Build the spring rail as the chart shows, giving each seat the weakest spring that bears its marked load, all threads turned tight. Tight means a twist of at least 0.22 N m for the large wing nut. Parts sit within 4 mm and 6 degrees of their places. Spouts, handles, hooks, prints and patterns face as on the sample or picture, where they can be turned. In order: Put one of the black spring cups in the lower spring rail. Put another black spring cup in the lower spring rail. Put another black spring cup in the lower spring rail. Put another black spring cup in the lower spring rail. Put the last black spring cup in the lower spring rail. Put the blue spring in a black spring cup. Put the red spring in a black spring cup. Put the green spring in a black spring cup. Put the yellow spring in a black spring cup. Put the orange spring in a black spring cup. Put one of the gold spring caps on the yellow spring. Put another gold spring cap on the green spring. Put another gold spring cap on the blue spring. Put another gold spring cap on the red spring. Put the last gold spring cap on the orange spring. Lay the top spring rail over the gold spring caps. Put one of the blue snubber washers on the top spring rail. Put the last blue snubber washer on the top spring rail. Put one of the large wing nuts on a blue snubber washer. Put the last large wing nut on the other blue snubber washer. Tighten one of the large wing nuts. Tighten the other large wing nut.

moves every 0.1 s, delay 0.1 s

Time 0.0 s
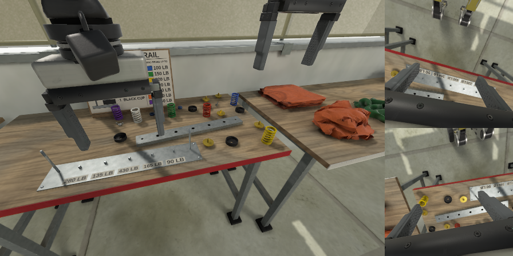C536 R543516331500600500405500470110e594480283 L469539302500600500405500470110e405494270 E482536

hold
B496500494
B487500480
B474501462
R503499497 L502499498 B464502448
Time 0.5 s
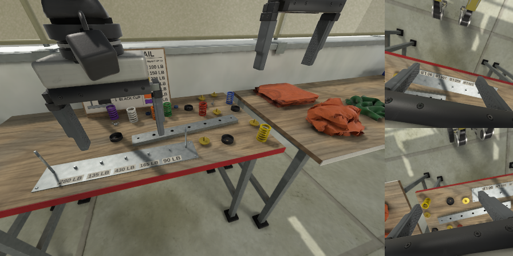C536 R543516331500600500405500470110e593480285 L469539302500600500405500470110e405494269 E482536

L502499498 B460502441
B461502441
B466502449
B476501464
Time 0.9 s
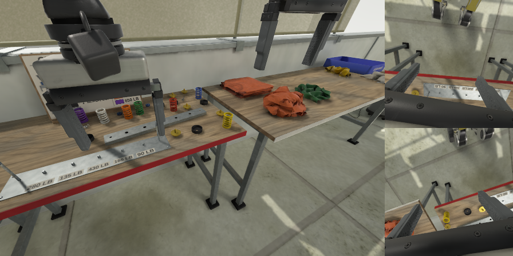C536 R544516331500600500405500470110e592480287 L469539302500600500405500469110e404494270 E482536

R498500501 B489500483
L498501502 B503500491
B516500484
B526499469
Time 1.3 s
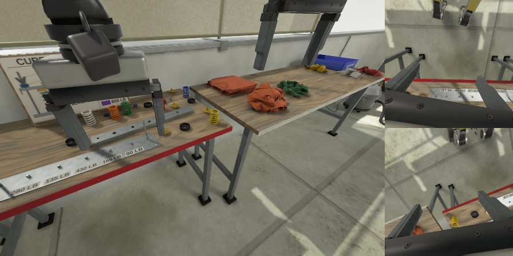C536 R543516331500600500405500470110e594480283 L469539302500600500405500469110e406494269 E482536

B536499455
B544498444
B550497435
R501501501 L501500501 B553496429
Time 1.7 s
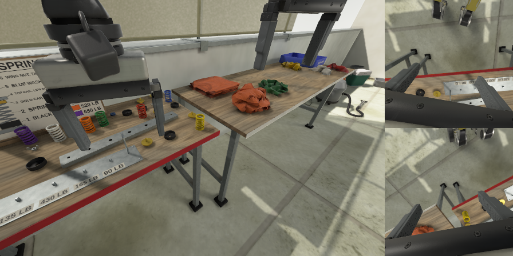C536 R543516331500600500405500470110e594480283 L469539302500600500405500470110e405494265 E482536

B555496427
L501500500 B555496429
B551497434
B545497441
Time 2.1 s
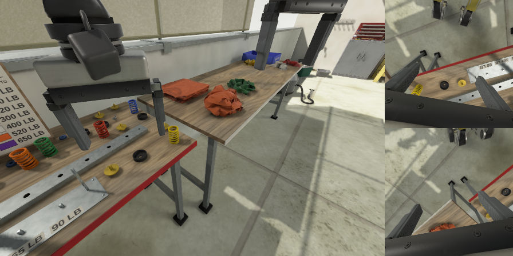C536 R544516331500600500405500470110e594480282 L469539302500600500405500470110e406494265 E482536

B538498450
B529499462
R499499499 B518500476
B507500491
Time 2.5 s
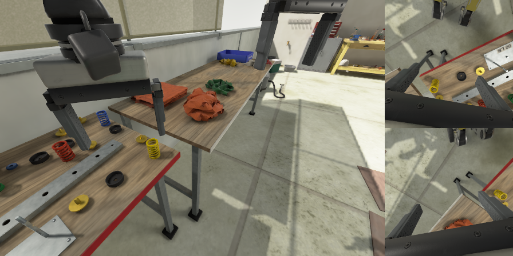C536 R544516331500600500405500470110e594480282 L469539302500600500405500469110e406494268 E482536

R499499498 L499499498 B503500505
B506500516
B512500527
R499501503 B518501537
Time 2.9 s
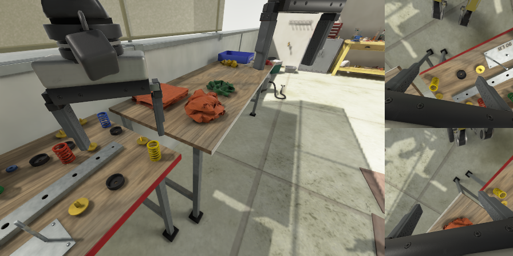C536 R543516331500600500405500470110e595480282 L469539302500600500405500470110e406494270 E482536

B522501547
B526501555
R499500500 L499500500 B529501563
B532502569
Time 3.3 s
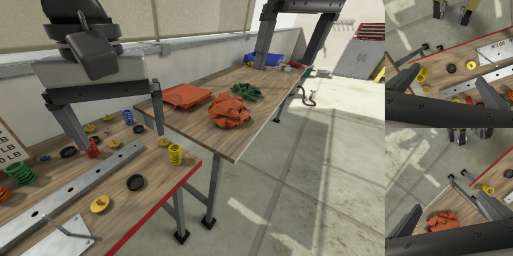C536 R543516331500600500405500470110e595480279 L469539302500600500405500469110e407494271 E482536

R498500500 B534503573
B535503576
B536502577
R500500500 B536502577
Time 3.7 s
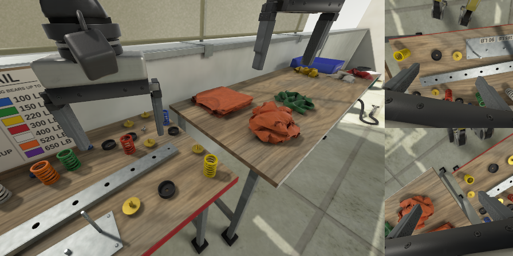C536 R543516331500600500405500470110e596480278 L469539302500600500405500469110e407494271 E482536

B535502576
B533503573
L499500499 B531502567
B528502561
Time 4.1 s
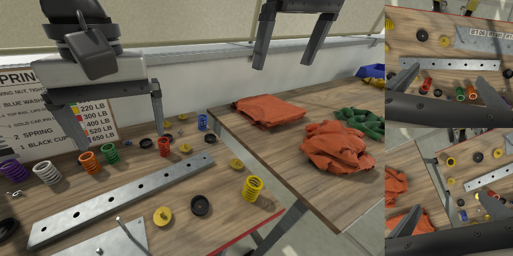C536 R543516331500600500405500470110e596480279 L469539302500600500405500470110e407494270 E482536

B524501553
R501500499 B520501544
L501500499 B516501535
B511500525
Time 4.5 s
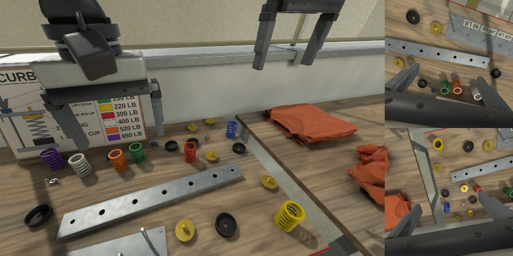C536 R543516331500600500405500470110e595480281 L469539302500600500405500470110e406494270 E482536

L501500500 B506500513
R502500499
hold
hold
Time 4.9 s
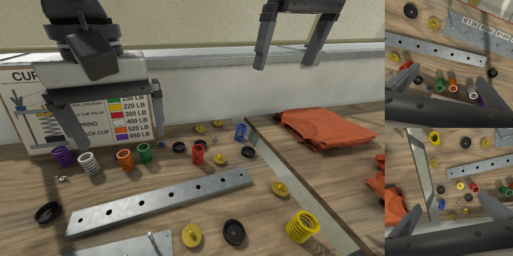C536 R543516331500600500405500470110e594480283 L469539302500600500405500470110e405494270 E482536

hold
hold
E507505
E529519
E558539
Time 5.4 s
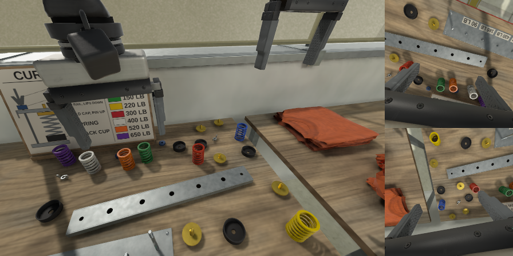C537 R545516330500600500404500471110e595480281 L470539303500600500404500471110e406494271 E483537

E580553
E582555
E562542
hold
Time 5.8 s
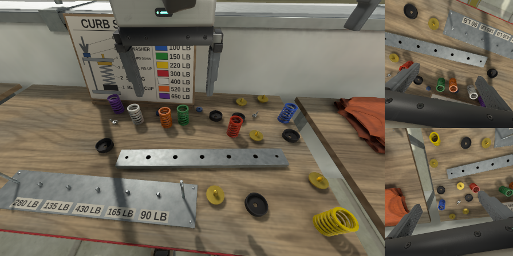C549 R573512313500600500400500503110e605477252 L493535310500600500400500502110e422491300 E501549

hold
hold
hold
hold
hold
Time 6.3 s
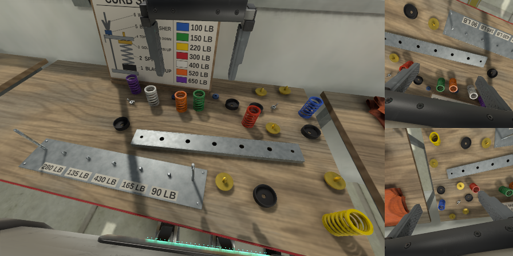C552 R579511308500600500401500511110e606476244 L499534311500600500401500510110e428490307 E506552

hold
R501500500
R503500499500501500500
R506500498501502500500
R510500496501504500500
R515500494501505500500e504503488
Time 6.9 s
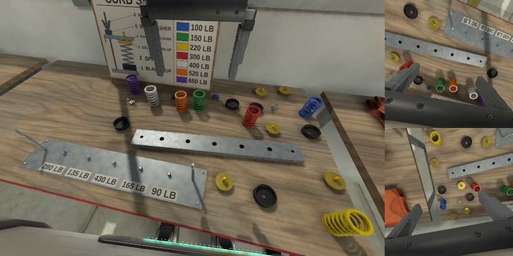C552 R581511307500600501401500513110e607476243 L499534311500600500401500510110e428490307 E506552

R519500492502506501500e505503484
R521501490502507501500e508506482
R524503489502509501500e509509482
R526505488502510502500e510511480
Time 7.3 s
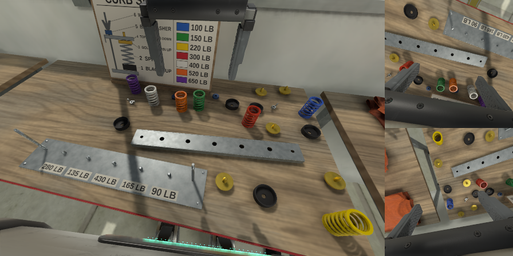C552 R589512303499600503403498523110e609478237 L499534311500600500401500510110e428490307 E506552

R527507486502510503500e511514478
R527510484502509503500e511517478
R526514484501509504500e511519479
R525517485501509505500e512522480
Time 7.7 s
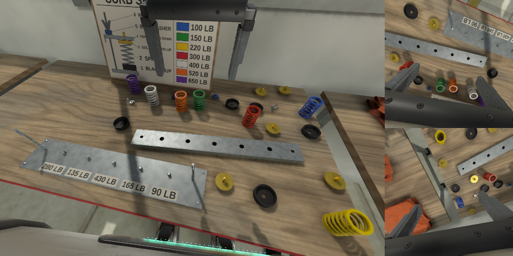C552 R601515297495600507407492537110e614484227 L499534311500600500401500510110e428490307 E506552

R522520486501509506500e512525482
R518523488500508506500e512528485
R513526490500506506500e512530489
R508529493500504507500e511531492
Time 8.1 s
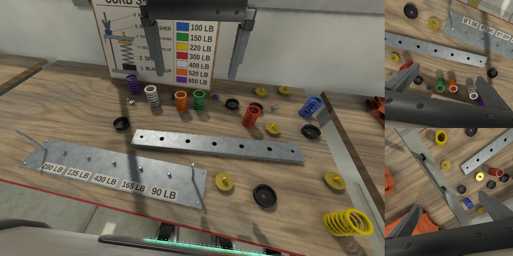C552 R610525291486599510414483548110e620496219 L499534311500600500401500510110e428490307 E506552

R504530497499502507500e510532497
R498530501499501507500e510533504
R493529505499499506500e509532507
R488527508499497505500e508530512
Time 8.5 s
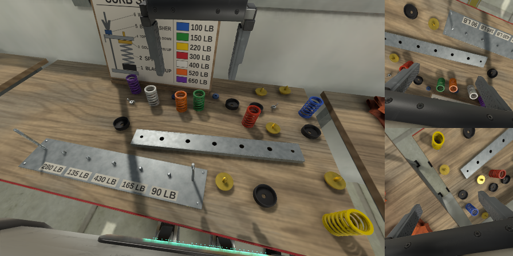C552 R610538290476597510418474551110e624510218 L499534311500600500401500510110e428490307 E506552

R484526510498495504500e507528516
R481523513498494502500e505523520
R478519514499493501500
R476516515499492500500
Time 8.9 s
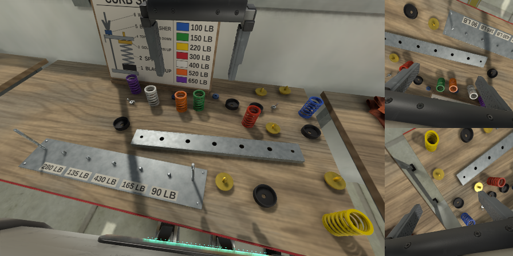C552 R603549295471595505415471545110e627522225 L499534311500600500401500510110e428490307 E506552

R475513515499491498500e501512527 Le499500500
R476510515500491497500e500505526
R474507515501490495500e499501529
R476506513500490494500e497499528 Le500499500
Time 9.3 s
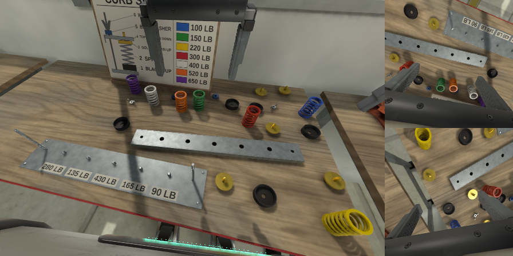C552 R592554302473596501409474533110e628528236 L499535311500600500401500510110e428490307 E506552

R480504511500492494500e497496525 Le500500499
R482501510501492493500e496493523 Le501500499
R484500508501493493500e495492520
R487499507501494493500e495491518
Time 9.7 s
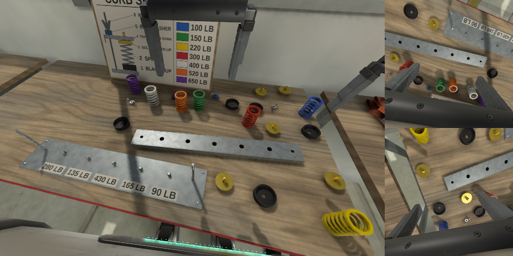C552 R584555307483599498403484521110e626526247 L499535311500600500401500510110e428490307 E506552

R490499506501495493500e495491516
R491499505501495493500e496491513
R493499504501496494500e496492511
R495498504501497495500e496491509
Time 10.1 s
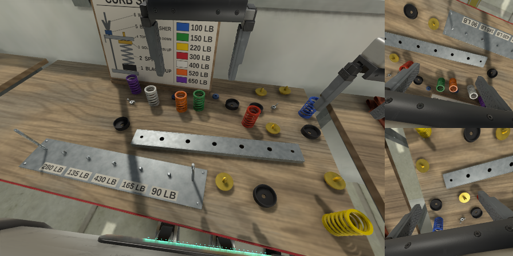C552 R579555309494600499401495513110e624522254 L499535311500600500401500510110e428490307 E506552

R496499503501498496500e497492506
R497499502501498497500
hold
hold
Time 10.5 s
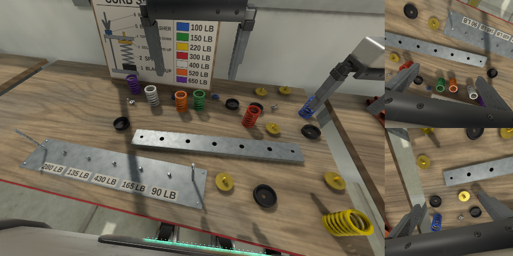C552 R578554310500600500400500509110e623519257 L499534311500600500401500510110e428490307 E506552

hold
R497504507500500500460 L505506496500500500460
R494508515500499500460 L511514492499499500500
R491513524500498500462 L518522488498498500500
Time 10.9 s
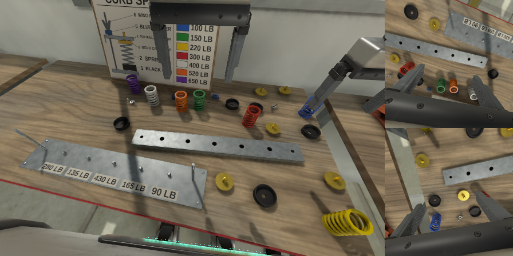C552 R577555313500600500400500509086e623519259 L501536310500600500401500510077e429490307 E506552

R489516531500498500500 L522527484498498500500
R486519536500496500500 L526531480498497500500
R485520539500495500500 L528534479497496500500
R485522540500495500500e480502530 L529535478496496500500
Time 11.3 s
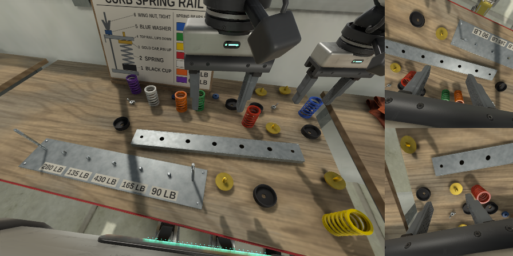C552 R572563326500600500400500504063e617520270 L511549303500600497400500506070e438493310 E506552

R485523540501495500500 L529535478496496500500
R485523539501495500500 L529535478496496500500
R485526538501495500500 L530535478496495499500e533514502
R487530536501495500500 L529536478496495499500e533515500
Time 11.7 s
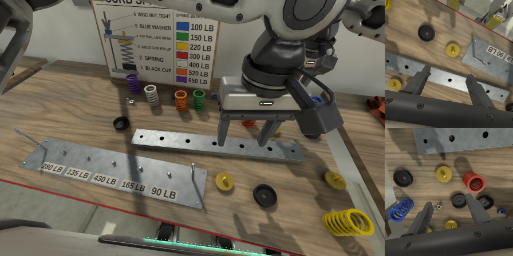C552 R565573344500600499400500497063e608522283 L524564293499600490400499500070e452499313 E506552

R488533532501496500500 L529536478496496499500
R491533523501497500500 L529536479497496499500
R494530516501497500500 L528535480497496499500
R497523509 L524532482498497500500
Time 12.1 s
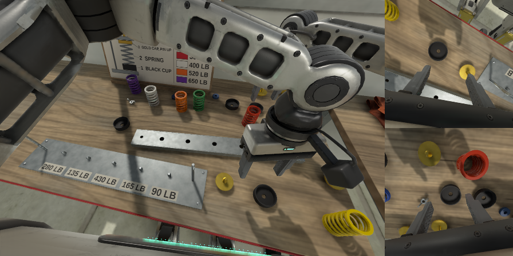C552 R561587356500600500400500491063e597528293 L536580283501599485400500493070e467507312 E506552

R499517504 L519528486498498500500
R500508501 L513521490
L507515494
L503508498500499499500
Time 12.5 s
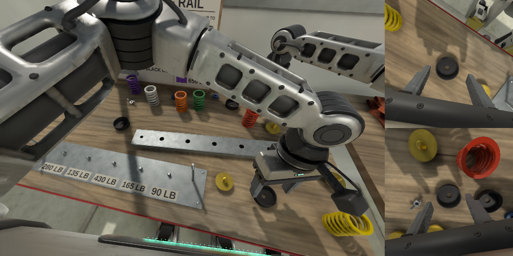C552 R560593357500600500400500490063e595532294 L544591278501598483400500490070e477516309 E506552

R500500500
hold
hold
R500504500 L500504500
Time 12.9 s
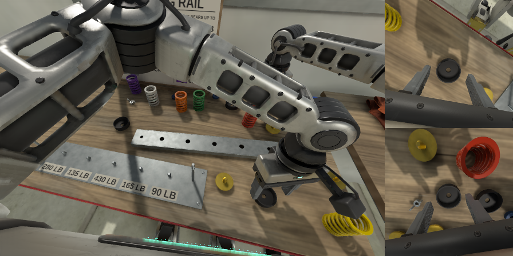C552 R560593357500600500400500490063e595532294 L544593278502598483401500489070e478517309 E506552

R500509500 L500509500
R500514500 L500513499e505504498
R500515500 L500515500
R500513500 L500513500
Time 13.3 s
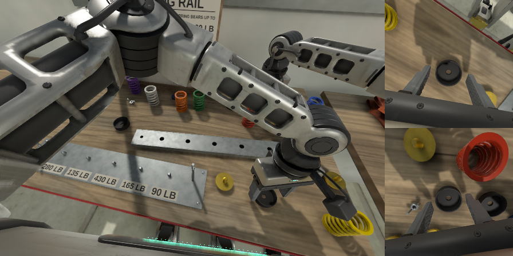C552 R560597357500600500400500490063e594533294 L544597277502598483401500490070e479518309 E506552

R500509500 L500509500
R500505500 L500505500
hold
R500500500
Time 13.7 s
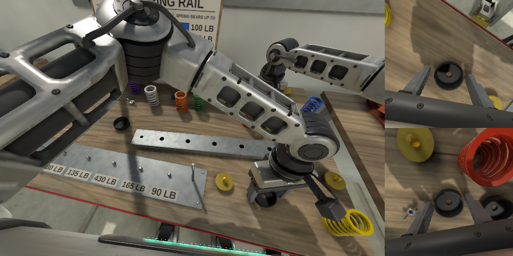C552 R560601357500600500400500490063e594535294 L544601278502598483401500490070e479520309 E506552

R500500500500499500477 L500499500500500500471
hold
hold
hold
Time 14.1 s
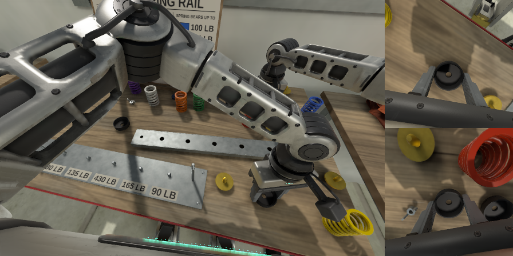C552 R560601357500600500401500489052e594535294 L544600277502598483401500490052e479520309 E506552

L500499500
L499491502
L496482505
L489478513
L481477522
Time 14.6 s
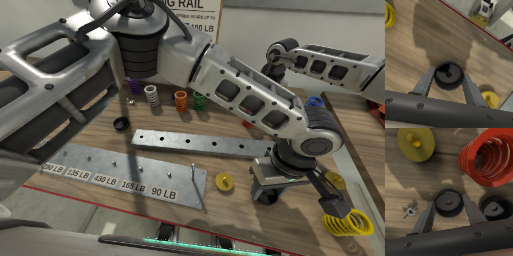C552 R560601357500600500401500489052e594535294 L544596279502598483401500490052e478518309 E506552

L473481530
R500498500 L467486535e461490512
R498491500 L461490535e458490510
R495482500 L458494532
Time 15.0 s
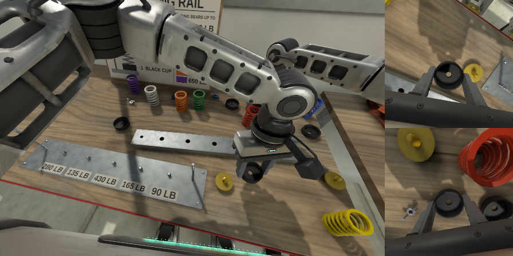C552 R560601357500600500401500489052e594535294 L533588291502598483401501490052e464513315 E506552

R484477501 L455497528
R472476501499499500500 L453499524
R461481497499498500500 L451500520
R455485492500498500500 L449501516e452496495
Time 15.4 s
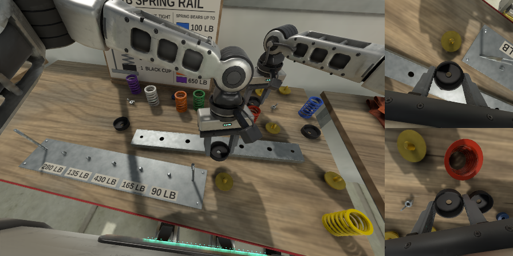C552 R553592358500600500401500489052e591531297 L513586303502598483401501490052e443512317 E506552

R453490486500498500500 L448502511
R453494481500498500500 L448502507
R455497476500497500500 L447502504
R458499472500497500500 L447502502
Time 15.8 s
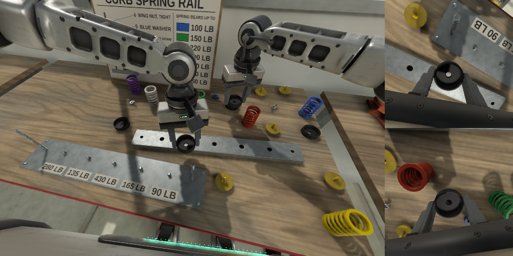C552 R533587352500600500401500486052e583530301 L490587309503598483401501490052e420511314 E506552

R460500468500497501500 L447503498e453501475
R460502466500497501500 L448503496e456501471
R462502466499497500500 L448503495e457505467
R463503465499497500500 L447503494
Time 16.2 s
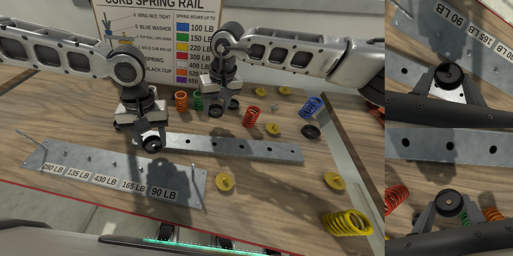C552 R515587339500600501402500481052e578530303 L467588308503598483401501490052e399512303 E506552

R462503465500497500500 L447503493
R462503465500497500500 L447503494
R462503467500497500500 L447504494
R461503467500497501500 L448506495500500501500
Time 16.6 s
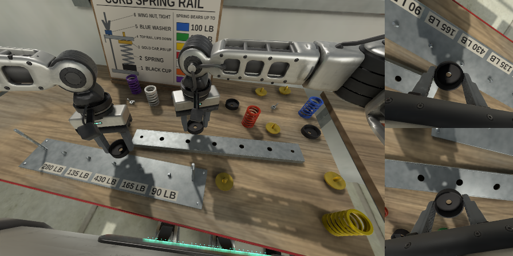C552 R498588323500600500403501477052e568531306 L444589306503598483401501490052e380518284 E506552

R460503468500497501500 L454506498
R460504469499497500500 L462506500
R459505470499498500500 L472507502
R459506471500498500500 L482507502
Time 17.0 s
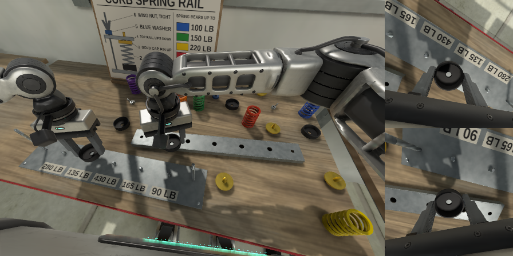C552 R481590309500600500404500472052e553532307 L424592304502598483401501490052e371525265 E506552

R463506476 L492504501
R469506481500498501500 L498502500
R479507487
R487507491
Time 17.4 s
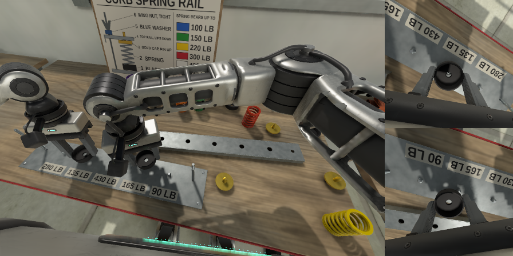C552 R465592299500600500405500470052e536534305 L419594305502598483401500490052e370526262 E506552

R493504496
hold
R500500500
hold
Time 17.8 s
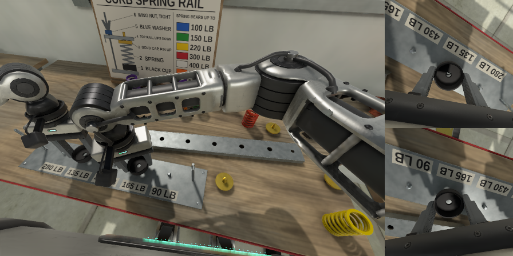C552 R461594296500600500405500469052e533535304 L419594305502598483401500490052e370526262 E506552

hold
R500503500 L500502500
R500505500 L500505499
R500508500 L500508499
R500509500 L500509500
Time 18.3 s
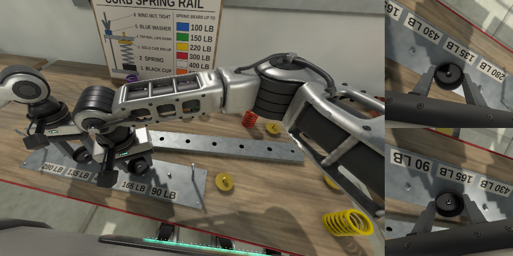C552 R461596296500600500405500469052e533535304 L419596304502598483401500490052e370526262 E506552

R500509500 L499509500
R500508500 L499508500
R500505499 L500505500
R500502500500500500514 L500502500500500500514
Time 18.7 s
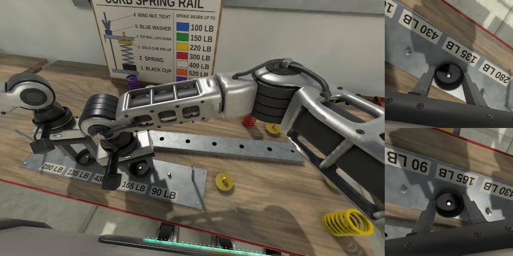C552 R461600296500600500405500469052e532537303 L419599304502598483401500490052e371527263 E506552

hold
hold
hold
R501499500 L501499501
R502491500 L501492502
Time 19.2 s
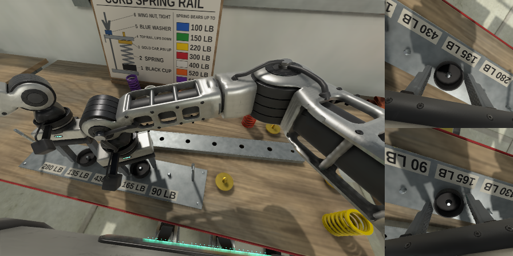C552 R461600296500600500405500469066e532537303 L419600304502598482401500490066e371527263 E506552

R506483501500501500500 L502486505501501500500
R517480504500502500500 L507484514502503500500
R530481508500503500500 L512486525503504501500
R541484511500504500500 L516489535505506501500
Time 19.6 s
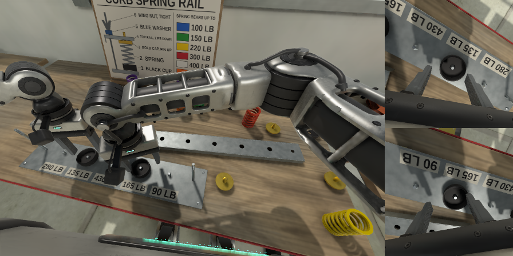C552 R466593297500600500404500471066e536534305 L421594309501599485400500492066e371525265 E506552

R546489511500505499504 L517492540506508500504
R549492511500505499500 L518495541507508500500
R550494512500506500500 L518497541507508500500e518489531
R550496512500507500500 L517500537506507499500e517492527
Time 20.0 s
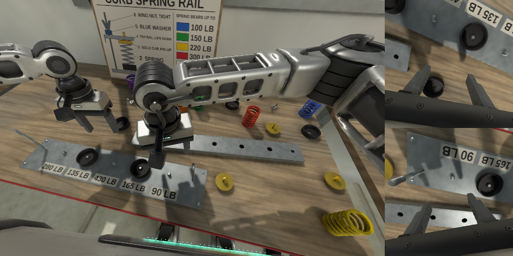C552 R487588302500600500402500478070e556531307 L429591326500600494400500504070e377521279 E506552

R550497512499507499500 L514502530505505499500e515494521
R550498512499507499500 L509505520e511498515
R550498512500507500500 L505506512502501500500
R550498512500507500500 L503505506
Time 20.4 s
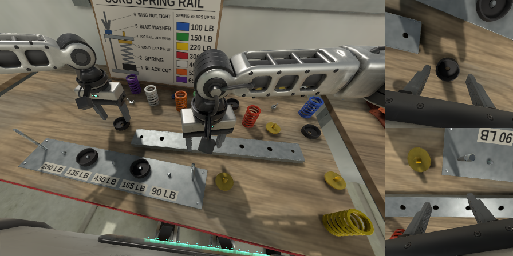C552 R509587307500600500401500489070e578530303 L434592338500600499400500510070e384518289 E506552

R550499512500507499500
R550499512500508499500
R550499512500508499500
R550499512500508500500
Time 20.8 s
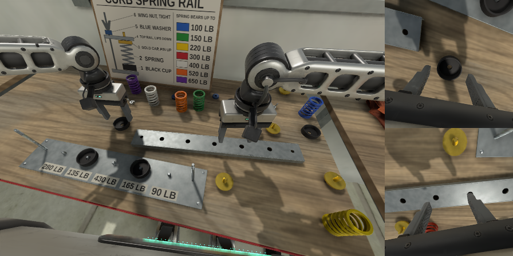C552 R531586313500600500400500501070e598529292 L435593339500600500401500510070e385519290 E506552

R550499513500508500500
R550499512500507499500
R550499512500507499500
R550499512500507500500
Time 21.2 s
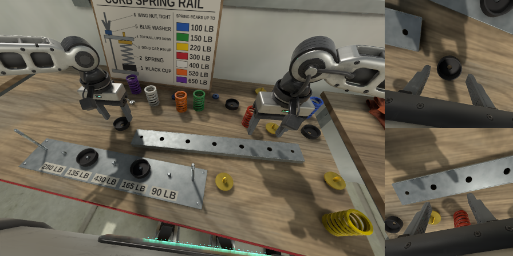C552 R553586318500600500401500512070e611529279 L435593339500600500401500510070e385519290 E506552

R550500512500507500500
R550501512500507500500
R550502513500506499500
R550504513500506499500
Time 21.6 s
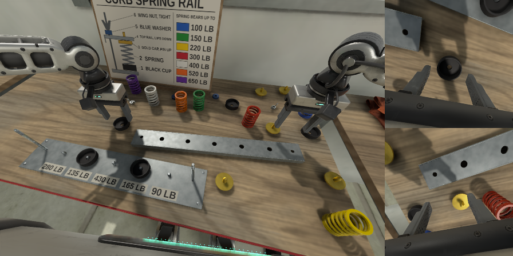C552 R575586323499600500403499523070e619529267 L435593339500600500401500510070e385519290 E506552

R549506512500505500500e506498488
R542509510500504500500
R534511508501503499500
R522513505500502499500
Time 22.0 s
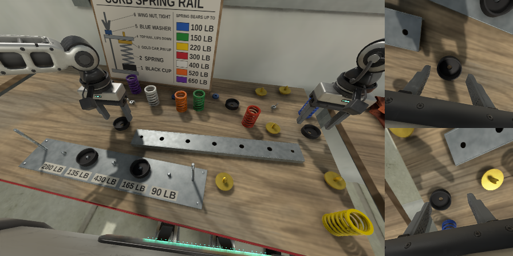C552 R595589328499600500404499529070e622529262 L435593339500600500401500510070e385519290 E506552

R512512503
R504508501500501500500
R501503500
hold
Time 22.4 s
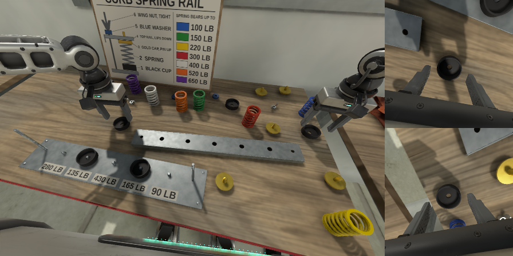C552 R600593329500600499405500531070e622530261 L435593339500600500401500510070e385519290 E506552

hold
R500504500 L500504500
R500509500 L499509499
R500513500 L499513499
R500515500 L500515500
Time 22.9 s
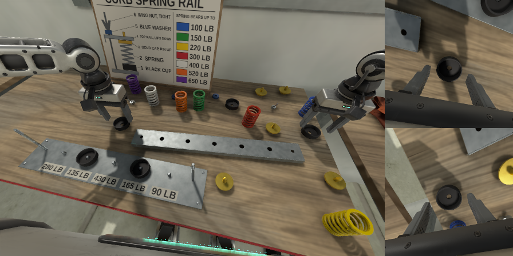C552 R600595329500600500405500531070e622531261 L435595338500600500401500510070e385519291 E506552

R500513500 L500513500
R500509500 L500510500
R500505500
hold
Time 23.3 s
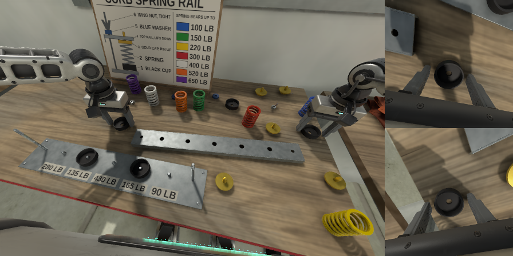C552 R600600329500600500405500531070e622532261 L434600338500600500401500510070e385521291 E506552

L500500500
R500500500501500500471 L500500500500501500471
hold
L500500500500500500500
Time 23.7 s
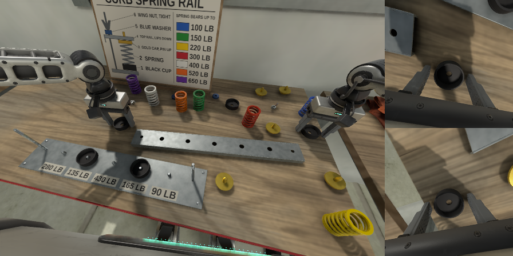C552 R600601329500600500405500531058e622532261 L434601338500600500401500511062e385521292 E506552

hold
R499498500 L499499500
R498490499 L497493498
R495481499500499500500 L493485494
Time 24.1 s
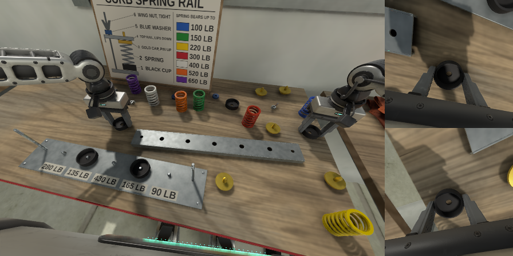C552 R600600329500600500405500531052e622532261 L434600338500600500401500511052e385521291 E506552

R485476495500497500500 L482483485
R473475491499495500500 L472486477
R461479488499493500500 L464491471
R452486487500491500500 L459493468
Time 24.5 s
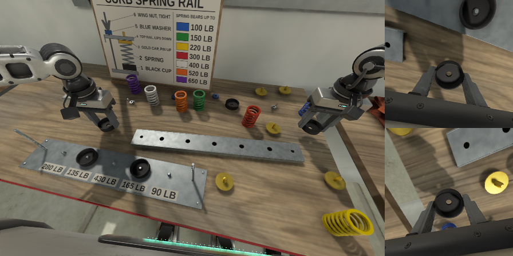C552 R591590326500600500403500526052e622530261 L425594331500600500401500511052e379521282 E506552

R448492486500490500500e493495516 L458495466
R447495487500490500500 L459497466
R447498489500489500500 L463500470
R447500490500489500500 L469503475
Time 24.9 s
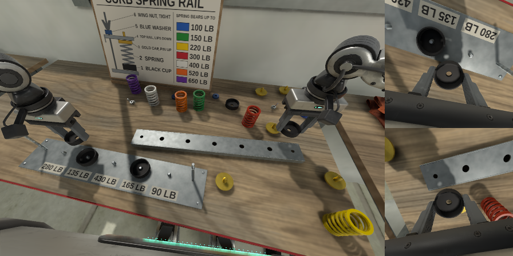C552 R568587321501600501401501511052e619528267 L407592316500600500401500511052e369528258 E506552

R447501491499488501500 L478505483
R446502492499488501500 L487507490
R446503493500488500500 L494505495
R446503494501488500500e467501533 L498502499
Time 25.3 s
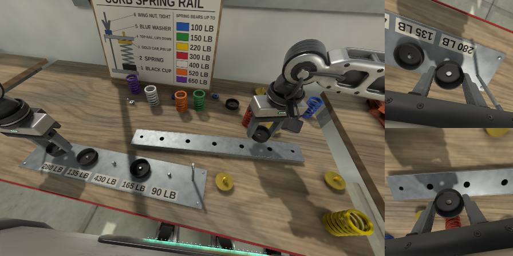C552 R545587317500600500400500493052e610529281 L399594310500600500401500511052e368532245 E506552

R446503493500488501500e463500532 Le501505500
R446503492500488501500
R447503491500488500500 L500500500
R447502489500488500500
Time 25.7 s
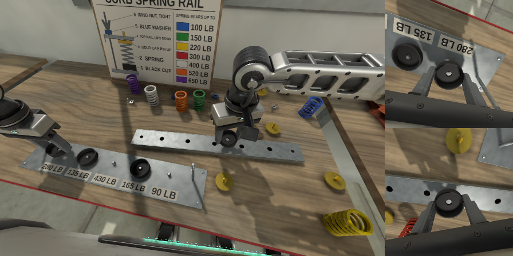C552 R521589313500600500403500474052e593530295 L398594309500600500401500511052e368533244 E506552

R448503485500489501500
R450504481500490501500
R453505476500491500500
R456506472500492500500
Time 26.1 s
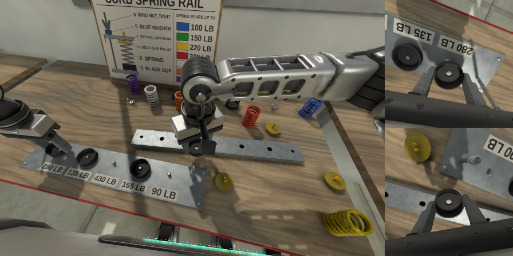C552 R498590306500600500409500459052e573532304 L398594309500600500401500511052e368533244 E506552

R463506471500494501500
R472506473500495501500
R482507480
R489507487500498500500
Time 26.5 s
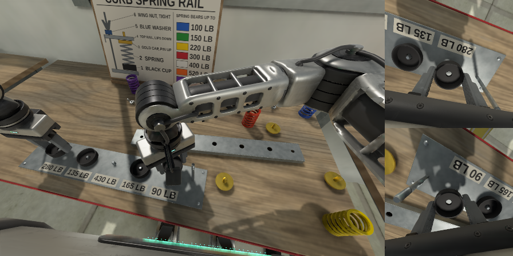C552 R484593294500600500413500451052e556534307 L398594309500600500401500511052e368533244 E506552

R495504493
hold
R500500500
hold
hold
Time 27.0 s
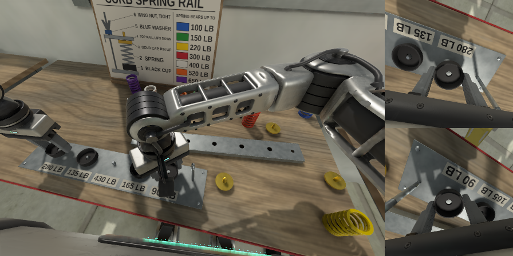C552 R482594292500600500413500450052e552535307 L398594309500600500401500511052e368533244 E506552

R500502500 L500502499
R500505500 L500505499
R500508500 L500508499
R500509500 L500509500
R500509500 L500508500
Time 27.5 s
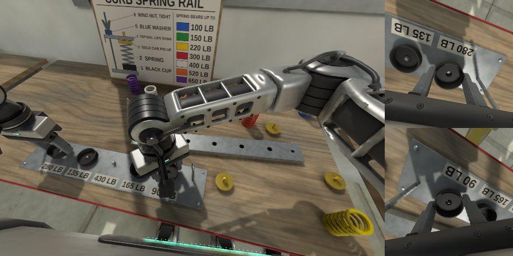C552 R482596292500600500413500450052e552536306 L398596309500600500401500511052e368533244 E506552

R500508500 L500506500
R500505500 L500504500
R500502500500500500513 L500503500500500500514
hold
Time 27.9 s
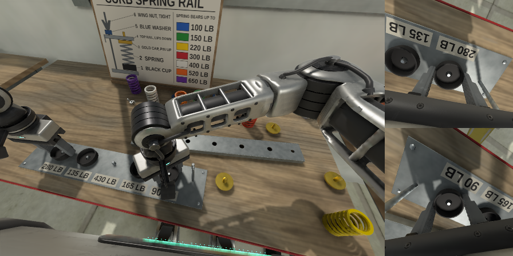C552 R482600292500600500413500450052e552538306 L398599309500600500401500511052e368533245 E506552

hold
hold
R500498500 L500498500
R501491501 L500491500
R504483505501501501500 L501481500
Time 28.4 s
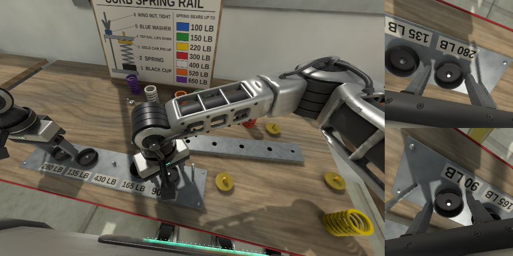C552 R482600292500600500413500450065e552538306 L398599309500600500401500511066e368533245 E506552

R512480515502502502500 L503470501
R520481525503504502504 L505463503
R526485534505505502500 L510458506
R530490540507506503500 L515455509
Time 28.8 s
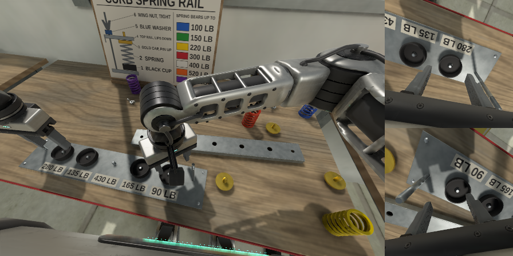C552 R487592298498600503412500453067e559533307 L399587310500600500401500511066e368533245 E506552

R532494543508507504500 L521458513
R533496543508508503500 L527463517
R533498543508508503500 L533470521
R533499543509508503500 L537476524
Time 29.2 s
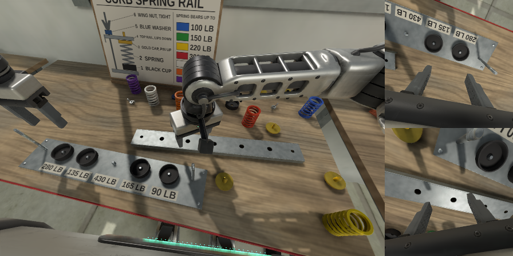C552 R500588316494599515407500462069e575530304 L408569315500600500401500511066e369527256 E506552

R533500544510508503500 L540483525e516472543
R533500544510509503500 L542488525
R533501543509509502500 L542492526
R533501543509508502500 L543496527
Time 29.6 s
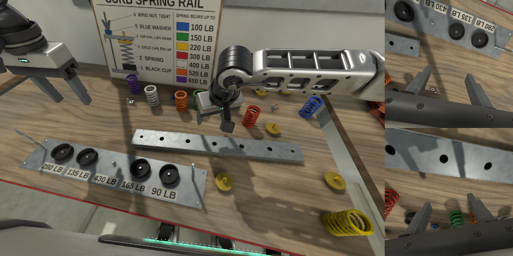C552 R515588335492595529403500474069e588530298 L426560326500600500401500511066e376515275 E506552

R533502543509507502500 L543498527
R533502542508506501500 L543499526
R530504537506505501500 L543500527
R524505530505504501500 L542500527
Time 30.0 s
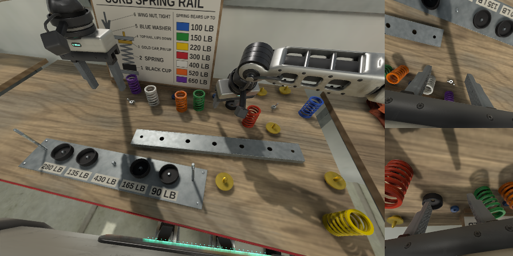C552 R529589354494591542401500485069e595531294 L445559337500600499401500511066e389508292 E506552

R517506521504503500500 L537502523e534491525
R510506513 L530503519e529494519
R505504506 L521505514
L514506509
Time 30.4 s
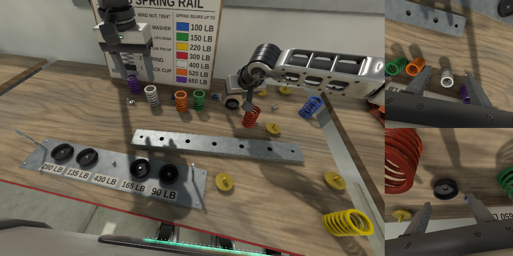C552 R538591364495588546401500490069e596533293 L461560348500600500401500511066e404505304 E506552

L506504504
hold
L500500500
hold
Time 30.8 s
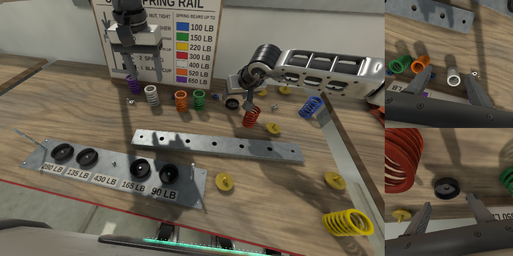C552 R538592364495588547401500489069e596533293 L465562350500600500401500511066e407506306 E506552

R500501500
R500504500
R500509500
R500513500
R500514500
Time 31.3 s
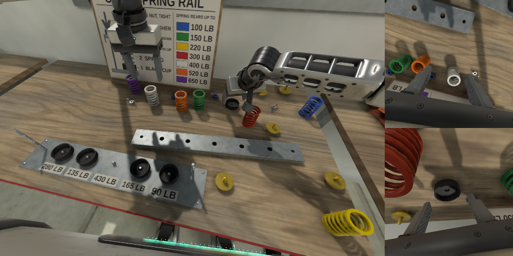C552 R538594364495588547401500490069e596534293 L465562350500600500401500511066e407506306 E506552

R500513500
R500510500
R500505500
hold
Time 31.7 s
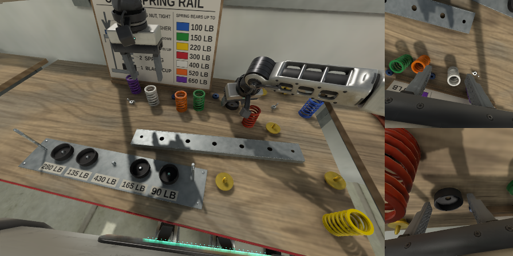C552 R538599364495588546401500489069e595537293 L465562350500600500401500511066e407506306 E506552

hold
R500500500500500500471
hold
hold
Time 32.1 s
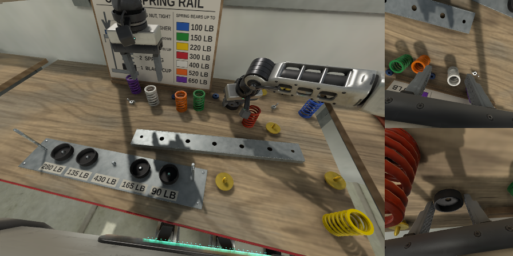C552 R538600364495588547401500490052e595537293 L465562350500600500401500511066e407506306 E506552

hold
R499495500
R499486500500499500500
R496475497500497500500
R490468494500494500500
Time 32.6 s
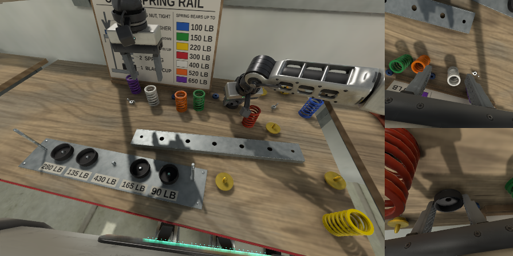C552 R538597364495588547401500489052e595536293 L465562350500600500401500511066e407506306 E506552

R480466488500491500500
R469470481500489500500
R461478476500487500500
R457485473500485500500
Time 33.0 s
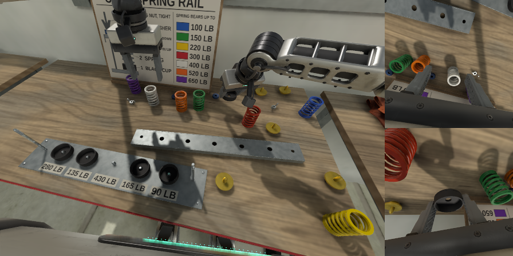C552 R529583359489588546403500477052e595530294 L465562350500600500401500511066e407506306 E506552

R455492472500484500500
R454497472500483500500
R455501471500483501500
R456504471499483501500
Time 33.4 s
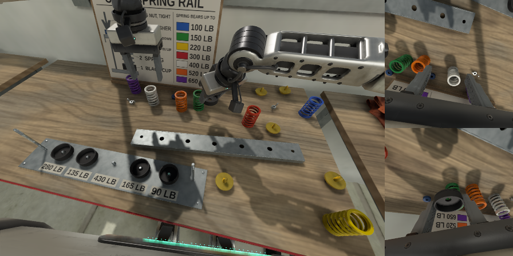C552 R510579347479588542411501454052e589528298 L465562350500600500401500511066e407506306 E506552

R457506472499482500500
R457506473500482500500
R457507472500482500500
R458507472500482500500
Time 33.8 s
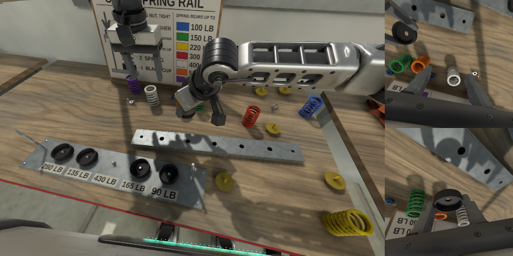C552 R491581335468588535426500432052e579529302 L465562350500600500401500511066e407506306 E506552

R458507472500483500500
R456507471500483501500
R455508471500483501500
R456509471500484500500
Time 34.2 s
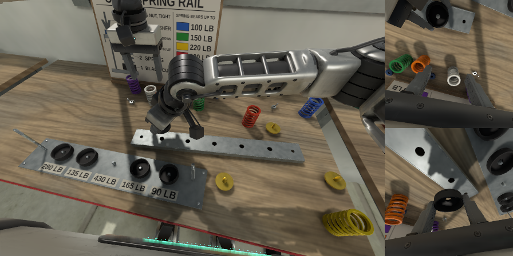C552 R472584322460588525447500415052e565532306 L465562350500600500401500511066e407506306 E506552

R456509471500485500500
R457509471500486500500
R460510473500488500500
R465510476500491501500
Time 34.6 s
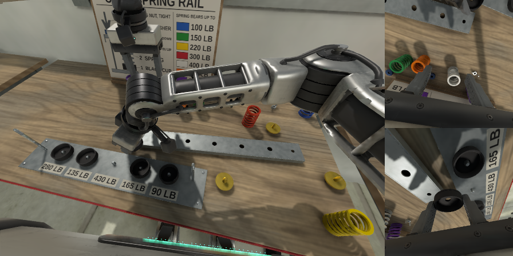C552 R452588310456588515468500405052e548534307 L465562350500600500401500511066e407506306 E506552

R474509482500494501500
R483509489500496500500
R491507494500498500500
R496503497
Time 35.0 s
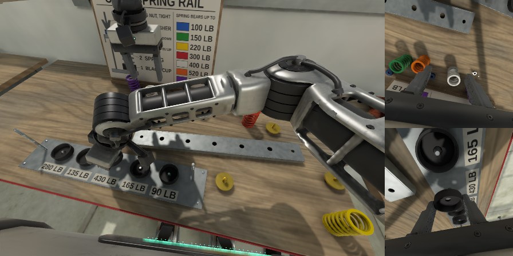C552 R440592302454588510478500402052e537537304 L465562350500600500401500511066e407506306 E506552

hold
hold
R501502500
R501505500
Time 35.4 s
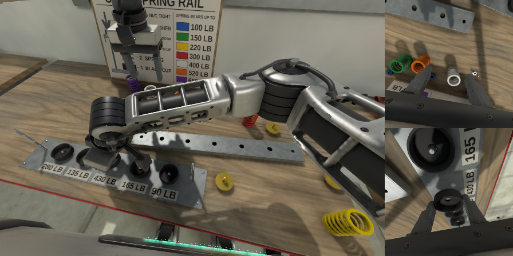C552 R439593301454588510479500402052e536538304 L465562350500600500401500511066e407506306 E506552

R501508500
R500509500
R500508500
R500507500
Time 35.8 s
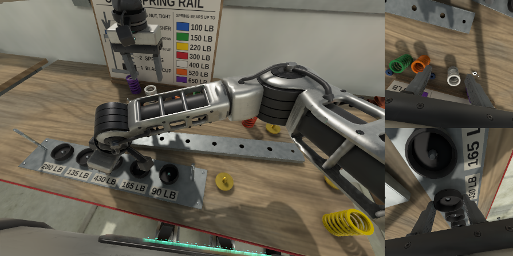C552 R439597301454588510479500402052e536539304 L465562350500600500401500511066e407506306 E506552

R500505500
R500502500500500500514
hold
hold
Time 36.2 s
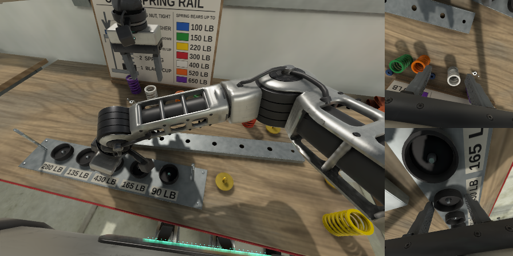C552 R439598301454588510479500402066e536540304 L465562350500600500401500511066e407506306 E506552

hold
R500499501
R501491501
R504481501500502499500
R512473504500504499500
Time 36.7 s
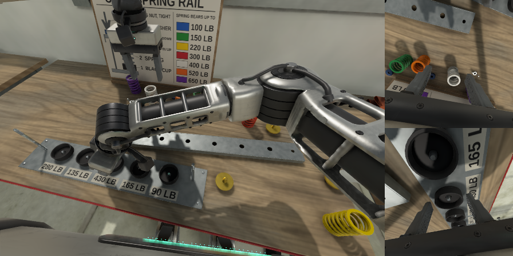C552 R440596301454588510478500402066e536539304 L465562350500600500401500511066e407506306 E506552

R522469508499507498500
R535471512499509497500
R544477514499510497500
R549484516499512497500
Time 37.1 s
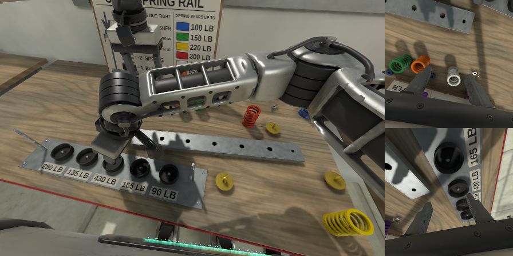C552 R452583305459590515467500405066e544531306 L465562350500600500401500511066e407506306 E506552

R552489517498513496500
R553493517497514496500
R554495518498515496500
R554497518498516496500
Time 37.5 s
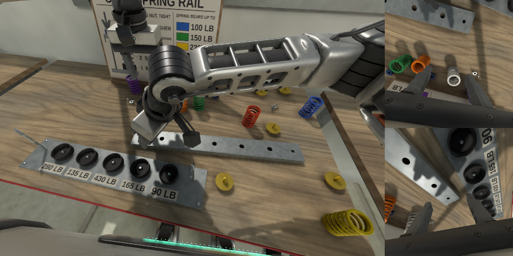C552 R474578312466592519449500414066e562526306 L465562350500600500401500511066e407506306 E506552

R553498517497517496500
R554500517496517496500
R554500517496517496500
R553500516496517496500
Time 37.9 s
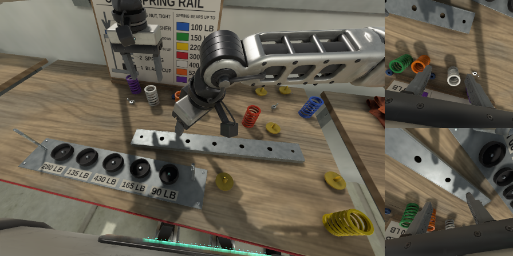C552 R498578320477595522429499430066e581524302 L465562350500600500401500511066e407506306 E506552

R552499516496518496500 L501500500500500500494
R552499516496518496500 L509501499500501500500
R552500516495518497500 L520503498501502500500
R552500516495517497500 L532505496501503500500
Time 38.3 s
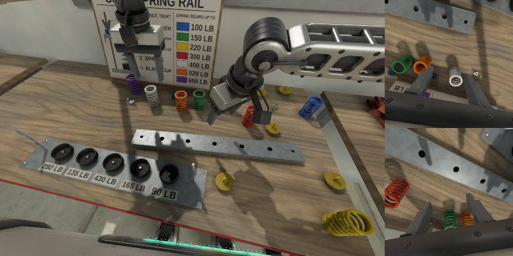C552 R521577327488597521413500451066e595523294 L468562350500600500401500512060e409506307 E506552

R552499515495517497500 L540507495502504500500
R553499515495518498500 L547508495503506500500e533499513
R553499516495518499500 L552509495503508499500e537498512
R553499516495517499500 L554509494503508499500e541500511
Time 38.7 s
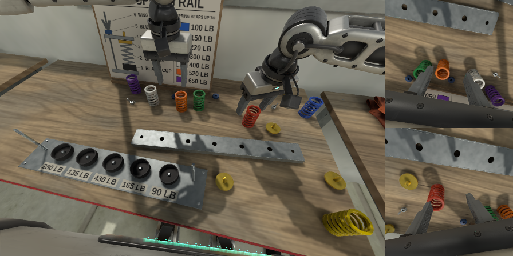C552 R544577333496599515403499477066e606523285 L486565348500600504402499520060e420506312 E506552

R552499516496516499500 L553509494504508499500e541503509
R552499515496516499500 L553508494504509498500e542505507
R552499515496515499494 L554508494504510498500e543506504
R552500515496514499500 L554509495504510498500e544506501
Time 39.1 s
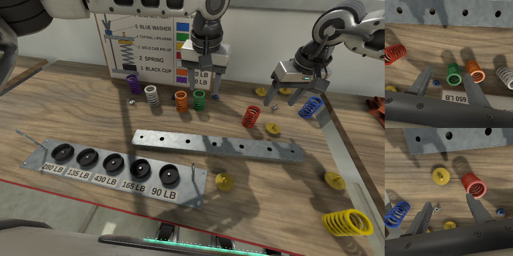C552 R567577340499600509400499501065e612523279 L510569345503600509405500532060e438507316 E506552

R552500516496514500500 L553510494503509498500
R552501516496513500500 L553511494503508498500
R551502516497511500500 L552511494503507499500
R545503514498509500500 L546511495503506499500
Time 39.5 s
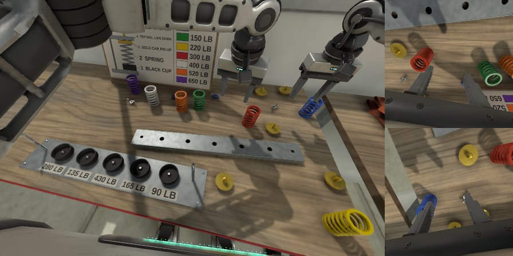C552 R591577347500600503402500521060e613523277 L533574342506599513410500545060e458511315 E506552

R537504511498507500500 L538511496502505498500
R525505508499504500500 L526510497e524507491
R516506506500503500500 L516509499501501499500
R508504503 L508505500501501500500
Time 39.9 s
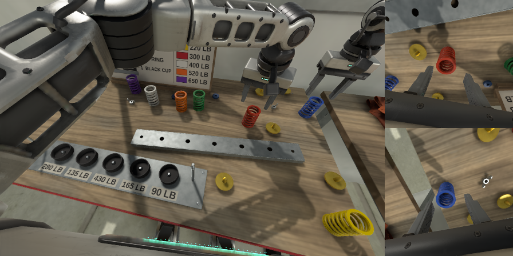C552 R605579351499600500405500530060e611524279 L548578341508599514413500550060e474516311 E506552

hold
hold
hold
R500506500 L500507500
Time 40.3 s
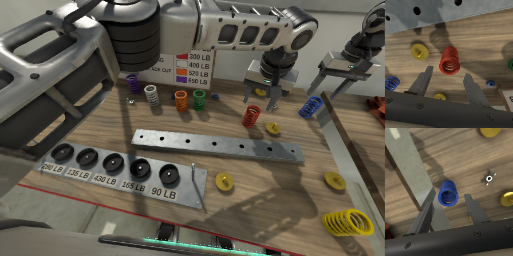C552 R606579351500600500405500531060e611525279 L549579341508599515414500550060e476517310 E506552

R500514500 L500514500
R500520499 L500520500
R500521499 L499522500
R500518500 L499519500
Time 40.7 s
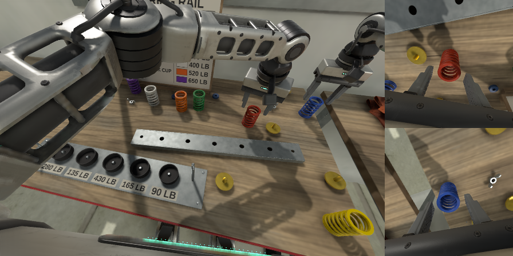C552 R606586351500600500405500531060e611527279 L549586341508599515414500550060e477520310 E506552

R500514500 L500514500
R500507500 L500508500
hold
hold
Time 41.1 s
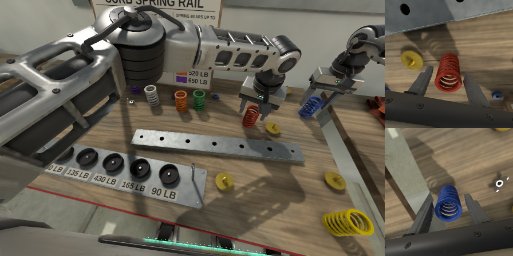C552 R606591351500600500405500531060e611530279 L549591341508599515414500550060e477523311 E506552

R500500500500500500471 L500499500500500500471
hold
hold
hold
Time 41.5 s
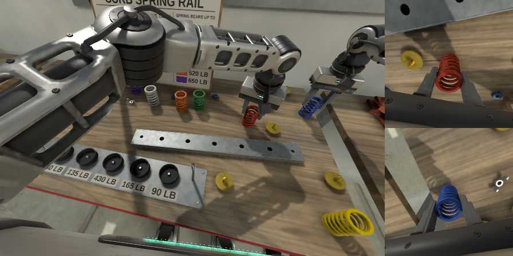C552 R606591351500600500405500531043e611529279 L549591341508599515414500550044e477523311 E506552

R499499500 L500499500
R498490500 L496492499
R496480498500499500500 L490485498500499499500
R486473493500498500500 L477484496500498499500e474481510
R475472488500498500500 L464487492500497500500
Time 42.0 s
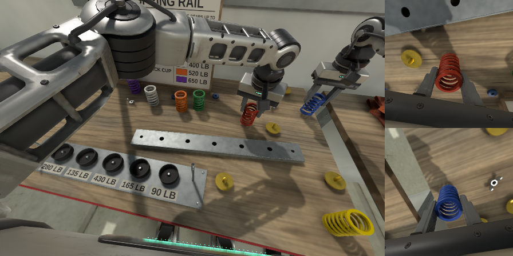C552 R605585350500600500405500530043e611528279 L546587340509598515413500550044e474521312 E506552

R463476483500497500500 L454490490500496500500
R455483479500496500500 L449492489500495501500
R451489478499496500500e501493498 L446494489499494501500e450484504
R449493479499496500500e498493502 L446496489499494500500e450485500
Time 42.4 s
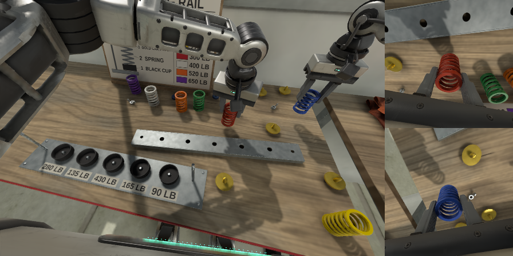C552 R588577343500600501403500526043e614524275 L525583336508598516410500544044e454513317 E506552

R448497479499495500500 L446497490500493500500
R447499480500495501500 L446498490500493501500
R447500482500495501500 L446498489500493501500
R447501483500494500500 L446498489500492500500
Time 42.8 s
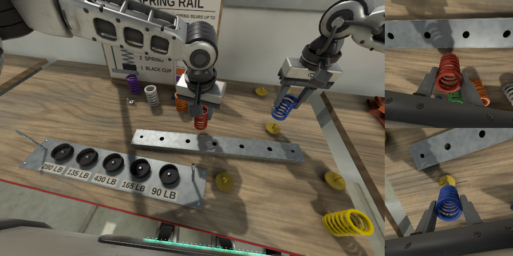C552 R565575334500600500402500519043e612522278 L502582331506598517406500535044e432508316 E506552

R447502483500494500500 L446499489499492500500e451494482
R447502484500494501500 L446499489499492501500
R447502485499494501500e473497524 L447498489500492501500
R447502485499495500500e469497525 L446498490500492501500
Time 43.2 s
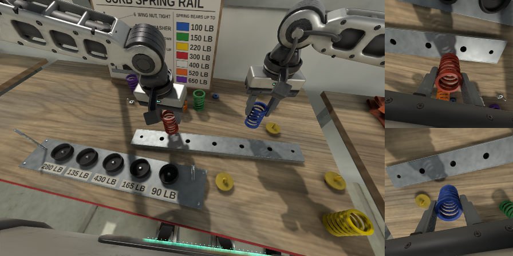C552 R542576327500600500400500510043e604522287 L478581326504598517403500523044e410506308 E506552

R447502484500495500500e466498524 L446498490500492500500
R447502483501494501500e464498522 L447499489500492500500
R448502481500494501500 L446499492500493501500
R449502479500495500500 L446498496500493501500
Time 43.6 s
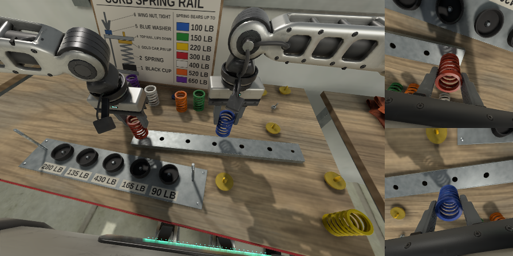C552 R518577320500600500400500501043e589521297 L455581322503598518401501511044e389509293 E506552

R451503476500496500500 L446498497500493501500
R453503473500496500500 L446499496500493500500
R456504468500496501500 L446499492500493500500
R459505465500496501500 L446499488500494501500
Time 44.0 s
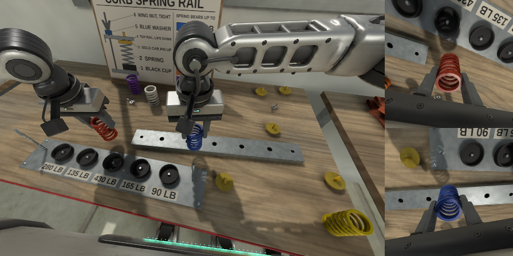C552 R497579309501600500400501495043e571521305 L431581320501598518400501501044e374519271 E506552

R467506466500497500500 L448500484500494501500
R475506469500498500500 L450501482500495501500e496534447
R483506477 L456502484500496501500
R490506485500499500500 L463503488499497500500
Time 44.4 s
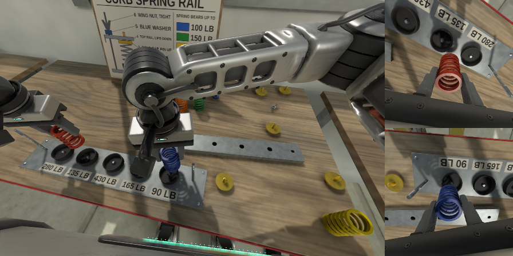C552 R483582295500600500400500491043e555522307 L409581313499598518400500493044e369534247 E506552

R496504493 L472504493499497500500
L482505496
L491504498
hold
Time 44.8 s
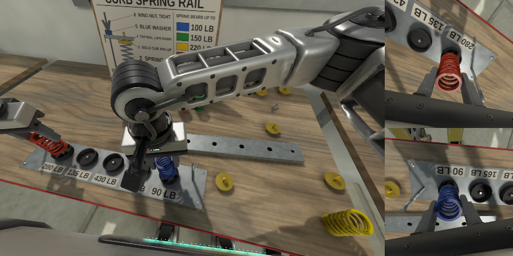C552 R482583292500600500400500490043e552523307 L398583310499599517401501490044e370540236 E506552

hold
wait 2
R501502500 L501502500
R501505499 L501505500
R501508499 L500508500
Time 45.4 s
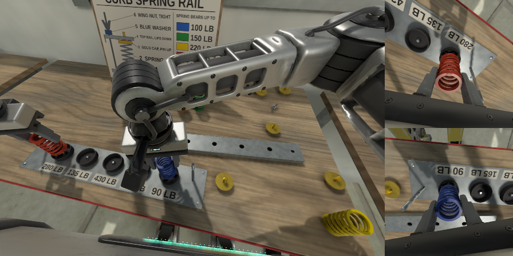C552 R482583292500600500400500490043e552523307 L398584310499599517401500490044e370540235 E506552

R500509500 L500509500
R500509500 L500508500
R500508500 L500507500e501504499
R500505500 L500504500
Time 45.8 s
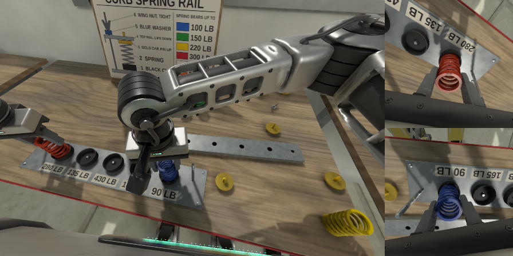C552 R482587292501600500400501490043e552525307 L398587310499599517401500490044e370540235 E506552

R500502500500500500513 L500502500501500501513
R500501500
L500500500500500500500
hold
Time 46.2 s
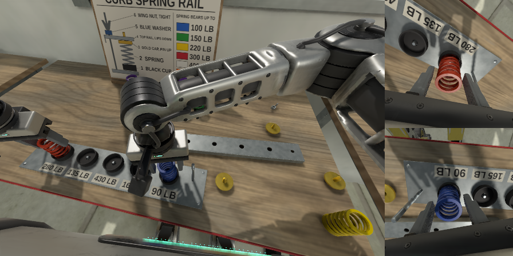C552 R482589292500600500400500490056e552526307 L398589310498598518401500490057e370541235 E506552

R500498500 L500499500
R500490500 L500491500
R501480500 L502482501
R504469498498502500500 L510476504499502500500
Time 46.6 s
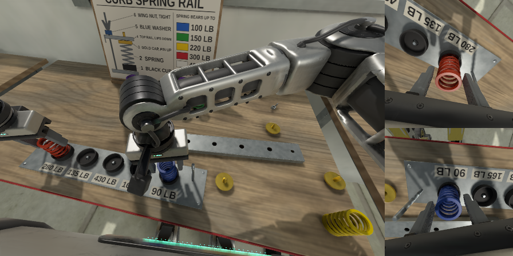C552 R482587292500600500400500490056e552526307 L398587310498598518401500490057e370541235 E506552

R510462496497503500500 L520474509499504500500
R524463493496505500500 L532480516499506500500
R537468489494507500504 L542488520498507500504
R546478486493508500500 L546493522498508500500
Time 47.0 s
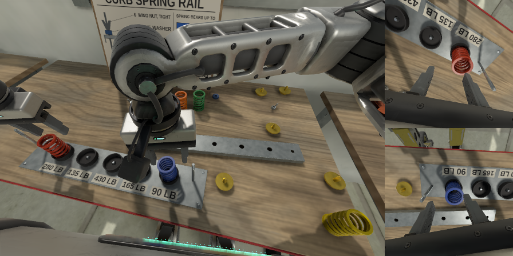C552 R487572290500600497400500495056e558519306 L407577314499599517400500495057e369534245 E506552

R550487484492508500500 L547496523498510499500
R552495483492509500500 L547498522498511499500
R553499484491510500500e558507477 L546498522498511500500e523467552
R553503486490511500500e560510470 L546499523498512500500
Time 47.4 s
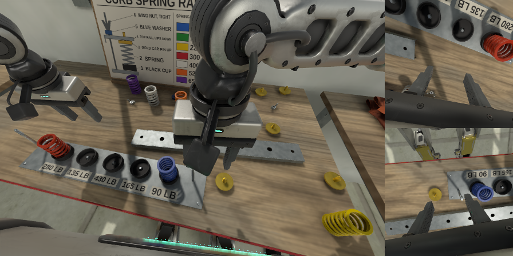C552 R508565283498599486400499507060e580519302 L427575324501599513400500510061e373520268 E506552

R552506489490511501500e560513462 L546499523498513500500
R552508495490511502500 L547500522497513500500
R552508501491511502500 L547500522498513500500
R553508499491510502500 L546501522498513501500
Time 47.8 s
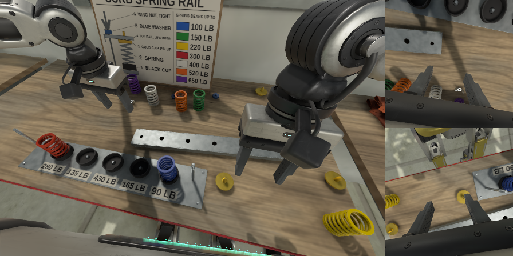C552 R531567279492596473403499524060e606524285 L447574334502600509404500528061e387508290 E506552

R552508495492509502500 L546501522498512501500
R552508489493509501500 L546501522498512501500
R551508484494508501500 L546501522498512500500e546499528
R548509479495507502500 L546501522498512500500e547500524
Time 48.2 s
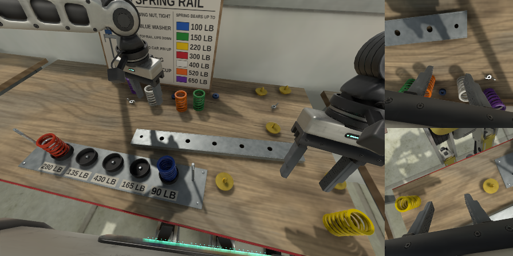C552 R554570277484592463408500538060e623528259 L468575343502600505411500546061e405506305 E506552

R545510475495507502500 L546501523499511501500
R538510474495506501500 L545503523499510501500
R530509477496504501500 L544504522499509501500
R520509483498503501500 L539505520500507501500
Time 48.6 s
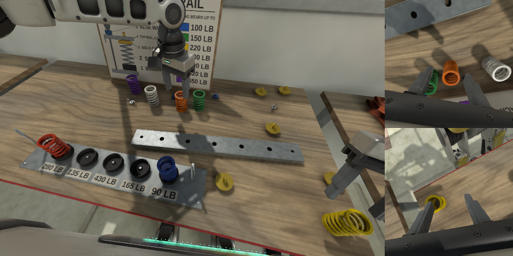C552 R573575266477588458412500548060e628527231 L488576353501600501420500560061e427509315 E506552

R512509489499502500500 L532505516500505500500
R505506494 L522506512500503500500
L514507508500502500500
R500500500500500500500 L507504504
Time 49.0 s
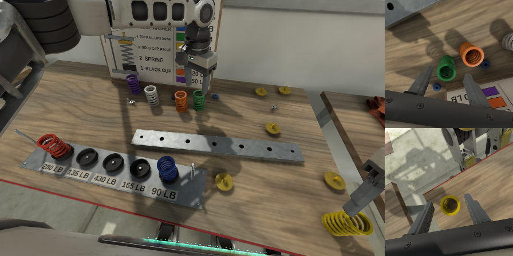C552 R579578261475587457413500550060e627526221 L502579360500600500425500566061e445514318 E506552

hold
hold
L499500501
R500501501 L499501501
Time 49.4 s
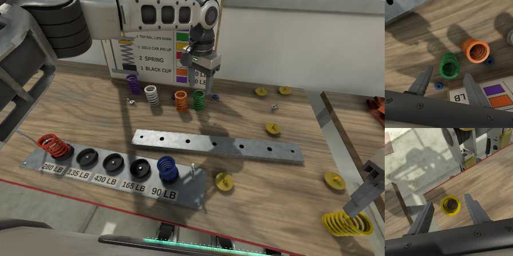C552 R579578261475587457413500550060e627526221 L504580361500600500426500567061e447515318 E506552

R500507501 L500507500
R500514500 L500513500e503503501
R500520499 L500519500
R500523500 L500521500
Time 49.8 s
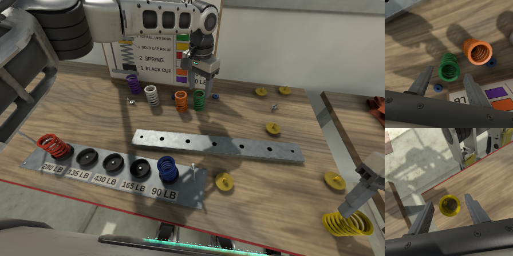C552 R579583261475587457413500550060e627526221 L504583361500600500426500567061e448516318 E506552

R500521500 L500519500
R500515500 L500514501
R500508500 L500508500
hold
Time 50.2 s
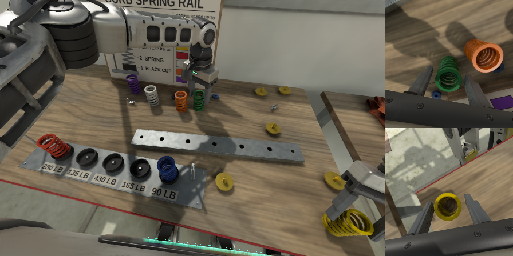C552 R579591261475587457413500550060e627526223 L504591361500600500426500567061e448520318 E506552

hold
R500500499500500500471 L500499500500500500471
hold
R500500500
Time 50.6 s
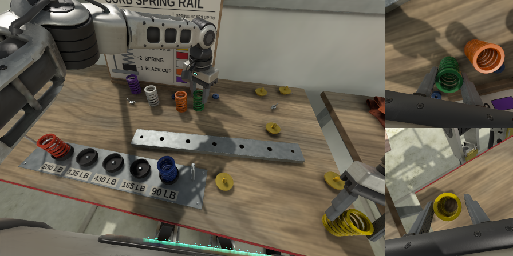C552 R579591261475587457413500550044e627526223 L504591361500600500426500567043e448521318 E506552

L500500500
R500498501 L500498500
R498492504 L500490498500499500500
R493485507 L500480495
R482485514500499500500 L501473486500497500500
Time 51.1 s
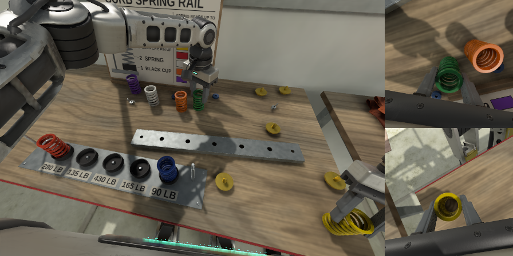C552 R579590261475587457413500550042e627527223 L504589361500600500425500567044e448520318 E506552

R471487520 L500471474500495500500e486475497
R461490522500498500500 L497475461500494500500e479472495
R454493521500498500500e494508556 L492481453500493500500e474475493
R450495517500498500500 L484488451499491500500e469480492
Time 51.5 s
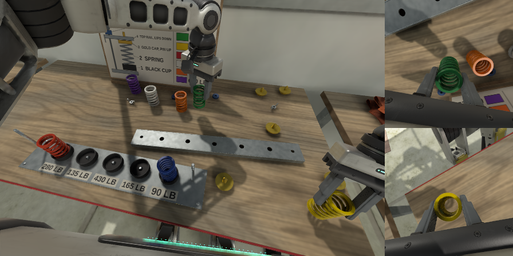C552 R567584269476587456412500548042e627530239 L504578350500600501421500562044e441510317 E506552

R449496512500498500500 L474493454499490500500
R447496506500498501500 L463498462499488500500
R447497502500498501500 L455502471499487500500
R447498497500498501500 L449503480499486500500e452496481
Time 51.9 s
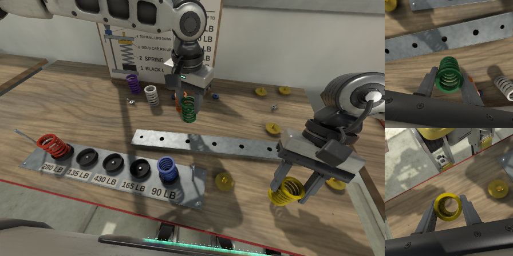C552 R545582275478587455411501545042e620533264 L493575331500600501413500549044e425503313 E506552

R448498492500498501500 L447503485500486501500e452497477
R449498487501497500500 L446503489500486501500e452503474
R450498483501497500500 L445503491499486500500e452508470
R450498482500498501500 L445503491499487500500e453511466
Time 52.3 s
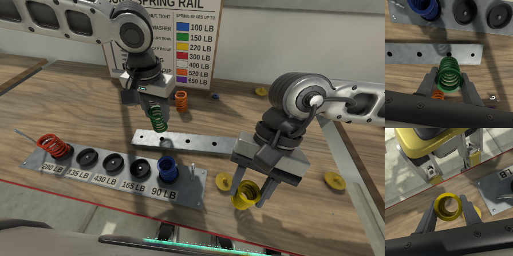C552 R522581272480587455409501542042e605536286 L471576324500600501405500530044e404502303 E506552

R450498485500498501500 L446503489500487501500e457513463
R449498491500497501500 L447503487500487501500e458517458
R448498498500497501500 L447503484500488500500e462521453
R448499505500497500500 L449504480500489500500e464531448
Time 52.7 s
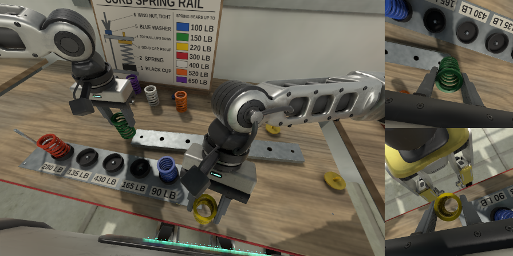C552 R500581265481587454407500538042e582537301 L447577319500600500401500510044e384509286 E506552

R449499511500497500500 L452505477500489501500e470538447
R452499520 L458506478500491501500
R456500528500498501500 L466507480500493501500
R462501536500498501500 L477509486500496501500
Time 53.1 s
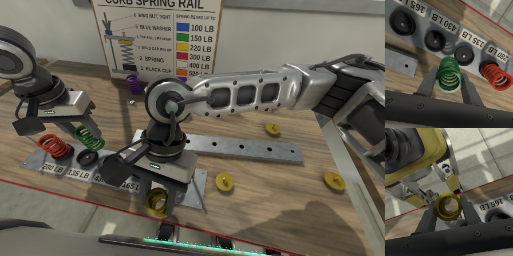C552 R478581270484587453406501534042e558537306 L426580310500600500400500494044e371523263 E506552

R468502541 L486509491499498500500
R477503541500499501500 L493505496499499500500
R484504536 L498501499
R490504528501499500500
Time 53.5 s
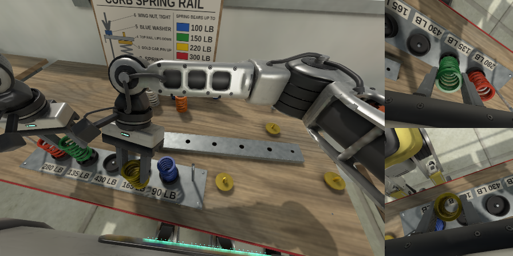C552 R464582286484586452405500532042e544537306 L419583305500600500401500490044e369529253 E506552

R494504519
R498503510
hold
hold
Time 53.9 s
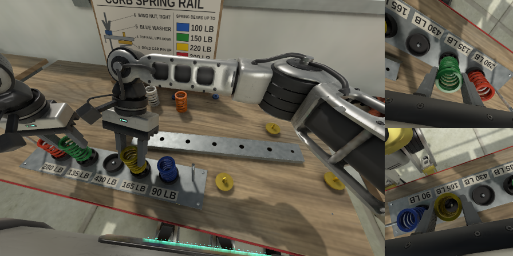C552 R460583294485587452405500531042e539537305 L419583305500600500401500490044e369529254 E506552

hold
R500502500 L500502500
R500505499 L500505500
R500508499 L500508500501500500500
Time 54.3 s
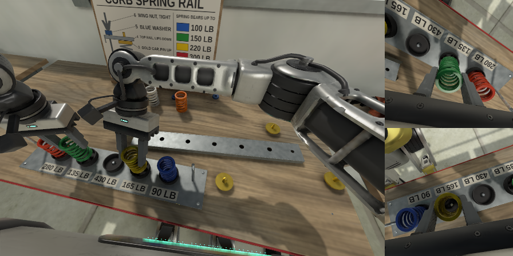C552 R460584294485587453405500531042e539538305 L419584305500600500401500490044e369529254 E506552

R501509500 L500509500
R501509500 L500509500
R500507500 L501508500
R500504500 L500504500
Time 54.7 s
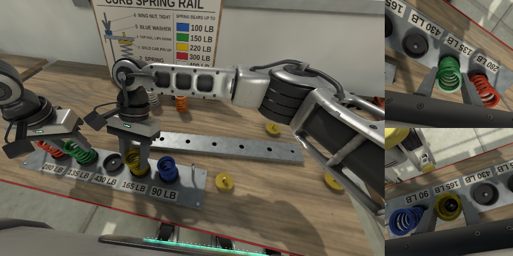C552 R460588294485587452405500531042e539540305 L419588305500600501401500490044e369529253 E506552

R500502500500500500514 L500502500500500500513
R500501500
hold
hold
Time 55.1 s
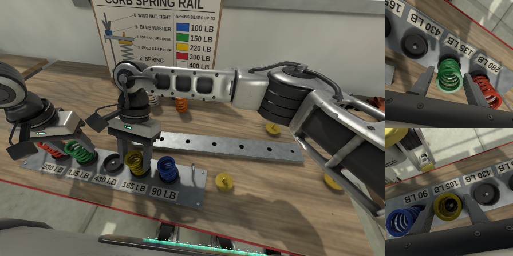C552 R460589294485587452405500531056e539540304 L419589305500600501401500490057e369529254 E506552

R500498500
R500490500
R502481501 L500498500
R509475507501500500500 L500490500
R519474515502499499500 L502482501
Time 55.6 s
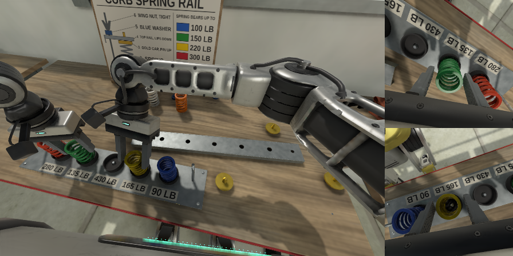C552 R461585294485587453405500531056e539538305 L419589305500600501401500490057e369529254 E506552

R531481524504498499500 L509476507499497500500
R540491531505498499500 L519474515498494500500
R545497535506498498500 L530480524498491500500
R546500535507498497500 L537487530498489499504
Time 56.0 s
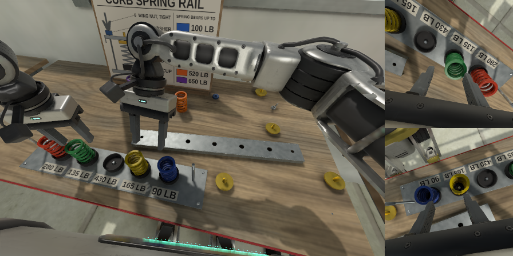C552 R473577304486589457404499529056e549533307 L423579309500600500401500485057e370525260 E506552

R545502535508498497500 L541493532497486499500
R544503535508497498500 L542496533497485499500
R544504535508497498500 L542498533497484498500e534481546
R545504535509498497500 L542500533497483498500e536484541
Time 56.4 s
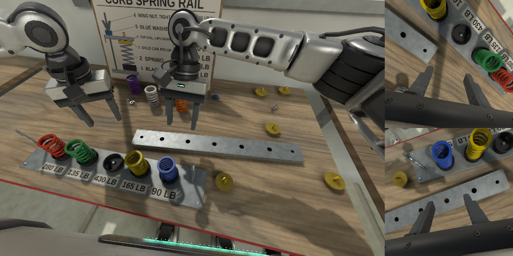C552 R493577319491594467403500526056e563530306 L440575322501600495406499466061e381514284 E506552

R545505535509497497500 L542500533497482498500e537489537
R544505536509497498500 L542500533497483498500
R544504536510497498500 L541501533498483497500
R544504536510497498500 L541502533498483497500
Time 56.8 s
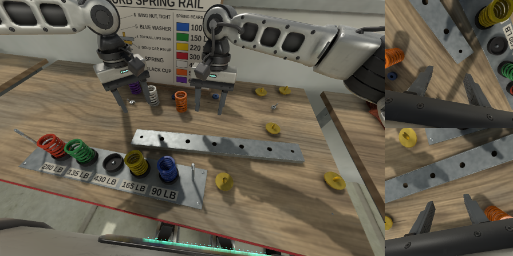C552 R513579335495598480402500522056e574528304 L459575336505599491418499443061e398509301 E506552

R544504535510497498500 L542503534498485497500
R544505535510497498500 L541504534499487498500
R544505535509498498500 L536505530499489498500e540505517
R544504536509498498481 L529505524499492498500
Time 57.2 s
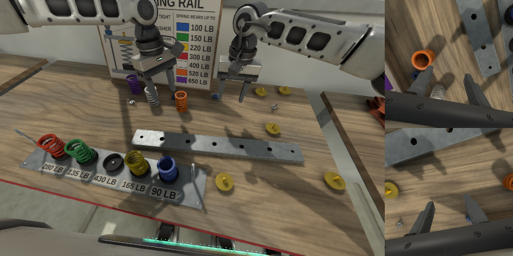C552 R532581350499600495401500517056e582527301 L478576351511599489433499425061e416511312 E506552

R544504535509497498500 L520507518500495499500
R544505535508498499500 L512507512501497500500
R543506535507498499500 L505505506501498500500
R542506534507498499500
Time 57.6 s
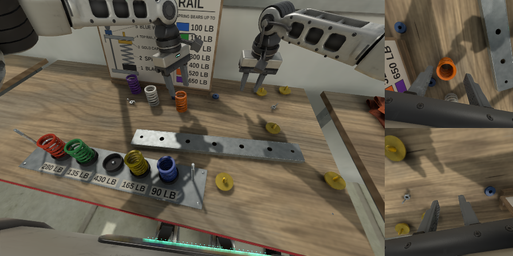C552 R552583366501600507401500514037e586528299 L488579359514599489441499420061e428514316 E506552

R537507530506498499500 L500500500
R531508525505499499500
R521508518
R513507511502500500500
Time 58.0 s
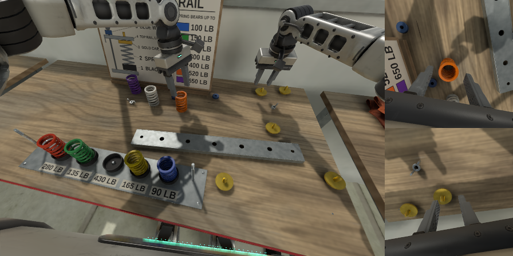C552 R569586379502599515401500511037e584530300 L488579359514599490441500419061e428514316 E506552

R505504506
hold
hold
hold
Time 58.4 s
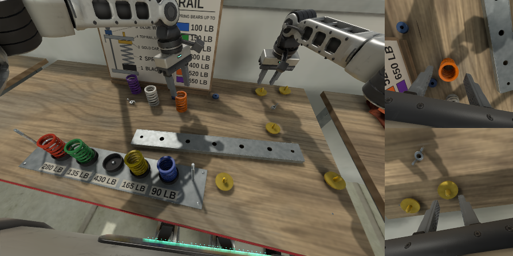C552 R572588382502599517401500511037e581531301 L488579359514599490441500419061e428514316 E506552

R500505500 L500507500
R500511499 L500514500
R500515499 L500520499
R500516500 L500522499
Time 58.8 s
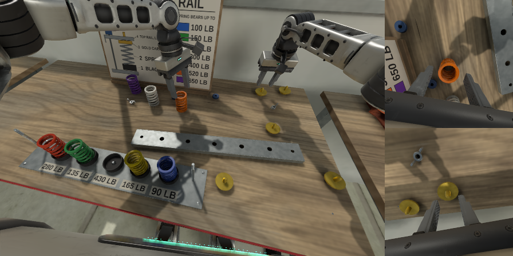C552 R572590382502599517401500511037e581532301 L488582360514599490441500419061e428515317 E506552

R500514500 L500520500
R500511500 L499515500
R500506500 L500507500
L500502500
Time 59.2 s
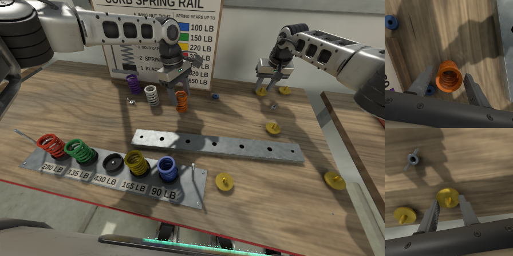C552 R572596382502599517401500511037e581535301 L488590359514599490441500419061e429520317 E506552

R500500500
R500500500500499500462 L500500500500500500471
hold
hold
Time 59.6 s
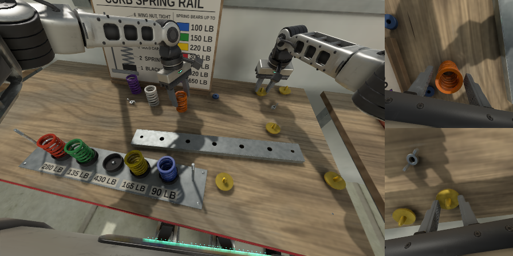C552 R572597382502599517401500510020e580535301 L488591359514599490441500419061e429520317 E506552

R500500500
L500498500
L498492497500501500500
L495485493500503500500e491487496
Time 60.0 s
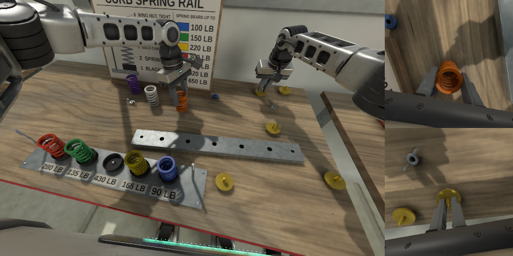C552 R572597382502599517401500510010e580535301 L488591359514599490441500419044e429520317 E506552

L486483483500506500500
L478484473500509500500
L472488466500512500500
L469491461499515500500
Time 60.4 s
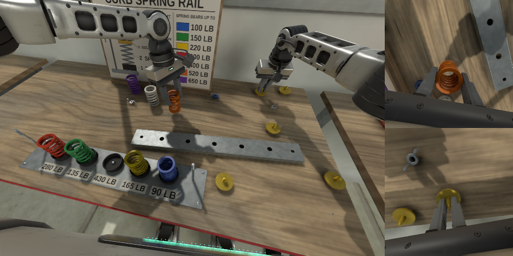C552 R572597382502599517401500510010e581535301 L481584350513599489433500426044e420515314 E506552

L468494460499517500500e464493481
L469495462499518500500
L470496463499518500500
L470497463500518500500
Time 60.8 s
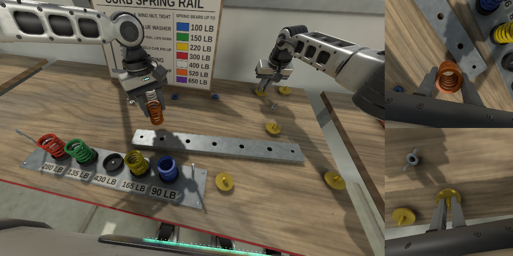C552 R572597382502599517401500510010e580535301 L467582333510599486416500445044e403512306 E506552

L470498463500518501500
L469498462499518501500
L468499461499517500500e471504469
L468500461500516500500e472506466
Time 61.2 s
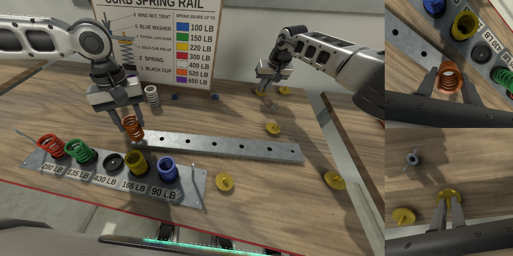C552 R572597382502599517401500510010e580535301 L454581317505599484405500470044e390513295 E506552

L471501464500513501500e475509467
L476503470499510501500
L482505479499507500500
L489506487499504500500
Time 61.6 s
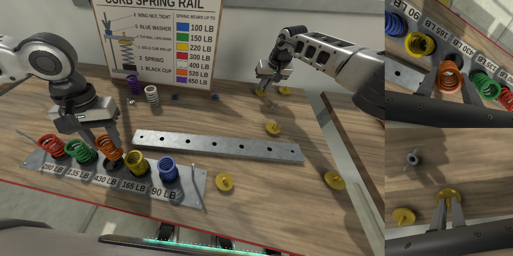C552 R572597382502599517401500510010e580535301 L442582302502599483401500487044e378517280 E506552

L495504494
hold
hold
L500502499
L500505499
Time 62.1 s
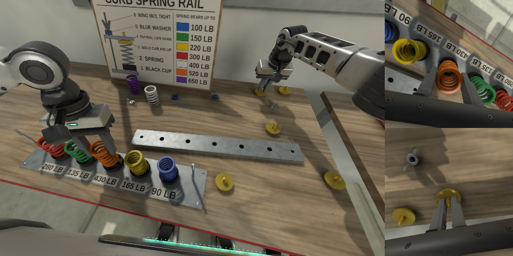C552 R572597382502599517401500510010e580535301 L440583300502598482401500490044e376519276 E506552

L500508499
L500509500
L500508500
L500507500
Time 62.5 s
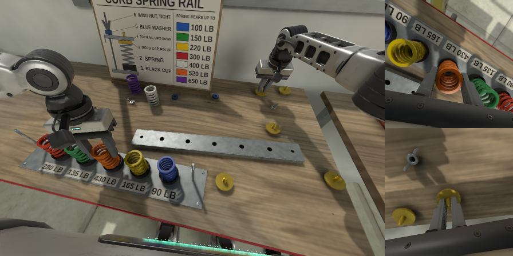C552 R572597382502599517401500510010e580535301 L440587300502598482401500489044e376520277 E506552

L500505500
L500502500500500500513
hold
hold
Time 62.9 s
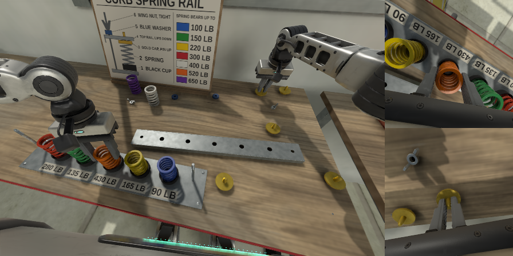C552 R572597382502599517401500510010e580535301 L440589300502598482401500489057e376521277 E506552

hold
R500498500 L500499500
R499491500500499500500 L500491500
R498481498 L500481500501500500500
R493471494500498500500 L500471501502500500500
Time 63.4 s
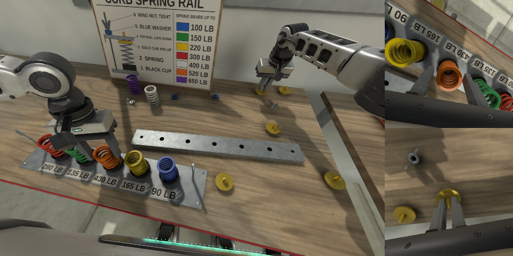C552 R572595382501599517400500509010e581534301 L440586300502598483401500490057e376520277 E506552

R485466489500496500500 L498463503502500500500
R476467481500494500500 L493457506504500501500
R468472475500494500500 L487456509506500501500
R463479471500493500500 L478463516507500501500
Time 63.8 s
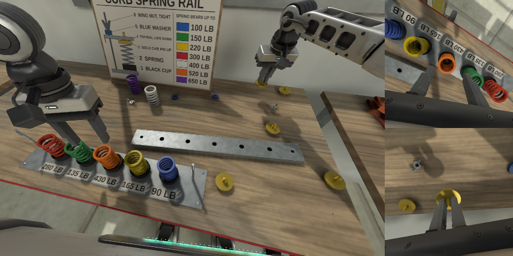C552 R564581376501598518400500503010e587528299 L438569302501599488401500489057e375518274 E506552

R460484470499492500500 L469474523507500501500
R459489469499491500500e505490496 L467487524506500501500
R459492468500491501500 L470496521504500501500
R459495468500491501500 L479504515503500501500
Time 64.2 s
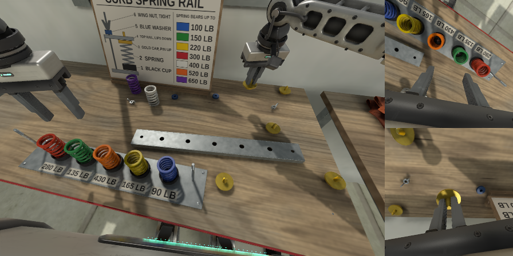C552 R547574362499598518400501490010e592523296 L425559311500600498401500489057e372519267 E506552

R458496468499490500500 L488508510
R458498468499490500500 L494506505501500500500
R458498468500490500500
R458498468500489500500
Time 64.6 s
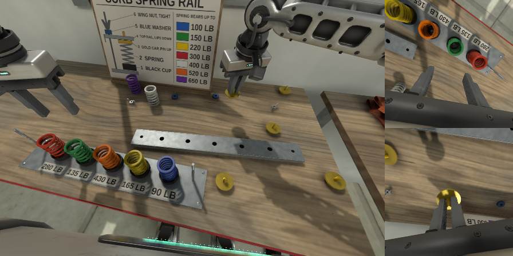C552 R528573348496598517403500476010e590522297 L420562315500600500401500489057e371521264 E506552

R458498468500489500500
R458498468499490501500
R459498468499490501500
R459498468500490500500
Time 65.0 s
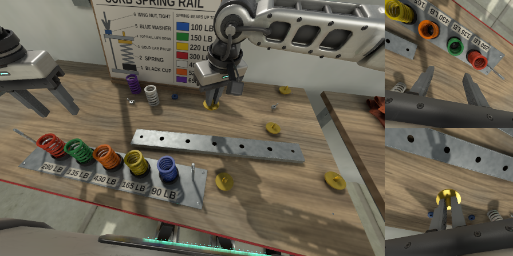C552 R510572334493599516408500461010e583521301 L421561315500600500401500489057e371521264 E506552

R459498468500490500500
R458499468500490500500
R459499468500491500500
R459499468500492500500
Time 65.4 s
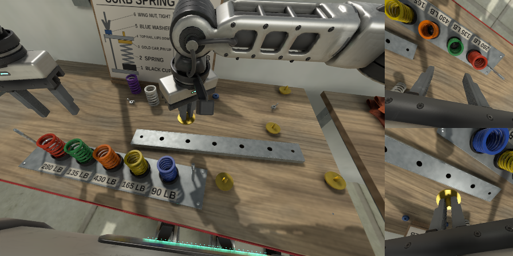C552 R491572320491599515415500447010e570520305 L421561315500600500401500489057e371521264 E506552

R459500468500492501500
R459500468500492501500
R460501469500493500500
R464502472500495500500
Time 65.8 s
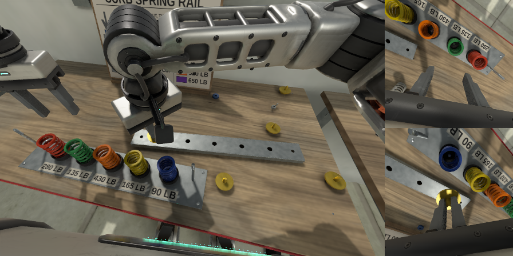C552 R473572306489598514422500438010e553519307 L421561315500600500401500489057e371521264 E506552

R470503477500496501500
R479505484500497501500
R487506490500498500500
R493503495
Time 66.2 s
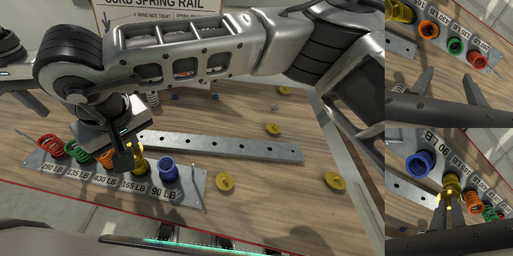C552 R462574297489598513425500434010e539519305 L421561315500600500401500490057e371521264 E506552

hold
hold
R501500500
hold
R500502500
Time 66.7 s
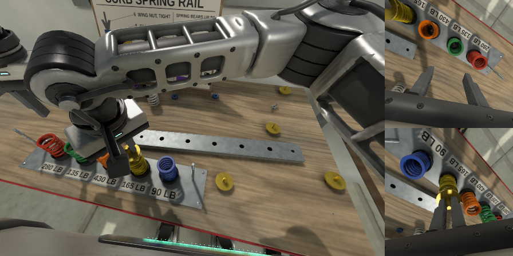C552 R461574296489598513426500433010e537519305 L421561315500600500401500489057e371521264 E506552

R500505500
R500508499
R500509499
R500508500
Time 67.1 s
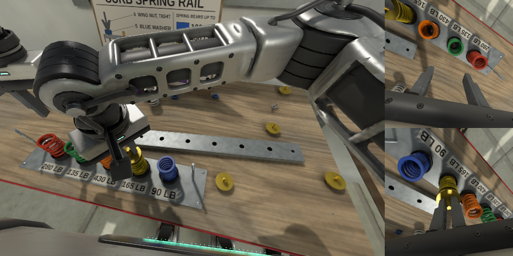C552 R461577296489598513426500433010e537520305 L421561315500600500401500489057e371521264 E506552

R500507500
R500504500
R500502500500500500513
hold
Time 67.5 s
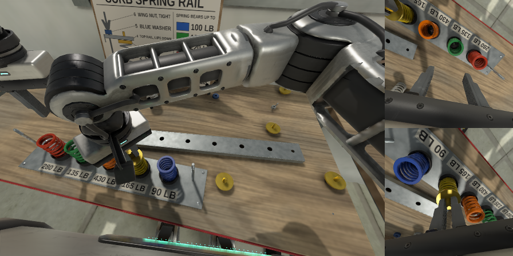C552 R461580296489598513426500433010e537522305 L421561315500600500401500489057e371521264 E506552

hold
hold
R500498500
R501490500
R504481500499501500500 L501499500500500500480
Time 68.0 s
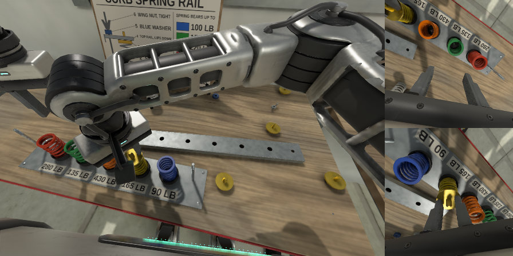C552 R461579296489598513426500433023e537522305 L421561315500600500401500489057e371521264 E506552

R516476499499503500500 L508496498500501500500e502492503
R530476498499505500500 L517493495500502500500e503490508
R543483498499508499500 L528493492500503500500e506487514
R551491497499510498514 L536496489500504500500
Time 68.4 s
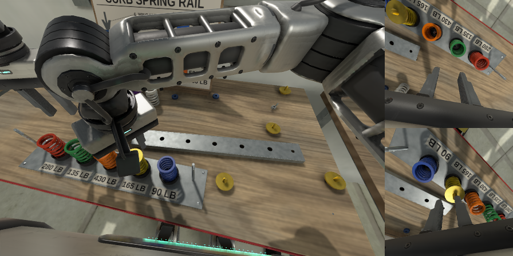C552 R468570296489599513423499436023e544517306 L424560314500600500400500491037e372519266 E506552

R555496497499511499500 L543498488500506500500
R557500497498511499500 L548500487500507500500
R557503496497512498500 L551502490500508500500
R556505497498514498500 L551502492500509500500e532474538
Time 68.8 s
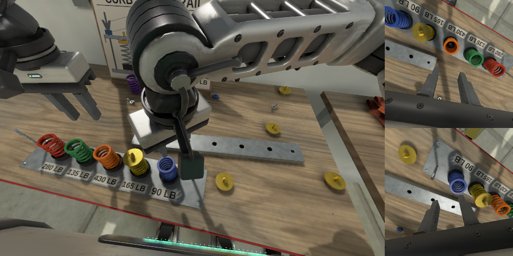C552 R491568295492599512414500449037e565516305 L442559309500600500400500499037e378511277 E506552

R555507501498515499500 L551503490499509499500e535475536
R555508505497515499500 L550503488500509499500e539478534
R553507512497515499500 L549504484500510499500e543481532
R552507517497515498500 L548505481500510499500
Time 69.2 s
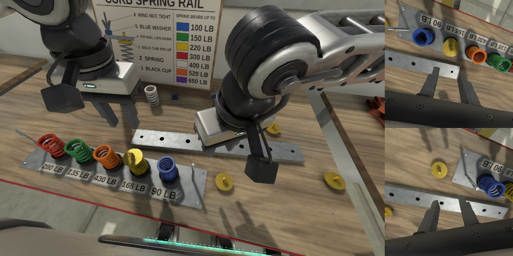C552 R515570295496599510405499469037e589519297 L464560304499600500401499513037e394500293 E506552

R552507516497515499500 L548506482500510499500
R553507513498514499500 L549507485500510500500
R555506508498513499500 L549509486500510500500
R555506504498512499500 L548512486500509499500e555497516
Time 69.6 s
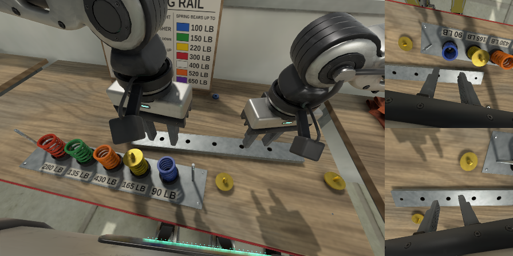C552 R538574301499600507400499491037e609523282 L486563296499600500404499528037e416494306 E506552

R554506499498511500500 L547515487499509499500e554501512
R554507494499511500500 L545519488500509499500e554505508
R554508490499511500500 L542526489500508499500
R552508485498510499500 L536532490500507500500
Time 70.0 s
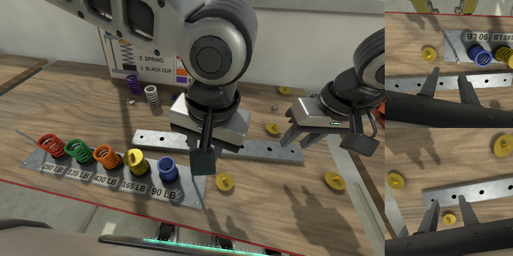C552 R562576301500600504400499509037e623526259 L506570290500600500409500541037e441495311 E506552

R550510481498510499500 L526534493500506500500
R547513478498510500500 L517532496500504499500
R539516478499508500500 L508525498500502499500
R530518481499506500500 L503517499500502499500
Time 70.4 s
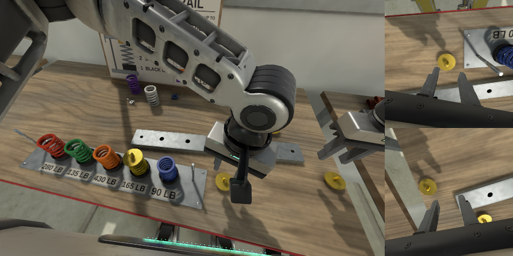C552 R584581293500600501403500524037e628527234 L518584287499600500413500549037e457503313 E506552

R519516488499504500500 L500509501
R511513495499503500500
R504508499
R501503500 L500500500
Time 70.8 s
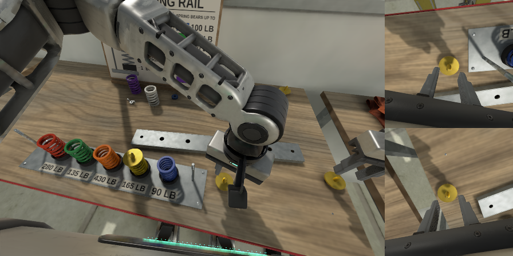C552 R594588287499600500405499531037e627527223 L519589287500600500414500550037e459506314 E506552

hold
hold
R500505500 L500505500
R500510500 L500510500
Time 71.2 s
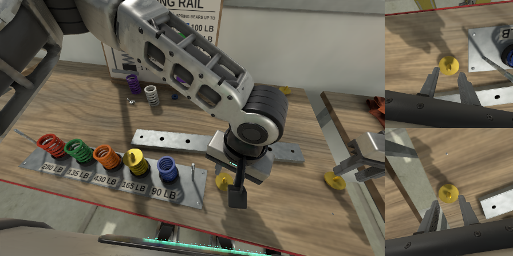C552 R594589287500600500405500531037e627527223 L519589287500600500414500550037e459506314 E506552

R500515499 L500514500
R500516500 L500516500
R500514500 L501514500
R500510500 L500511500e505501499
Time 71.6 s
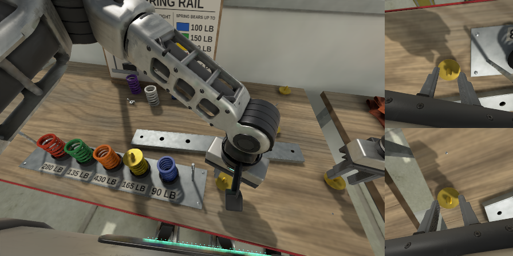C552 R594595287500600500405500531037e627527224 L519595287500600500414500550037e460509315 E506552

R500506500 Le503500499
R500502500 L500501500
L500500500
R500499500500500500463 L500500500500500500463
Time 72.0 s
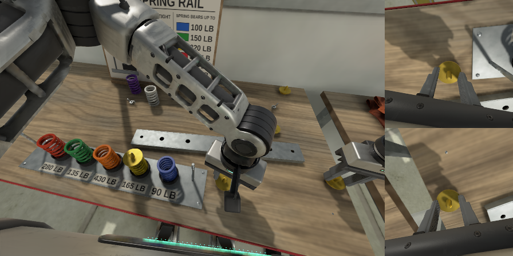C552 R594597287500600500405500531037e627527225 L519597287500600500414500550037e461510314 E506552

hold
hold
hold
R500498500 L500498500
R499490500 L500491500500499500500
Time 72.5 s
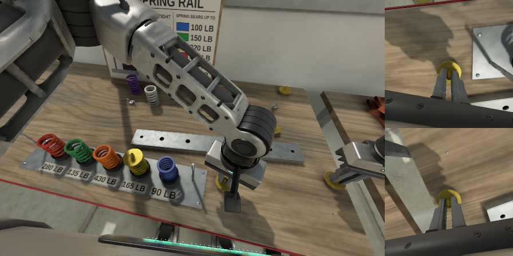C552 R594597287500600500405500531010e627527225 L519597287500600500414500550010e461510314 E506552

R498480501501499499500 L499481500
R494469503501498499500 L497469501500498500500
R488461506500498500500 L494461501500496500500
R477460511499497500500 L488456502500495500500
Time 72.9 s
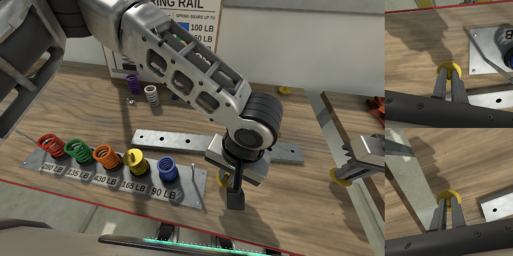C552 R593589288500600501404500530010e627527224 L519589287500600500413500549010e458506314 E506552

R467464516500495500500 L480455504500494501500e471473493
R459470518500495500500 L471459506500493501500
R454477516500495500500 L463465506500492500500
R449484513500495501500 L456474508500491500500
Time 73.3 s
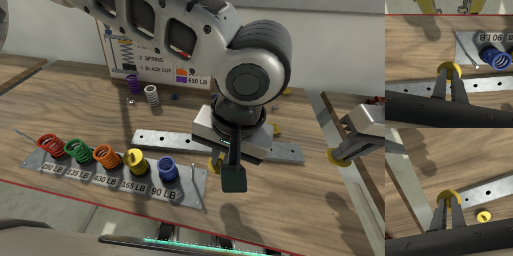C552 R580573294500600500403500524010e627527240 L510570288500600500409500541010e445495311 E506552

R447488510500495501500 L452483509500491500500
R446490505500495500500e478479553 L450490509500491501500
R445492501500495500500 L450496510500491501500
R446494496500494500500 L452501517500491500500
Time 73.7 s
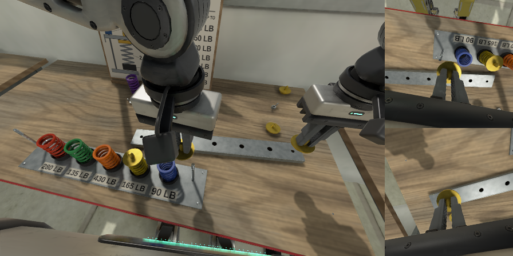C552 R557567298500600500401500516010e620523265 L490562292500600500404500528010e421493307 E506552

R446496491500494501500 L454504524500490500500e449515477
R447495486500494501500 L454506525500490501500
R448495483500494501500 L454507523500491501500
R447497487500494501500e451487535 L452508519500492500500
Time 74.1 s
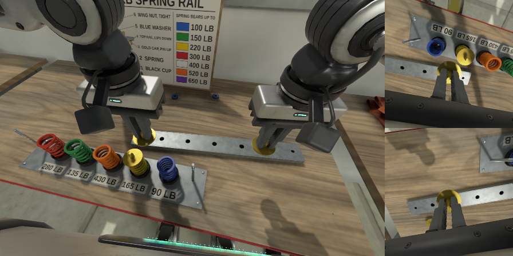C552 R533565294500600500400500508010e604517286 L469563301500600500401500514010e398499297 E506552

R446498493500494500500e446488532 L451508515500493500500
R446499497500494500500 L449508510501493501500
R445501500500494501500 L448508506501493501500
R445505502500495501500 L449509501500493501500
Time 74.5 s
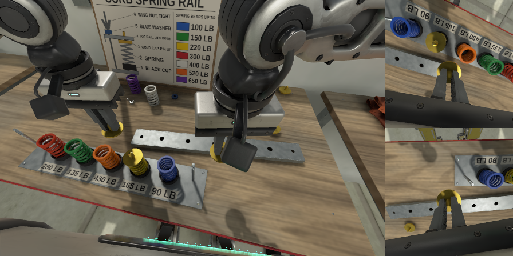C552 R510564291501600500400501499010e581513300 L448567308500600500400500502010e380511282 E506552

R447509503500495500500 L450510498500494501500
R456515502500496500500 L456510495500495501500
R467519502500497501500 L464510493500496500500
R480518502 L475509494500497500500
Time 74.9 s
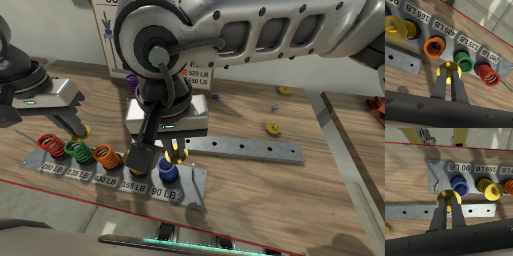C552 R488568291501600500400501492010e558514306 L427571307500600500400500493010e371523262 E506552

R491515501 L485508497500498501500
R497509500 L493505499
hold
R501499500500499500500
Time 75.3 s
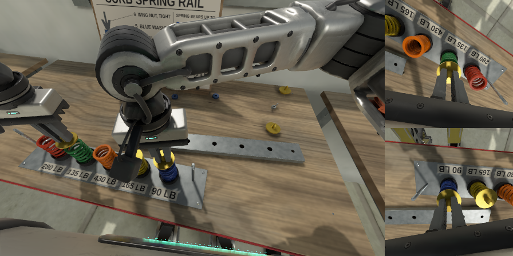C552 R482575292500600500400500490010e552518306 L419575305500600500401500490010e369528254 E506552

hold
hold
R500502500 L501502500
R500505500 L501505500
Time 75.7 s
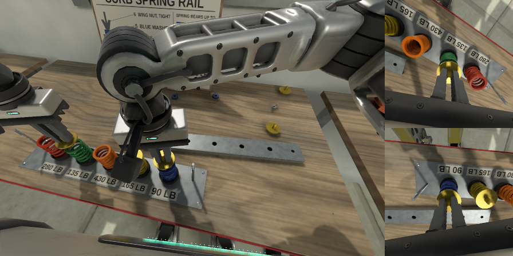C552 R482575292500600500401500489010e553518306 L419575305500600500401500490010e369528254 E506552

R500508500 L500508500
R501509500 L500509500
R500509500 L500509500
R500507500 L500507499
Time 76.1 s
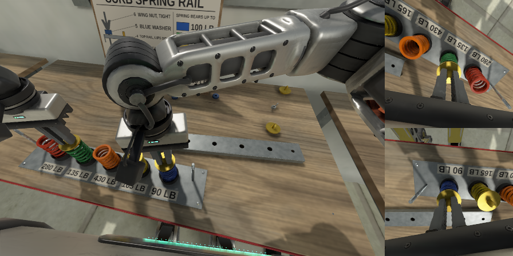C552 R482578292500600500401500489010e553519307 L419578305500600500401500490010e369528254 E506552

R500504500 L500504499
R500502500500500500513 L500502500500500500513
hold
hold
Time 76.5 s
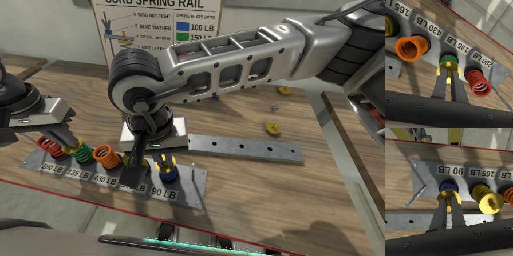C552 R482580292500600500401500489021e552520307 L419580305500600500401500490015e369529254 E506552

hold
R501499500 L501499500
R502491501 L502491500
R504483504501500500500 L505483502501501500500
R514482511502501500500 L517482506501503500500
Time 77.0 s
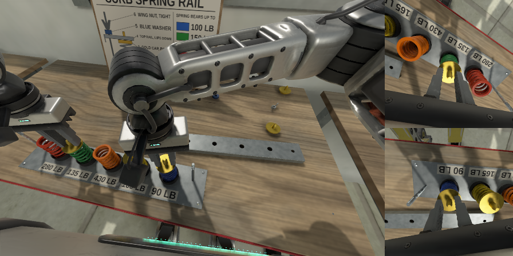C552 R482579292500600500401500489023e553520307 L419579305500600500401500490023e369528254 E506552

R526485520502502500500 L531485511502505500500
R535491528503503500500 L543490514503506500500e513471543
R539496532504503500514 L550496514503507500514
R541500533504504500500 L552499512504509500500
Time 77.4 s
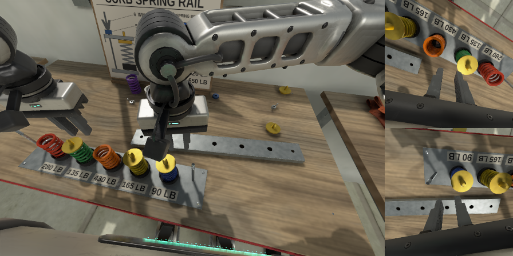C552 R492572300500600503400500492023e564516305 L432572309500600503400500496023e372520267 E506552

R542502534504504500500 L554502509505510499500
R542503534505504500500 L554504506505511499500
R541504533505504500500 L554505504505511499500e539483543
R541505533506505500500e532501484 L554505506506512498500e541484538
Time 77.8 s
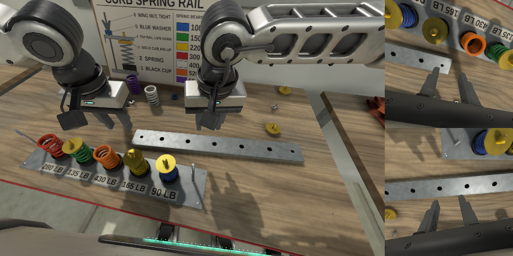C552 R511573315500599510400500498037e582518300 L455573313500600510401499511037e386510289 E506552

R542505534506505500500 L554505509506513498500
R541505534506505499500 L554505510506513498500
R541505534506506499500 L554505511506513497500
R541505533507506499500 L554505511506513497500e545498522
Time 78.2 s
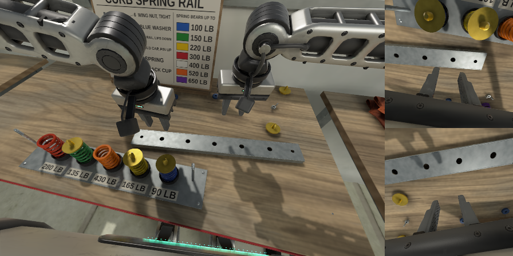C552 R529575330501598518400500505037e595519293 L478575316504598518404499529037e406505305 E506552

R542505533507505499500 L554505511506513497500
R542505534506505500500 L554505511506514497500
R542505534506505499500 L554505511505514496500
R542505534506505499500 L554505511505513496500e542506509
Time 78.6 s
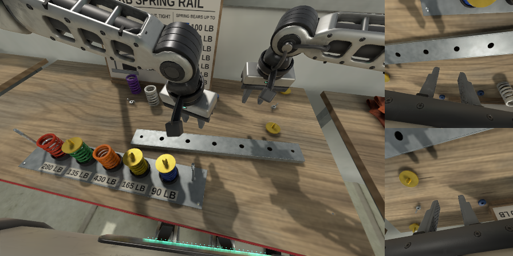C552 R547577344503596527401500514037e604521287 L502577321512596524412499548037e426505314 E506552

R541505533506505499500 L554505511505512496500
R542505533506505499500 L554505511505512496500
R541506533506505498500 L553505511505512496500
R541506533506505498500 L554505511505511496500e539511499
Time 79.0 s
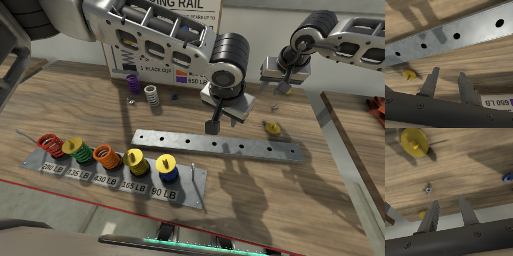C552 R566580359507593535402500521037e607524284 L526580325522594527423500563037e444509317 E506552

R541506533505504499500 L554506510504511496500e539513497
R542506533505504499500 L553507510503510496500e538516495
R540507532504504499500 L551508511503509496500e539517492
R535508529503503499500 L545508510503507497500
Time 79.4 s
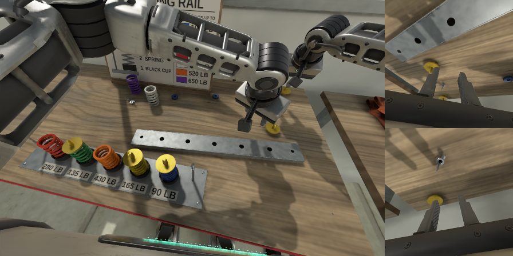C552 R584583373512590541404500528037e606527285 L550583329532591528434500575037e462515315 E506552

R529508524503502499500 L537508509502505498500
R519508517 L526508507501503498500
R511507511 L516508505501502498500
R505505505501500500500 L507505503
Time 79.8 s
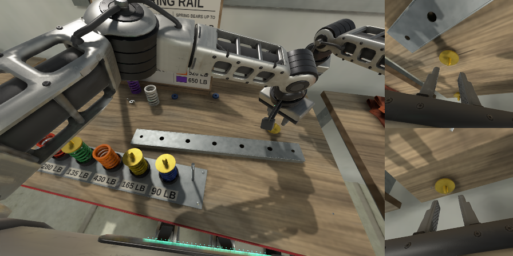C552 R598586384514589544405500531037e602530289 L566586332537589527440500580037e476522311 E506552

hold
L500500501
hold
hold
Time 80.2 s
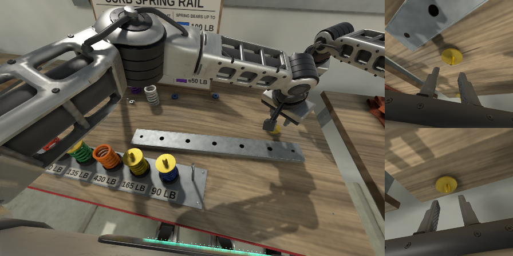C552 R599587385514588545405500531037e601530289 L568587333538588528441500581037e477523310 E506552

R500505500 L500505500
R500510500 L500510500
R499515500 L500515501
R499516500 L500516501
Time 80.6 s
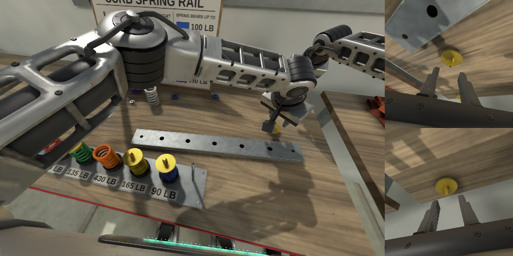C552 R599589385514588545405500531037e601531290 L568589333538588527441500581037e477525310 E506552

R500514500 L500514500
R501511500 L500511500
R500506500 L500506500
hold
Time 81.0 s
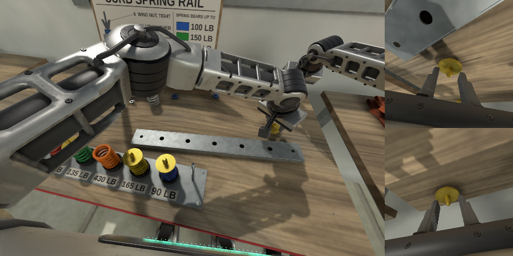C552 R599595385514588545405500531037e600534290 L568595333538588527441500581037e478529310 E506552

hold
R500500500500501500463 L500500500500500500463
hold
hold
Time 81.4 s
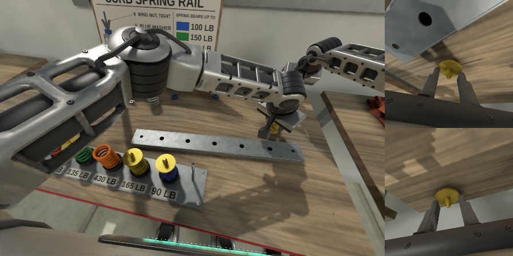C552 R599596385515588545405500531037e600534290 L568596333538588527441500581020e478529310 E506552

hold
hold
hold
R500498500 L500498500
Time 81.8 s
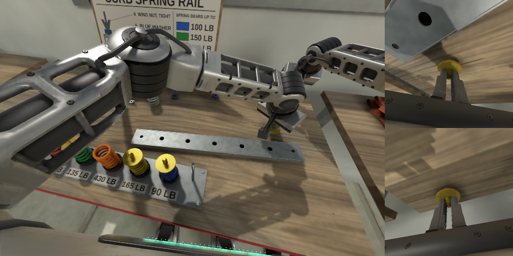C552 R599596385515588545405500532010e600534290 L568596333538588527441500581010e478529310 E506552

R500490500500499500500 L499490500
R498480499500498500500e503496499 L497480500e496485502
R490471495500496500500e508483494 L490472499500499500500e489477505
R483468490500494500500 L481467497500498500500
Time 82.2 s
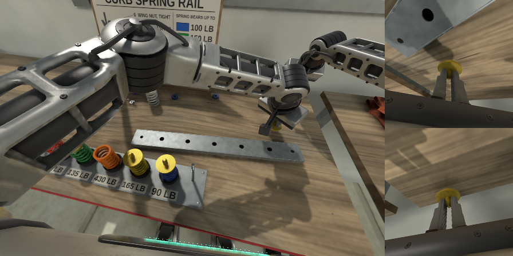C552 R598591385514588545404500529010e601534289 L567591333538588528441500581010e477527310 E506552

R472468485500492500500 L468468495500498500500
R462472481500490500500 L459472494500498500500
R457479479500489500500 L453479494500497500500
R454485477500488500500 L449485494500497501500e454480506
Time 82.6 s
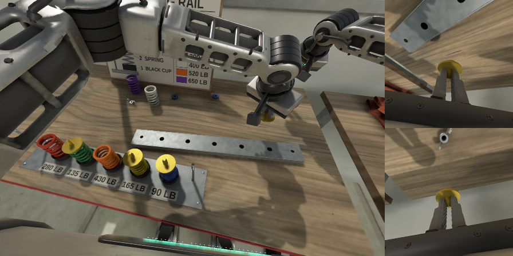C552 R584578378508588546401500516010e606526285 L553578331538588529438500579010e464516315 E506552

R453489476500487500500 L448490493500497501500e452483503
R453492476500486500500 L447493493500496500500e452487500
R452495476500485500500 L447495493500496500500e452491497
R451496475500485501500 L447497493499496501500e452493494
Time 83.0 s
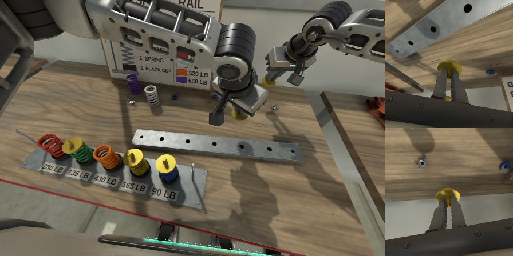C552 R564573367499588547400501496010e608523283 L530573328536588531434500575010e443508316 E506552

R451497475499485501500 L447498493499496501500e451496491
R452498475499484500500 L446499493500496500500e450498487
R452499475500483500500 L446500493500495500500e449499483
R451499475500483500500 L447499494500495501500e450500479
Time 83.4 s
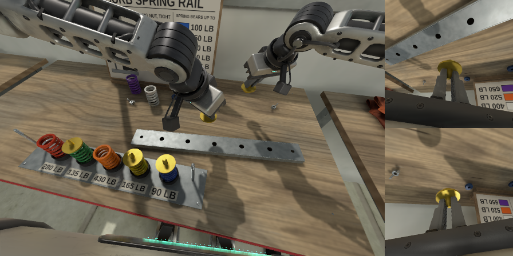C552 R543572356488588545404500473010e606522285 L507572325534588533430500571010e421506312 E506552

R452499475500483500500 L448499501500495501500e450503475
R452499475500483500500 L449499510500495500500
R452499474500483501500 L449500515500496500500
R452499474500483501500 L449499516500496501500
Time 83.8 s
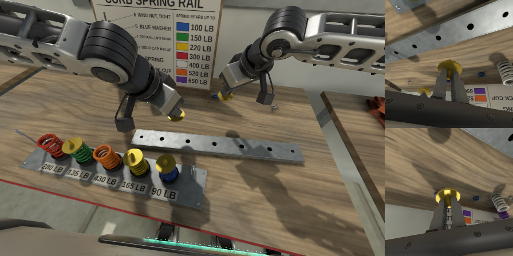C552 R521572345476588541414500449010e600521290 L484572326531588536425500566010e399508302 E506552

R452498474500483500500 L448499513500496501500
R452498474500484500500 L448499510500496500500
R452498474500484500500e470496516 L447499506500496500500
R453499474500484500500e468496515 L447499502500496501500
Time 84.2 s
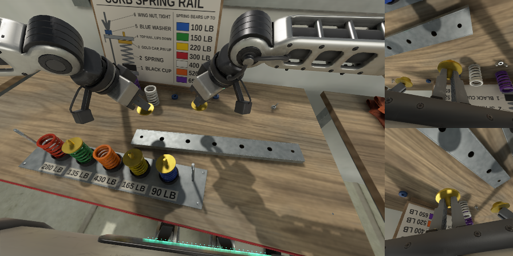C552 R500571334467588533429500429010e590521297 L462571332529588537421500562010e382515285 E506552

R453499474500484500500e466498514 L447499497500496501500
R453499474500485500500e464500513 L448499492500497500500
R453498474500486501500e462501511 L449498488500497500500
R453499474500486501500e461501509 L450499484500497501500
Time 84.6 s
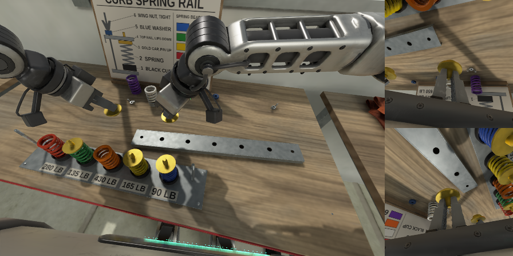C552 R479572323460588525448501415010e575521303 L438572330527588539418500557010e371524263 E506552

R454499474500487500500e460500507 L451500480500497501500e497530448
R454499474500488500500e458500504 L453500477500497500500e502530447
R454500474500488500500e457501502 L455501472500497500500e508530449
R455500475500489501500 L458501470500497500500e512525451
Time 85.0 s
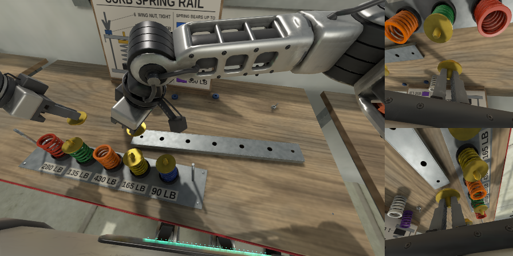C552 R459571311456588516466500406010e557520307 L417571320526588540416500554010e369536240 E506552

R460502477500492501500 L462502475500497500500e513520461
R466504481500494500500 L467504482e511514473
R476505488500496500500 L476505490500499501500
R486505492500497501500 L484506496500499501500
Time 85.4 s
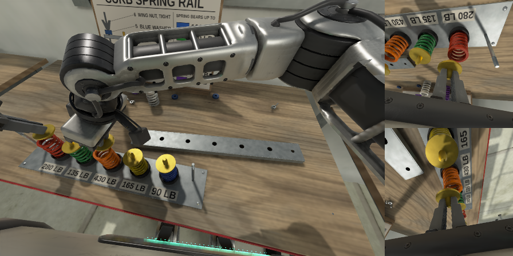C552 R442572302455589511477500403010e540521306 L402572311524588541414500551010e374545222 E506552

R494503496 L492503499
hold
L500500500
L500500500
R500500500 L500500500
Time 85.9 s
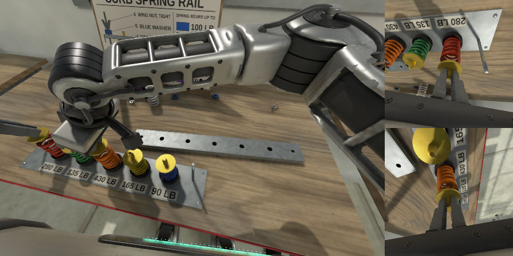C552 R439573301454588510479500402010e536522305 L399574310523588541414500550010e375546219 E506552

R500502500 L501502500
R500505500 L501505500
R501507499 L501507500
R501509499 L500508500
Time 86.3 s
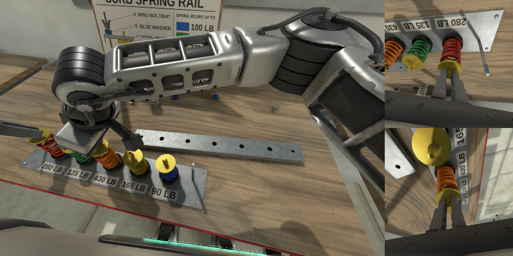C552 R439575301454588510479500402010e536523305 L399575310523588541414500550010e375546219 E506552

R500509500 L500508500
R500507501 L500508500
R500504500 L500505500
R500502500500500500513 L500502500499500500513
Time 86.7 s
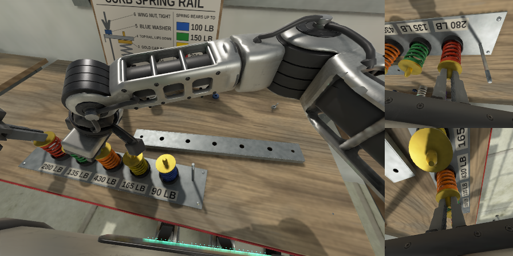C552 R439579301454588510479500402010e536525305 L399579310523588541414500550010e376546218 E506552

hold
L500501500500500500500
hold
hold
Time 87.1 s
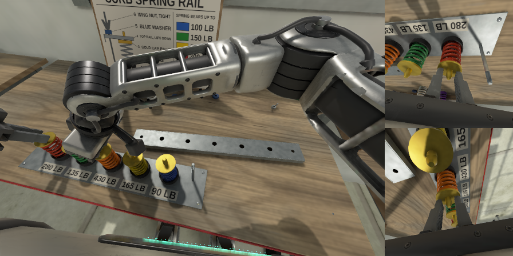C552 R439579301454588510479500402023e536525305 L399579310524588541414500550023e375546218 E506552

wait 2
R500499500 L500499500
R500492500 L500492500e500503502
R500484500 L500484500e499502505
R500476500 L500475500e497499507
R500470501 L500469500e495496510
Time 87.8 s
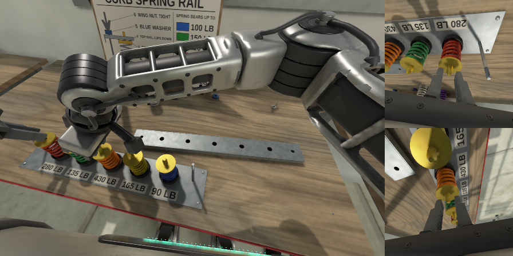C552 R439576301454588510479500402023e536524305 L399576310523588541414500550023e375547219 E506552

R500468501 L500468500e495496512
R500470500 L500470500
R500477500 L500477500
R500485500 L501485500
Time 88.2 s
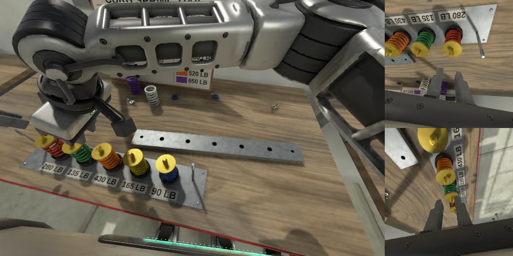C552 R439563301454588510479500402023e536517304 L399563310523588541414500550023e373545224 E506552

R500493500 L500493500
hold
L500500500
hold
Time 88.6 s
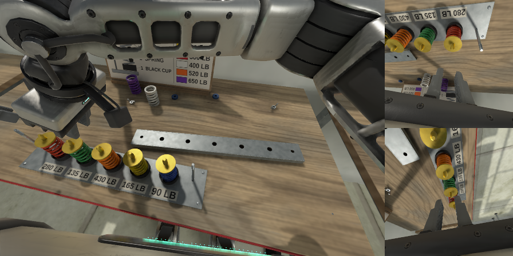C552 R439558301454588510479500402023e536515304 L399559310523588541414500550023e373544225 E506552

B499500501
B495500510
B490500525
R499499498 B486500533
B488500528
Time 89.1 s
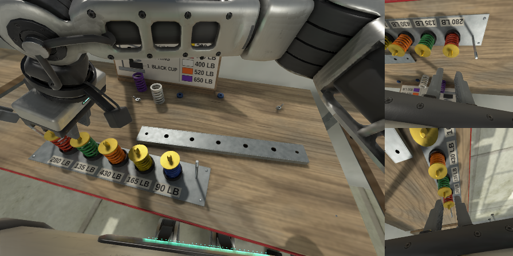C552 R439559301454588510479500402023e537515304 L399559310523588541414500550023e373544228 E506552

R500500500 B494500514
hold
hold
hold
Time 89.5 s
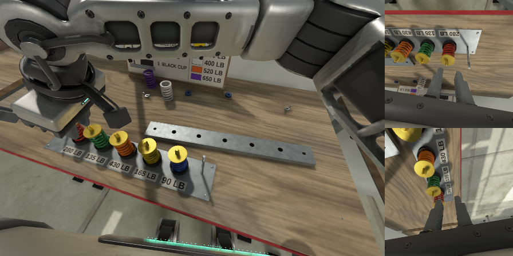C552 R439559301454588510479500402023e536515304 L399559310523588541414500550023e372544225 E506552

hold
hold
R501500501500500500521 L502500500500500500540
R507502506500501500500 L509502501500501500540
R515504512500503499500 L519503502499503501540
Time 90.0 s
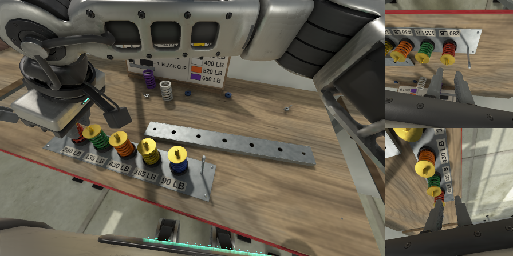C552 R439559301454588510479500402031e536515304 L399559310523588541414500550032e373544225 E506552

R524507520500505499500 L529505505498506501515
R530509525500506499500 L536507508497508501500
R535510530499508498500 L542508514496510502500
R539511532499510498500 L545508519496512503500
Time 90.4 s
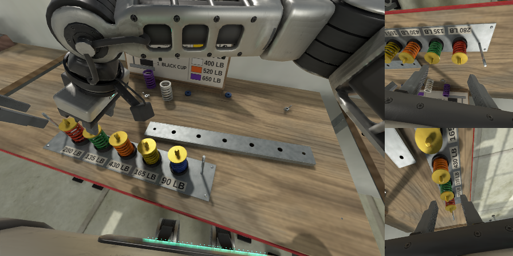C552 R449561309455589513472500404044e545517306 L411561312525590536418500557077e370539231 E506552

R541512533499512498500 L547509518497513503500
R541512534499513497500 L549508513497513503500
R540511534499513497500 L550507508497514504500
R540511534499514497500 L550507504497514504500
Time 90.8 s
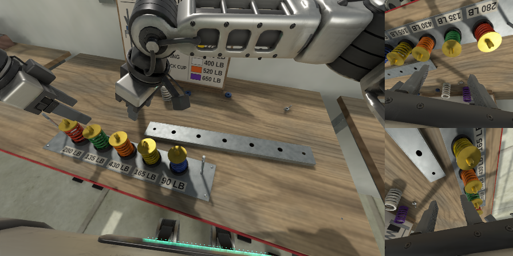C552 R466566323461590519456500410044e559519306 L431565319527593526430500571077e369528253 E506552

R541511534498515497500 L550508499496514504500e517475552
R541511533498515498500 L550507494496514504500e523474551
R541511533498515498500 L549506490497515505500e527477549
R541511533498515497500 L549508487497516505500e532481548
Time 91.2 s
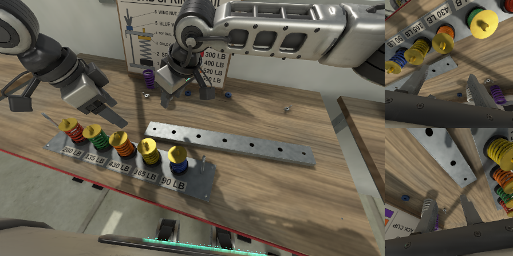C552 R484571338469592524438500422044e571520305 L453568319524596515447500585077e376517277 E506552

R541511533498515497500 L547508490498516505500e540483547
R541512533498515498500 L546508495498516505500e544486544
R541512533498514498500 L548508500498516505500e551490542
R540513532498514498500 L548509503498516506500e554492538
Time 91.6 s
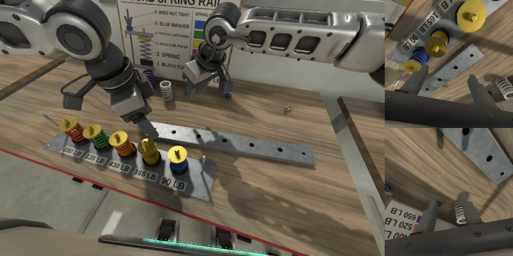C552 R502576352478594527422500438044e578522303 L474571315519598506469500595077e394509298 E506552

R540514532498514498500 L548510504499516506500
R539515532498512499500 L549511504500516505500
R539516532498511499500 L549513504500515505500
R538518530499511499500 L548515504500514505500
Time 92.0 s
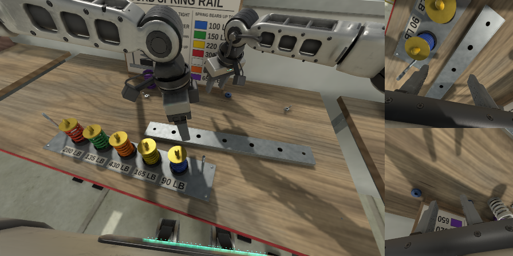C552 R520582366486595527411500455044e580526302 L496576316510599501492500600077e419508312 E506552

R532519526499509499500 L546518504500513504500e557508510
R525519520499506499500 L544520505501511504500
R515516513500504499500 L536523504501509503500
R508514507 L526525503501507502500
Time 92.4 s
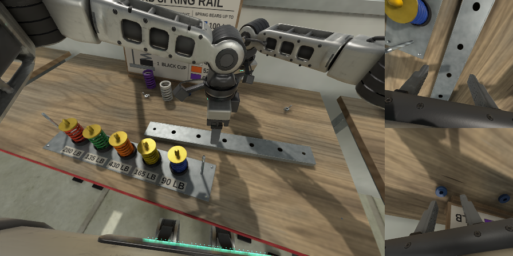C552 R534591378491596526406500467044e578530303 L516583318503600499512500599077e444512317 E506552

R503508503500501500500 L514521502501504501500
L507515502501503501500
L502509501
hold
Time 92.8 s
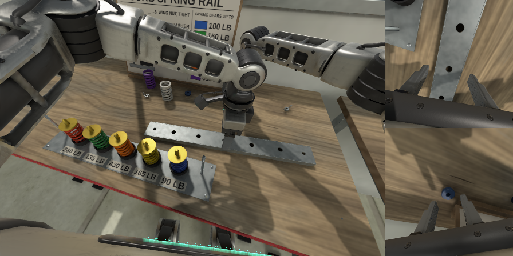C552 R537595380491596526405500469044e577533303 L524592319500600500520500598077e455518317 E506552

hold
hold
R500503500 L500504500
R500507500 L501509500
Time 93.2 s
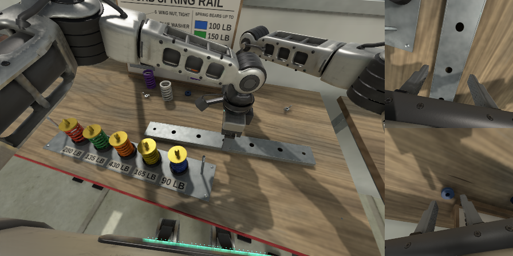C552 R537594380491596526405500469044e577532303 L524593319500600500520500598077e455518317 E506552

R500511500 L501514500
R500512500 L500515500
R500511500 L500513500
R500508500 L500509500
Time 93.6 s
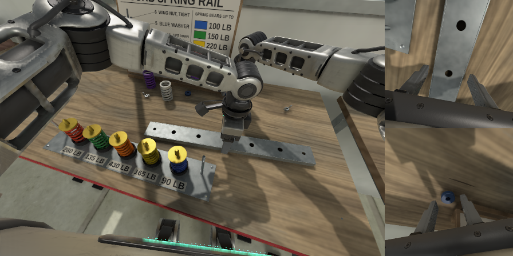C552 R537598380491596526405500469044e576534303 L524599319500600500520500598077e456521318 E506552

R500504500 L500505500
hold
hold
R500500500500500500471 L500499500500500500470
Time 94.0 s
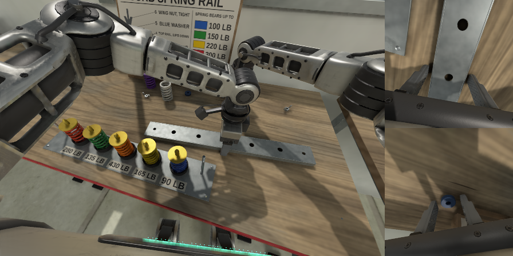C552 R537601380491596526405500469044e576536303 L524601319500600500520500598077e456523318 E506552

hold
hold
hold
L500498500
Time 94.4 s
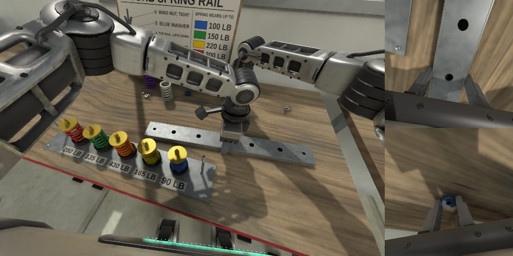C552 R537601380491596526405500469027e576536303 L524601319500600500520500598060e456523318 E506552

L500492500
L499483500e497486499
L498471500
L495464499
L488457499500501499500
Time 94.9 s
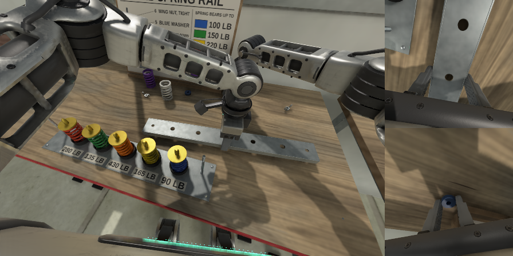C552 R537600380491596526405500469027e576535303 L523595319500600500520500598060e455518317 E506552

L481457498
L474462497500501500500
L469468496500501501500e469480496
L465473496500501500500e465481494
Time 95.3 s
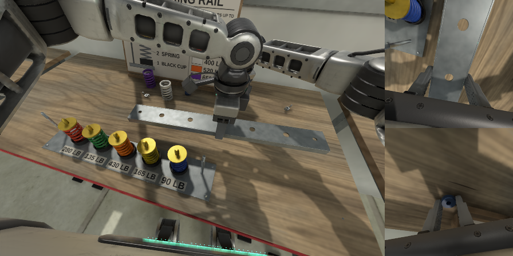C552 R537600380491596526405500469027e576535303 L516578318500600500522500598060e445510317 E506552

L462477496500501500500e461487493
L459482495500501501500e459492491
L458485495500501501500e459495489
L457489495500501501500e458496486
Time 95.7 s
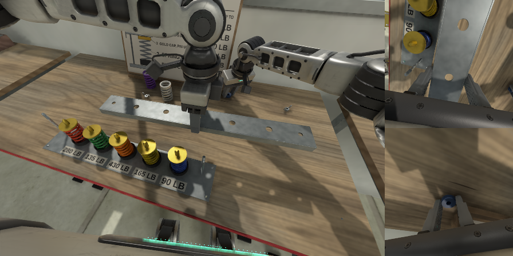C552 R537601380491596526405500469027e576536303 L499570316501600500524500597060e428505314 E506552

L457491496500501500500e458498483
L456492495500501500500e458501480
L456493495500501501500e459503478
L456495495500501501500e460504475
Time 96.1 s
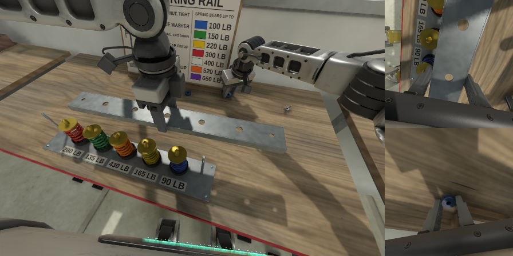C552 R537601380491596526405500469027e576536303 L480566314501600500526500597060e409505306 E506552

L456496495500501501500e460507472
L456498495e463510470
L458501495500500501500e466512469
L464504496e471512471
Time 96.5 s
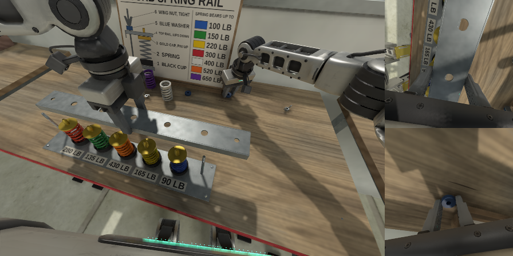C552 R537601380491596526405500469027e576536303 L461566312501600500528500596060e391508295 E506552

L470507497500501501500
L481509498
L491509499
L497504500
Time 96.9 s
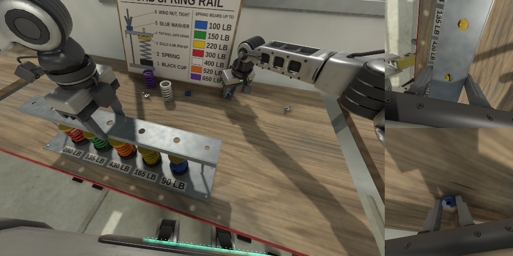C552 R537601380491596526405500469027e576536303 L448570310500600500530500596060e381514284 E506552

hold
hold
L501500499
L501503499
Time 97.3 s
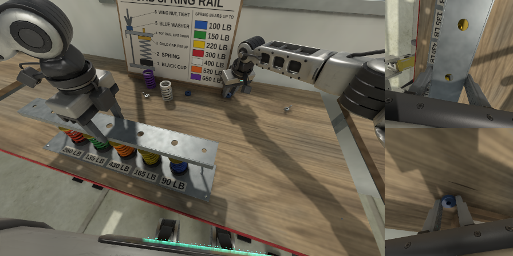C552 R537601380492596526405500469027e576536303 L448572310500600500529500596060e381515284 E506552

L501506498
L501507499
L500506499
L500504500
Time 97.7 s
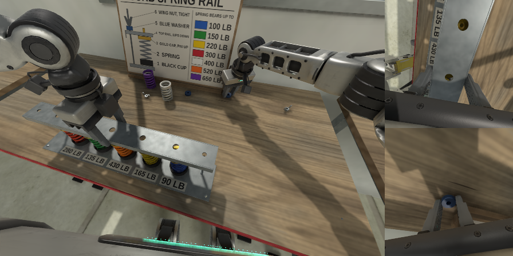C552 R537601380492596526405500469027e576536303 L448576310500600500529500596060e381516284 E506552

L500504500
L500503500
L500504500
L501505499
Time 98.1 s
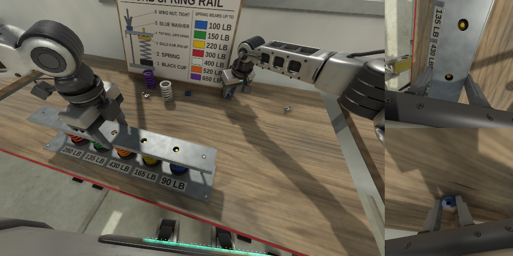C552 R537601380491596526405500469027e576536303 L448579310500600500529500596060e381517284 E506552

L501506499
L500506500
L500505500
L500503500
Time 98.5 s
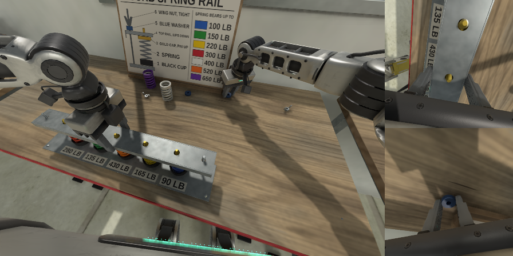C552 R537601380491596526405500469027e576536303 L448583310500600500529500596060e381519285 E506552

hold
hold
L500500500500500500512
R500498500 L500498500
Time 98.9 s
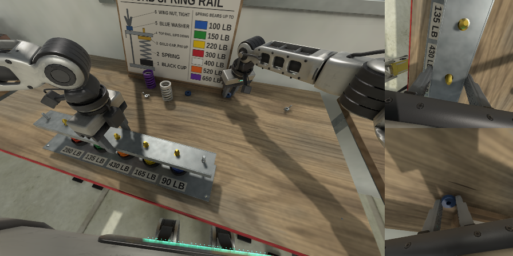C552 R537601380491596526405500469027e576536303 L448584310500600500529500596063e381519285 E506552

R500490500 L500491500500499500500
R499479499 L502483503500497500500
R498468496500501500500 L508478511499492499500e508487508
R497461491500502500500 L513477520499488499500
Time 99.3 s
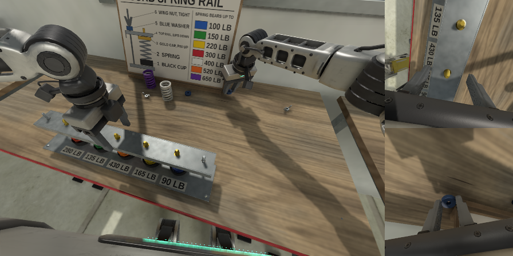C552 R536594379492596526405500469027e577533303 L449579311500600500526500597072e381518285 E506552

R494456482500502500500 L518482527500485499500
R490456473500503500500 L520489530500483499500
R487462464499503500500 L520494530500482498500
R485470457499503500500 L519497529500482498500
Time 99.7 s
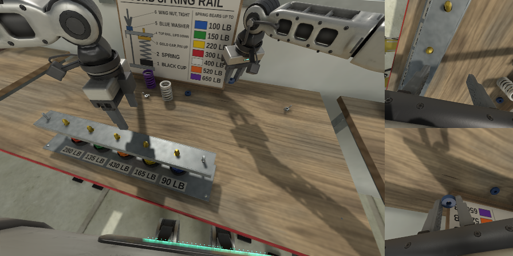C552 R533576370493596527404500473027e583523301 L456572323502600500502500600072e388513293 E506552

R483478453499504500500 L517499527500482498500
R482484450499504500500 L517500526501482499500e519495515
R481489448499503500500 L516501526501482499500e519494514
R480493448499504500500 L516501525501482498500
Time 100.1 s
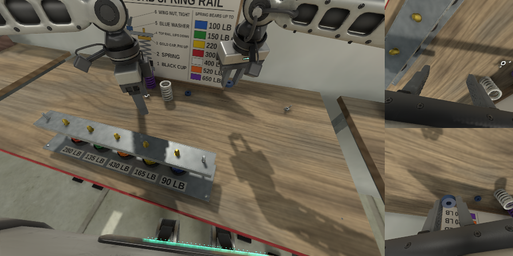C552 R525566349494596528402500478027e590516297 L464571335504600501475500597072e397511301 E506552

R480496448499504500500 L515502524501482498500
R480498447499503500500e498490499 L515502524501483499500
R481499447499503501500e493490501 L515502524501483499500
R480499447499504500500e489489504 L515502524501482499500
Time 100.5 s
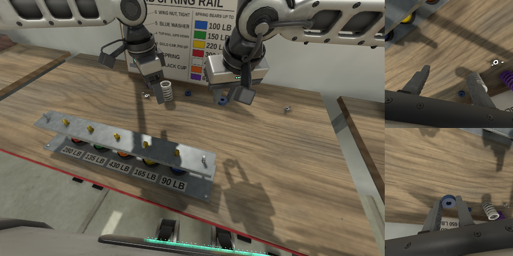C552 R517565327496596528401500484027e590512295 L471572346505600503450500586072e405510307 E506552

R480500447500503500500 L515504524501482499500
R480501448500503500500 L515505524502482499500
R483502454 L515504524502483499500
R486504462499502500500 L515505524502483499500
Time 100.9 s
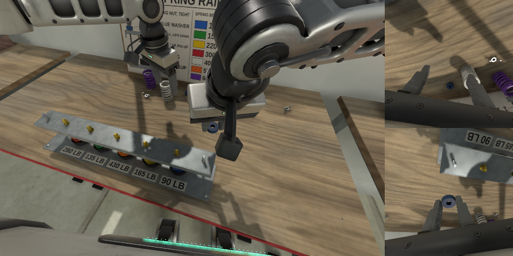C552 R509564304497596528401500488027e583507298 L478574357506600506428500569072e415511312 E506552

R490506473 L515507525502482499500e525502509
R493506483 L516508526501482499472e527504508
R497504492 L516510526501482499500e529507508
L516513526502483499500
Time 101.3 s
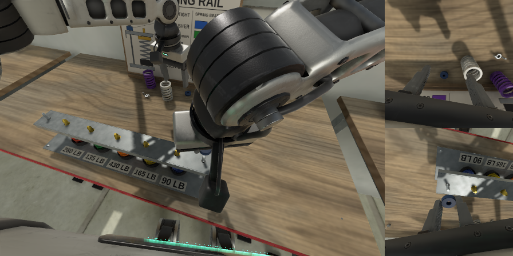C552 R505567294498596528401500490027e574506301 L485577368505599509412500547055e426513316 E506552

L516517526502483499500
L516522525502483499500
L513526522502484500500
L509527516502487500500
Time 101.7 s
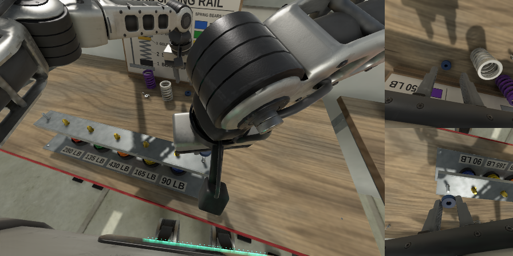C552 R505567293497596528401500490027e574506301 L491585379503599512403500523044e440520318 E506552

L505524509501491500500
L502518504501495500500
L500509501501497500500
L500502501
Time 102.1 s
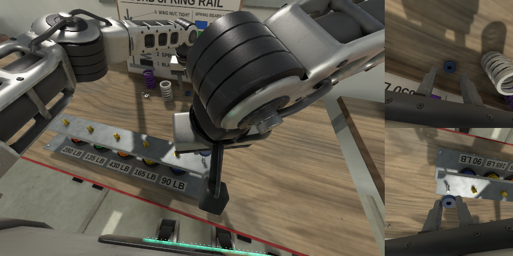C552 R505567293497596528401500490027e574506301 L493595382501599514401500511044e449527319 E506552

hold
hold
R499505500 L500504499
R499510500 L500507499
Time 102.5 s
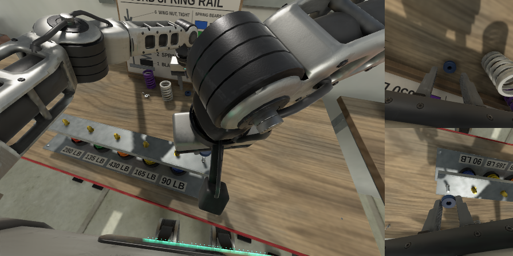C552 R505567294497596528401500490027e574506301 L493595382501599514401500510044e449527319 E506552

R500512500 L500511500
R501513499 L500512500
R500513500 L500510500
R500512500 L500507500
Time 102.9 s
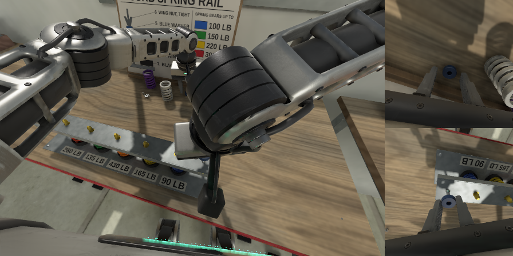C552 R505573293497596528401500490027e573509302 L493600382501599514401500510044e450530318 E506552

R500511500 L500504500
R500512500
R500510500
R500507500 L500500500
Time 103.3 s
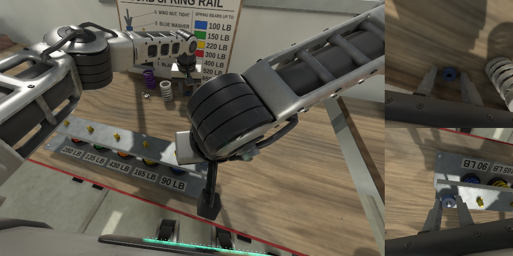C552 R505578293497596528401500490027e573512303 L493601382501599514401500510044e450531318 E506552

R500504500
hold
hold
L500500500500501500471
hold
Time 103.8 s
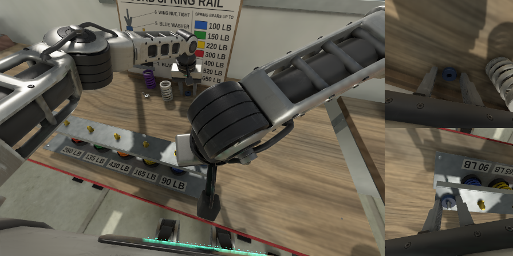C552 R505579293497596528401500490027e572513303 L493601382501599514401500510044e450531318 E506552

hold
hold
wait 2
R500500500500500500513
R500499500 L500498500
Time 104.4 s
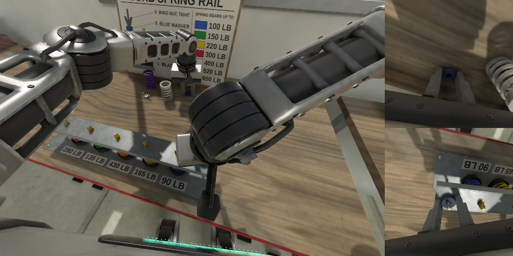C552 R505579293497596528401500490027e572513303 L493601382502599514401500511026e450531318 E506552

R502495501500503500500 L500490500
R504490503500507500500 L499480499e494485501
R507490505499511500500 L495469497500499500500e489477501
R511492508499514500500 L491461495e483473500
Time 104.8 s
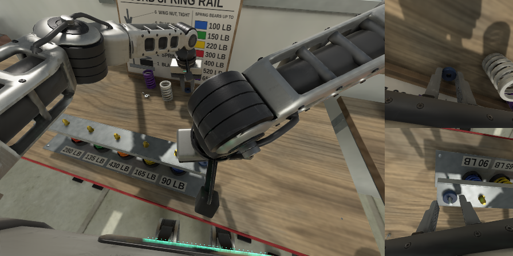C552 R506576294499596527400500497040e573512303 L493595382501599514401500511026e449528319 E506552

R513495510499516500500 L482457491500498500500
R514497510499518500516 L474457486
R514499509498519500500 L465463481499498500500
R514499509498518500500 L460471478499497500500
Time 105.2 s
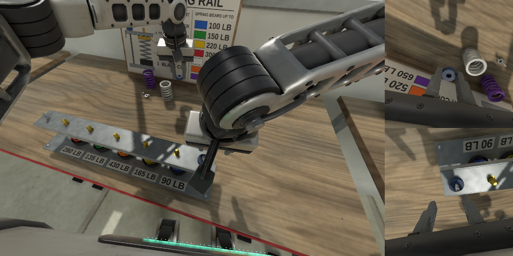C552 R512574298506597525403500522056e577511301 L484576377501599515400500508026e436515318 E506552

R513500509499518501500e509497496 L456478476499497500500e451481483
R512500508499519501500 L453483475499497500500e451485479
R512500507499518500500 L452489474499497500500e452491476
R512501508499518500500 L451493474499497500500
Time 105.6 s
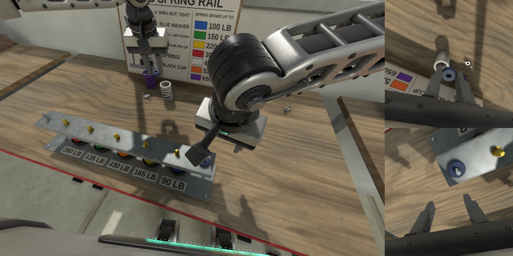C552 R517574302511597520413500549056e582510299 L464567367501599515400500504026e415507311 E506552

R511501508499518501500 L450496474499497500500
R510501507499518501500 L450497474500497501500
R510501507499519501500 L451498475500497501500
R510501506499519501500 L451499474499496500500
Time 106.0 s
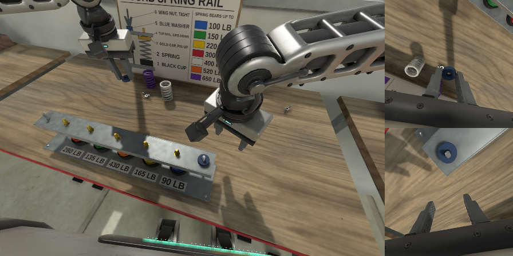C552 R522575305515598515429500571056e585511298 L443565355500599515400500499026e394508298 E506552

R510501506499518501500 L451499474499497500500e467510462
R510501506499518501500 L451499474500497500500e471512461
R509501506500518501500 L452499474500497501500e474516460
R509501506500518501500 L451500474499497501500e477519459
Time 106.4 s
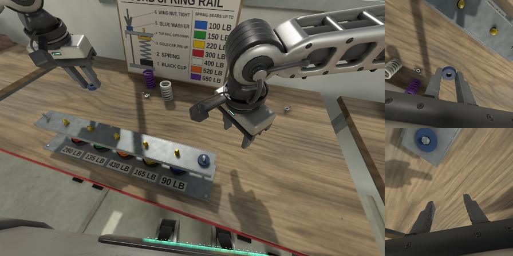C552 R526575308516598509452500588056e588512297 L421565344500599515400501494026e379512281 E506552

R509501506499518501500 L451500474499498500500
R508502506499518501500 L453501475500498500500
R508502506500519501500 L458503478500498501500
R508501506500519501500 L465504481
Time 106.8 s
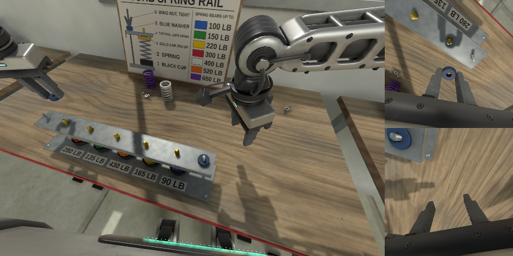C552 R530576311517599504478500598056e591513295 L401565333499599515400501491026e371522263 E506552

R508501506500518502500 L475505487
R508501506500518502500 L484506492499499500500
R508502506500518501500 L492504496
R508502506500518501500 L497501499
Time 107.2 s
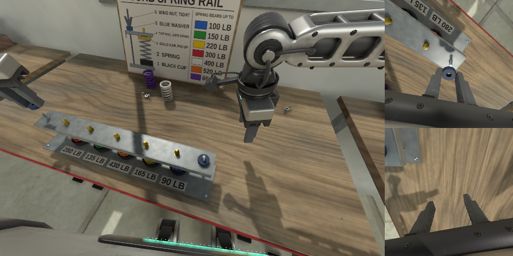C552 R534576313515599499507500600056e594514293 L391567328499599514401500490026e369528254 E506552

R508501506500518501500
R507501505501518501500e507498495
R507502505501518501500e507499495
R507501506501518501500e507499495
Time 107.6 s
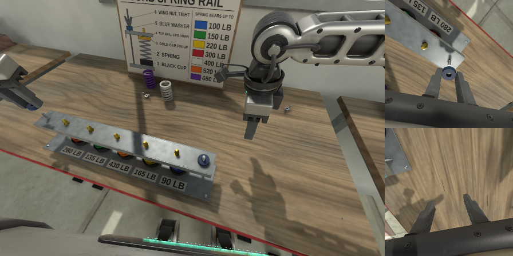C552 R537577315512599496534500594056e597515292 L390567327499599514401500490026e369529253 E506552

R507501506501519502500
R507501506501519501500
R507502506500518501500
R507502506501518501500
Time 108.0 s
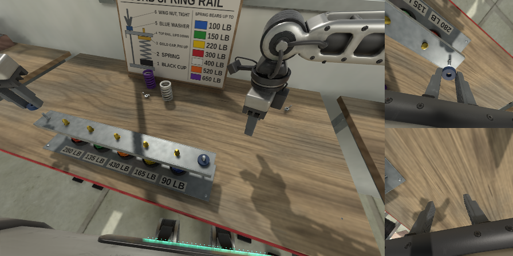C552 R540578318509599494559500581056e599515290 L390567328499599514401500490026e369529253 E506552

R507502506501518501500
R507502506501518501500
R507502506501518501500
R507501506501518501500
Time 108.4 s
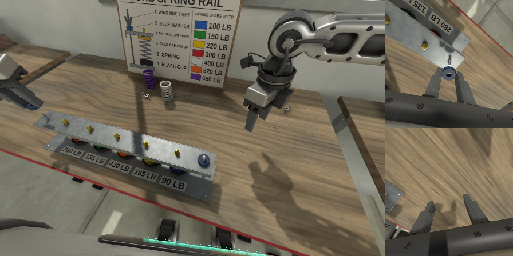C552 R543578321505600493579500561056e602516288 L390567328499599514401500490026e369529253 E506552

R507501506501519501500
R507502506501519501500
R507502506502518500500
R507502506502518500500
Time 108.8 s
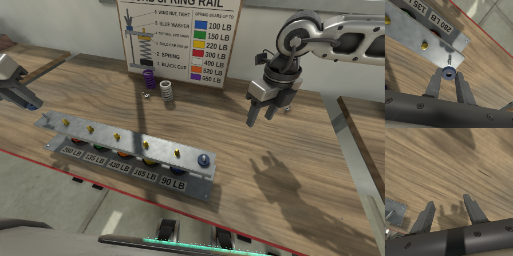C552 R546579323502600494593500536056e604517286 L390567328499599514401500490026e369529253 E506552

R507501506501518500500
R508501506501518500500
R508502506502518500500e503496496
R507502506502518500500e503496496
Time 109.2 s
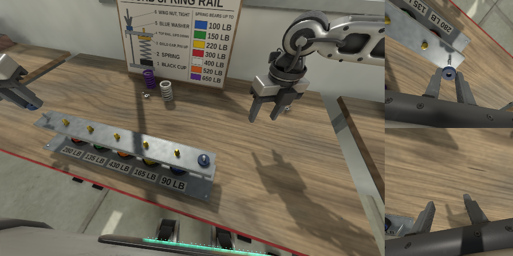C552 R550580326500600496600500509056e606518284 L390567328499599514401500490026e369529253 E506552

R507501507502518500500
R507501507501518500500
R508501507501519500500
R508502506502519500500
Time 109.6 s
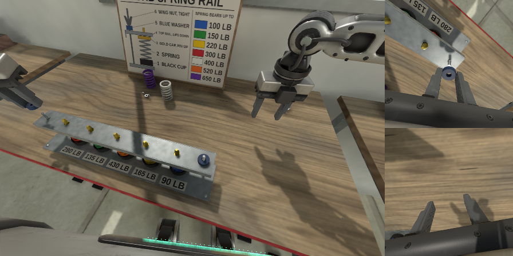C552 R553580329500600498598500482056e607517283 L390567328499599514401500490026e369529253 E506552

R508502506502518499500
R507502506501518499500
R507502506501518499500
R508502506501518499500
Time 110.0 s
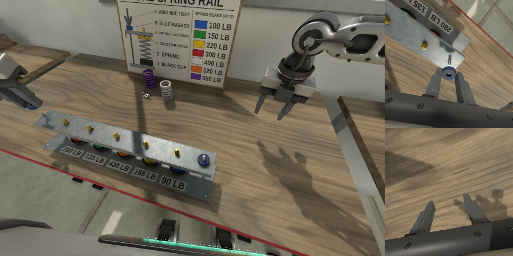C552 R556581332500600500589500455056e608517282 L390567328499599514401500490026e369529253 E506552

R508501507501518499500
R508501507501518499500
R508502506501518499500
R508502506501519499500
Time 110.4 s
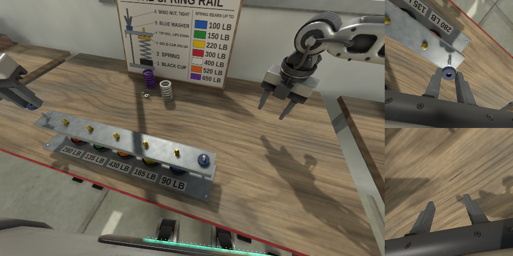C552 R560582335502600501573500432056e608517282 L390567328499599514401500490026e369529253 E506552

R509502506501519499500
R509502506501518499500
R509502506501518499500
R508502507501518499500e498498502
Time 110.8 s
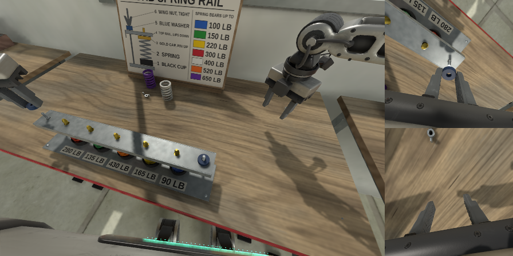C552 R564582337504600502551500414056e608518282 L390567328499599514401500490026e369529253 E506552

R508502507501518498500e498497502
R508501507501518498500e498498502
R509502506500518499500e498500502
R509502506500517499500
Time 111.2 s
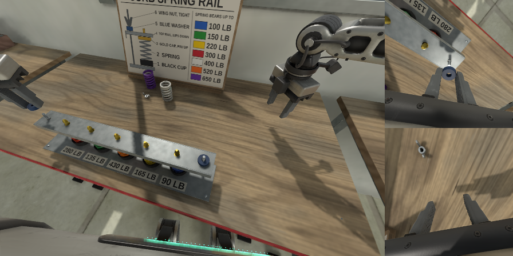C552 R567584340507600502525500403056e607518283 L390567328499599514401500490026e369529253 E506552

R505501504500511499500
hold
hold
R503501502500503500500 L500494500503500500500
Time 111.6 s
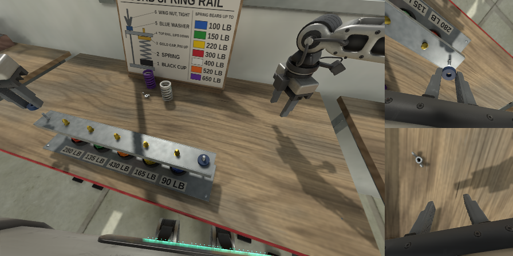C552 R569584341508600501512500401056e607518283 L390567328499599514401500490026e369529253 E506552

R507501505501507500500 L500490499505500501500
R509502507501510499500 L500497499506500501500
R511502508500513499500 L500506500505500500500
R511502508499516499500 L500506501
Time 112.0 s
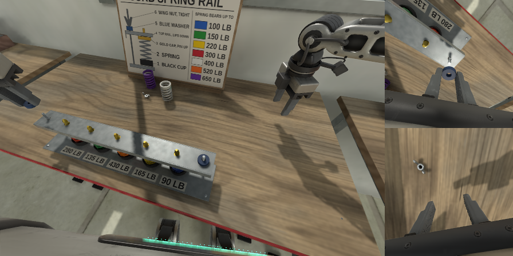C552 R572585344509600500500500400056e607518284 L390566327498598521401500490026e368530251 E506552

R511502508500517498500
R511502508500518498500
R511502508500518499500
R510502507500518499500
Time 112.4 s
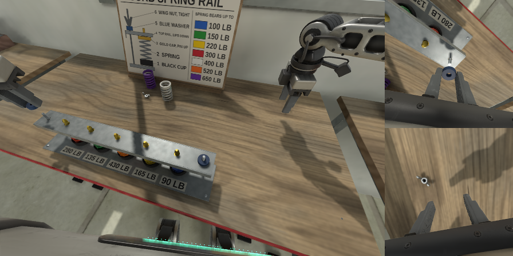C552 R577586347510599497474500404056e605519286 L391567328498598522401501490026e368531250 E506552

R509502507500518498500
R509502506499518498500
R509502506499518499500
R510502507499517499500
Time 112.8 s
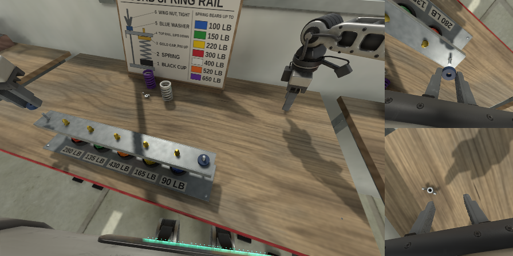C552 R581586350511599493448500414056e603520288 L391567328498598522401500490026e368531250 E506552

R510502507499517499500
R509503507500518499500
R509503507500518499500
R510504507499518499500
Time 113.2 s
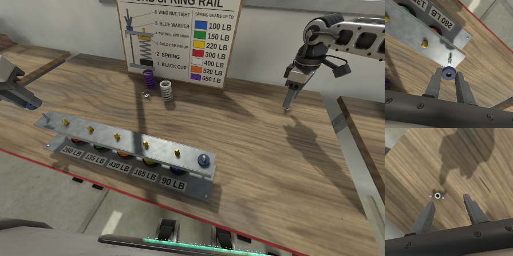C552 R586588353510599489427500432056e600521290 L391567328498598522401500490026e368531250 E506552

R510505507499517499500
R509507507499515499500
R507508506499513499500
R505507504499510499500
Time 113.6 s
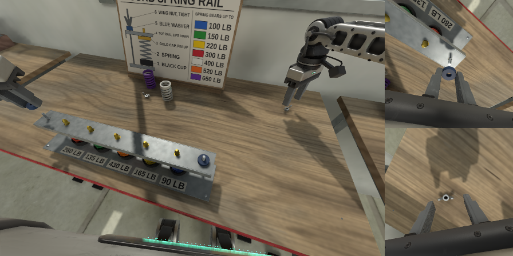C552 R590590356508599485413500451056e596524293 L391567328498598522401500490026e368531250 E506552

R504506502500506500500
R502503501500503500500
hold
hold
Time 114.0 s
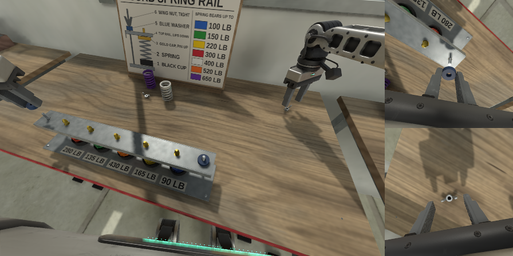C552 R591592357507598484409500459056e594526295 L390567328498598522401500490026e368531250 E506552

hold
R501505500500499500500
R501510500500498500500
R500514500
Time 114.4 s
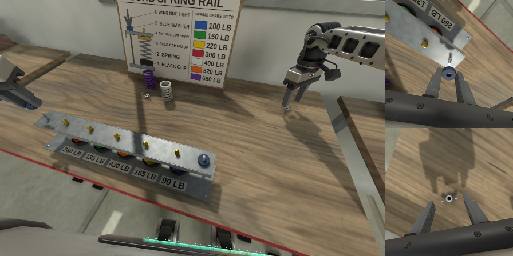C552 R591594357507598484409500458056e594526295 L391567328498598522401500490026e368531250 E506552

R500515500
R500513500
R500510500
R500505500
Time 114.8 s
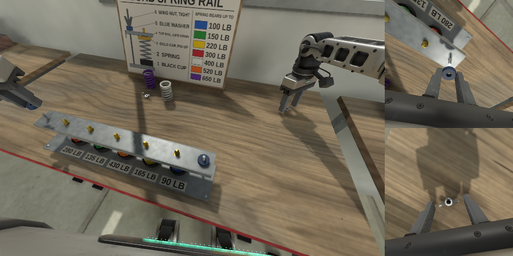C552 R591599357507598484410500457056e593529296 L391567328498598522401500490026e368531250 E506552

hold
R500500500
R500500500500500500471
hold
hold
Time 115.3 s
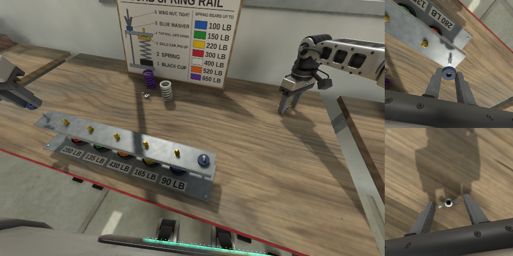C552 R591600357508598484410500457044e593530296 L391567328498598522401500490026e368531250 E506552

hold
L500498500499500500500
L500494500496500500500
L500495501495500500500
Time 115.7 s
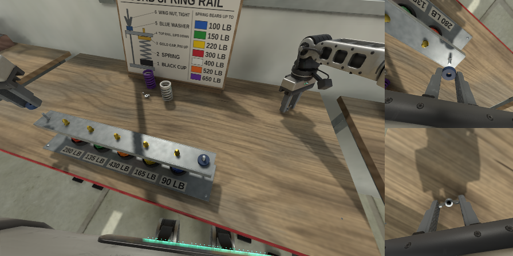C552 R591600357508598484410500457038e593530296 L390566328498598521401500490026e368531250 E506552

L500502500495500500500
L500506499496500500500
hold
L500501500
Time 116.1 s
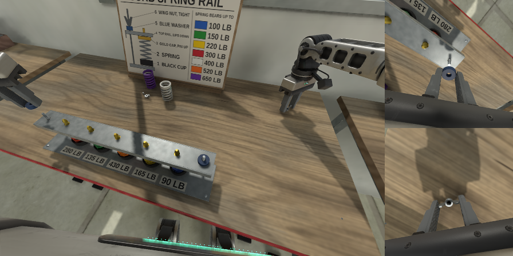C552 R591600357508598484410500457038e593530296 L391566328498599514401500490026e369528253 E506552

hold
hold
L500505500
L501510500
L501513499
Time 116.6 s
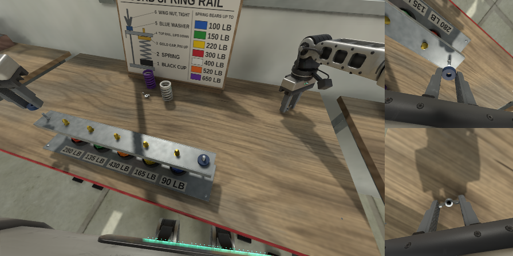C552 R591600357508598484410500457038e593530296 L390568328498599514401500490026e369529253 E506552

L500513499
L500512500
L500512500
L500512500
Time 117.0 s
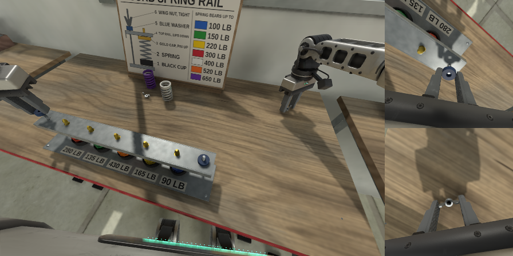C552 R591600357508598484410500457038e593530296 L391574327498599514401500490026e369529252 E506552

L500512500
L500510500
L499507500
L500504500
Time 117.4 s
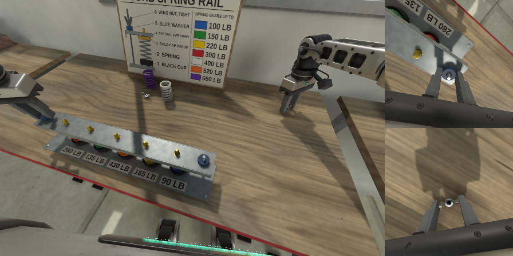C552 R591600357508598484410500457038e593530296 L391578327498599514401500490026e369530252 E506552

hold
L500500500
hold
L500500500500500500514
hold
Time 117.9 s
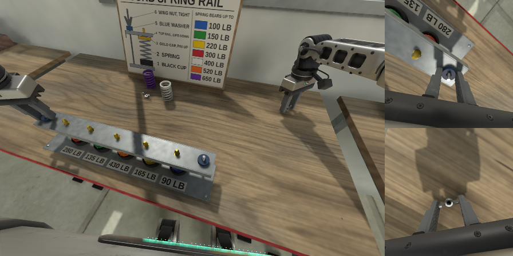C552 R591600357508598484410500457038e593530296 L391579327498599514401500490026e369530251 E506552

R500499500 L501499500
R500492500500497500500 L503491502500501500500
R500484500500494500500 L507483506500502499500
R500479499500491500500 L516482514499504499500
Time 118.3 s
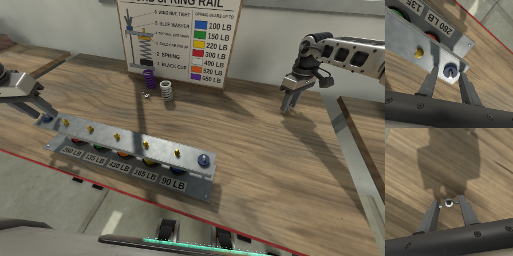C552 R591598357508598484411500455038e593529296 L392576328499599514400500491040e369529252 E506552

R498478498500487500500 L527485523498507500515
R496478498500484500500 L535492530498509501500e511475541
R495478496500482500500e506483495 L540500534498511500500e516473546
R494479495500481500500 L541505535497512500500
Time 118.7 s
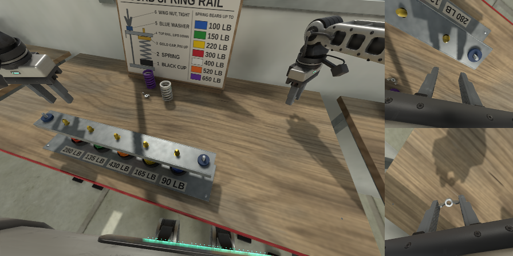C552 R590588356511598487422500437038e596524294 L404571339500599512400500502040e371522265 E506552

R493481495500482500500 L541509534497513500500
R492484494499482500500 L541511534497513500500
R491485493499482500500 L541512534497513500500
R491486493500482500500 L541514535498513500500
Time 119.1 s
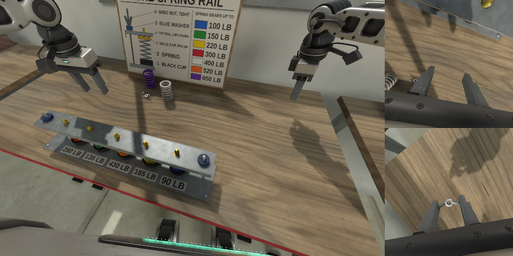C552 R587580354515598490443500418038e599517291 L422575354501600506402500521055e383513286 E506552

R490488493500481500500 L540516534498513501500
R489489493500481501500 L539518533498512501500e544505538
R489491492500482501500 L537519532498511501500e546507533
R489491492500482500500 L532521528499509501500
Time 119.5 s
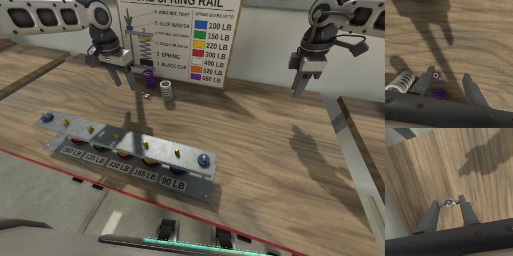C552 R582575350516599495469500405038e601514288 L440583368501600501408500539055e401514305 E506552

R489492492499482500500 L525522522499507500500
R489493493499482500500 L515519514500504500500
R489493493500482500500 L507515507500502500500
R488494492500481500500 L502508503
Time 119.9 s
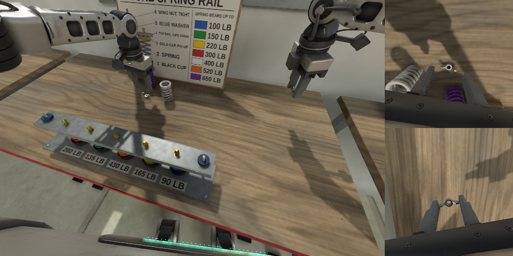C552 R577572347518598499496500400038e603512285 L449591377500600500412500547055e416520314 E506552

R488495492500481500500
R489495492500482500500 L499500500
R489495492500482500500
R489496492500482500500
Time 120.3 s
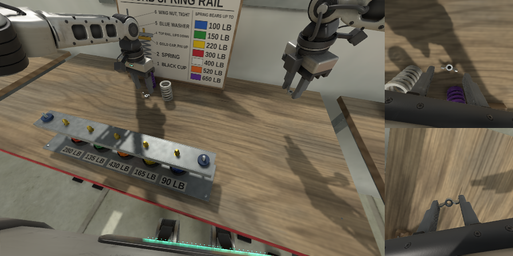C552 R572569344517598504524500403038e605511283 L449592377500600500412500548055e418522314 E506552

R489497492500482500500 L500500500
R489497493499482501500
R488497493499482501500
R488498492500482500500
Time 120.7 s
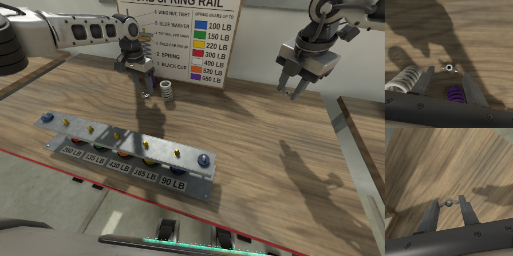C552 R567568340515599509550500414038e607510282 L449592377500600500412500548055e418522314 E506552

R489498492500481500500e502495496
R489497492500481500500e502495496
R489498492500482500500
R488499492500482500500
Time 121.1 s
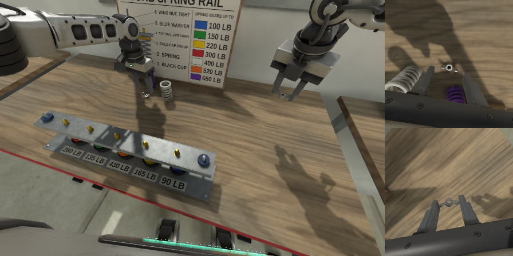C552 R562567337512598513573500431038e608509280 L449592377500600500412500548055e418522314 E506552

R488499492500482500500
R488498492500482500500
R489498492500482500500
R489499492500481500500
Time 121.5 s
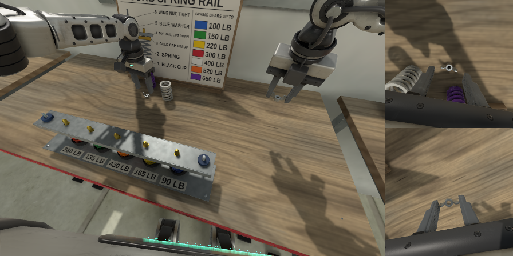C552 R557566333508598516589500454038e608509279 L449592377500600500412500548055e418522314 E506552

R489500492500481500500
R488499492499482501500
R488499493499482501500
R488500492500482500500
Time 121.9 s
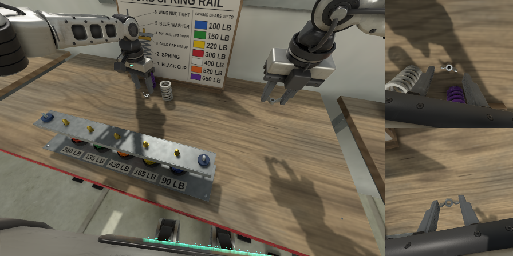C552 R552566330503599517598500481038e609510279 L449592377500600500412500548055e418522314 E506552

R489499492500482500500
R488499492500481500500
R488500492500481500500e500499500
R488500491500482500500e499497500
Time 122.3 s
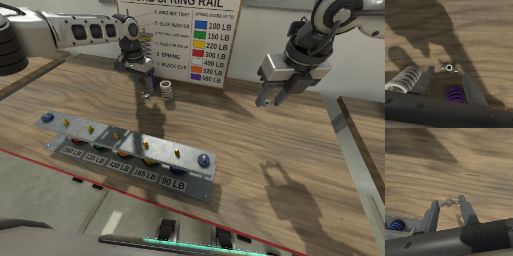C552 R547565326498599517600500509038e609511279 L449592377500600500412500548055e418522314 E506552

R488499491500482500500
R488499491500482500500
R488500491500482500500
R488500491500482500500
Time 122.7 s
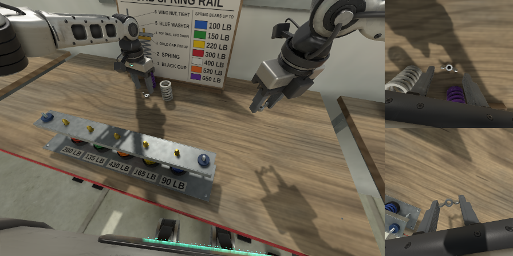C552 R541565322494598516593500536038e609510279 L449592377500600500412500548055e418522314 E506552

R488499491500481500500
R488499491500481500500
R488500490500482501500
R487500490500482500500
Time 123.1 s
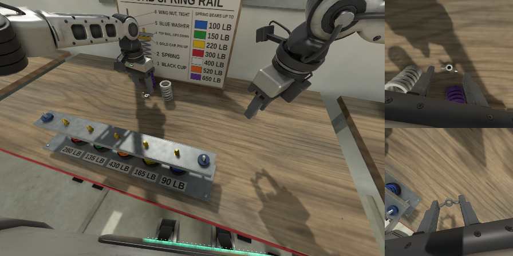C552 R536565318489598514579500561038e608511281 L449592377500600500412500548055e418522314 E506552

R487500490500482500500
R487500490499482500500
R488500490499481500500e495498505
R488500490500481500500
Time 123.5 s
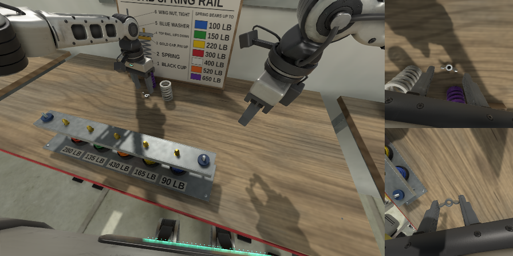C552 R530565314486599510559500581038e606511283 L449592377500600500412500548055e418522314 E506552

R487499490500482500500
R486500489500482500500
R486500489500482500500
R486500489500482501500
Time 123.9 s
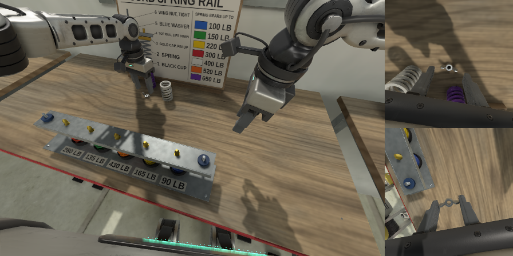C552 R525565309484599506534500594038e603511285 L449593377500600500412500548055e418522314 E506552

R486500488500481501500
R485500488500481500500
R484500488500482500500
R484500487500482500500
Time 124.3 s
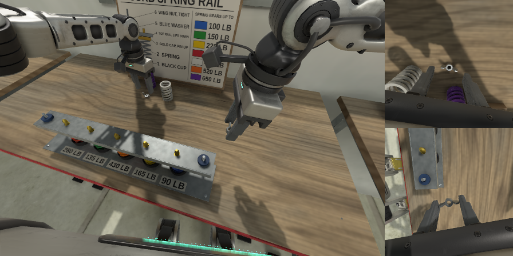C552 R518565304483598501506500600038e599512289 L449593377500600500412500548055e418522314 E506552

R484501486500482500500
R483501485500482500500e484498510
R482502485500482500500e482496510
R482503486500484500500e483498510
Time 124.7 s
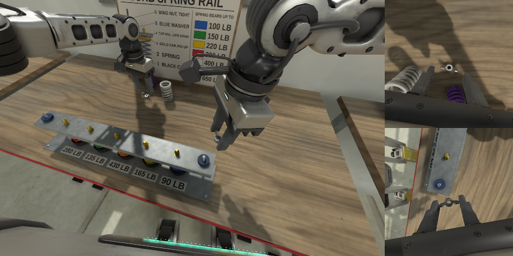C552 R511565298483599497479500598038e593512294 L449593377500600500412500548055e418522314 E506552

R485503488499487500500e485501509
R492502493499492500500e492502505
Re497503502
R500500500
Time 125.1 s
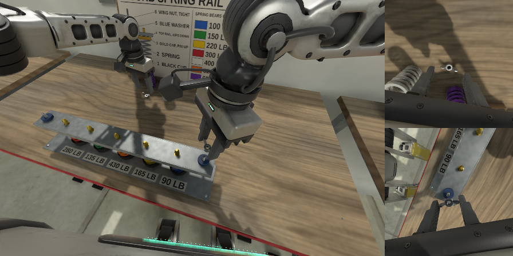C552 R506566294484598493463501593038e587511297 L449592377500600500412500548055e418522314 E506552

hold
L500501500
L500505500
L500510500
L500514500
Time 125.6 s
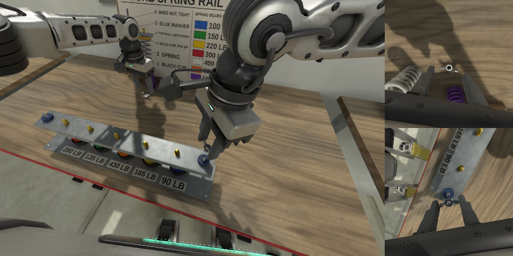C552 R506566294484598493463501593038e587512297 L449593377500600500412500548055e418522314 E506552

L500515500
L500513500
L500510500
L500505500
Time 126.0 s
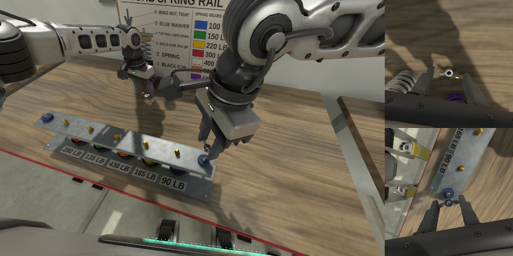C552 R506566294484598493463501593038e587512297 L449599377500600499412500548055e418526315 E506552

hold
hold
L500500500500500500471
hold
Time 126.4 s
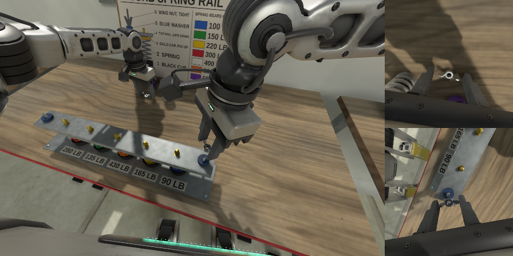C552 R506566294484598493463501593038e587512297 L449601377500600500412500548055e418526315 E506552

hold
hold
R500499499500499500500 L500499500
R498498498500498500500 L500490500
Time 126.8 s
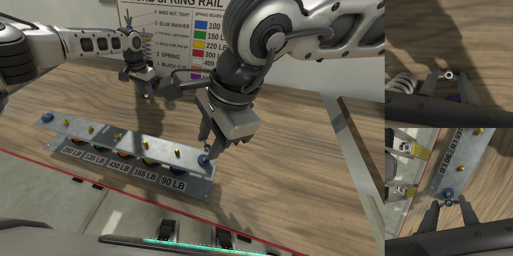C552 R506566294484598493463501593038e587512297 L449601377500600500412500548038e419526315 E506552

R495497497500498500500 L499480500500499500500
R496501497501498500500 L497468498500497500500e493481496
R498506498501498500500 L494461494500495500500e488476493
R500506499 L487456489500493500500e480474488
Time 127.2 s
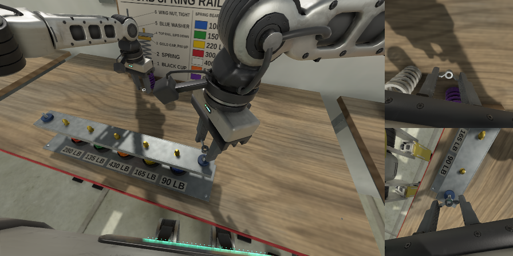C552 R504566293484599493460500592038e585512298 L449590376500600500411500545038e417522314 E506552

R500502500 L480457483500491500500e473475483
L472462477500490500500
L467469472499489500500
L463477469499488500500
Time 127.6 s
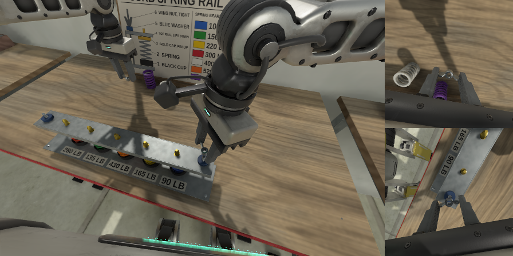C552 R504568293484599493460500591038e585512298 L439573368500600501405500532038e405511307 E506552

L461484467499488500500
L459490466499488500500
L458494465500488500500e466504462
L458497465500488500500e469507460
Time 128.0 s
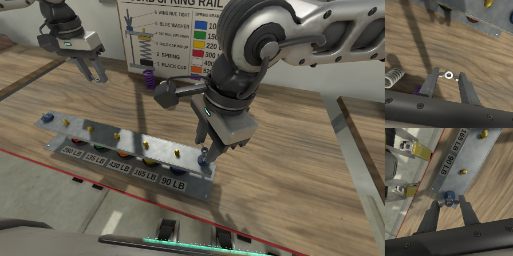C552 R504568293484599493460500591038e585512298 L421566354501600500401500514038e388510292 E506552

L459498465499489501500
L459499465499490501500
L459500466499491500500
L463502470500492500500
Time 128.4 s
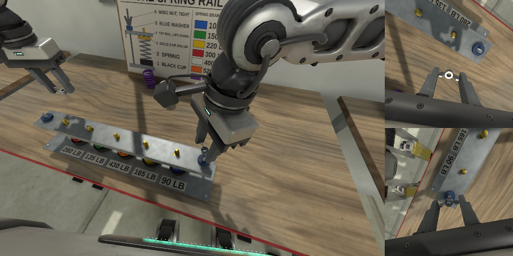C552 R504567293484599493460500591038e585512298 L403565338500600500400500498038e376515274 E506552

L470503475500494500500
L479505482
L487506489499498501500
L493504495
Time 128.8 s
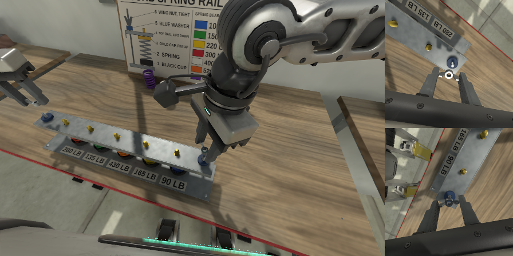C552 R504567293484599493460500591038e585512298 L392567328500600500400501491038e370523261 E506552

hold
hold
hold
R500504500 L500504500
R500508500 L500509500
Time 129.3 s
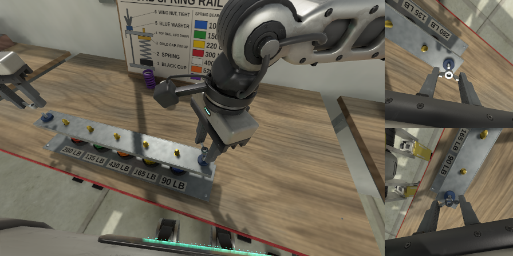C552 R504567293484599493460500591038e585512298 L390568328500600500401500490038e370524260 E506552

R500511500 L500512500
R500512500 L500512500
R500511500 L501510500
R500508500 L501508500
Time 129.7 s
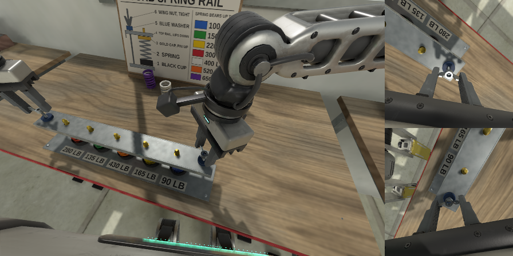C552 R504572293484599493460500591038e585515299 L390573327500600500401500490038e370525259 E506552

R500506500 L500506500
R501505500 L500505500
R501504500 L500504500
R500503500 L500503500
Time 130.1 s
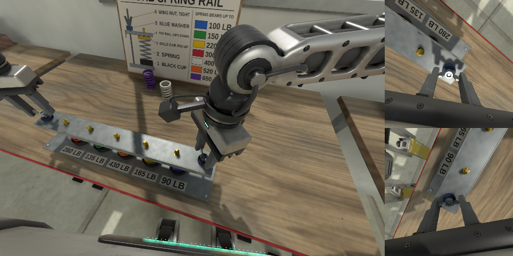C552 R504575293484599493460500591038e585516299 L391575327500600500401500490038e370526259 E506552

hold
hold
R500501500500500500528 L500501500500500500528
R501500502500500499500 L499500502
R508498512503500493500 L491497511
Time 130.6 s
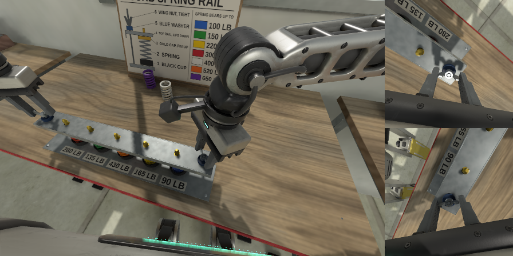C552 R504575293484599493460500591043e585517299 L391576328500600500401500490050e370526259 E506552

R513496523506500487500 L483495519
R505497525505500489500 L478496513
R494499520503500494500 L479498501
R493500505501500497500 L492500494
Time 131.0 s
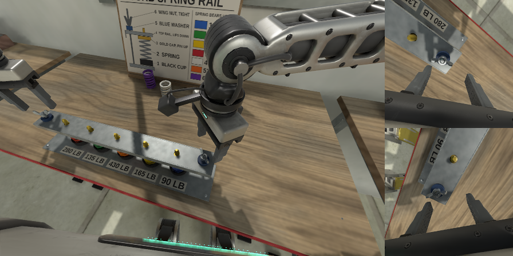C552 R507574301497600499460500592066e581513300 L384574333500600500401500490066e370524262 E506552

R495500491 L507500492
R492500486 L512500488
R486500488e485493503 L508500483
R481500492e481494504 L501501480
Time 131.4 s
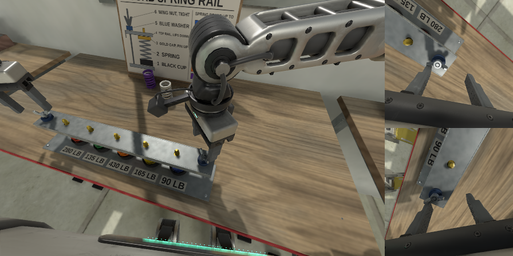C552 R504574300500600500460500591066e576512302 L384574329499600500401499490066e369526259 E506552

R480500496e481499505 L496500480
R484500504 L491500486500501499500
R489500511500501500500 L487501493
R497500515 L485501501
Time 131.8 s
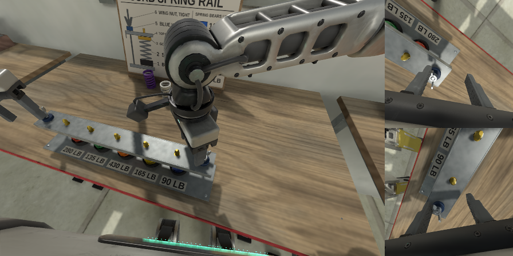C552 R497575298500600500460500591066e568511304 L383575322500600501400500490066e369530252 E506552

R503500517 L484500508
R511500515 L488500516499501501500
R517500512 L494500520
R520500506501501500500 L501500521
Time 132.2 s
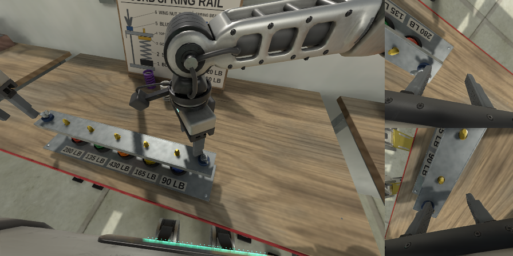C552 R498575304500600499460501592066e570512304 L378575325501600500400501491067e369529254 E506552

R520500500 L508500519
R515500492500500500500 L513500511
R508500487 L514500503501500500500
R501500484 L515500496
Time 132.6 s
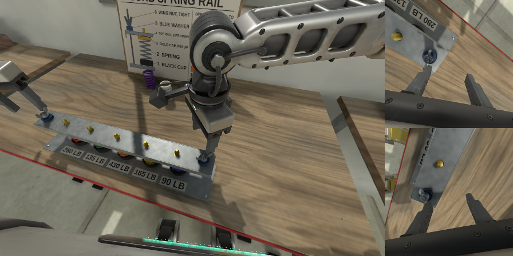C552 R505574304499600500462499592065e577512301 L380575331500600499400500491066e370525261 E506552

R494500484 L514499489500501500500
R486500487500501500500 L508499483
R481500491 L502500480
R480500497 L496501480
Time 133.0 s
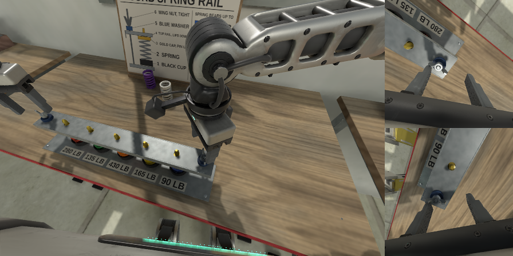C552 R503575299500600500462500592066e574511302 L385575328499600500400499492066e369526257 E506552

R482500504 L490500484e499512485
R489500511499501500500 L486500493500501500500e500508492
R496500514 L485500501e501502499
R504500516 L485500509
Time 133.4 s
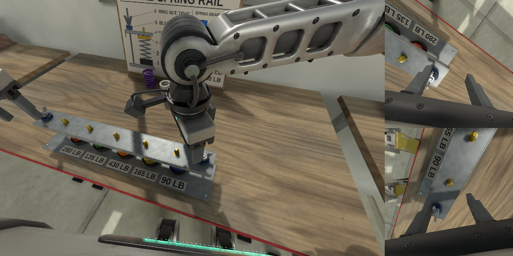C552 R496574300500600499463501593066e568511304 L382574322500600500400500493067e368530252 E506552

R511500516 L488500515500500500500
R517500512501501500500 L495500519
R520500507 L501500521
R521500503 L507501519500500500500
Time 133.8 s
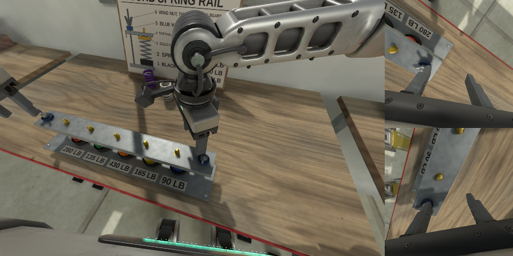C552 R499574305499600499464501593066e572512304 L378574327501600500400501494066e369528256 E506552

R517500494 L513500513500501501500
R508500487 L515499503
R501500484500500499500 L516499496
R494500484 L513499489
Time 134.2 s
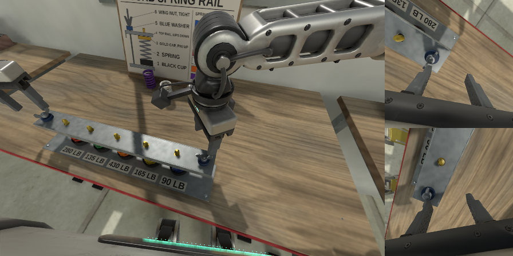C552 R506574303500600501464499593065e578512301 L382575332499600500400499495066e370524261 E506552

R487500486499500500500 L508500483500501499500
R481500491 L501500480500501499500
R479500497e480497505 L496500480
R482500504500501500500 L490500485
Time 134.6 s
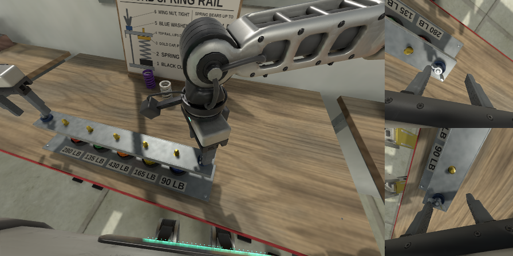C552 R501574298500600500464500593066e572511303 L385574326500600500400500495066e369527256 E506552

R488500510 L486501492
R497500515500501501500 L485501501500501500500
R504500517500501501500 L485501509
R511500515 L489500516
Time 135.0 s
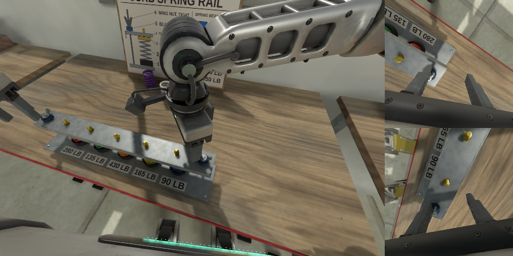C552 R496575301500600499465501594066e568512304 L380575322501600500400501496067e368530252 E506552

R517500511 L495500520500500501500
R520500506501501500500 L502499521
R521500503 L505499521501499501500
R519500496 L513500513
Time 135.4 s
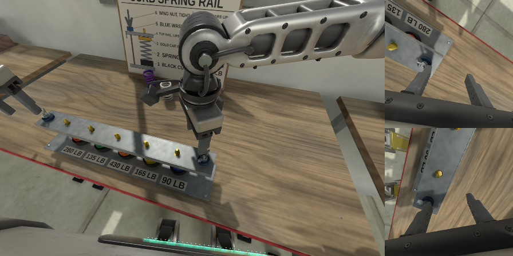C552 R502575305499600500467500594066e574512303 L378575330500600500400500497066e370526259 E506552

R509500487 L515500503
R500500483 L515500495501501500500
R494500483499500499500 L513500489
R487500486 L508500483
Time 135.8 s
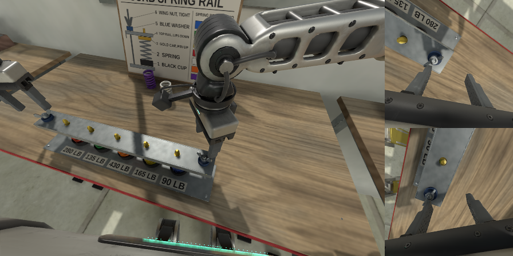C552 R506575302500600501467499594065e578512301 L383575331500600500400500498066e370525261 E506552

R484500489 L504500481
R494501486 L510502491
R508503483 L518503504
R511502489 L516502506
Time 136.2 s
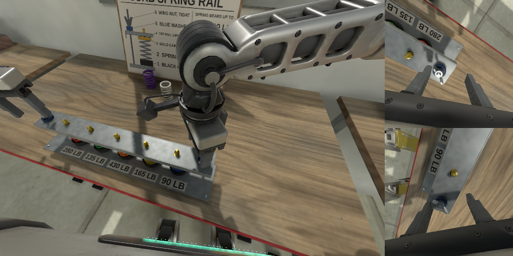C552 R502575296501600500467500594066e573511303 L387575326500600501400500498066e369527256 E506552

hold
hold
L499500501
hold
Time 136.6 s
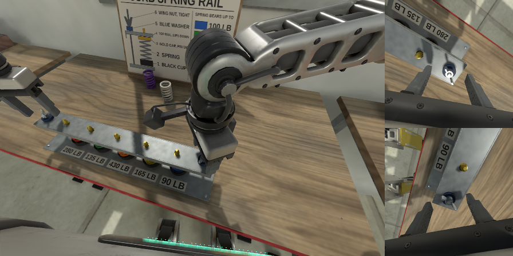C552 R505575293500600500467500594066e576511302 L391576327500600500400500498066e370526259 E506552

R500501500500500500484 L500500500500501500484
R500504500 L500503500500500500500
R500506500 L500505500
L500504500
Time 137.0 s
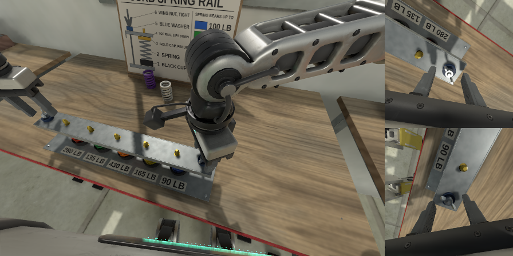C552 R504576293500600500467500594050e575512302 L391576327500600500400500498050e370526259 E506552

hold
hold
R500500500500500500460 L500500500500500500460
R500500500500500500460 L500500500500500500460
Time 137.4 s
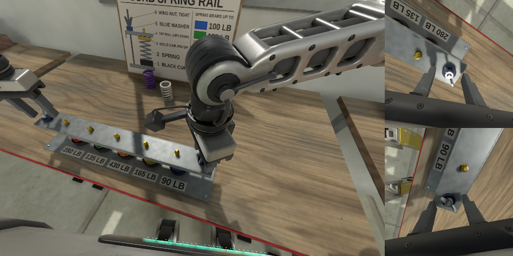C552 R504577293500600500467500594050e575512302 L391577327500600500400500498050e370526259 E506552

R500500500500500500480 L500500500500500500460
R500500500 L501500500500500499485
R500500500500503500500 L500500500500503500500
R500500500500519500500 L500500500500521500500
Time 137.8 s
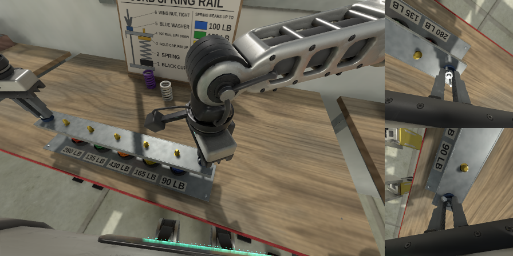C552 R505577293500600500467500594014e575512302 L391577327500600500400500498014e370526258 E506552

R500500500500536500500 L500500500500539500500
R500500500500544500500 L500500500500547500500
R500500500500545500500 L500500500500549500500
R500500500500545500500 L500500500500549500500
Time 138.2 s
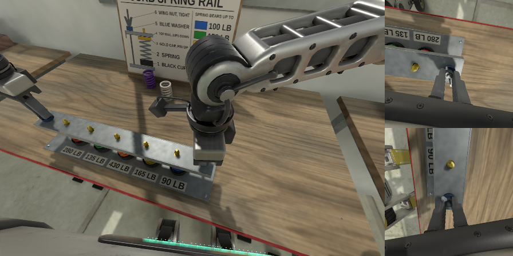C552 R504577293500600500512500599014e575511302 L391577327500600500410500545014e370526258 E506552

R500500500500546500500e499491498 L500500500500549500500
R500500500500546500500 L501500500500549500500
R500500500500545500500 L501500500500549500500
R500500500500545500500 L501500500500550500500
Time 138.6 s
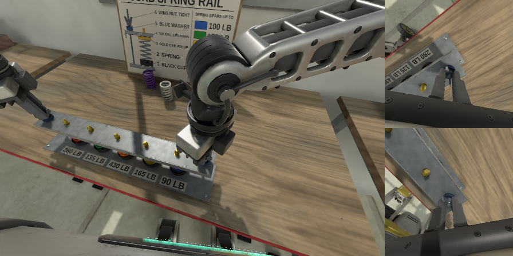C552 R505577293500600500572500569014e575508301 L391577327500600500464500593014e370526258 E506552

R500500500500545500500 L500500500500550500500
R500500500500546500500 L500500500500549500500
R500500500500546500500 L500500500500549501500
R500500500500545500500e497489497 L500500500500549501500
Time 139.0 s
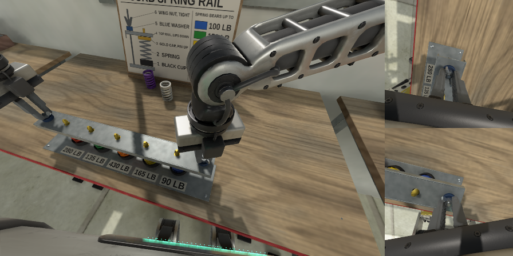C552 R505577293500600500600500508014e575506301 L391577327500600500537500593014e370526259 E506552

R500500500500545500500 L501500500500549500500
R500500500500542500500 L500500500500546500500
R499500500500539500500 L500500500500542500500
R499500500500535500500 L500500500500537500500
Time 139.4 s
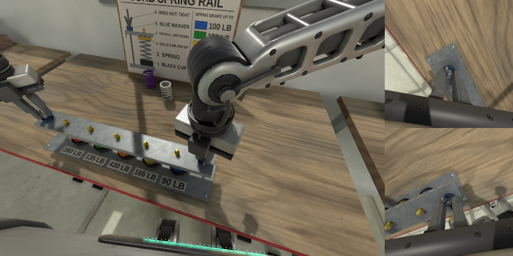C552 R505577293500600500584500446014e574502299 L391577327500600500589500546014e370526259 E506552

R499500500500530500500 L500500500500533500500
R499500500500525500500 L500500500500529500500
R500500500500521500500 L500500500500524500500
R500500500500514500500 L500500500500514500500
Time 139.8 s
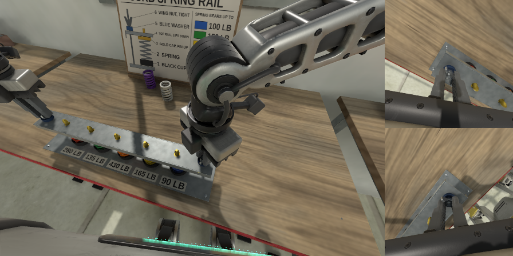C552 R505577293500600500553500415014e573499299 L390577327500600500600500500014e369526259 E506552

L500500500500506500500
hold
hold
R500500500500501500540
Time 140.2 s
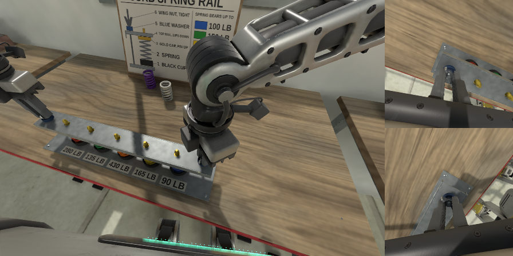C552 R505577293500600500543500410014e572499299 L391577327500600500599500490014e370526259 E506552

R500500500500496500540
R500500500500478500534
R500500500500459500500
R500500500500450500500
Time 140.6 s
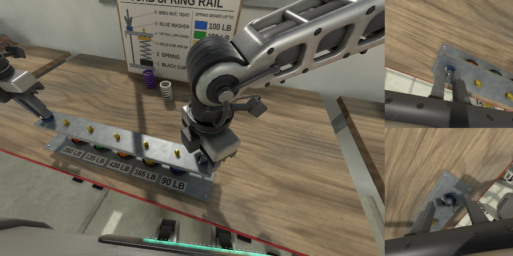C552 R505577293500600500555500417065e573500299 L391577327500600500599500489014e370526259 E506552

R500500500500448500500
R500500500500448500500
R500500500500448500500
R500500500500448500500
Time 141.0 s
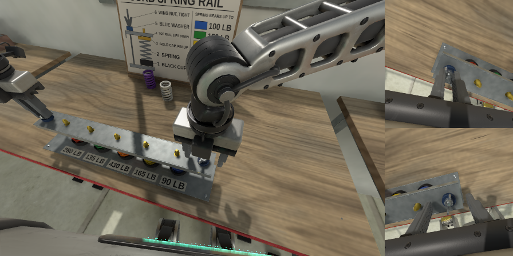C552 R505577293500600500598500479065e574504300 L391577327500600500599500489014e370526259 E506552

R500500500500448500500e502505501
R500500500500448500500
R500500500500448500500
R500500500500448500500
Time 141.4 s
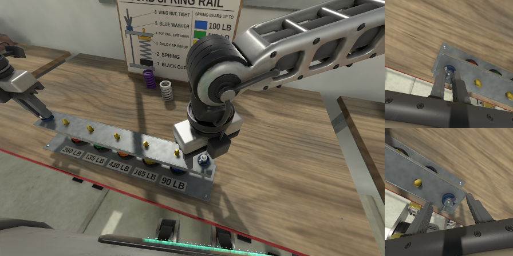C552 R505577293500600500584500554065e575507301 L391577327500600500599500489014e370526259 E506552

R500500500500448500500
R500500500500448500500
R500500500500448500500
R500500500500448500500e500504501
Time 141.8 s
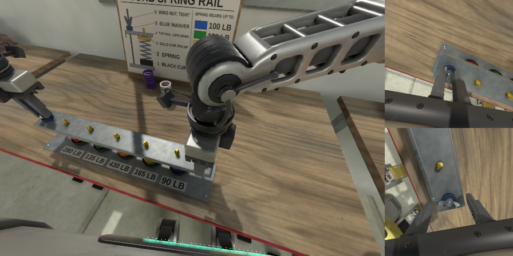C552 R505577293500600500521500598065e575511302 L391577327500600500599500489014e370526259 E506552

R500500500500452500500
R500500500500470500500
hold
hold
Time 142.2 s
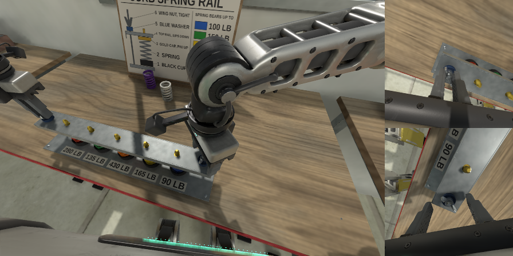C552 R505577293500600500458500591065e576513302 L391577327500600500599500489014e370526259 E506552

R500500500500500500484
hold
hold
hold
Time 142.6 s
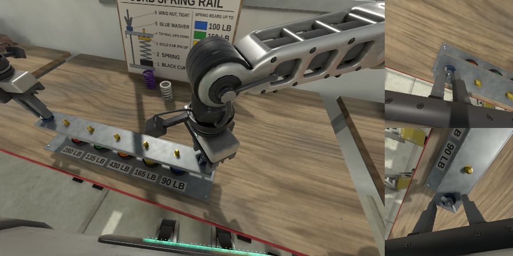C552 R505577293500600500457500590049e576513302 L391577327500600500599500489014e370526259 E506552

R499500500500500500460
R499500500500500500460
R500500500500500500480
hold
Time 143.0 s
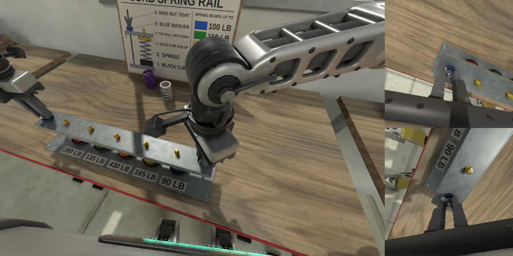C552 R504577293500600500456500590014e575513302 L391577327500600500599500489014e370526259 E506552

R500500500500503500500
R500500500500516500500
R500500500500530500500
R500500500500534500500
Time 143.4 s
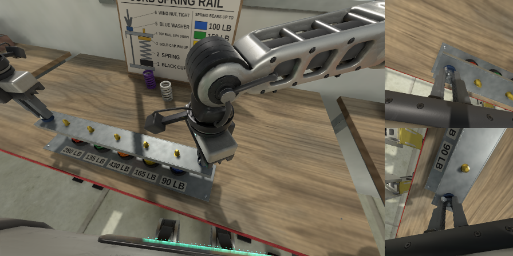C552 R504577293500600500470500595014e575513302 L391577327500600500599500489014e370526259 E506552

R500500500500531500500
R500500500500526500500
R500500500500522500500e500495499
R500500500499514500500
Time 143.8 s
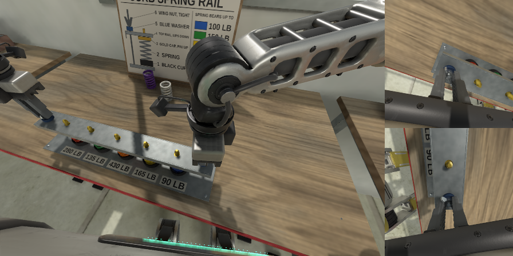C552 R504577293500600500510500599014e575512302 L391577327500600500599500489014e370526259 E506552

hold
R500500500500503500500
hold
hold
R500500500500501500521 L500500500500501500522
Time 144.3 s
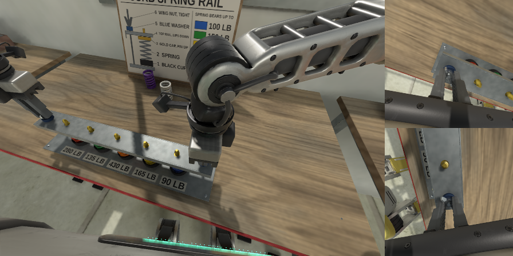C552 R504577293500600500517500598014e575511302 L391577327500600500599500489014e370526259 E506552

R500499500500500500500 L500499500500500500500
R500492500 L500492500
R500484500 L500484500
R501475500 L500475500
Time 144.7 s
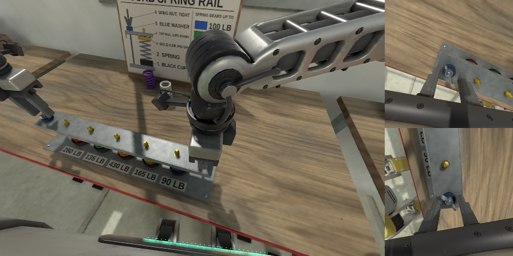C552 R504575293500600500517500599035e575510302 L391575327500600500599500489036e370526259 E506552

R502468500 L498469500
R507464499 L494464501
R513463498500500500540 L487462501500500500540
R522466498500500500540 L478466502500500500540
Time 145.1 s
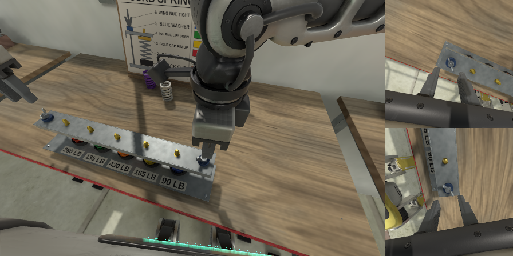C552 R507560293500600500517500598035e578504299 L389561328500600500599500489039e370525260 E506552

R527473497499500500540 L479478502500500500540
R519486498499500500536 L489491502500500500534
L497498501
R500500500
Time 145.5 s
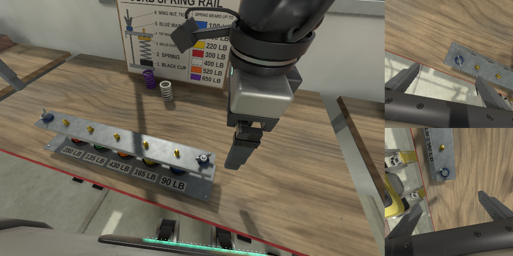C552 R515551292499600500517500598110e587501293 L382553328500600500599500489110e370523262 E506552

hold
hold
hold
hold
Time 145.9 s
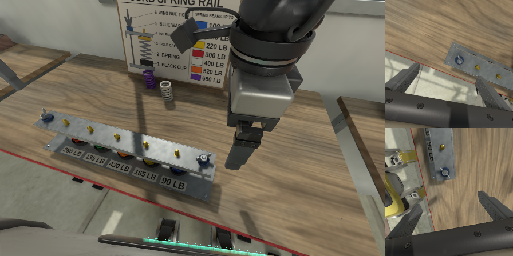C552 R515551292500600499517501598110e587501293 L382553328500600500599500489110e370523262 E506552

hold
hold
hold
hold
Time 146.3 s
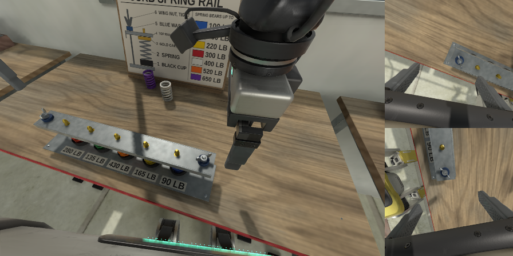C552 R515551292500600500517501598110e587501293 L382553328500600500599500489110e370523262 E506552

done
